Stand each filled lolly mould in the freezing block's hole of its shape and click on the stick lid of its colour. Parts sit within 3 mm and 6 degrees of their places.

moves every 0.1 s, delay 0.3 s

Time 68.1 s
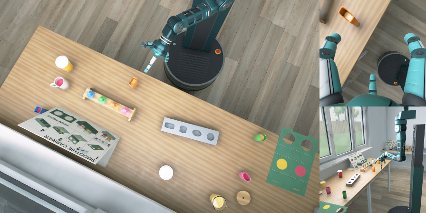C580 R488793370462592487538528588148t500416653i573542653m427542653e573745426

hold
R500502500
R500508500e500508500
R500515500e500516500
R500521500e500521500
R500526500e500521500
R500526500e500521500
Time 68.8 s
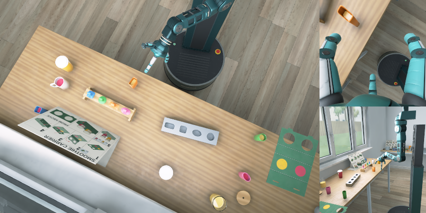C580 R488796370462592487538528588148t500416653i573542653m427542653e573746426

R500522500e500521500
R500520500e500521500
R500519500e500521500
R500520500e500521500
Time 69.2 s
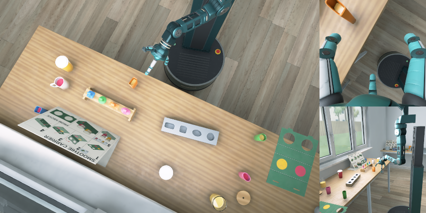C580 R488807370462592487538528588148t500416653i573542653m427542653e573755426

R500520500e500521500
R500521500e500521500
R500518500e500521500
R500512500e500518500
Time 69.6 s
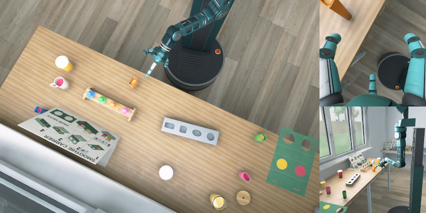C580 R488816370462592487538528588148t500416653i573542653m427542653e573765426

hold
hold
hold
hold
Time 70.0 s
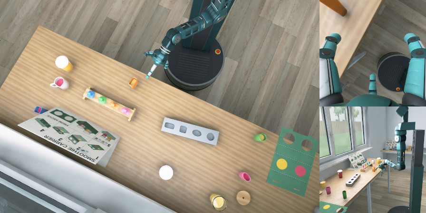C580 R488822370462592487538528588148t500416653i573542653m427542653e573773426

R498498498501497501500t500501500i499500500m501500500
R495494495502493503500t500507500i494497500m506497500
R491491493504489504500t500512500i490494500m510494500
R489489492505486505500t500511500i490494500m510494500
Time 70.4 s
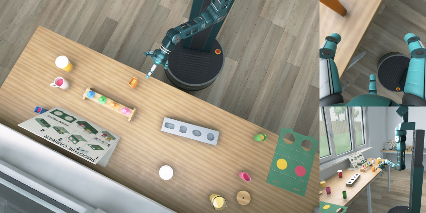C580 R488822370462592487537528588148t500416653i573542653m427542653e573774426

R489490492506484506500t500508500i491495500m509495500
R490491493506483507500t500505500i491495500m509495500
R492492494505483507500t500505500i491495500m509495500
R493492495505483507500t500506500i491495500m509495500
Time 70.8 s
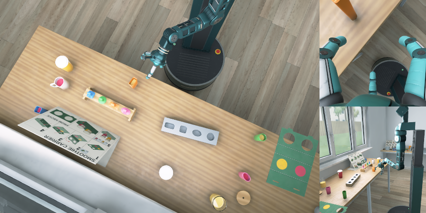C580 R484818367458590486519524595127t500428653i562536653m438536653e570774424

R494493495505484507500t500507500i491495500m509495500
R494494495505484507500t500508500i490494500m510494500
R494495495505483507500t500508500i490494500m510494500
R494494496504483507500t500508500i490494500m510494500
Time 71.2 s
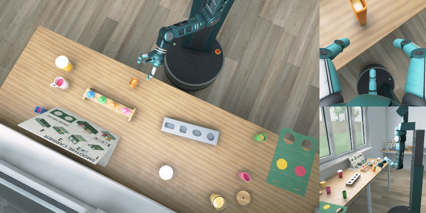C580 R480814364453586482492516598105t500436653i551529653m449530653e565774422

R494494496504483507500t500508500i490494500m510494500
R495495496504483507500t500508500i495497500m505497500
R495495496504484507500t500510500i495497500m505497500
R495495496504484507500t500512500
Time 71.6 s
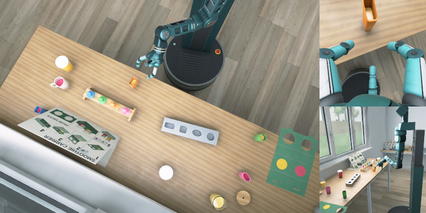C580 R477811362449582475466508594080t500446653i539523653m461523653e561773420

R494495495504483508500t500504499i493496498m507496498
R494495496504483508500t500513497i481489494m519489494
R494495496503483508500t500503499i498499499m502499499
R494495495503483508500t500501501i506503502m494503502
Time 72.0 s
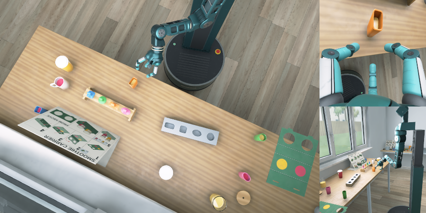C580 R475809360447578467444497583062t500459653i533519653m467519653e557773419

R494495495503483508500i510506503m490506503
R494494495503484508500
R493494494503484508500
R492494493502483508500
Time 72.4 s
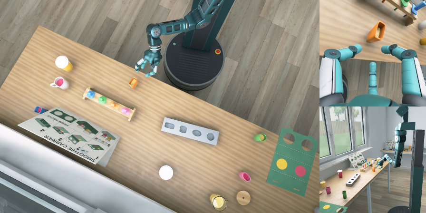C580 R473807357447573457426485565054t500463652i529517652m471517652e552772417

R491493492502483508500
R491493490502484508500
R491493490502486507500
R492494491501488505500
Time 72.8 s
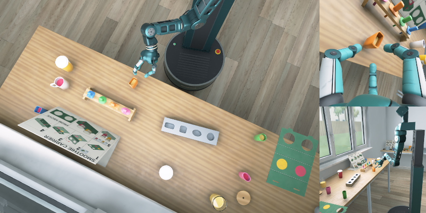C580 R470804354451568446414473544059t500462653i532519653m468519653e545770415

R494496493501491504500
R497498496501495503500
R499499498
R499499499500499500500
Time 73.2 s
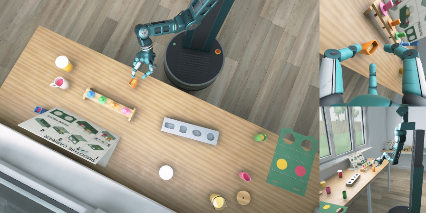C580 R466801350456565438410464526059t500462653i532519653m468519653e538767413

hold
hold
hold
R496505497
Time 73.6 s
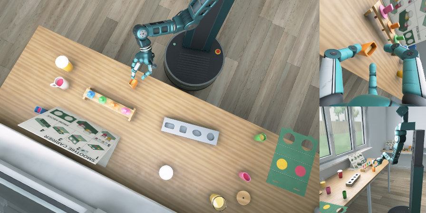C580 R465801349457565437410462522059t500462653i532519653m468519653e536766412

R491511494500499501500
R489516491
R489518490
R491517490
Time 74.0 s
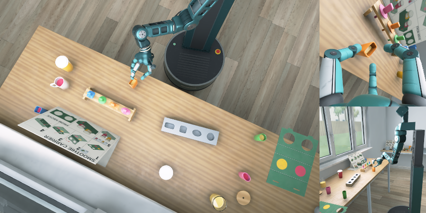C580 R464802348457565437410462522059t500462653i532519653m468519653e535766412

R493516491
R495512493
R497507495
R499504497
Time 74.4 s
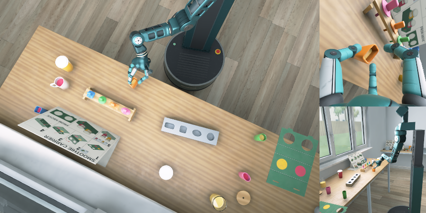C580 R460810344457564436410461521059t500462653i532519653m468519653e530763409

R499503499
hold
hold
hold
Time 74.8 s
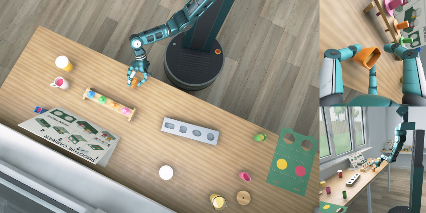C580 R459813342457564437410461521059t500462653i532519653m468519653e528761407

Rt500516500m511494501
hold
Rm512493500
Rm507496499
hold
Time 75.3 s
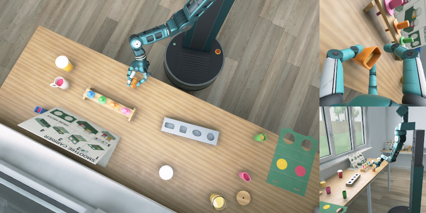C580 R458813342457564437410461521050t500470653i532519653m472516654e528761407

Rt500503499m504497498
Rt500505498m506497497
Rt500506498m507496496
Rt500507497m508495496
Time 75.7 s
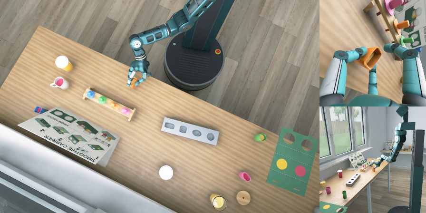C580 R458813342457564437410461521040t500477653i532519653m479512653e528761407

Rt500507497m508495496
Rt500508497m509495497
hold
R500498500
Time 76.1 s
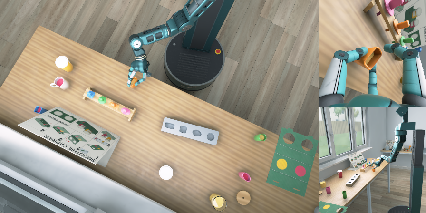C580 R458813342457564437410461521038t500478653i532519653m481511652e528761407

R501490500
R501482500
R501480502500501500500
R502483506500502500500
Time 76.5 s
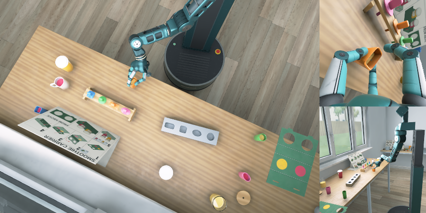C580 R458813342457564437410461521038t500478652i532519653m480511653e528761407

R504486518500506500500
R506487530500510500500
R508488536500514500500
R508488537499517500500
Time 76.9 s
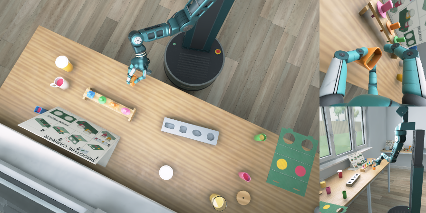C580 R459804344456565438411461524038t500478652i532519653m480511653e530762408

R508490534499519500500
R506492530500519500500
R505493526500519500500
R505493524500519500500
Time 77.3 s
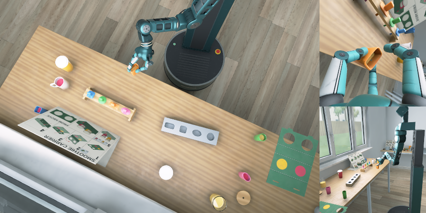C580 R462799360443564449418462543038t500478652i532519653m480511653e540768415

R505493523500519500500
R504493523500519500500
R504493522500519501500
R504493523500519501500
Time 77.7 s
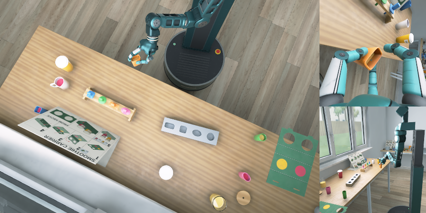C580 R464796372431565467434462564038t500478652i532519653m480511653e551772419

R504493524500519500500
R504492527501519500500
R504491531501519500500
R504491534500518500500
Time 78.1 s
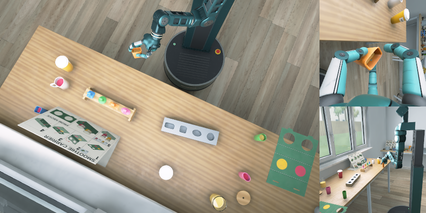C580 R465793381425564485452462579038t500478652i532519653m480511653e559773421

R503492534500516500500
R502494532500513500500
R501496524500509500500
R501498515501505500500
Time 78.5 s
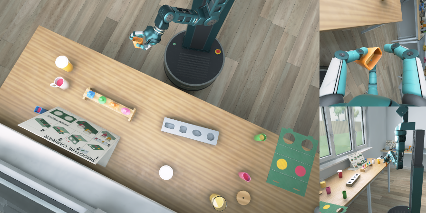C580 R467789397424565509478462590038t500478652i532519653m480511653e564774423

R501499507501503500500
R500499503
R500500501
hold
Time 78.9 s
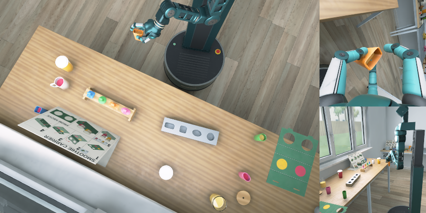C580 R468788406426565518488462592038t500478652i532519653m480511653e566774423

hold
hold
B500500503
B500500513
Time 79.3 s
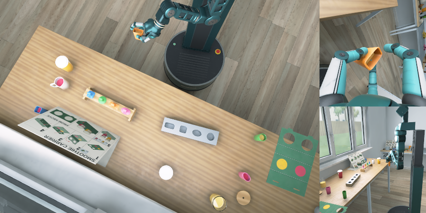C580 R468788407426565518489461592038t500478652i532519653m480511653e566774423

B500500529
B500500543
R501499499 B500500555
B500500564
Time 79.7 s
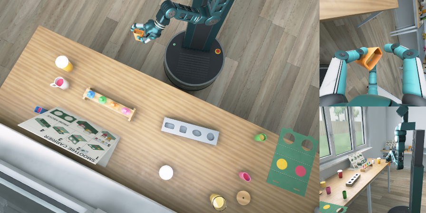C580 R468788404426565517487461591038t500478652i532519653m480511653e566774423

B500500570
B500500573
B500500573
B500500569
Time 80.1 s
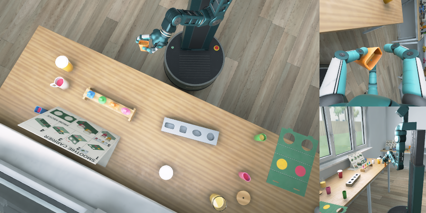C580 R477788387424565504471461588038t500478652i532519653m480511653e570774422

B500500562
B500500553
R500500500 B500500541
B500500528
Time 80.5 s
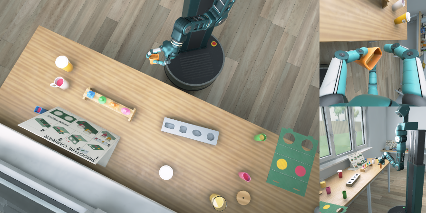C580 R491788367425565487454461580038t500478652i532519653m480511653e574774422

B500500513
R499500501 B505500505
B514500506
B526500513
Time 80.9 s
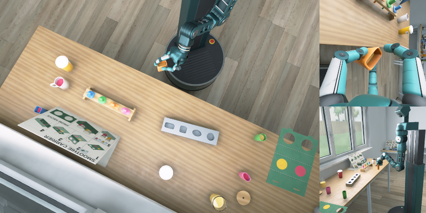C580 R500788359427565479445461574038t500478652i532519653m480511653e577774422

B538501519
B548501525
B556501528
B561502531
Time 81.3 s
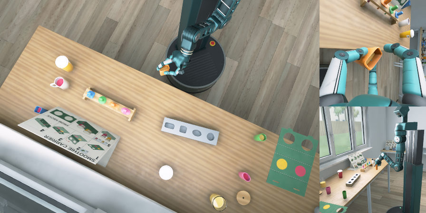C580 R505788351427565477443462573038t500478652i532519653m480511653e580774417

B564502534
B566502534
B565502533
B561502532
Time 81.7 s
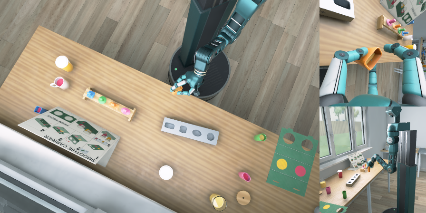C580 R523788321430565471436461567038t500478652i532519653m480511653e590774396

R501499500 B554502528
B546501523
R499499503499500500500 B537501518
R498499503 B526501513
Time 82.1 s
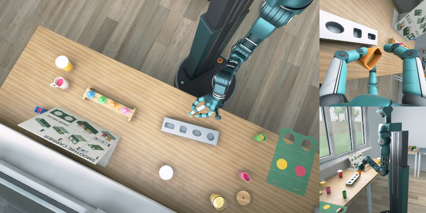C580 R545788291433565464430461560038t500478652i532519653m480511653e605774372

B514500507
R498499502
hold
hold
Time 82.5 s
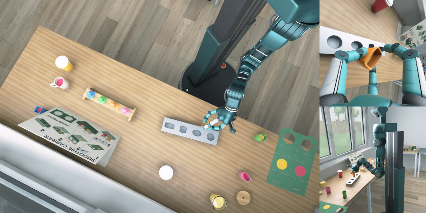C580 R559788276435564460427461557038t500478652i532519653m480511653e615774359

hold
hold
R492501499500503500500
R481501500500506500500
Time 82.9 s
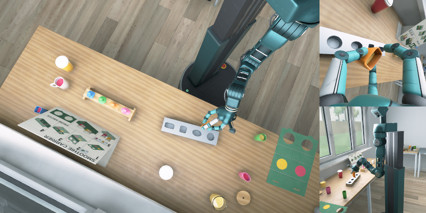C580 R558788277435564460427462557038t500478652i532519653m480511653e616774358

R470501500500510500500
R465502500500514500500
R466504500501517500500
R470504500501518500500
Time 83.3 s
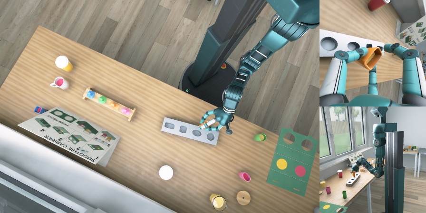C580 R553788276432564464431462561038t500478652i532519653m480511653e615774357

R473504500500518501500
R474504500500517501500
R474505501500517500500
R473505501500518500500
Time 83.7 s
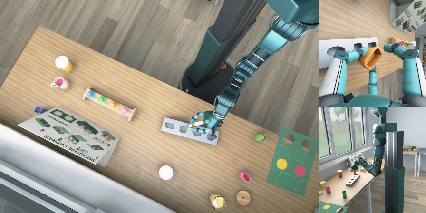C580 R538790277426565483448461576038t500478652i532519653m480511653e609773349

R470507501500518500500
R467509502501517500500
R468509503501514500500
R472508502500510500500
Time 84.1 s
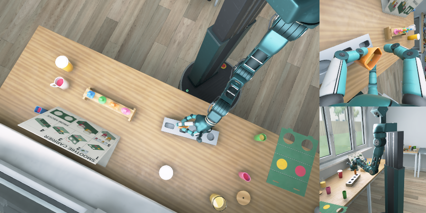C580 R526792278424565503470461587038t500478652i532519653m480511653e604770342

R481506502500506500500
R489504501500503501500
R494502501
R497500501499501500500
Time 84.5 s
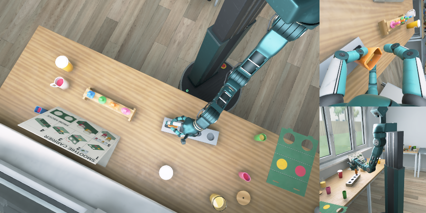C580 R514796279426565517486460591038t500478652i532519653m480511653e596767335

hold
R500500500
hold
hold
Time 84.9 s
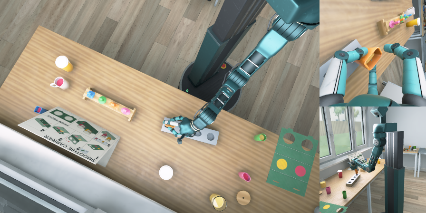C580 R511797280426565520490460591038t500478652i532519653m480511653e594766333

R501507500
R501514500
R501518500
R500518499
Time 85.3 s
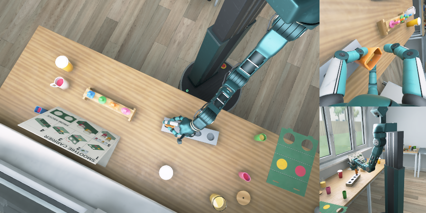C580 R511797280426565520490461591038t500478652i532519653m480511653e594766333

R500518500
R500516500
R500513501
R500508500
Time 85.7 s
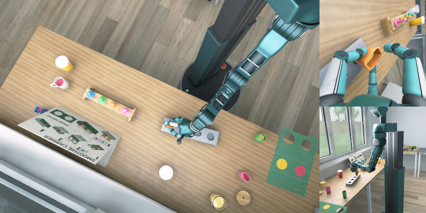C580 R511805279426565520490460591038t500478652i532519653m480511653e595766334

R501505500
R501503500
hold
R500500500
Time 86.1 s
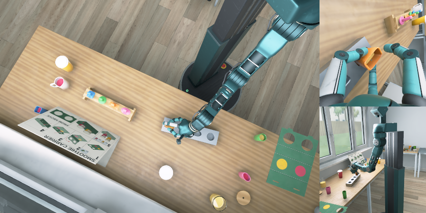C580 R511810280426565520490460591038t500478652i532519653m480511653e595766334

hold
hold
Rt500487500m492505500
Rt500485499m490506500
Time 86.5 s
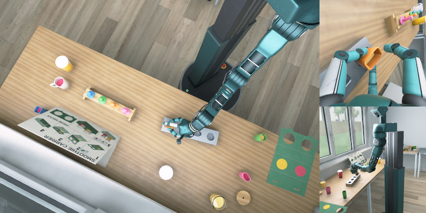C580 R511811280426565520490461591038t500478652i532519653m480511653e595766334

Rt500486498m490506499
Rt500496500m496502500
Rt500504501m501499500
Rt500506501m503498500
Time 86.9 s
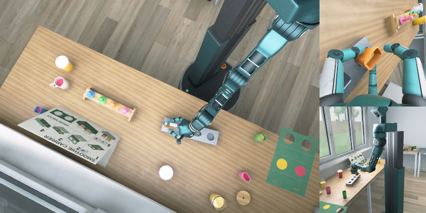C580 R511811280426565520490461591051t500466652i532519653m474515653e595766334

Rt500505501
Rm502499500
hold
Rt500501500
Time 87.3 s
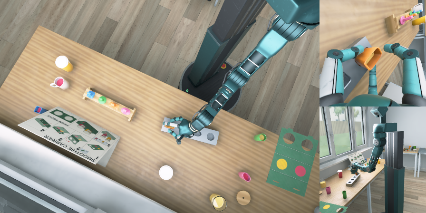C580 R511811280426565520490461591050t500469652i532519653m473515652e595766334

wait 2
R500490500t500493500i499500500m494504500
R500480500t500487500i504502500m489506500
R502473500t500485500i507504500m487508500
R507472500501498500500
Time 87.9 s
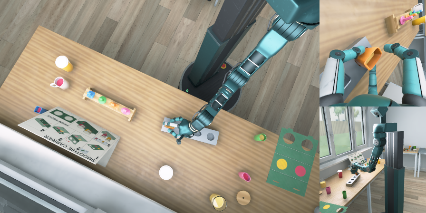C580 R511811280426565520490460591048t500470653i532519653m474515652e595766334

R521474498501495500500
R536477496500493500500
R547481495500491500500
R552484495500490500500
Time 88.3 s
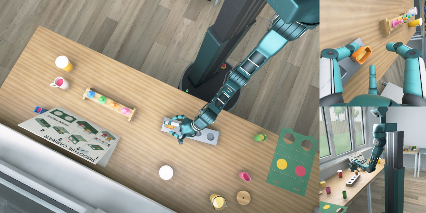C580 R513799279426565518488460591073t500455653i538522653m462522653e595766334

R554487495500488499500
R554490495500485499500
R553492496500483499500
R553493496500482499500
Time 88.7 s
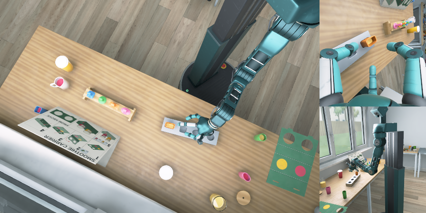C580 R534791277424565507475461588074t500454653i539522653m461523652e604770340

R551495496500481499500
R548496497500481499500
R546497497501481499500
R545498497500481499500
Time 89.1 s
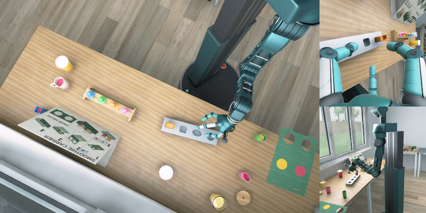C580 R557787274426566487452461579074t500454653i539522653m461523652e613773349

R544500497500481499500
R545501498500481499500
R546501498500481499500
R548502498500480499500
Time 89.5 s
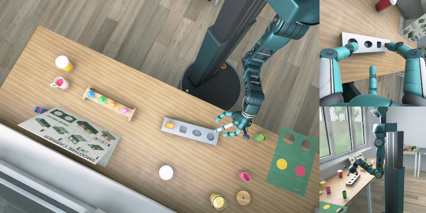C580 R577786273433566467432462562074t500454653i539522653m461523652e617774357

R550504497501481499500
R552506497501482499500
R553508498500484499500
R554510498500485499500
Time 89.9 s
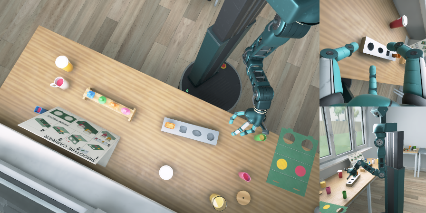C580 R597787271445567449417462540074t500454653i539522653m461523652e618774364

R553513498501487499500
R551515498501489499500
R544516498500491499500
R536515498500493499500
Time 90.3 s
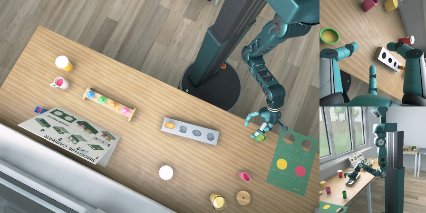C580 R621790270459567439409462519074t500454653i539522653m461523652e617774367

R524511499500496499500
R514507500500497499500
R507504500
R503503500
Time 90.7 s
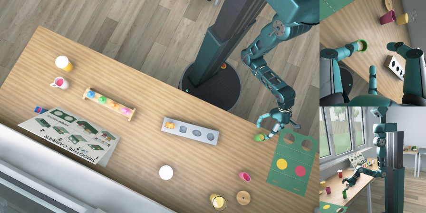C580 R637796269466568435408462509074t500454653i539522653m461523652e616774365

R501501500
hold
hold
hold
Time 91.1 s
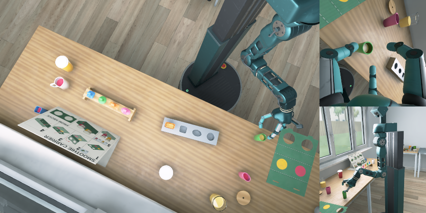C580 R642799269468568434407463507074t500454653i539522653m461523652e616774365

R498507496
R496514491
R494519489
R494520488
R495519488
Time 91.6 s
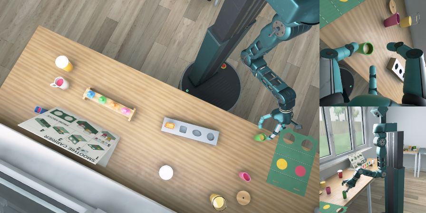C580 R641801268468568434407463507074t500454653i539522653m461523652e616774365

R496517490
R496513493
R497509495
R499505497
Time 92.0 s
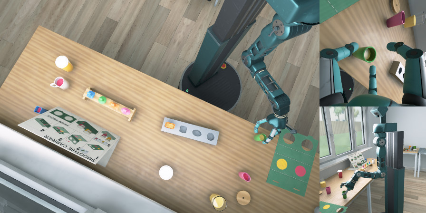C580 R639809263468568434407463507074t500454653i539522653m461523652e617774363

R500502499
R500501500
hold
hold
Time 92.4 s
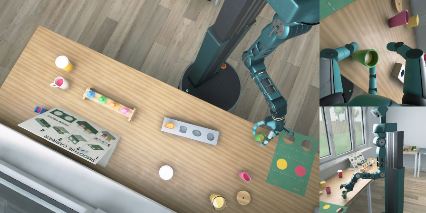C580 R638812261468568434407463507074t500454653i539522653m461523652e617774362

hold
Rt500516500i501501500m513493500
hold
Rm512493500
hold
Rt500502500
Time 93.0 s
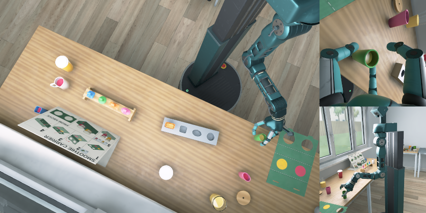C580 R638812261468568434407463507070t500458653i539523653m463521653e617774362

Rt500504499m505497499
Rt500505498m506496498
Rt500506498m508496498
Rt500507497m508495497
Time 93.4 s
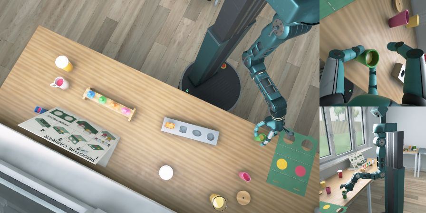C580 R638812261468568434407463507056t500469653i540523653m473516653e617774362

Rt500507498m509495497
Rt500508497m510494496
hold
R500498500
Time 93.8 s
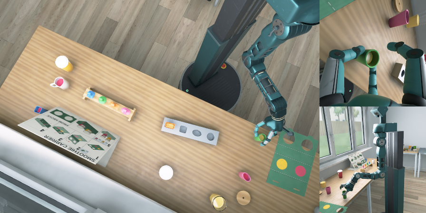C580 R638813261468568434407463507054t500470652i540523653m474515653e617774362

R500490500
R500482500
R498481500
R495483499
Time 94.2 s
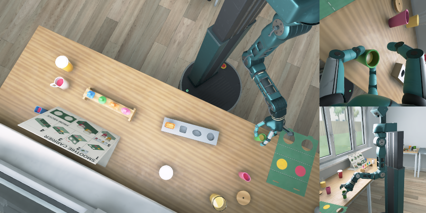C580 R638812261468568434407463507054t500471652i540523653m474515653e617774362

R488486499
R481489499500501500500
R481494500
R486496500500501500500
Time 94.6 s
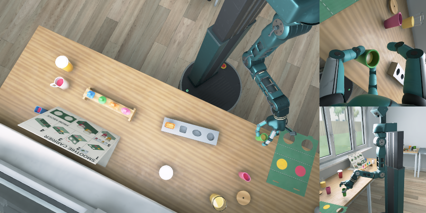C580 R637805261468568434407463506054t500471652i540523653m474515653e618774361

R492497499500501500500
R496499500
R498500500
R499500500
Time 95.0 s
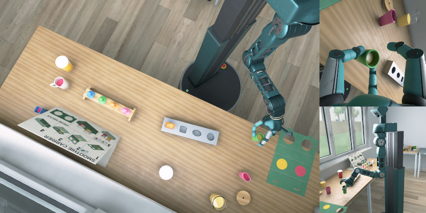C580 R630802261468568434407464507054t500471652i540523653m474515653e618774362

hold
hold
R491498500500501500500
R479496501500502500500
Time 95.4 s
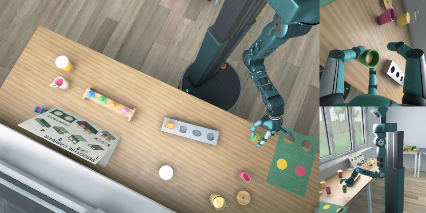C580 R628801261468568435407464508054t500471652i540523653m474515653e618774362

R466493502500503500500
R457491502500504500500
R451490502500505500500
R448489502500507501500
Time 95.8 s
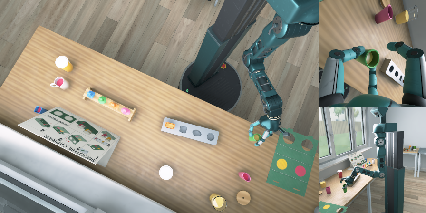C580 R624801261467568435407464509054t500471652i540523653m474515653e618774362

R448490502500507501500
R448491502500507501500
R447495501500506501500
R449499500501505501500
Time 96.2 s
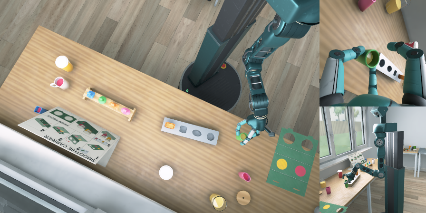C580 R604797262462568438408464516054t500471652i540523653m474515653e618774362

R456502500
R465505500500502500500
R477505500500502500500
R487504499
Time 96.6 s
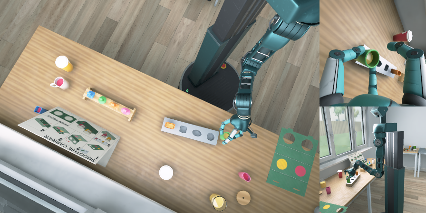C580 R581794263457568441410463523054t500471652i540523653m474515653e616774356

R494503500
R497501500
hold
hold
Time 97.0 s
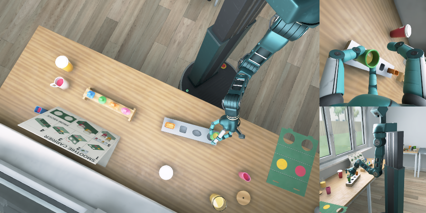C580 R570796262456568442410463525054t500471652i540523653m474515653e613773353

R500500500
hold
R500501500
R500506501
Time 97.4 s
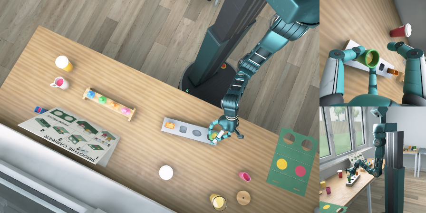C580 R569797262456568442411463525054t500471652i540523653m474515653e612773352

R500513501500500501500
R499517501
R500518501
R500518501
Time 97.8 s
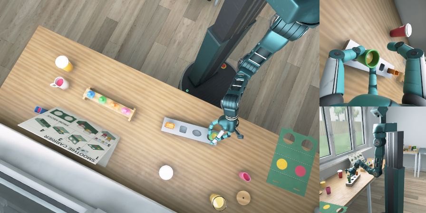C580 R569798262456568442411463525054t500471652i540523653m474515653e613773353

R500517501
R500513501
R500508500
R500505500
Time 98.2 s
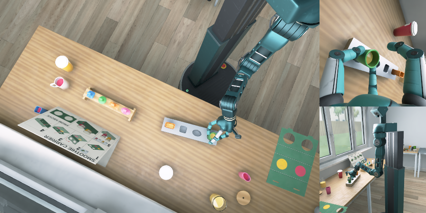C580 R569805263455568442411462525054t500471652i540523653m474515653e614773355

hold
hold
hold
Rt500493500m492505500
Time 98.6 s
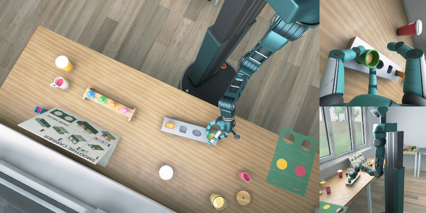C580 R569810263455568442411462525054t500471652i540523653m474515653e614774355

R500500500t500490500m488507500
Rt500488500m488507499
R500501500t500496500m495503500
Rt500502500m502499500
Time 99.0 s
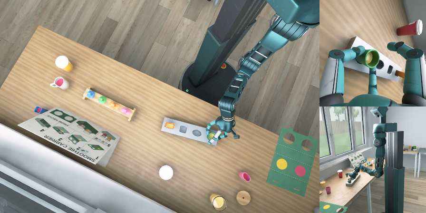C580 R569810263455568442411462525056t500469652i540523653m473516653e614774355

Rm505497500
hold
hold
hold
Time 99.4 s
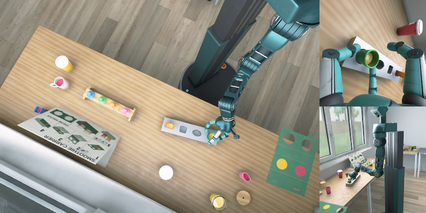C580 R569810263455568442411462525070t500460652i540523653m463521652e614774355

R501490500t500494500i497498500m496502500
R501481500t500489500i502501500m491505500
R500478500t500487500i505503500m489507500
R501479498
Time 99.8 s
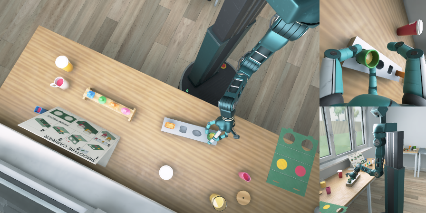C580 R569810263455568442411462525064t500463652i540523653m467519652e614774355

R508481492499501500500
R516484485499502501500
R526485477499503501500
R533484470498504501500
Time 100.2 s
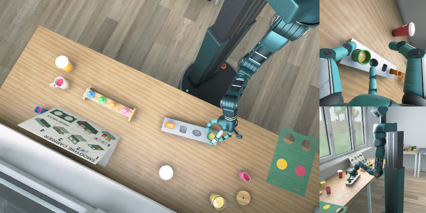C580 R569801262455568442411462525084t500450652i543525653m457525652e613773354

R538486467497505502500
R539490466497507503500
R540493466496508503500
R541496466496508503500
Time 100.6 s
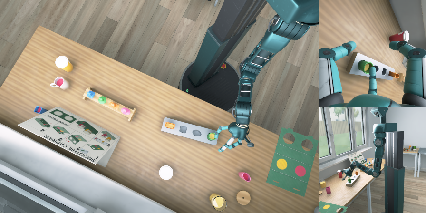C580 R581794251450566443413461531086t500449652i544525653m456525652e613773349

R541500465496508503500
R540504465496507503500
R539508465497506502500
R537511466498505502500
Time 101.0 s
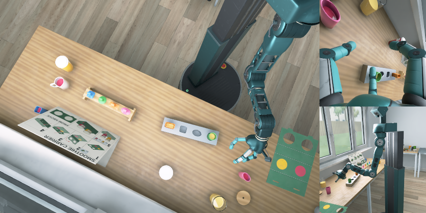C580 R598791237440560447420459543086t500449652i544525653m456525652e617771339

R530511471498503501500
R522510477498502500500
R513507484499501500500
R507504491
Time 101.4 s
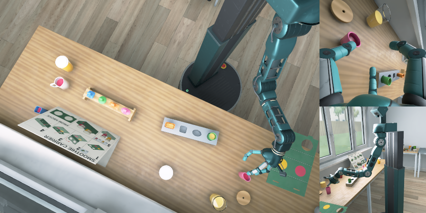C580 R614795222433555451426458552086t500449652i544525653m456525652e625765325

R504503496
R502502498
R501500498
R500500499
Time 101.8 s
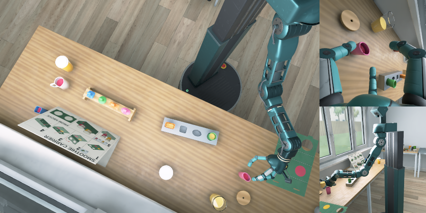C580 R619797216432555451427458554086t500449652i544525653m456525652e629761317

hold
hold
R495507498
R491514495
R489518493
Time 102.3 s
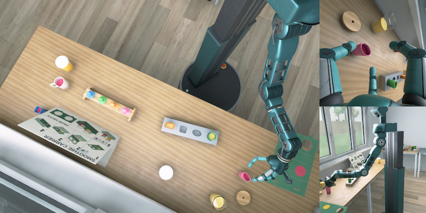C580 R620798215432555451427458554086t500449652i544525653m456525652e629761317

R488519493
R488519493
R490517493
R492513495
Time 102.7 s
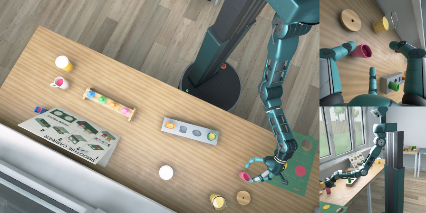C580 R617803213432555451427458554086t500449652i544525653m456525652e628760315

R495509496500500500500
R498504497
R499502499
hold
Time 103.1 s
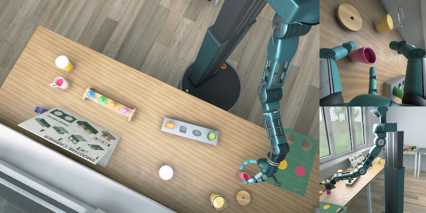C580 R612810210432555451427458554086t500449652i544525653m456525652e627758312

hold
hold
Rt500514500m512493500
hold
Rt500511500
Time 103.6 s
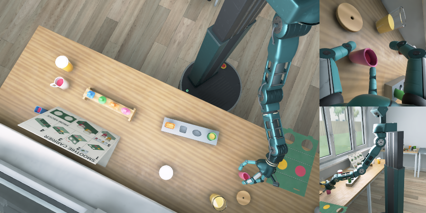C580 R612811210432555451427458554086t500449652i544525653m456525652e627757311

hold
hold
Rt500502500
Rm502499500
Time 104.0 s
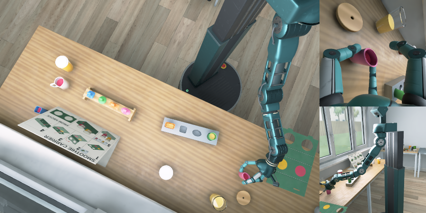C580 R612811210432555451427458554069t500462652i544525653m466519652e627757311

Rt500503500m503498500
Rm504498500
Rm505497500
hold
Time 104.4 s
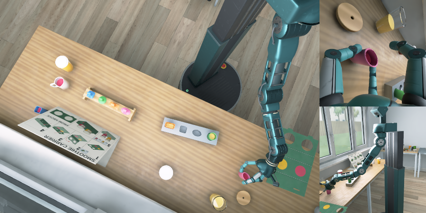C580 R612811210432555451427458554068t500463653i544525653m467519652e627757311

Rt500502499
R500499500m504498499
R500491500
R499483500
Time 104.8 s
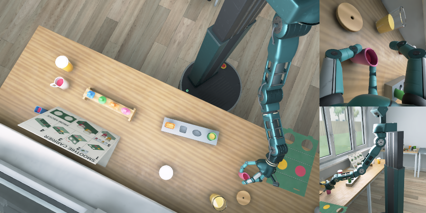C580 R612811210432555451427458554067t500463653i544525653m468518653e627757311

R498480501
R496482502
R489485506500499500500
R482489509500498500500
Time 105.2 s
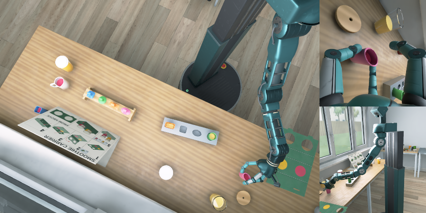C580 R612808210432555451427458554067t500463653i544525653m469518653e627758312

R483493508500498500500
R487495506
R493497504500499501500
R496499502
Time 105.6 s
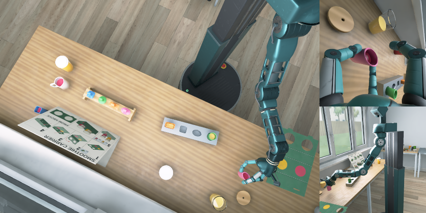C580 R607801212433555450426458553067t500463653i544525653m469518653e624761316

hold
hold
hold
R491498502500499500500
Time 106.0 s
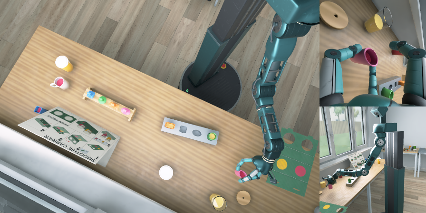C580 R603800214434555449425458551067t500463653i544525653m469518653e622762318

R481497505500497500500
R468495510500495500500
R460494516500493500500
R455493522500491500500
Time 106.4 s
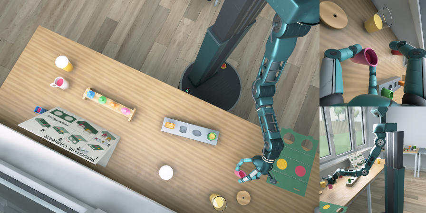C580 R602800214434554448425458551067t500463653i544525653m469518653e621763319

R455492526500488500500
R458492531500486500500
R460493534500485500500
R463495537500484501500
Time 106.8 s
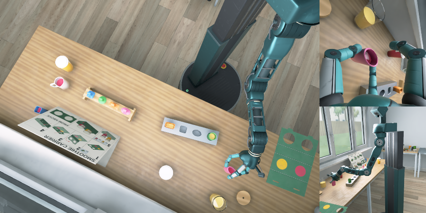C580 R586798220440555442420458543067t500463653i544525653m469518653e614767327

R466496539500483501500
R469497542500485501500
R471499543501487500500
R473501544501489500500
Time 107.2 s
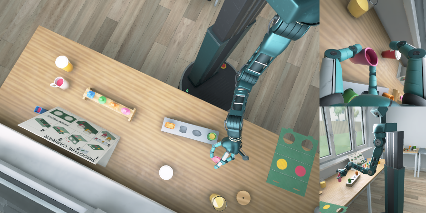C580 R569795235455555430412458524067t500463653i544526653m469518653e607770338

R475502544501491500500
R480503538501493501500
R486504529501496501500
R491504519501498500500
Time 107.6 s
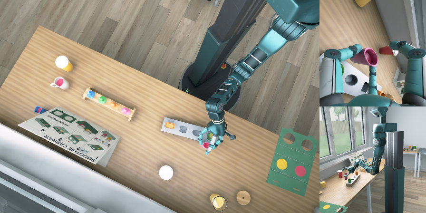C580 R557794253470554421409458505067t500463653i544525653m469518653e603771345

R495503512
R497502506
R499501503500500500500
hold
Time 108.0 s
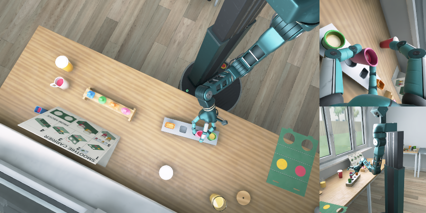C580 R551795266476554419410457498067t500463653i544525653m469518653e601771349

hold
R500500500
hold
R500501500
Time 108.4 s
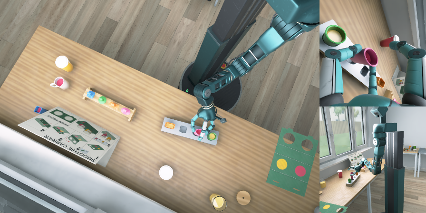C580 R550795268477554419410457498067t500463653i544526653m469518653e601771350

R499507501
R499513502499500500500
R500517502
R500518501
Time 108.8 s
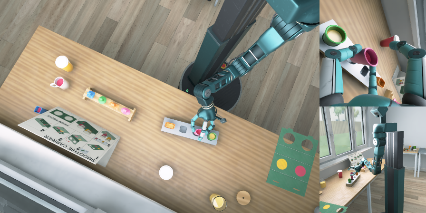C580 R550796268477554419410457498067t500463653i544526653m469518653e601771350

R500518501
R500517501
R500513500
R500508500
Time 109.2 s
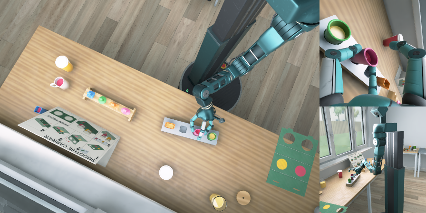C580 R550802268477554419410457498067t500463653i544526653m469518653e602772351

R500504500
R500503500
hold
hold
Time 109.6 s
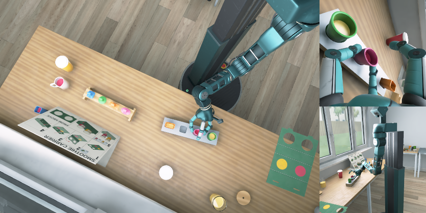C580 R550808269477554419410457498067t500463653i544526653m469518653e603772351

hold
Rt500490500m491505500
Rt500485499m487507499
Rt500486499m486508499
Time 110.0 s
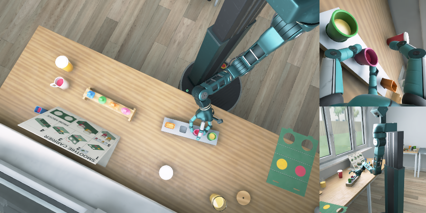C580 R550809269477554419410457498067t500463653i544525653m469518653e603772351

Rt500499500m497502500
Rt500507501m504498500
Rt500508501m506496500
hold
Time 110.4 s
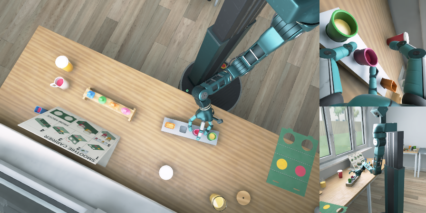C580 R550809269477554419410457498084t500449652i544526653m458524653e603772351

Rt500502500
hold
hold
R500490500
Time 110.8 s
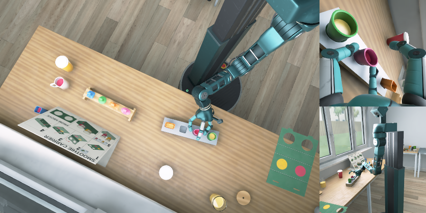C580 R550809269477554419410457498076t500457653i544526653m462522652e603772351

R500480500
R500476499
R499477497
R497477487
R495475476
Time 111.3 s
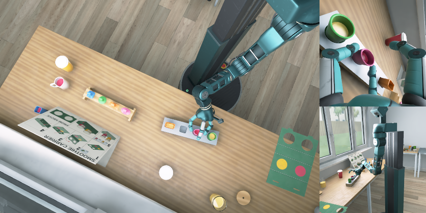C580 R550805269476554419410457498075t500457653i544526653m462522652e602772351

R492471466500499500500
R490468461500498500500
R490466459500497500500
R491466461500497500500
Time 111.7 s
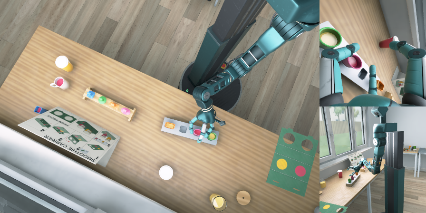C580 R549794263476554419410457498075t500457653i544526653m462522652e598770347

R492469466500497500500
R493474474
R495482483499499500500
R497489490499499500500
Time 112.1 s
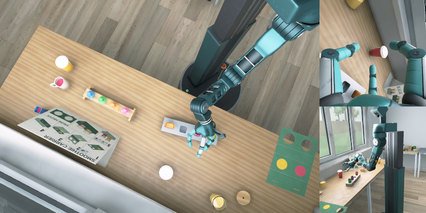C580 R544780246479554418410457495075t500457653i544526653m462522652e587763334

R499494495
R499496497
hold
R500500500
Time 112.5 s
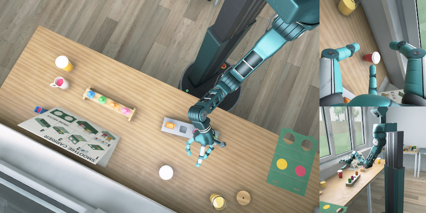C580 R542772238481554418410457493075t500457653i544526653m462522652e582758326

hold
hold
hold
B498500501
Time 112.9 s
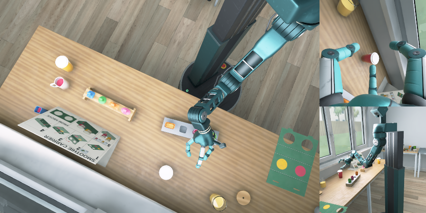C580 R542771237481554418410457493075t500457653i544526653m462522652e581757326

B493500504
B488500507
B483500510
B478500512
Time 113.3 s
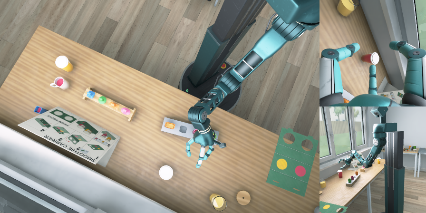C580 R542771237481554418410457493075t500457653i544526653m462522652e581757326

R500499501500499500500 B473500515
B469500518
R500500500500500500500 B464499522
B460499525
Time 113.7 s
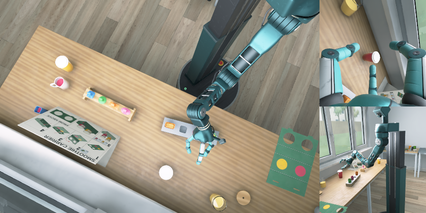C580 R542771242484554417410457489075t500457653i544526653m462522652e579757331

R500499501 B456499526
B452499528
B448499531
B444498534
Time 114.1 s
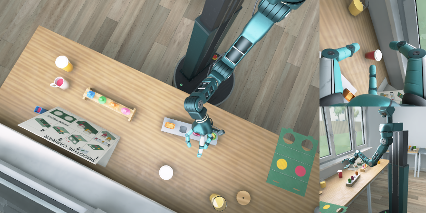C580 R543771250490554416411457483075t500457653i544526653m462522652e573757341

B441498536
B438498537
B436498538
R500500500 B433497541
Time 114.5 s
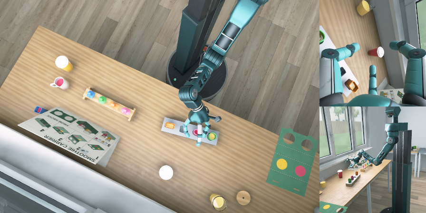C580 R542771263499554416413457474075t500457653i544526653m462522652e563757356

B431497543
B429497542
B427497543
B426497544
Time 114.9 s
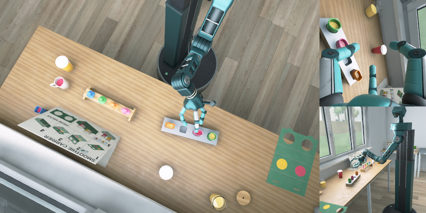C580 R539771278509554416417457464075t500457653i544526653m462522652e549757373

B426497545
B425497545
B425497546
B425496546
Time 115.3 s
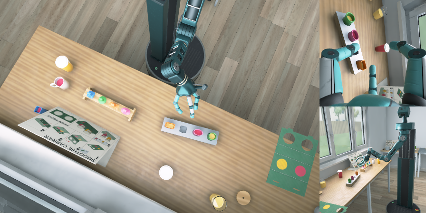C580 R533771295520554418422457454075t500457653i544526653m462522652e531757390

B425496545
B426497543
B427497542
B429497543
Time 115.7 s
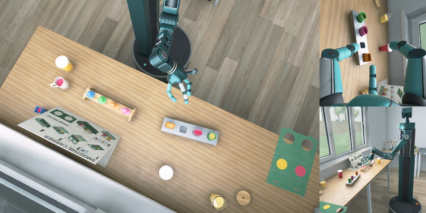C580 R525771312531554422430457443075t500457653i544526653m462522652e510757405

B430497542
B432497541
B435497539
B437497537
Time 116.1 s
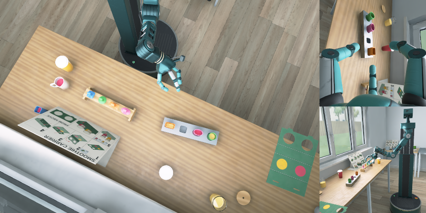C580 R515771326541554426438457434075t500457653i544526653m462522652e487757417

B440498534
B444498532
B447498532
B451498530
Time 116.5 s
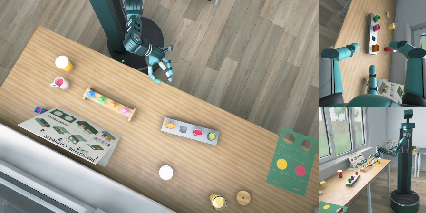C580 R504771338550554432446457427075t500457653i544526653m462522652e466757425

B455498526
B459499523
B463499520
B467499518
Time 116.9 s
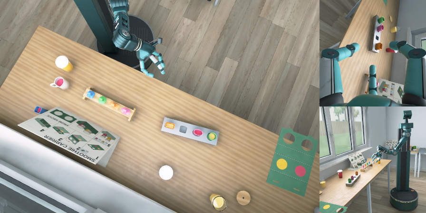C580 R495771346556554437454457422075t500457653i544526653m462522652e448757429

R500501499 B472499516
B477499511
R501500500 B482499508
B487499506
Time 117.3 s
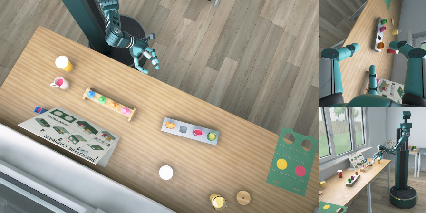C580 R488771351560554441459457419075t500457653i544526653m462522652e435757431

B492499505
B496500502
B499500498
B500500492
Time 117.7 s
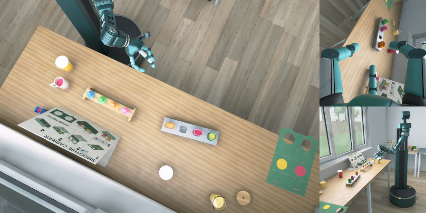C580 R484771353562554442461457418075t500457653i544526653m462522652e428757431

B500500484
B500500474
R498500499 B500500466
B500500459
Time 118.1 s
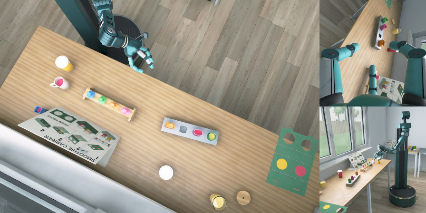C580 R482771351561554441460457419075t500457653i544526653m462522652e426757431

B500500452
B500500445
B500500439
R499499500 B500500433
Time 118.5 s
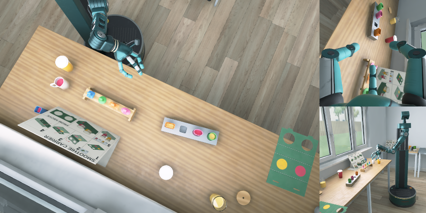C580 R467771343554554435451457424075t500457653i544526653m462522652e421757428

B500500429
R499500500 B500500425
B500500422
B499499419
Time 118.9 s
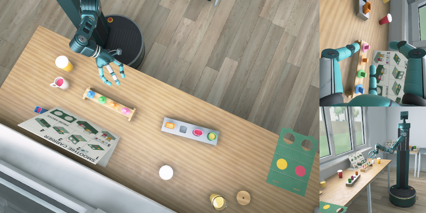C580 R444771333543554427439457433075t500457653i544526653m462522652e412757424

B499499417
B499499416
B500499416
B500499417
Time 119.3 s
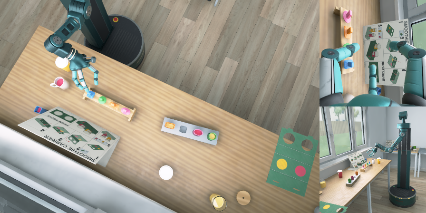C580 R403771325522554419424457451075t500457653i544526653m462522652e398757422

B500499418
B499499421
B499499425
B499499428
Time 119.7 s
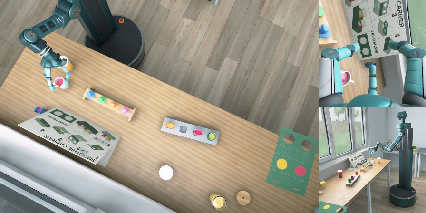C580 R365771328501554416414457472075t500457653i544526653m462522652e384757423

B499499433
B499499438
B500499444
B500499450
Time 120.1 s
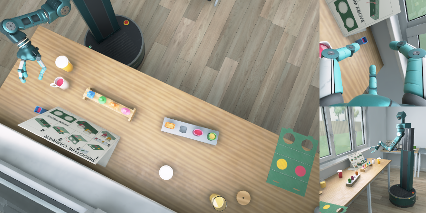C580 R331771339482554418410457492075t500457653i544526653m462522652e371757427

B499499458
R501500499 B499499465
B499499472
B499499480
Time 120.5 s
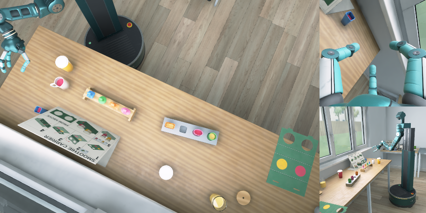C580 R310771351469554421410457506075t500457653i544526653m462522652e363757432

R501500500 B499499488
R502500500
hold
hold
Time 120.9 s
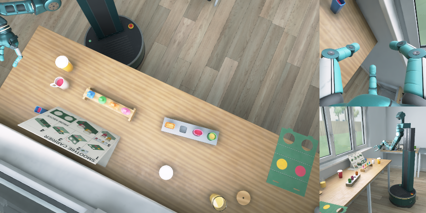C580 R300771358463554424410457513075t500457653i544526653m462522652e359757435

hold
hold
B500500500
R500504500e500504500
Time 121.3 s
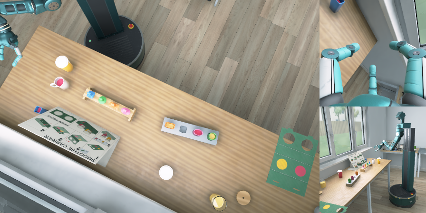C580 R300771358463554424411457514075t500457653i544526653m462522652e358757435

R500510500e500510500
R500516500e500516500
R500520500e500520500
R500525500e501522501
R500525500e501522501
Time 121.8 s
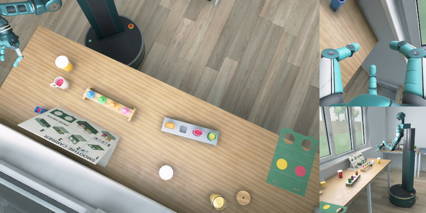C580 R300774358463554424411457514075t500457653i544526653m462522652e359759435

R500523500e501521500
R500521500e500521500
R501521500e500521500
R500519500e500521500
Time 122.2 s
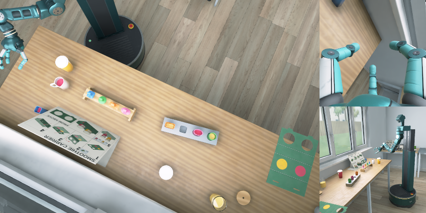C580 R300784358463554424411457514075t500457653i544526653m462522652e359768436

R500519500e500521500
R500520500e500521500
R500521500e500521500
R500522500e500521500
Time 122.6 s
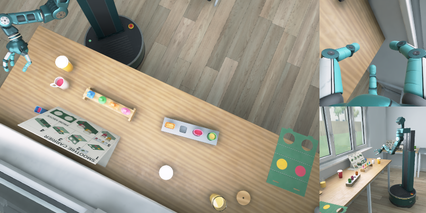C580 R300793358463554424411457514075t500457653i544526653m462522652e359777436

R500520500e500521500
R500521500e500521500
R500521500e500521500
R500521500e500521500
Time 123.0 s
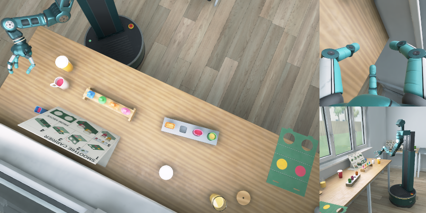C580 R300803358463554424411457514075t500457653i544526653m462522652e359786436

R501518500e500521500
R501513500e498519499
R500507500e498511499
hold
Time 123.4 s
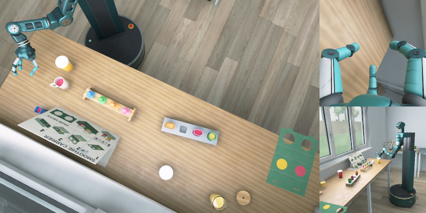C580 R300812358463554424411457514075t500457653i544526653m462522652e359795436

hold
hold
hold
hold
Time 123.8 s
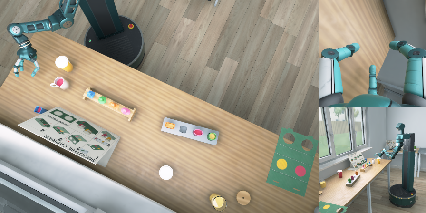C580 R300814358463554424411457514075t500457653i544526653m462522652e358800435

R504496492t500505500i495497500m504497500
R508491483500499500500i490494500
R513486473500497500500t500505500i490494500m504497500
R516482464500496500500t500504499i497498499m504498499
R518479459500495500500t500513496i488493496m516491495
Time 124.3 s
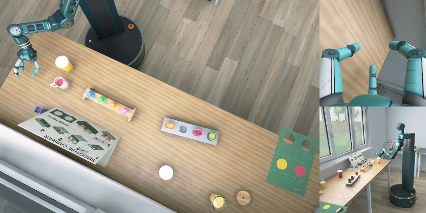C580 R301813356463554424411457514070t500460653i542524653m464521653e359800435

R519479458500493500500t500501500i497498500m501499500
R522481457500492500500t500504499i491495499m506496499
R524483457500492499500t500494502i502501502m493504502
R527487458500493499500
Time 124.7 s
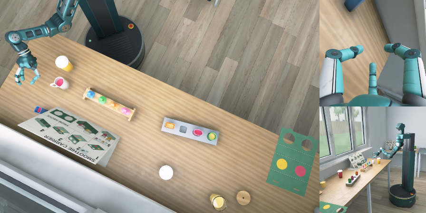C580 R308805340468554422410457507047t500470651i531518651m474515650e357795426

R529492461500494500500
R527496468500496500500
R522498476500498500500
R515499484500499500500
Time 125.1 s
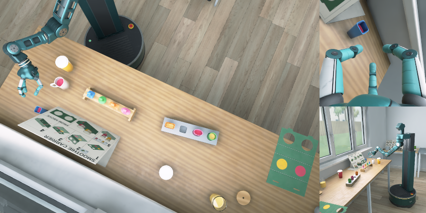C580 R317799324477554419409458498053t500465652i530517652m471517652e357787414

R510500491500499500500
R505500495
hold
R501500499
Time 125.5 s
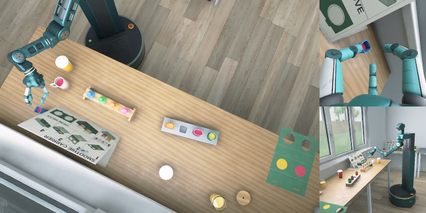C580 R327798313480555419409458494056t500464653i531518652m468518652e361783407

hold
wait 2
R499507496
R498515491500499500500
R497519487
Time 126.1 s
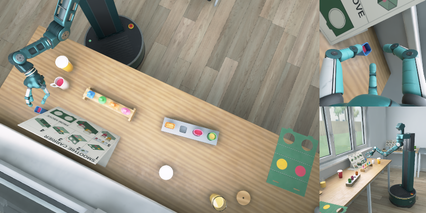C580 R329798311480554419409458494056t500464653i531518652m468518652e361783406

R497520486
R497520487
R497517488
R498513491
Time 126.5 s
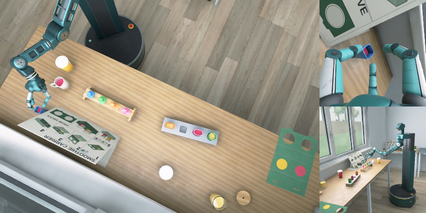C580 R328805307481554418409458493056t500464653i531518652m468518652e361781405

R499508494
R499505497
R499502498
hold
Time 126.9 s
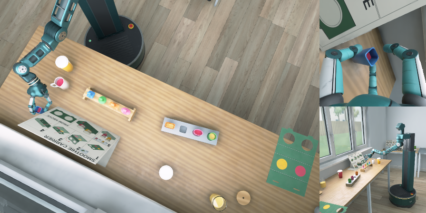C580 R327811302481554418409458493056t500464653i531518652m468518652e360777402

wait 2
Rt500509500i502501500m508495500
hold
Ri502501500
hold
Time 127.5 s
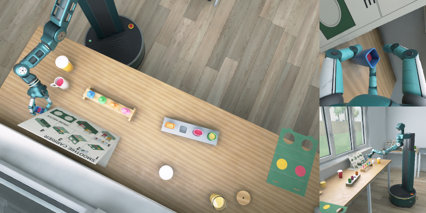C580 R326812301481554418409458493056t500464653i531518652m468518652e360775401

Rt500502499m504498500
Rt500503499m505497500
Rt500504499m507496500
Rt500505499m508496499
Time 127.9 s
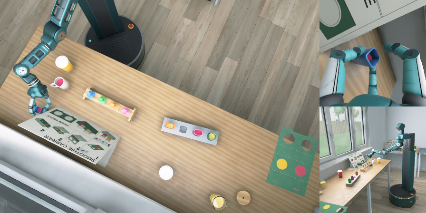C580 R326812301481555418409458493048t500472653i533519653m475515653e360775401

Rt500506498m508496497
Rm507496495
hold
hold
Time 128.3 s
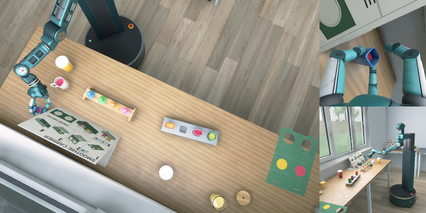C580 R326812301481554418409458493047t500472653i533519653m476514654e360775401

R500490500
R501480501
R502476503
R503477506500502500500
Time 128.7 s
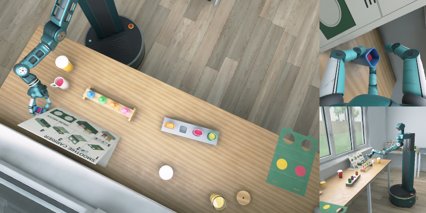C580 R326812301481555418409458493046t500472653i533519653m476514652e360775401

R508473512500505500500
R515467518500508500500
R521460519500512500500
R525456515500515500500
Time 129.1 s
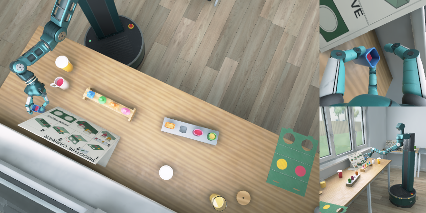C580 R327803303480555419409458494046t500472653i533519653m476514652e360776402

R528455506500514500500
R529457498500512500500
R526463491500508500500
R522472489500504500500
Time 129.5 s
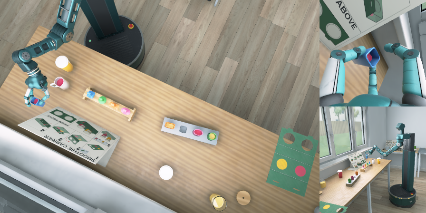C580 R335787310467555423410458509046t500472653i533519653m476514652e367784403

R515482491500502500500
R509489494499501500500
R505494496
R503497498
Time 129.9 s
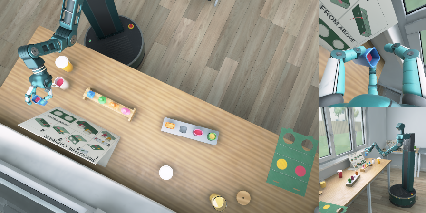C580 R345771308457555428412458521046t500472653i533519653m476514652e373779396

R501499499500500500500
hold
hold
hold
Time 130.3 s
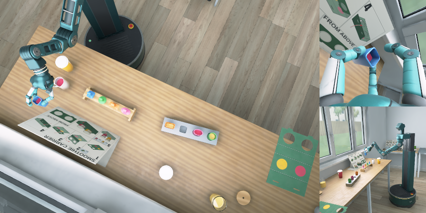C580 R348768306456554428412458522046t500472653i533519653m476514652e375777394

B500500502
B500500508
B500500516
B500500526
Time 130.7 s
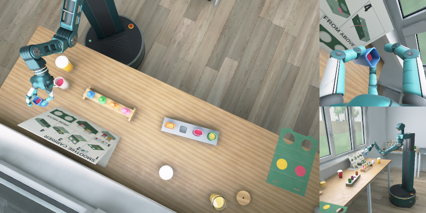C580 R348768306456554428412458522046t500472653i533519653m476514652e375777394

R502499500 B500500534
B500500542
R502499500 B500500549
B500500557
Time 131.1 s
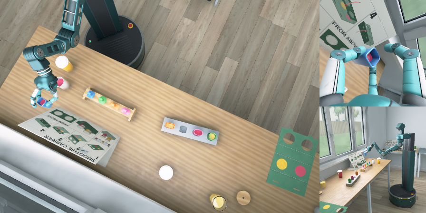C580 R356768304460554426411458518046t500472653i533519653m476514652e379777393

B500500563
B500500568
R501500501 B500500572
B500500576
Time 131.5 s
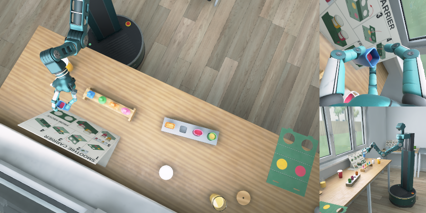C580 R382768300471554421409458505046t500472653i533519653m476514652e392777391

B500500579
B500500582
B500500583
B501500584
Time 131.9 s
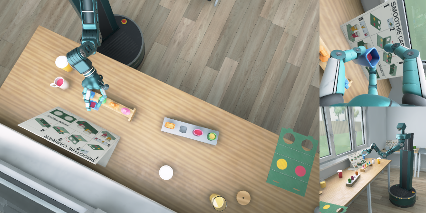C580 R421768301488554417410458486046t500472653i533519653m476514652e411777393

B501500583
B500500581
B500500578
B500500575
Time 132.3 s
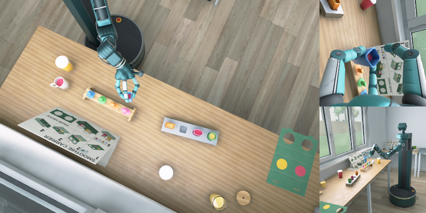C580 R464768313509554416417458464046t500472653i533519653m476514652e432777399

R500499500 B500500570
B500500564
B500500558
R499500500 B500500552
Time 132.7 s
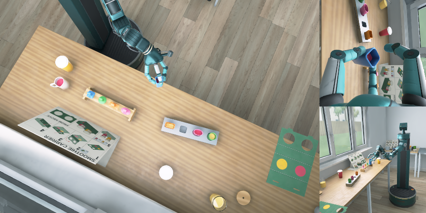C580 R501768334528554421427458445046t500472653i533519653m476514652e450777410

B500500545
R499500499 B500500538
B500500529
R499499499 B500500520
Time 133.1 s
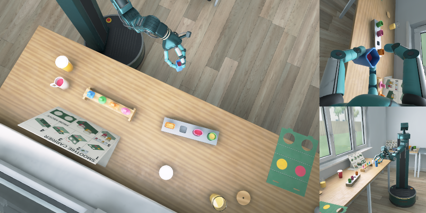C580 R526768355542554427438458433046t500472653i533519653m476514652e461777421

B500500511
R499499499
R499500499
hold
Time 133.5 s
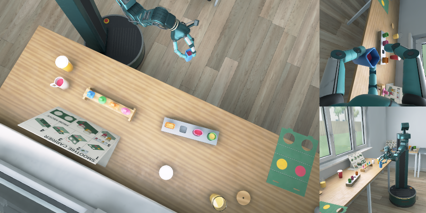C580 R537768368548554431445458428046t500472653i533519653m476514652e466777427

hold
hold
hold
B504500496
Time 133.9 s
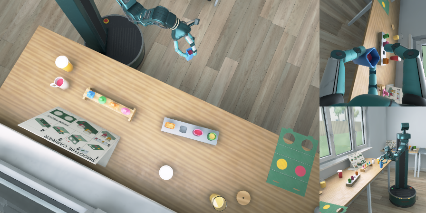C580 R537768368549554432445458427046t500472653i533519653m476514652e467777427

B512500488
B522500478
R502502499 B532499469
B542499460
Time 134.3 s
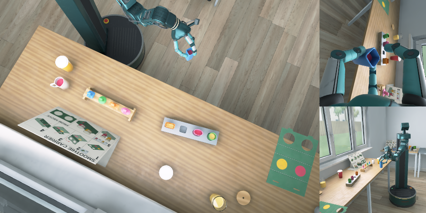C580 R537768368549554432445458428046t500472653i533519653m476514652e467777427

R501501498 B550498452
B556497445
B561497439
B565496437
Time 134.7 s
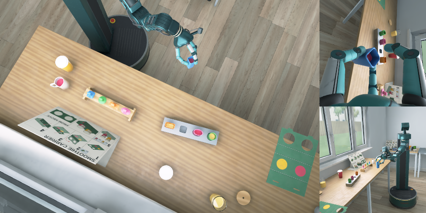C580 R539768355543554427439458433046t500472653i533519653m476514652e475777420

B568496433
B569496433
B568496434
R499500499 B565496436
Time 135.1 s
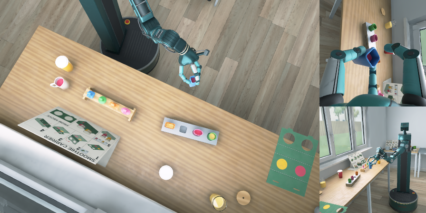C580 R540768327529554421428458445046t500472653i533519653m476514652e488777403

B561496440
B556497445
R499499501 B550497452
B542498459
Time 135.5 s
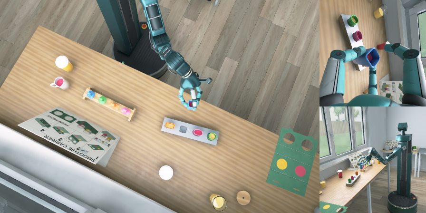C580 R536768297512554417418458460046t500472653i533519653m476514652e500777382

B533498468
R500499502 B524499478
B514499489
R501498502
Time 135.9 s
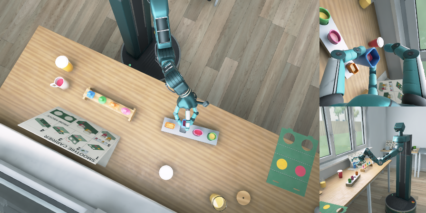C580 R528768275500554416413458473046t500472653i533519653m476514652e506777365

hold
hold
hold
hold
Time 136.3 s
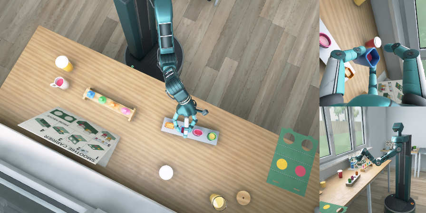C580 R527769269496554416412458477046t500472653i533519653m476514652e508777360

hold
hold
hold
R501507502 B500500500
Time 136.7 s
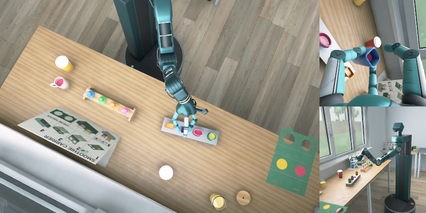C580 R527768270496554416412458477046t500472653i533519653m476514652e508777360

R503517503500501500500
R505528504500502500500
R506535505500503500500
R506539507500504499500
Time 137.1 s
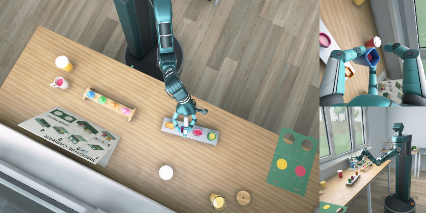C580 R527769270496554416412458477046t500472653i533519653m476514652e508777360

R506539507500505499500
R505533506500504500500
R504525504500503500500
R502516503
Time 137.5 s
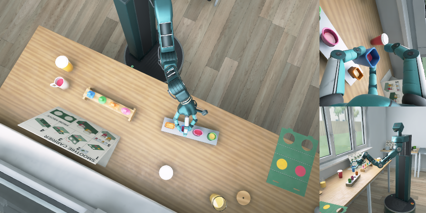C580 R529784272493555416411459481046t500472653i533519653m476514652e510787367

R501509502
R500504501
R500502501
R500501500
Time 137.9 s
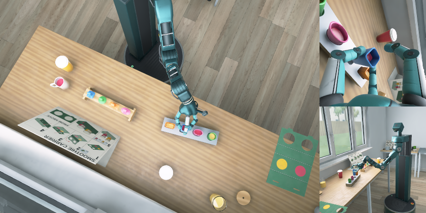C580 R531795274489555417410459485046t500472653i533519653m476514652e511793373

hold
R500500500
hold
R500501501
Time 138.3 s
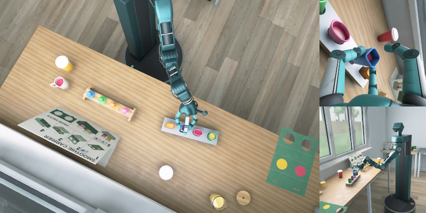C580 R531796274489555417410459485046t500472653i533519653m476514652e511793374

R500506500
R500513500500501500500
R500517500
R501518500
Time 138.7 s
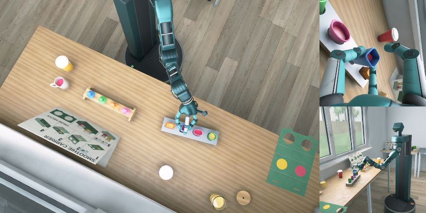C580 R531797274489555417410459485046t500472653i533519653m476514652e511794374

R500518501
R500517501
R500513500
R500509500
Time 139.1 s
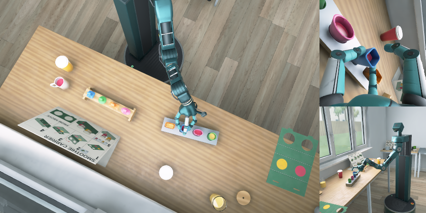C580 R531803274488555417410459486046t500472653i533519653m476514652e511796376

R500505501
R500502501
R500501500
hold
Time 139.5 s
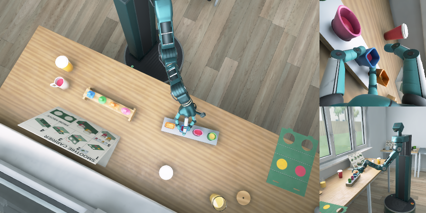C580 R531809274488555417410459486046t500472653i533519653m476514652e510798378

hold
hold
Rt500487500m489506500
Rt500483499m489506499
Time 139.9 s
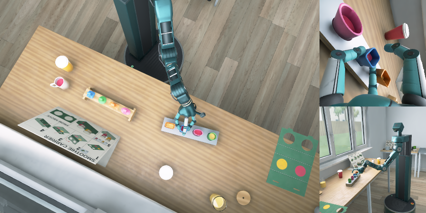C580 R531810274488555417410459486046t500472653i533519653m476514652e510798379

Rt500483499m489506499
Rt500497500m496502500
Rt500506501m502499501
Rt500509501
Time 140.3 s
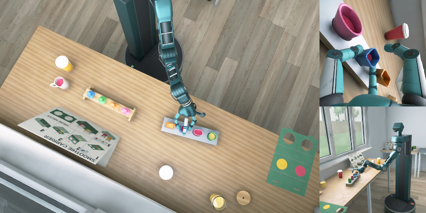C580 R531810274488555417410459486058t500462652i533519653m470517652e510798379

Rm503498501
hold
Rt500501500
hold
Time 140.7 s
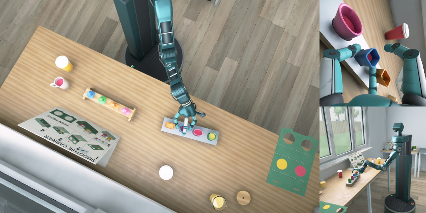C580 R531810274488555417410459486060t500462653i533519653m467519652e510798379

hold
R500490500t500495500i502501500m496502500
R500481500
R500477500
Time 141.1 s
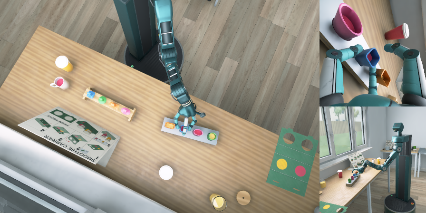C580 R531810274488555417410459486057t500465653i533519653m469518653e510798379

R497479501
R489482504500502498500
R479486508500504497500
R467486513500506495500
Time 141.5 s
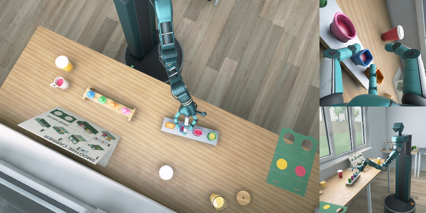C580 R531802274488554417410459486064t500460653i535520653m466520653e510796377

R458485517500507493500
R454485519500510492500
R453487519499512491500
R455489518499513489500
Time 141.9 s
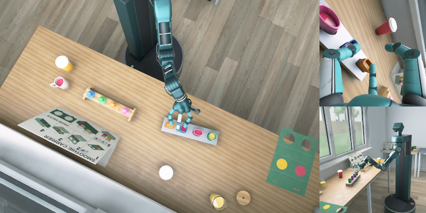C580 R520796278486555418407465492064t500460653i535520653m465520653e507797377

R458491518499514488500
R462492517499514488500
R464494516499514488500
R465495515498514488500
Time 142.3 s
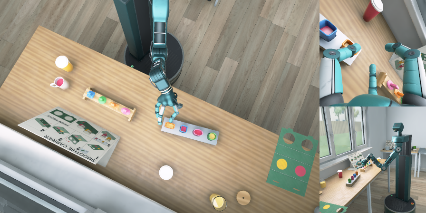C580 R500790287481557420403479509064t500460653i535520653m465520653e498800381

R466496515498514488500
R466497515498514488500
R466497515497514488500
R464499515497514488500
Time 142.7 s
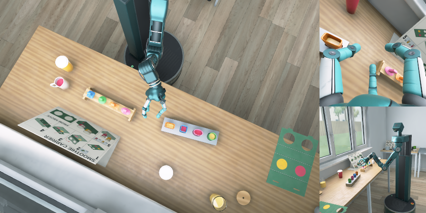C580 R484788294475559423404498529064t500460653i535520653m465520653e491803385

R462499515497514488500
R458501516497513488500
R455502517497513489500
R452503517497512490500
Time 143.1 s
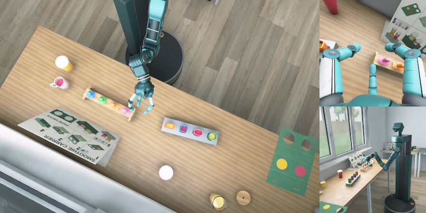C580 R468787301471561427414516548064t500460653i535520653m465520653e485805390

R452504516498510491500
R457505514498508493500
R466504510498506496500
R478503506499504498500
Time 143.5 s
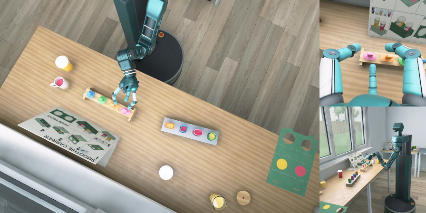C580 R448788308468563429428532561064t500460653i535520653m465520653e479806396

R486502502500503499500
R493501501500501499500
R496500501
hold
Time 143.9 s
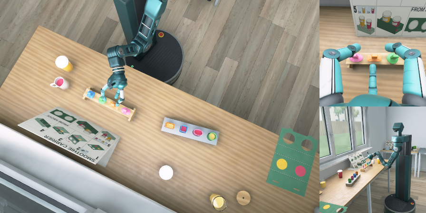C580 R435790312467564431435538566064t500460653i535520653m465520653e473806399

R500500500500501500500
hold
hold
Rt500510500i490494500m490506500
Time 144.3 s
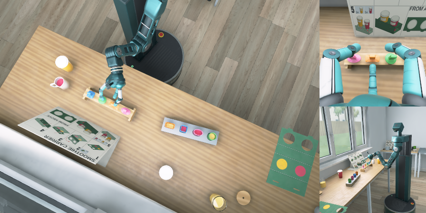C580 R434790312467564431436538566064t500460653i535520653m465520653e472806400

Rt500511500m488507500
hold
hold
hold
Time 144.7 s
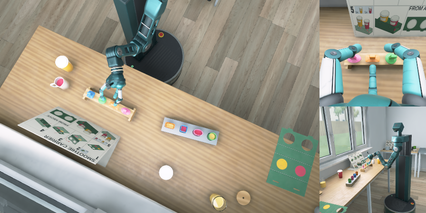C580 R434790312467564431436538567061t500465653i531518653m461523653e472806400

hold
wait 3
R500510499
R500520498
R501526498500499500500
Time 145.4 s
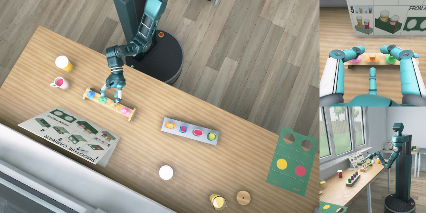C580 R434790312467564431436538567058t500471653i525514653m454527653e472806400

R500527498
R499528498
R500526498
R500520499
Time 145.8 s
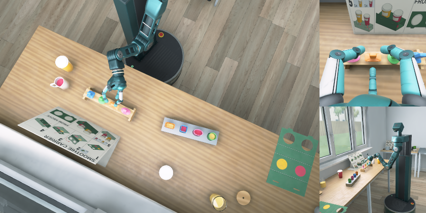C580 R434798311467564431436538566058t500471653i525514653m454527653e475808402

R500513500
R500507500
R500504500
hold
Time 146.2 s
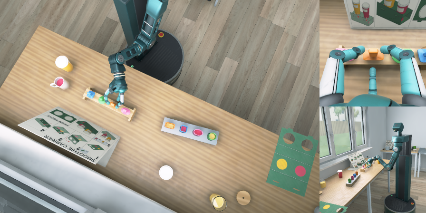C580 R434808310467564431436538566058t500471653i525514653m454527653e478810406

hold
hold
Rt500509500i492495500
hold
hold
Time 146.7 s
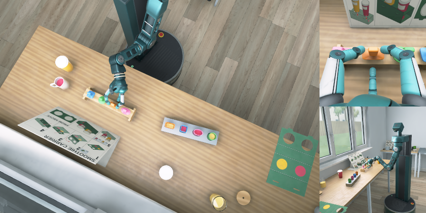C580 R434810310467564431436538566058t500471653i525514653m454527653e479811407

Rt500503500
Rt500503500
Rt500504499i497498499
Rt500504498i495497498
Rt500504497i494497498
Ri493496497
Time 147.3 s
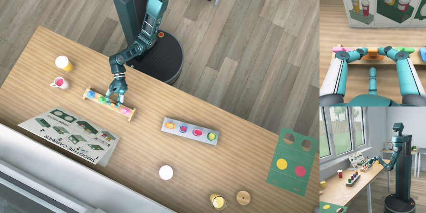C580 R434810310467564431436538566047t500479653i518511653m454527653e479811407

Ri493496497
hold
hold
R500492500
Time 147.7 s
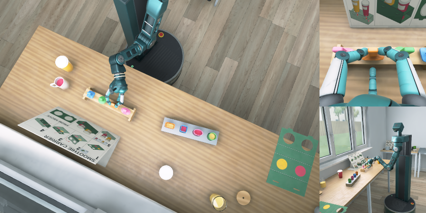C580 R434810310467564431436538566046t500480652i518510653m454527653e479811407

R500483500
R500475500
R500472500
R500470500
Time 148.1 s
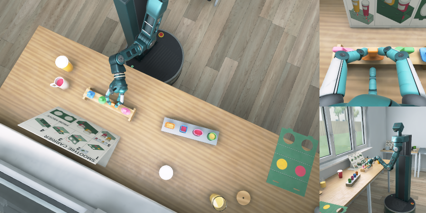C580 R434809310467564431436538566046t500480652i517510653m454527653e478810406

R500471500
R501478500
R501487499
R502493499
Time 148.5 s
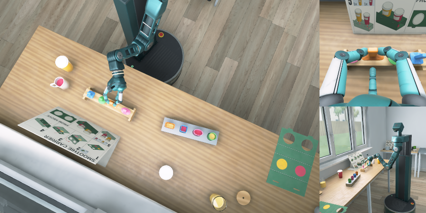C580 R434797310467564431436538566046t500480652i517510653m454527653e475808402

R502495499
R501498500
hold
hold
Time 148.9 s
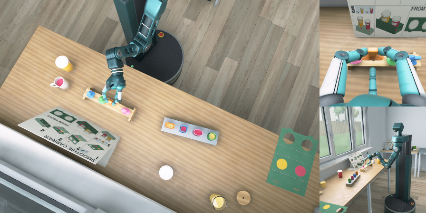C580 R434791310467564431436538566046t500480652i517510653m454527653e472806399

R510498503
R521496506500499500500
R535494506
R545493504500498501500
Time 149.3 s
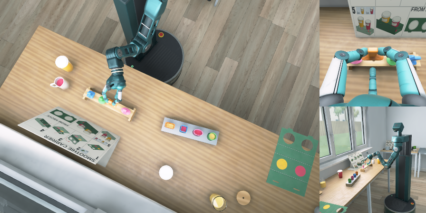C580 R435790310467564431436538566046t500480652i517510653m454527653e472805399

R551491499500497501500
R553491494500497500500
R552491488500497500500
R551492484500496500500
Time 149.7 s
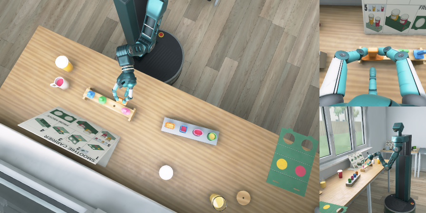C580 R451787312468564430434538565046t500480652i517510653m454527653e478808400

R550494479500495500500
R549496476500495500500
R548498474500495500500
R547500472500495500500
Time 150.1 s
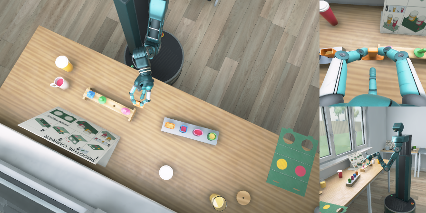C580 R471784308471564429431538562046t500480652i517510653m454527653e487808395

R545503471500495500500
R543504470499496500500
R538505474499497500500
R530505479
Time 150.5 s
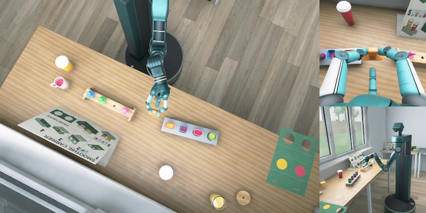C580 R494783295476564427426537556046t500480652i517510653m454527653e496805388

R520504485
R512503491500499500500
R506502496
R503501498
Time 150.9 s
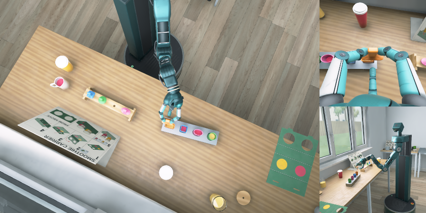C580 R509785284479564426424537554046t500480652i517510653m454527653e504802383

hold
hold
hold
R500509500
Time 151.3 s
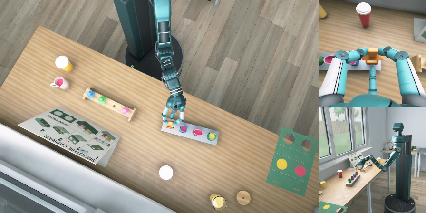C580 R512786282479564426424537553046t500480652i517510653m454527653e505801382

R501518500
R501523500499499501500
R501524500
R500522500
R500519500
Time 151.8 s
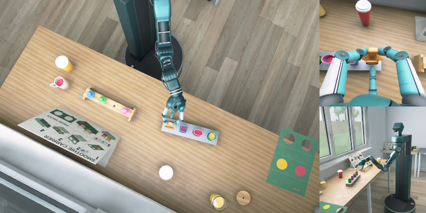C580 R512789282479564426424537553046t500480652i517510653m454527653e505802384

R500515500
R500511500
R500506500
R500504500
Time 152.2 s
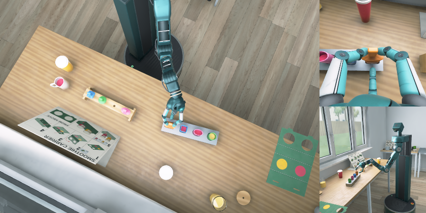C580 R512800282479563425423537552046t500480652i517510653m454527653e505806389

hold
hold
hold
hold
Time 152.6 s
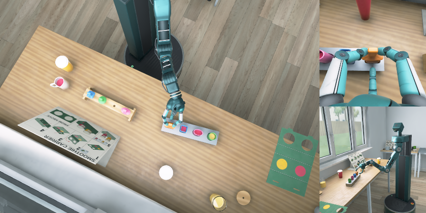C580 R512803282479563425423537552046t500480652i517510653m454527653e504806391

hold
hold
Rt500488500i510506500
Rt500485499i509505499
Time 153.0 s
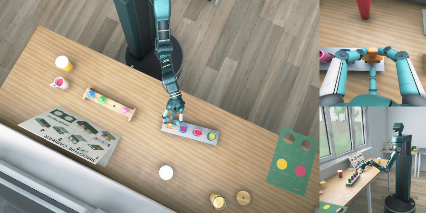C580 R512803282479563425423537552046t500480652i517510653m454527653e504806391

Rt500485498i509505498
Rt500496500i505503500
Rt500504501i501501501
Rt500506502
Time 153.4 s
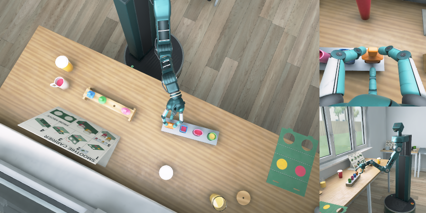C580 R512803282479563425423537552056t500471652i523513652m454527653e504806391

Ri498499501
hold
hold
hold
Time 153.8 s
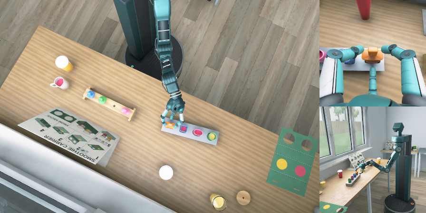C580 R512803282479563425423537552061t500469652i527515652m454527653e504806391

R500490500
R499481501
R494479503
R488484505
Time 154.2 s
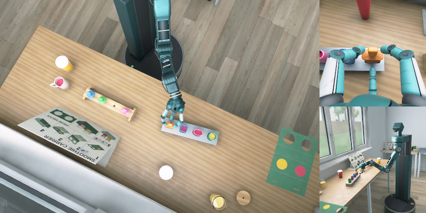C580 R512803282479563425423537552059t500471652i525515653m454527653e504806391

R486494505
R487504505
R492510503
R497511501
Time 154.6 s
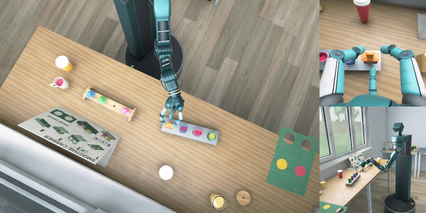C580 R510795283479563425423537552058t500471652i525515653m454527653e504805388

R499511500
R500512501501500500500
R500513500t500502500
R500513499t500506499
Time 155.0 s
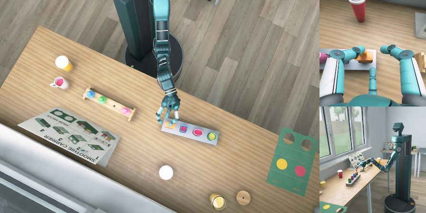C580 R506798284479563425423537552059t500470652i525515653m454527653e502806391

Rt500508499
R501513499t500510498
Rt500512498
Rt500513497
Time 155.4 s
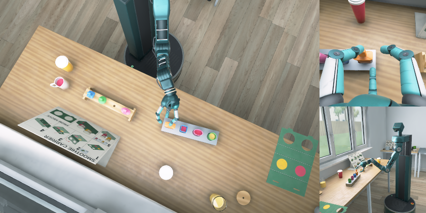C580 R505799285480561424424539551060t500468653i525515653m454527653e501807392

R500512499t500513496
R500508499
R501502499t500512495
R501496499t500510496
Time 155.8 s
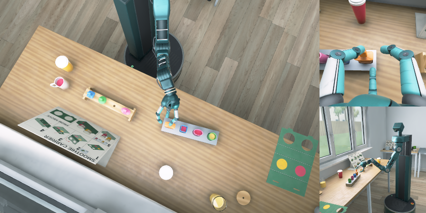C580 R506798285480561423424540551059t500471653i525515653m454527653e502807392

R501491500t500504498
R497488501t500494502
R491487504t500490503
R478489509501501500500
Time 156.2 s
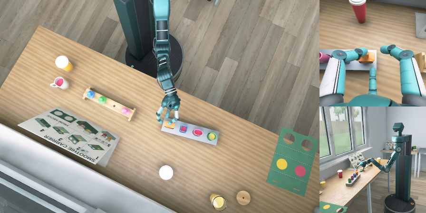C580 R506797284480563425424538552053t500479650i525515653m454527653e502806390

R465491513t500496501
R456493517501502500500
R452494519501502499500
R451495520501502499500
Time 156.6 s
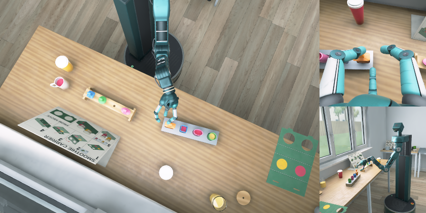C580 R502792286479564426424537553057t500472652i525515653m454527653e500805388

R451496521501503500500
R451497521502504500500
R451498520502504499500
R451498520502504499500
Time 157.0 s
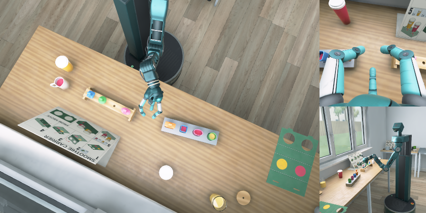C580 R482790294478565427425537555058t500471652i525515653m454527653e491806391

R451499521502504499500
R450499521502504499500
R450500521502504499500
R451501521502503499500
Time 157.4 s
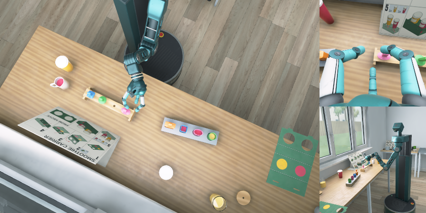C580 R460789303475566430429536560058t500471652i525515653m454527653e481806394

R451502521502503499500
R451501521501503499500
R451501521501503499500
R451501520502503500500
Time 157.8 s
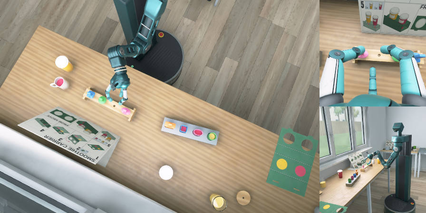C580 R439789313473569433432536564058t500471652i525515653m454527653e471804397

R452502519502502500500
R458501516
R467500513500501500500
R478500508
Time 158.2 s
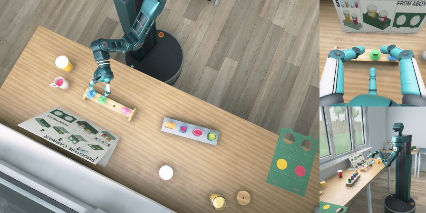C580 R417789322471570435436536568058t500471652i525515653m454527653e460801401

R487500505501501500500
R493500502
R496500501
hold
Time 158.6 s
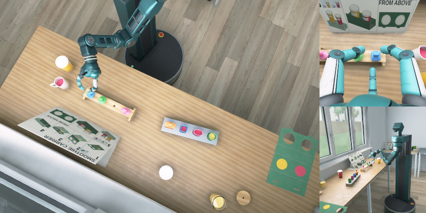C580 R402790328470571436436535569058t500471652i525515653m454527653e452797403

hold
hold
R501510499
R500520498499501500500
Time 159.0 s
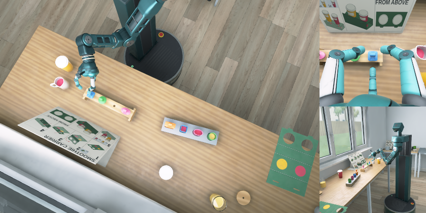C580 R400790328470571437437535569058t500471652i525515653m454527653e451796403

R500526498
R500527498
R500527498
R500525499
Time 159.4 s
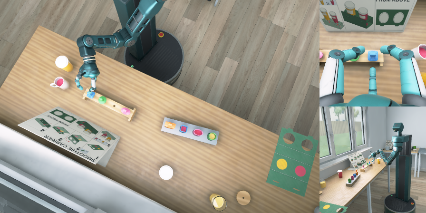C580 R400793328470571437437535569058t500471652i525515653m454527653e453798404

R500520499
R499513499
R500508500
R500504500
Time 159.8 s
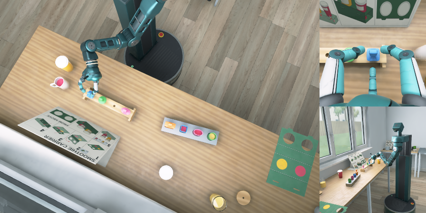C580 R400805327470571436437536569058t500471652i525515653m454527653e457801406

hold
R500500500
hold
hold
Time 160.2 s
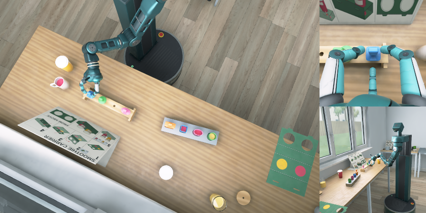C580 R400810327470571436437536569058t500471652i525515653m454527653e458802407

Rt500509501i492495500
hold
hold
hold
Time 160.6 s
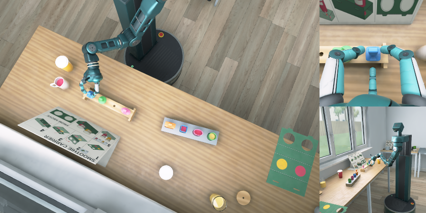C580 R400810327470571436437536569058t500471652i525515653m454527653e458802407

Rt500502499i498499499
Rt500503498i496498498
Rt500504498i495497498
Rt500505498i495497498
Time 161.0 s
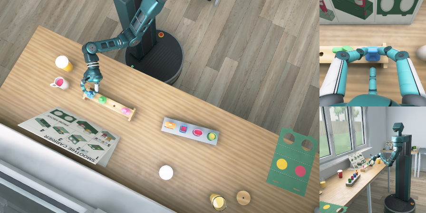C580 R400810327470571436437536569048t500479653i519511653m454527653e458802407

Ri494497498
hold
hold
R500492500
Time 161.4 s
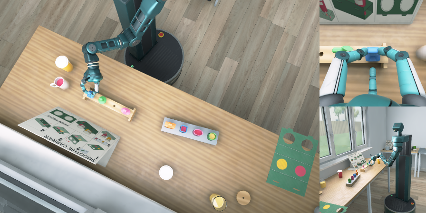C580 R400810327470571436437536569046t500480652i518510653m454527653e458802407

R500483500
R500475500
R500471500
R500469500
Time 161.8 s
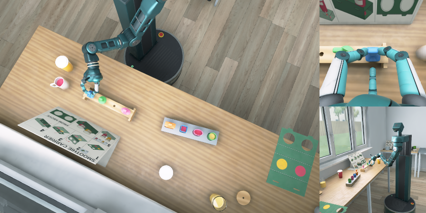C580 R400808327470571436437536569046t500480652i518510653m454527653e458802407

R501471500
R501479500
R502487500
R502493500
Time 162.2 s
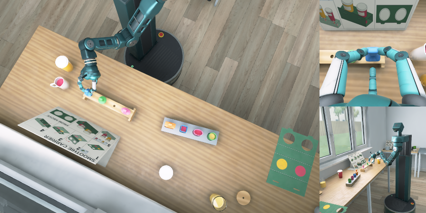C580 R400797327469571436437535570046t500480652i518510653m454527653e454798404

R501496499
hold
R500499500
hold
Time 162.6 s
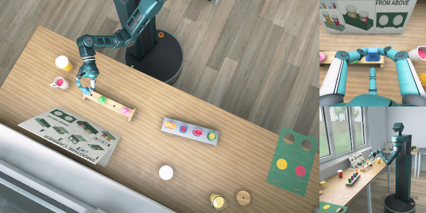C580 R401790327470571436438536570046t500480652i518510653m454527653e452796403

hold
R510500502
R522500503
R536499503500499500500
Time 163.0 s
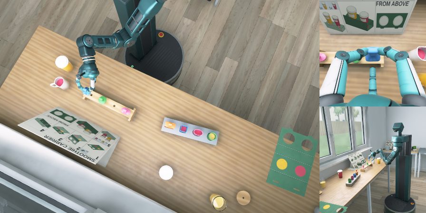C580 R401790327470571436437536569046t500480652i518510653m454527653e451796403

R546497502500498500500
R552496500500497500500
R554496498501497500500
R554495495501497500500
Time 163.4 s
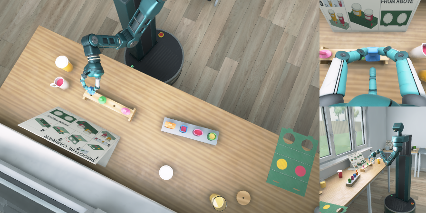C580 R409789328470571436437535569046t500480652i518510653m454527653e456800403

R554494493500497500500
R553494491500497500500
R553494489500496500500
R553494486500496500500
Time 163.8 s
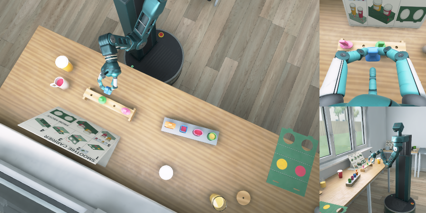C580 R432787327472571436434535567046t500480652i518510653m454527653e467805403

R552494485501497500500
R551494483501497500500
R551494481500497500500
R550495480500497500500
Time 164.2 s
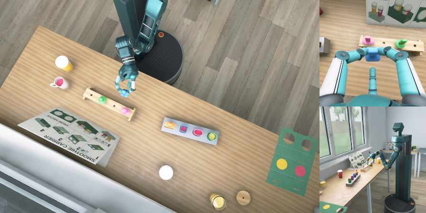C580 R455785322474571434431534564046t500480652i518510653m454527653e477807399

R550495479500497500500
R549496476
R548497474500498500500
R547498473
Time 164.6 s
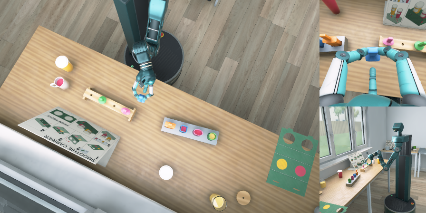C580 R478783314477572434428533561046t500480652i518510653m454527653e487806391

R547499472
R546501471499499500500
R544503470
R543504467
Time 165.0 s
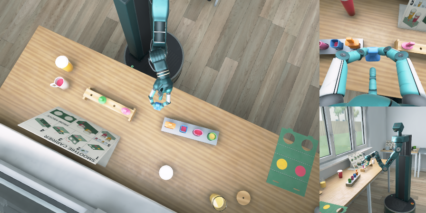C580 R498781303478572434427533560046t500480652i518510653m454527653e499803384

R541506467
R534507470
R526507475500499500500
R516505483
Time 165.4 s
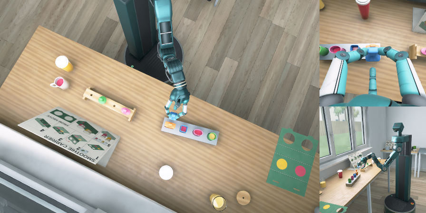C580 R518782289478572434426533559046t500480652i518510653m454527653e510798379

R509503490
R504502494
R502501497
hold
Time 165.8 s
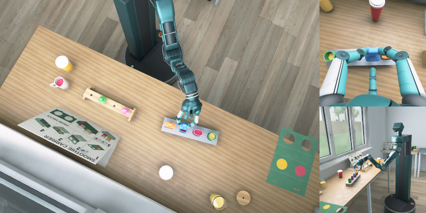C580 R530785279479572434426532559046t500480652i518510653m454527653e516793375

hold
hold
R499509499
R500518499
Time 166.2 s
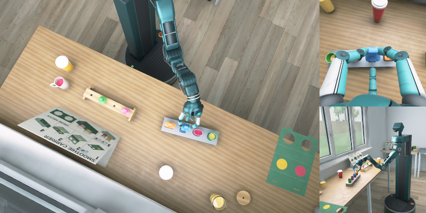C580 R532786277479572434426533559046t500480652i518510653m454527653e517793374

R500524499
R500524500
R500522500
R500520500
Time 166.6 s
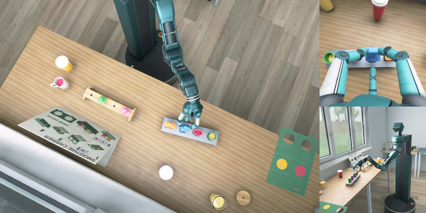C580 R531790277479572434426533559046t500480652i518510653m454527653e516794376

R500515500
R500511500
R500506500
R500504501
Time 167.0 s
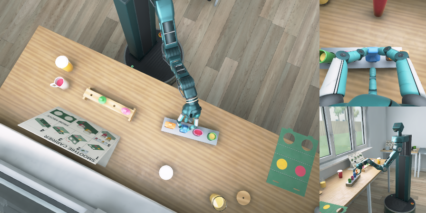C580 R531799277479572434426533559046t500480652i518510653m454527653e515798380

hold
R500500500
hold
hold
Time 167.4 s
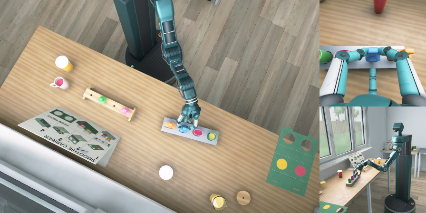C580 R531803277479572434426533559046t500480652i518510653m454527653e514799381

hold
hold
hold
Rt500487500i510506500
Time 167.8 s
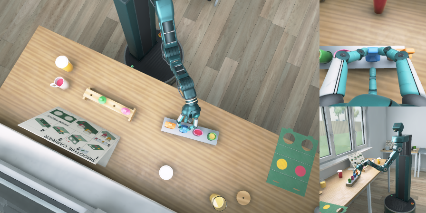C580 R531803277479572434426533559046t500480652i518510653m454527653e514799381

Rt500486498i509505499
Rt500487498i509505499
Rt500496500i504503500
Rt500502502i501500501
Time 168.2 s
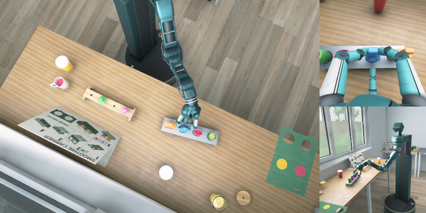C580 R531803277479572434426533559048t500478652i519511653m454527653e514799381

Rt500504502i499499501
hold
Rt500502500
hold
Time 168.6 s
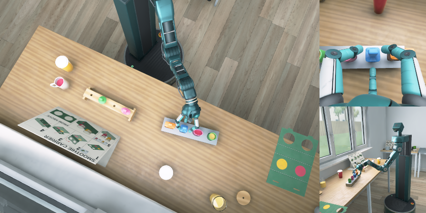C580 R531803277479572434426533559062t500467652i527516652m454527653e514799381

hold
R500490500
R499480501
R493479504
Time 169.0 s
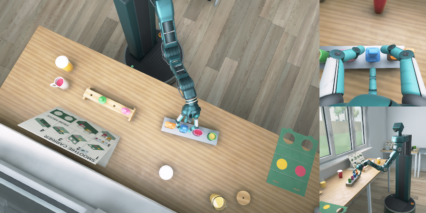C580 R531803277479572434426533559059t500470652i526515653m454527653e514799381

R488485507
R486495508
R488505507
R492510504
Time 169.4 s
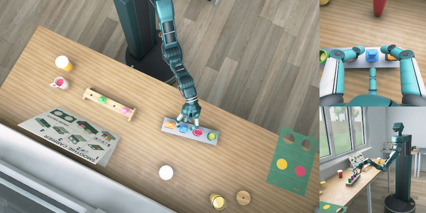C580 R530796277479572433426533559059t500471652i526515653m454527653e514797379

R497512501
R499511500
R499513501501500500500t500501500
R500514500t500504500
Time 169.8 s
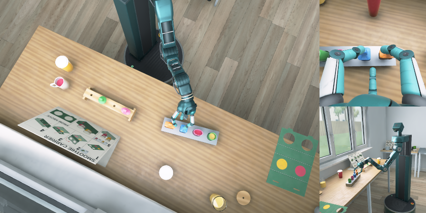C580 R526796280479572434426533559059t500471652i526515653m454527653e512799381

R500515499t500506500
Rt500509499
Rt500511498
Rt500512497
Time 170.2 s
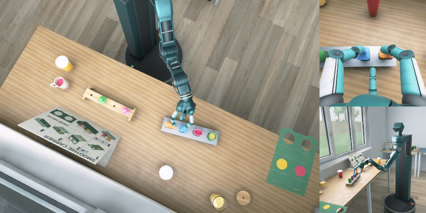C580 R525798280480570431426535558060t500468653i526515653m454527653e511801383

Rt500512497
R500514500t500512496
R500510500
R501504499t500510496
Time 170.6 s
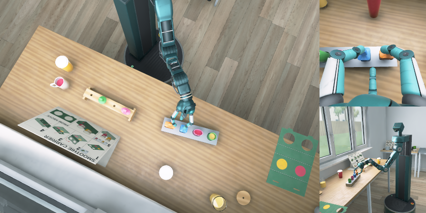C580 R525798280481569431427537557059t500471653i526515653m454527653e511801383

R502498499t500507497
R501492499t500502498
R497488501t500495501
R491487503t500492503
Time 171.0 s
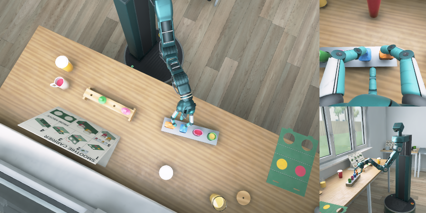C580 R525797280480570432427536558056t500475651i526515653m454527653e511800382

R478490508500501500500
R466491511499501500500
R456493514499502500500
R451493515499503500500
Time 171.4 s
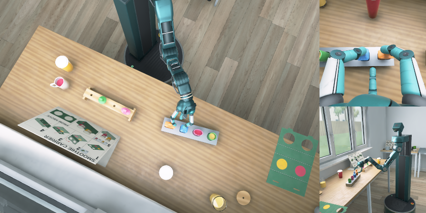C580 R524793280479572433426533559057t500473651i526515653m454527653e511799380

R450495516498504501500
R450497516498504501500
R450498517498505500500
R450499517497505501500
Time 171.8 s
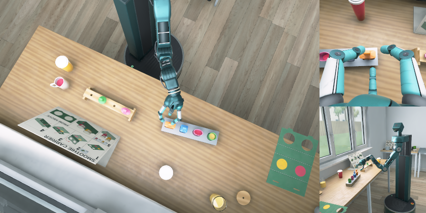C580 R506790286478571433428534560058t500471652i526515653m454527653e503801383

R450500516497505501500
R450500516498504501500
R450501516498504501500
R451503515498503501500
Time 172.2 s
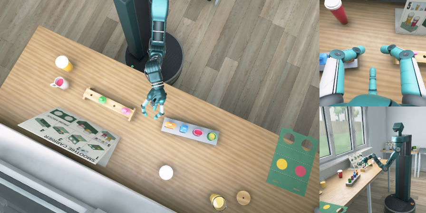C580 R484789293473568432431536563058t500471652i526515653m454527653e494805388

R458503513499502500500
R467502510499502500500
R478501506
R487501503
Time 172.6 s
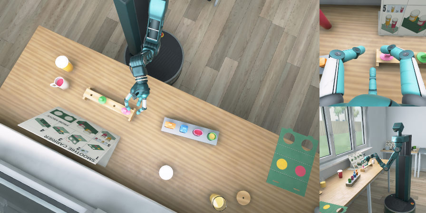C580 R463789300468565431434538565058t500471652i526515653m454527653e485807394

R493500501
R497500501
hold
R500500500
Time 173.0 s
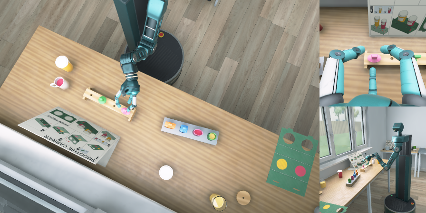C580 R452790303467564431436539566058t500471652i526515653m454527653e481807396

R500500500
hold
R500501500
R500510499500501500500
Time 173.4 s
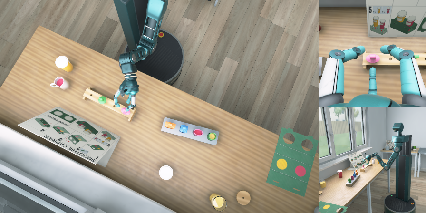C580 R451790304467564431436538566058t500471652i526515653m454527653e480807396

R500520499
R500525498
R500527498
R500528499
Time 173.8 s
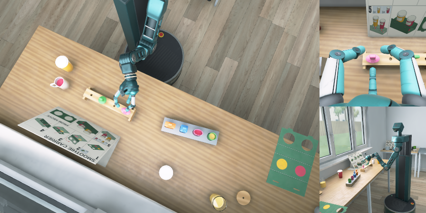C580 R451792303467564431436538567058t500471652i526515653m454527653e481807397

R499525499
R499519499
R499513499
R500508500
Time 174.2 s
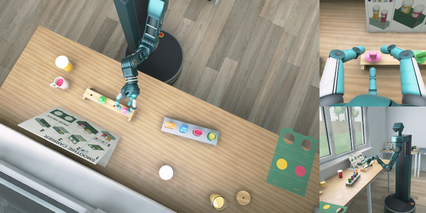C580 R451803303467564431436538567058t500471652i526515653m454527653e484810402

R500504500
R500502500
hold
hold
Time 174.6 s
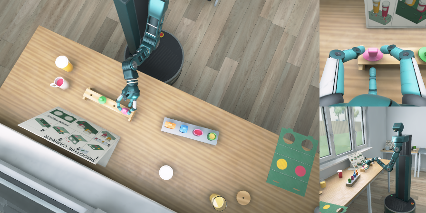C580 R450809302467564431436538567058t500471652i526515653m454527653e485811405

hold
Rt500509500i492495500
hold
hold
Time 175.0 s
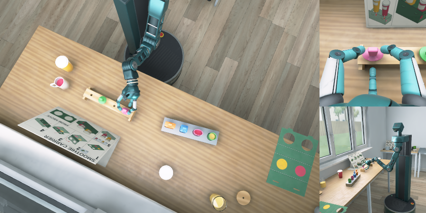C580 R450810302467564431436538567058t500471652i526515653m454527653e485812405

hold
Rt500502500i497498499
Rt500503500i496498498
Rt500504500i495497498
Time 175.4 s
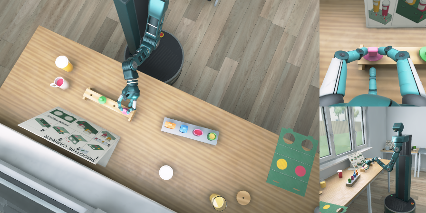C580 R450810302467564431436538567048t500479652i519511653m454527653e485812405

Rt500504499i494496497
Ri493496497
Rt500504498i493496497
hold
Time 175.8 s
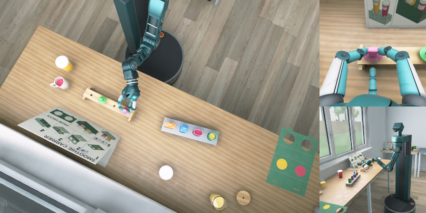C580 R450810302467564431436538567047t500480653i518510653m454527653e485812405

hold
R501491500
R501481500
R500472500
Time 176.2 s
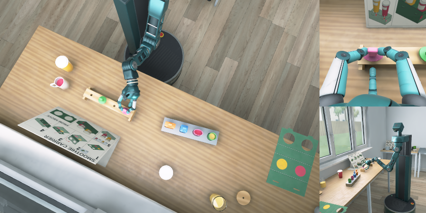C580 R450810302467564431436538567046t500480653i517510652m454527653e485812405

R499470500
R500471500
R502476500
R505485500
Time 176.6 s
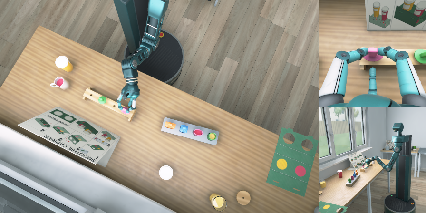C580 R451803302467564431436538567046t500480653i517510652m454527653e484810402

R508492500
R507496501
R505498501
hold
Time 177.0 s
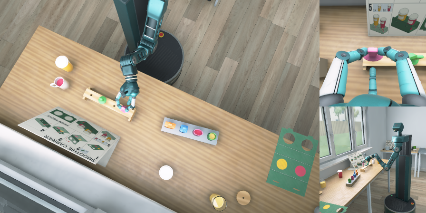C580 R452793302467564431436538567046t500480653i517510652m454527653e482807397

hold
hold
R509498501
R521495502500499500500
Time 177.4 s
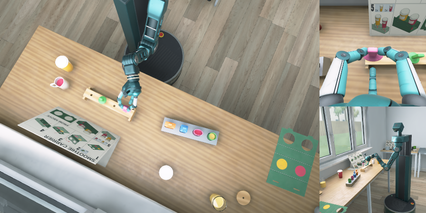C580 R454792303467564431436538567046t500480653i517510652m454527653e482808397

R534492502
R544490502500498500500
R550488502500497500500
R552489501500497500500
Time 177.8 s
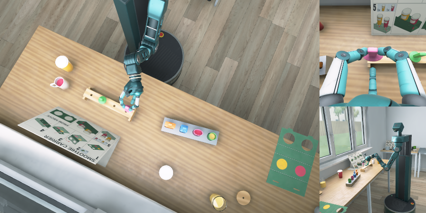C580 R458791303467564431436538566046t500480653i517510652m454527653e484808397

R552489498500497500500
R552490496500496500500
R552491493500495500500
R552493491500495500500
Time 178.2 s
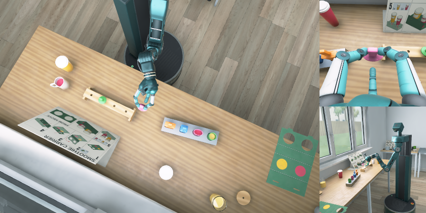C580 R478786304469564430434538564046t500480653i517510652m454527653e492808395

R552494488500495500500
R552495486500495499500
R550497483500495499500
R549500480500495500500
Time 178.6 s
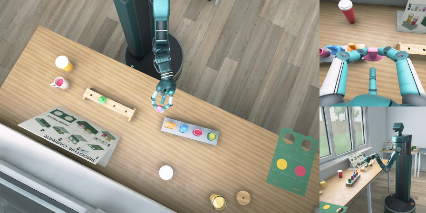C580 R501783301473564428430538560046t500480653i517510652m454527653e502806390

R548501476499496500500
R546503473499496500500
R543505471500496500500
R540506469500497499500
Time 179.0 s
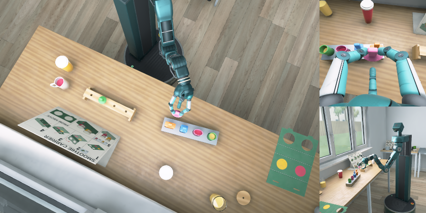C580 R523781293479565427426538555046t500480653i517510652m454527653e512802385

R532507471
R524507476499498500500
R516505483
R508503489
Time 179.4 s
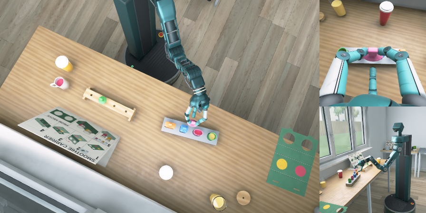C580 R542783281482565426423538552046t500480653i517510652m454527653e521796379

R503502494
R501501497
R501500499
hold
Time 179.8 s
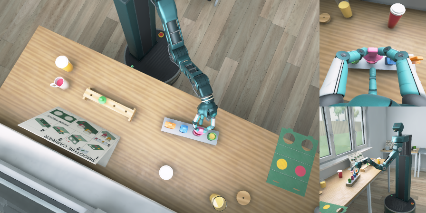C580 R550786273483564425422538550046t500480653i517510652m454527653e524791376

hold
hold
R499509500
R499519500
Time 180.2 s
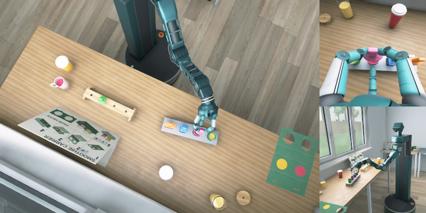C580 R551786272483564425422538550046t500480653i517510652m454527653e524791375

R500524500
R500524500
R500523500
R500520500
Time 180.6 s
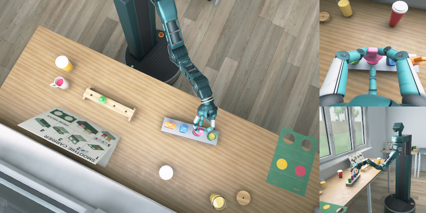C580 R551790272483564425422538550046t500480653i517510652m454527653e524792377

R500515500
R500511500
R500507501
R500503500
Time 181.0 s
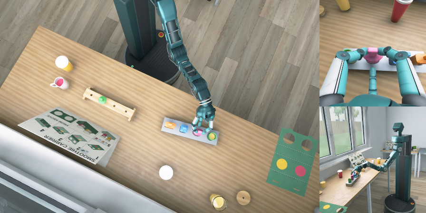C580 R551800272483564425422538550046t500480653i517510652m454527653e523795380

R500501500
hold
hold
hold
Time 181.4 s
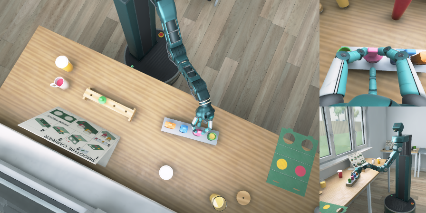C580 R551803272483564425422538550046t500480653i517510652m454527653e522796381

hold
Rt500485500i510506500
Rt500487498i509505499
Rt500487498i509505499
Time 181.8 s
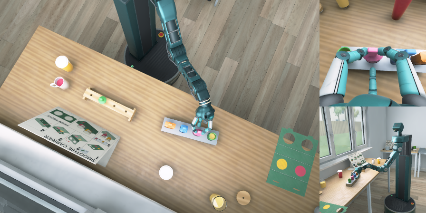C580 R551803272483564425422538550046t500480653i517510652m454527653e522796381

Rt500497500i505503500
Rt500502501i501501501
Rt500505501i499500501
hold
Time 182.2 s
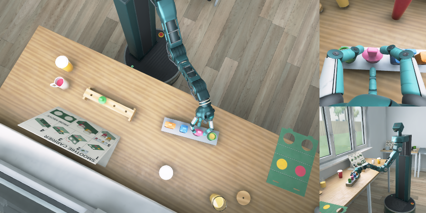C580 R551803272483564425422538550059t500468652i524514652m454527653e522796381

hold
hold
hold
R500490500
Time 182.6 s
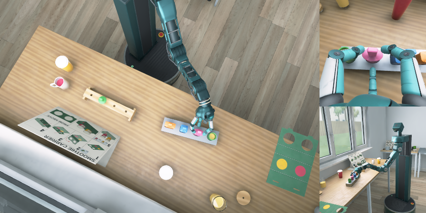C580 R551803272483564425422538550059t500470652i526515652m454527653e522796381

R499481501
R494479502
R489484504
R487494505
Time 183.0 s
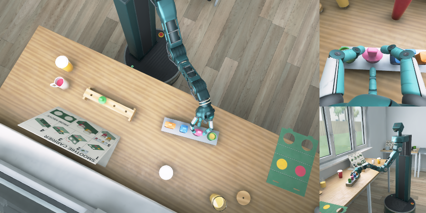C580 R551802272483564425422538550059t500471652i526515652m454527653e522796380

R488504505
R492510503
R496511501
R499512501
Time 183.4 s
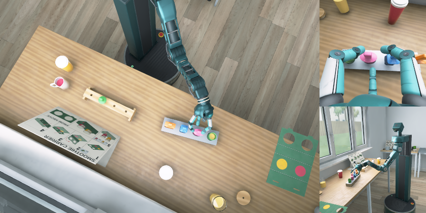C580 R547795273483564425422539550059t500471652i526515652m454527653e521796380

R499512501
R500513500t500503500
R500513499t500506499
Rt500509499
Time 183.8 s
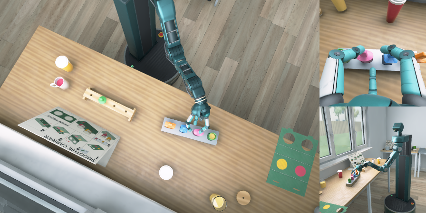C580 R545798274484563424423539550060t500469653i526515652m454527653e519798382

Rt500512498
Rt500513497
Rt500513496
Rt500513496
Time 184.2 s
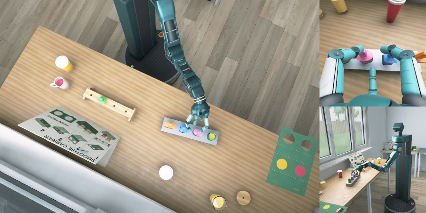C580 R544799274484562423423541549060t500469653i526515652m454527653e519799382

R500508500t500512495
R500503500t500510496
R501497499t500507496
R501491500t500502498
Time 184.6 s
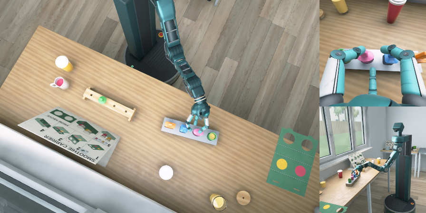C580 R545798274485562423423542549058t500472653i526515652m454527653e519799382

R498487502t500495501
R491486504t500492503
R478487508t500494503
R467488512
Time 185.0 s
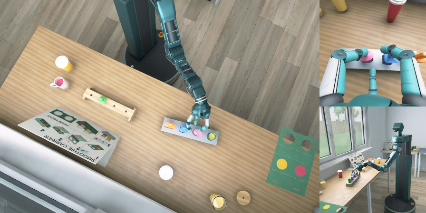C580 R545797274484564425423539550053t500479649i526515652m454527653e520797381

R458489516500501500500
R453490518500502500500
R451492519501503500500
R451493518501503500500
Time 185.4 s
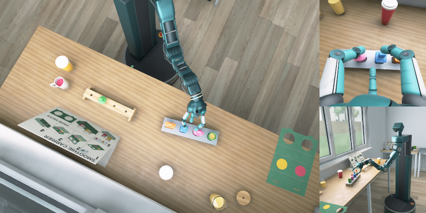C580 R536791277483564425422538550058t500471652i526515652m454527653e516799381

R451495518500503500500
R451497518500503500500
R450498518500504500500
R450498518500504500500
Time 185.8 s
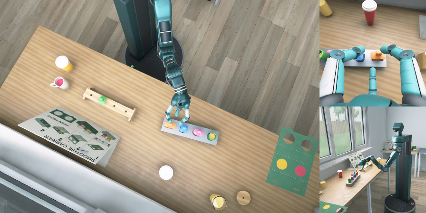C580 R516787286481564426424539552059t500471652i526515652m454527653e506803385

R451500519501504500500
R451500518501504501500
R450501518500504501500
R450502518500504500500
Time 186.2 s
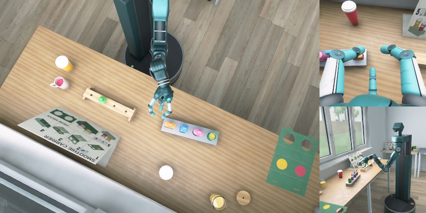C580 R494786294478564426427539556059t500471652i526515652m454527653e497806389

R450503518500504500500
R450504518500504500500
R451504517500504500500
R450504517501503500500
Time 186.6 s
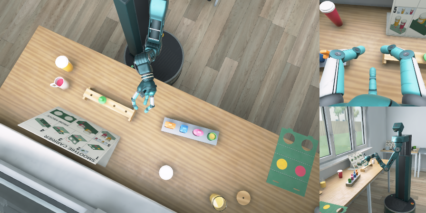C580 R475786301474564428429539559059t500471652i526515652m454527653e488807394

R450504517501503500500
R449504516500503501500
R450504516500502501500
R452503516500502500500
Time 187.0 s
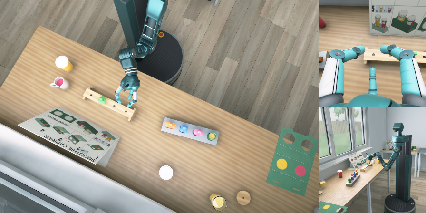C580 R451788309470564429433539563059t500471652i526515652m454527653e479807398

R458502513
R466501510500502500500
R478501507
R487500504
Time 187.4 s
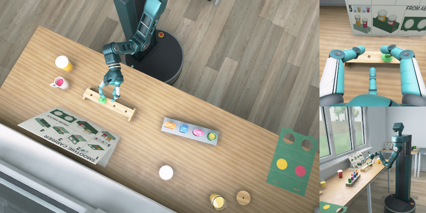C580 R432789316468564430435538565059t500471652i526515652m454527653e469806402

R494499502
R497500501
hold
hold
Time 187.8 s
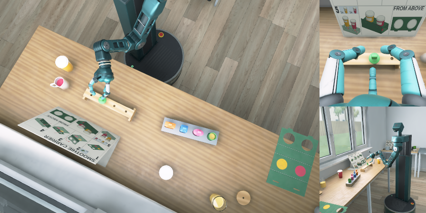C580 R418790320467564431436539566059t500471652i526515652m454527653e464804403

R500500500
hold
R500502500
R500510499
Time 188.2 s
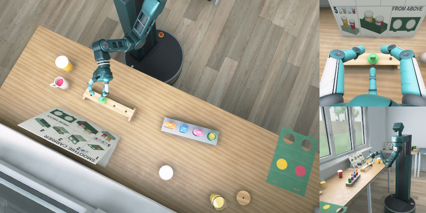C580 R417790320467564431436539566059t500471652i526515652m454527653e464804403

R500519499
R500525498
R499527498500500501500
R499527498
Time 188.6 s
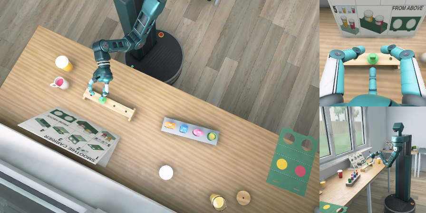C580 R417792320467564431436539566059t500471652i526515652m454527653e464804403

R500526499
R500520499
R500513500
R500507500
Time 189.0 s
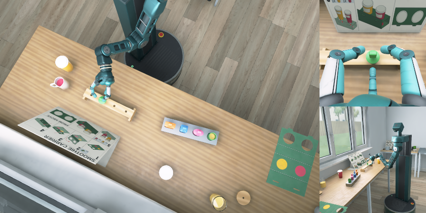C580 R417803319466564431436538566059t500471652i526515652m454527653e469807407

R499504500
hold
R500501500
hold
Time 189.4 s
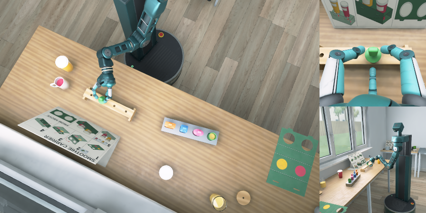C580 R417809319466564431436538566059t500471652i526515652m454527653e471809408

hold
Rt500509500i492495500
hold
hold
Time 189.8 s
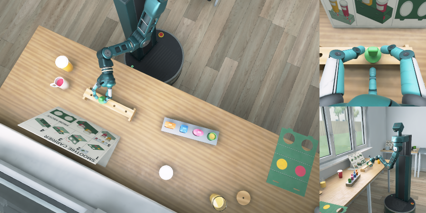C580 R417810319466564431436538566059t500471652i526515652m454527653e471809408

hold
Rt500502500i497498500
Rt500503500i496497499
Rt500504500i494497499
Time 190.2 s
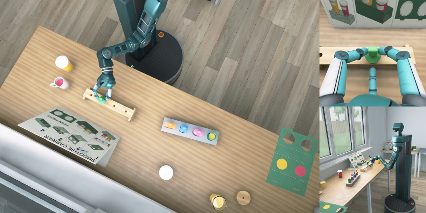C580 R417810319466564431436538566049t500479652i519511653m454527653e471809408

Rt500504499i494496498
R500500500i493496497
Rt500504497i493496496
hold
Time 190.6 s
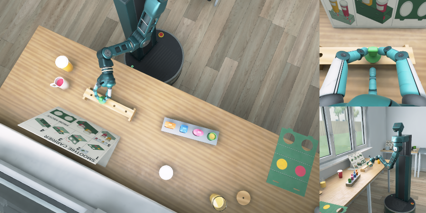C580 R417810319466564431436538566047t500480653i518510653m454527653e471809408

hold
R500491500
R500480500
R500472500
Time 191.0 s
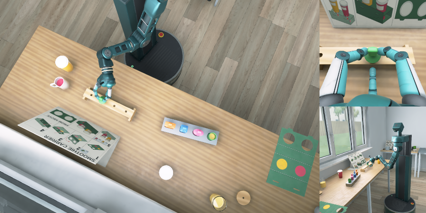C580 R417810319466564431436538566046t500480652i517510653m454527653e471809408

R500469500
R501471500
R502476499
R505485498500499500500
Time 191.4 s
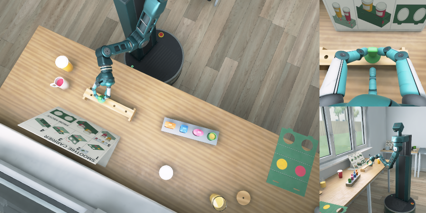C580 R417803319466564431436538566046t500480652i517510652m454527653e468807406

R508492498
R508496498
R505499498
hold
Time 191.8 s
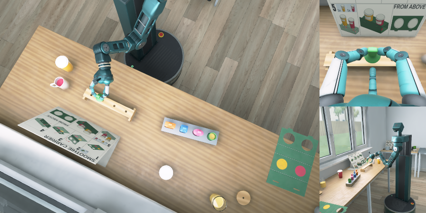C580 R418793318467564431435538566046t500480652i517510652m454527653e465804403

R500500500
hold
hold
R510497499
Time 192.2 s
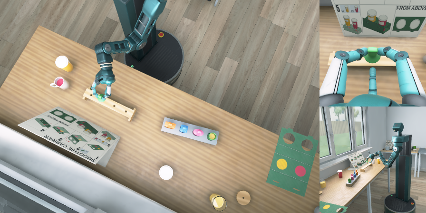C580 R420792318467564431435538566046t500480652i517510652m454527653e466804402

R522495497
R537493494
R548492493
R553491493
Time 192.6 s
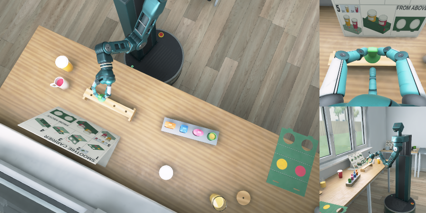C580 R421791317467564430435538566046t500480652i517510652m454527653e466805402

R554492493500499500500
R555491493
R555492492
R555492492500499499500
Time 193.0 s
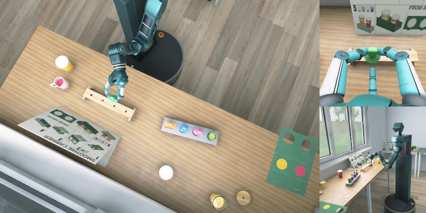C580 R440788315467564431435538566046t500480652i517510652m454527653e475807401

R555493491
R555494491500498500500
R555494490
R555494489500497500500
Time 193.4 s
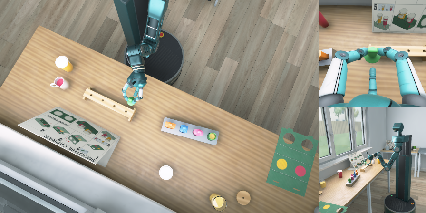C580 R461785312467564430435538566046t500480652i517510652m454527653e486809398

R555495488
R554496486500497500500
R554497485500496500500
R553497484499496499500
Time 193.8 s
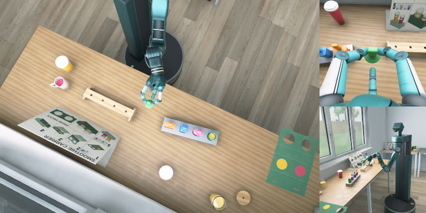C580 R485782308469564430433538564046t500480652i517510652m454527653e497808394

R553499483499496499500
R553500481500496500500
R552500480500496500500
R551501478500496500500
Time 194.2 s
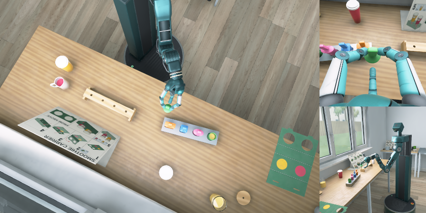C580 R508781301472564428430538561046t500480652i517510652m454527653e508805389

R550502476500496500500
R549503474499496500500
R548505472499496499500
R546506470500496499500
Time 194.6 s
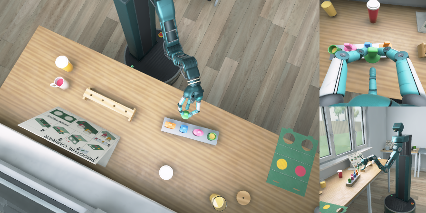C580 R534781291476564427427538557046t500480652i517510652m454527653e519800384

R543507469500497500500
R537507470499498500500
R529506474499498499500
R519505482
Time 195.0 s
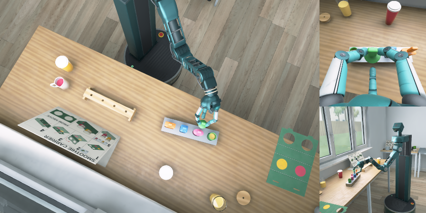C580 R555783279480564426424538553046t500480652i517510652m454527653e528792378

R510503489
R504502494
R502501496
hold
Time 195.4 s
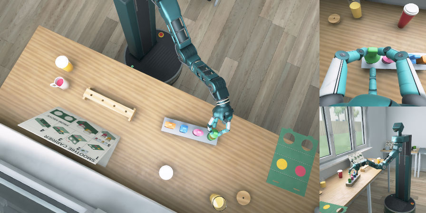C580 R568785269482564425423538552046t500480652i517510652m454527653e535782373

hold
hold
R499509500500499501500
R500518500
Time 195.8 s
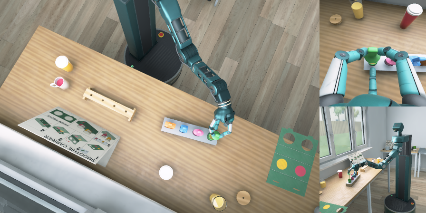C580 R570786267482564425423539551046t500480652i517510652m454527653e536781372

R500524500499499501500
R500524500499499501500
R500522500
R499520500
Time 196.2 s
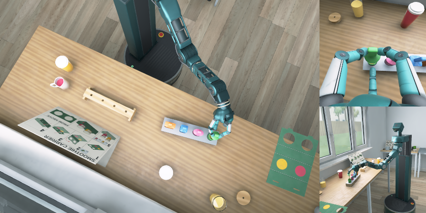C580 R570790267482564425422538551046t500480652i517510652m454527653e535782372

R499515500
R500511500
R500507500
R500504500
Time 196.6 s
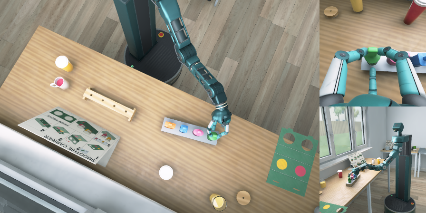C580 R570799266482563424422538550046t500480652i517510652m454527653e534785374

hold
hold
hold
hold
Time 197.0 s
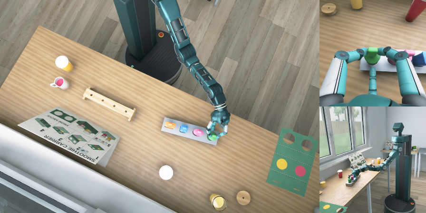C580 R570803266482563424422538550046t500480652i517510652m454527653e533786375

R500500501500500501500
hold
Rt500488500i510506500
Rt500485499i508505498
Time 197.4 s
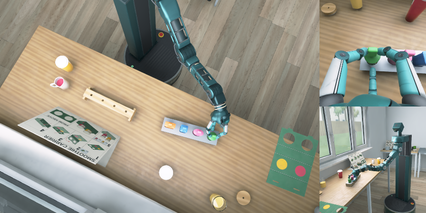C580 R570803266482563424422538550046t500480652i517510652m454527653e533786375

Rt500486498i508505498
Rt500496500i506503500
Rt500503501i502501502
Rt500505502
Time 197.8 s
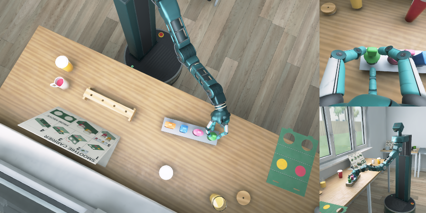C580 R570803267482563424421537550056t500470652i522513652m454527653e533786375

Rt500504501
Ri499499500
hold
hold
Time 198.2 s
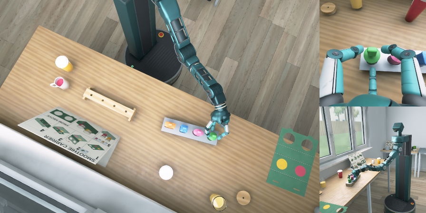C580 R570803267482563424421537550062t500467652i527515652m454527653e533786375

R500490500
R499481500
R495479502
R489484504
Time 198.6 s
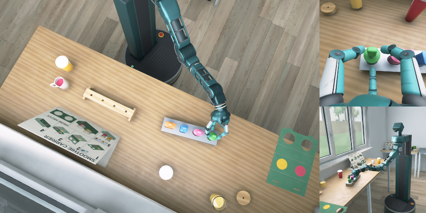C580 R570803267482563424421537550059t500470653i526515652m454527653e533786375

R487494505
R488504504
R493510503
R497512501
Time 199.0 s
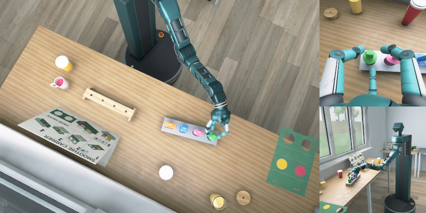C580 R567796267482563424421537549059t500470653i526515652m454527653e533786375

R498511500
R498512500501500500500t500502500
R499513500t500504499
R499513500t500507498
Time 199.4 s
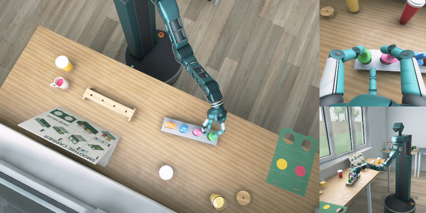C580 R564798269482562424421537549059t500470653i526515652m454527653e530789376

R500513500t500509498
R500513499t500510497
Rt500512497
Rt500512497
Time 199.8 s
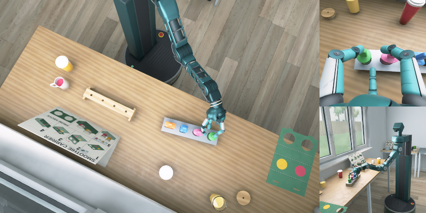C580 R564799269483561423422539548060t500469653i526515652m454527653e530790377

hold
R499509500t500510498
R500503500t500508498
R501498499t500506499
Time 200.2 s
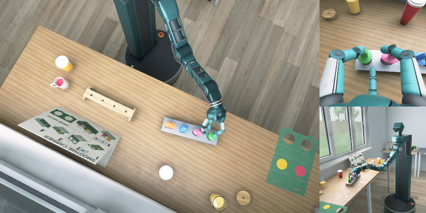C580 R564798269483561422422540548058t500472652i526515652m453527653e530790377

R501492499t500501500
R501484500t500496501
R502478503t500493501
R499479512
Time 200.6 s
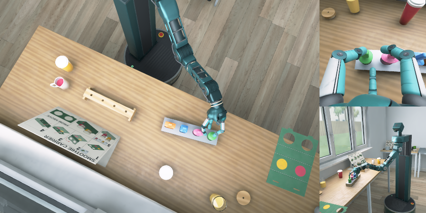C580 R564798269483562424422538549055t500476652i526515652m454527653e530789376

R496479521
R495476530
R495471535500501500500
R498466532
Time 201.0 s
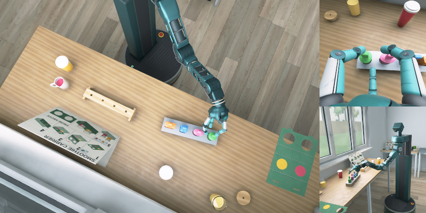C580 R564790271482563424421537549058t500471653i526515652m454527653e531788375

R502463524
R508466512
R512473501
R511482497
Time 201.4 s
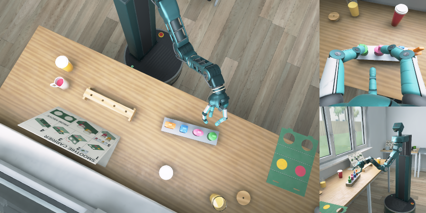C580 R562778284482563424422538550059t500471653i526515652m453527653e532791379

R507489497
R504495498500499500500
R502498498
R501499499500500500500
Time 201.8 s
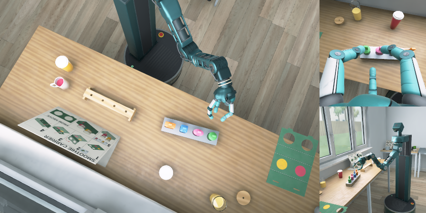C580 R566766286482563424422537550059t500471653i526515652m454527653e538784376

hold
hold
hold
Rt500491500i508504500m513492500
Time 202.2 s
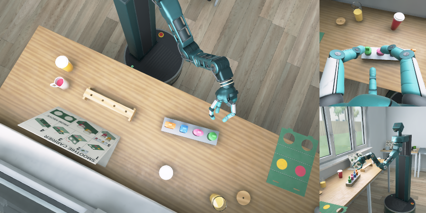C580 R568764286482563424422537550059t500471653i526515652m454527653e539783375

Rt500485500i512507500m508495500
Rt500482500i516509500m501499500
Rt500483500i516509500m491505500
Rt500483500i516509500m486508500
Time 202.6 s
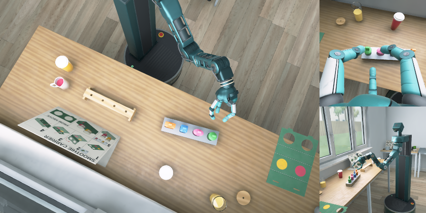C580 R568764286482563424422537550059t500468653i527516652m456525653e539783375

Rt500483500i516509500m485509500
Rt500482500i516509500m484509500
Rt500482500i516509500m485509500
Rt500483499i512507500m484509499
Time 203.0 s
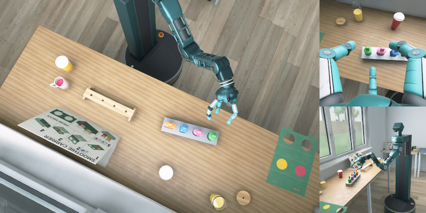C580 R568764286482563424422537550086t500448653i544525653m456526653e539783375

Rt500490500i512507499m490505499
Rt500495500m494504499
Rt500498500
Rt500497500
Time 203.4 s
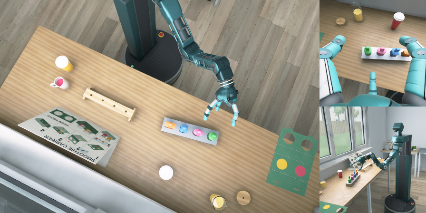C580 R568764286482563424422537550137t500422653i565538653m433538653e539783375

Rt500499499
Rt500499500
Rt500501500
hold
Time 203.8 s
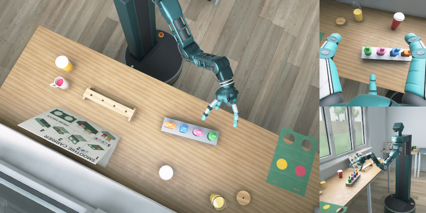C580 R568764286482563424422537550148t500416653i573542652m427542652e539783375

hold
hold
hold
Rt500499500
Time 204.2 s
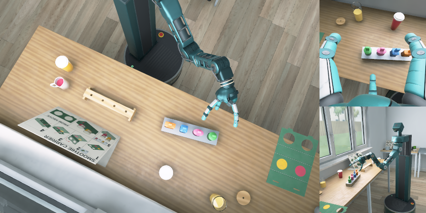C580 R568764286482563424422537550148t500416652i573542652m427542652e539783375

hold
hold
hold
hold
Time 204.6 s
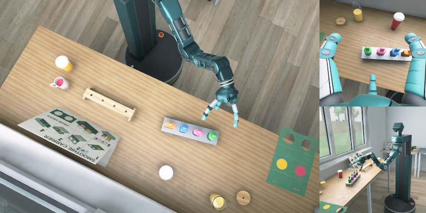C580 R568764286482563424422537550148t500416652i573542652m427542652e539783375

hold
hold
hold
hold
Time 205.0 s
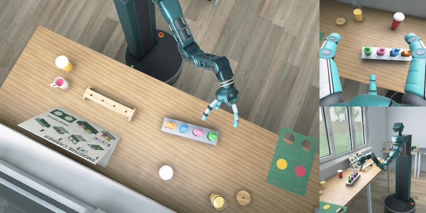C580 R568764286482563424422537550148t500415652i573542652m427542652e539783375

done
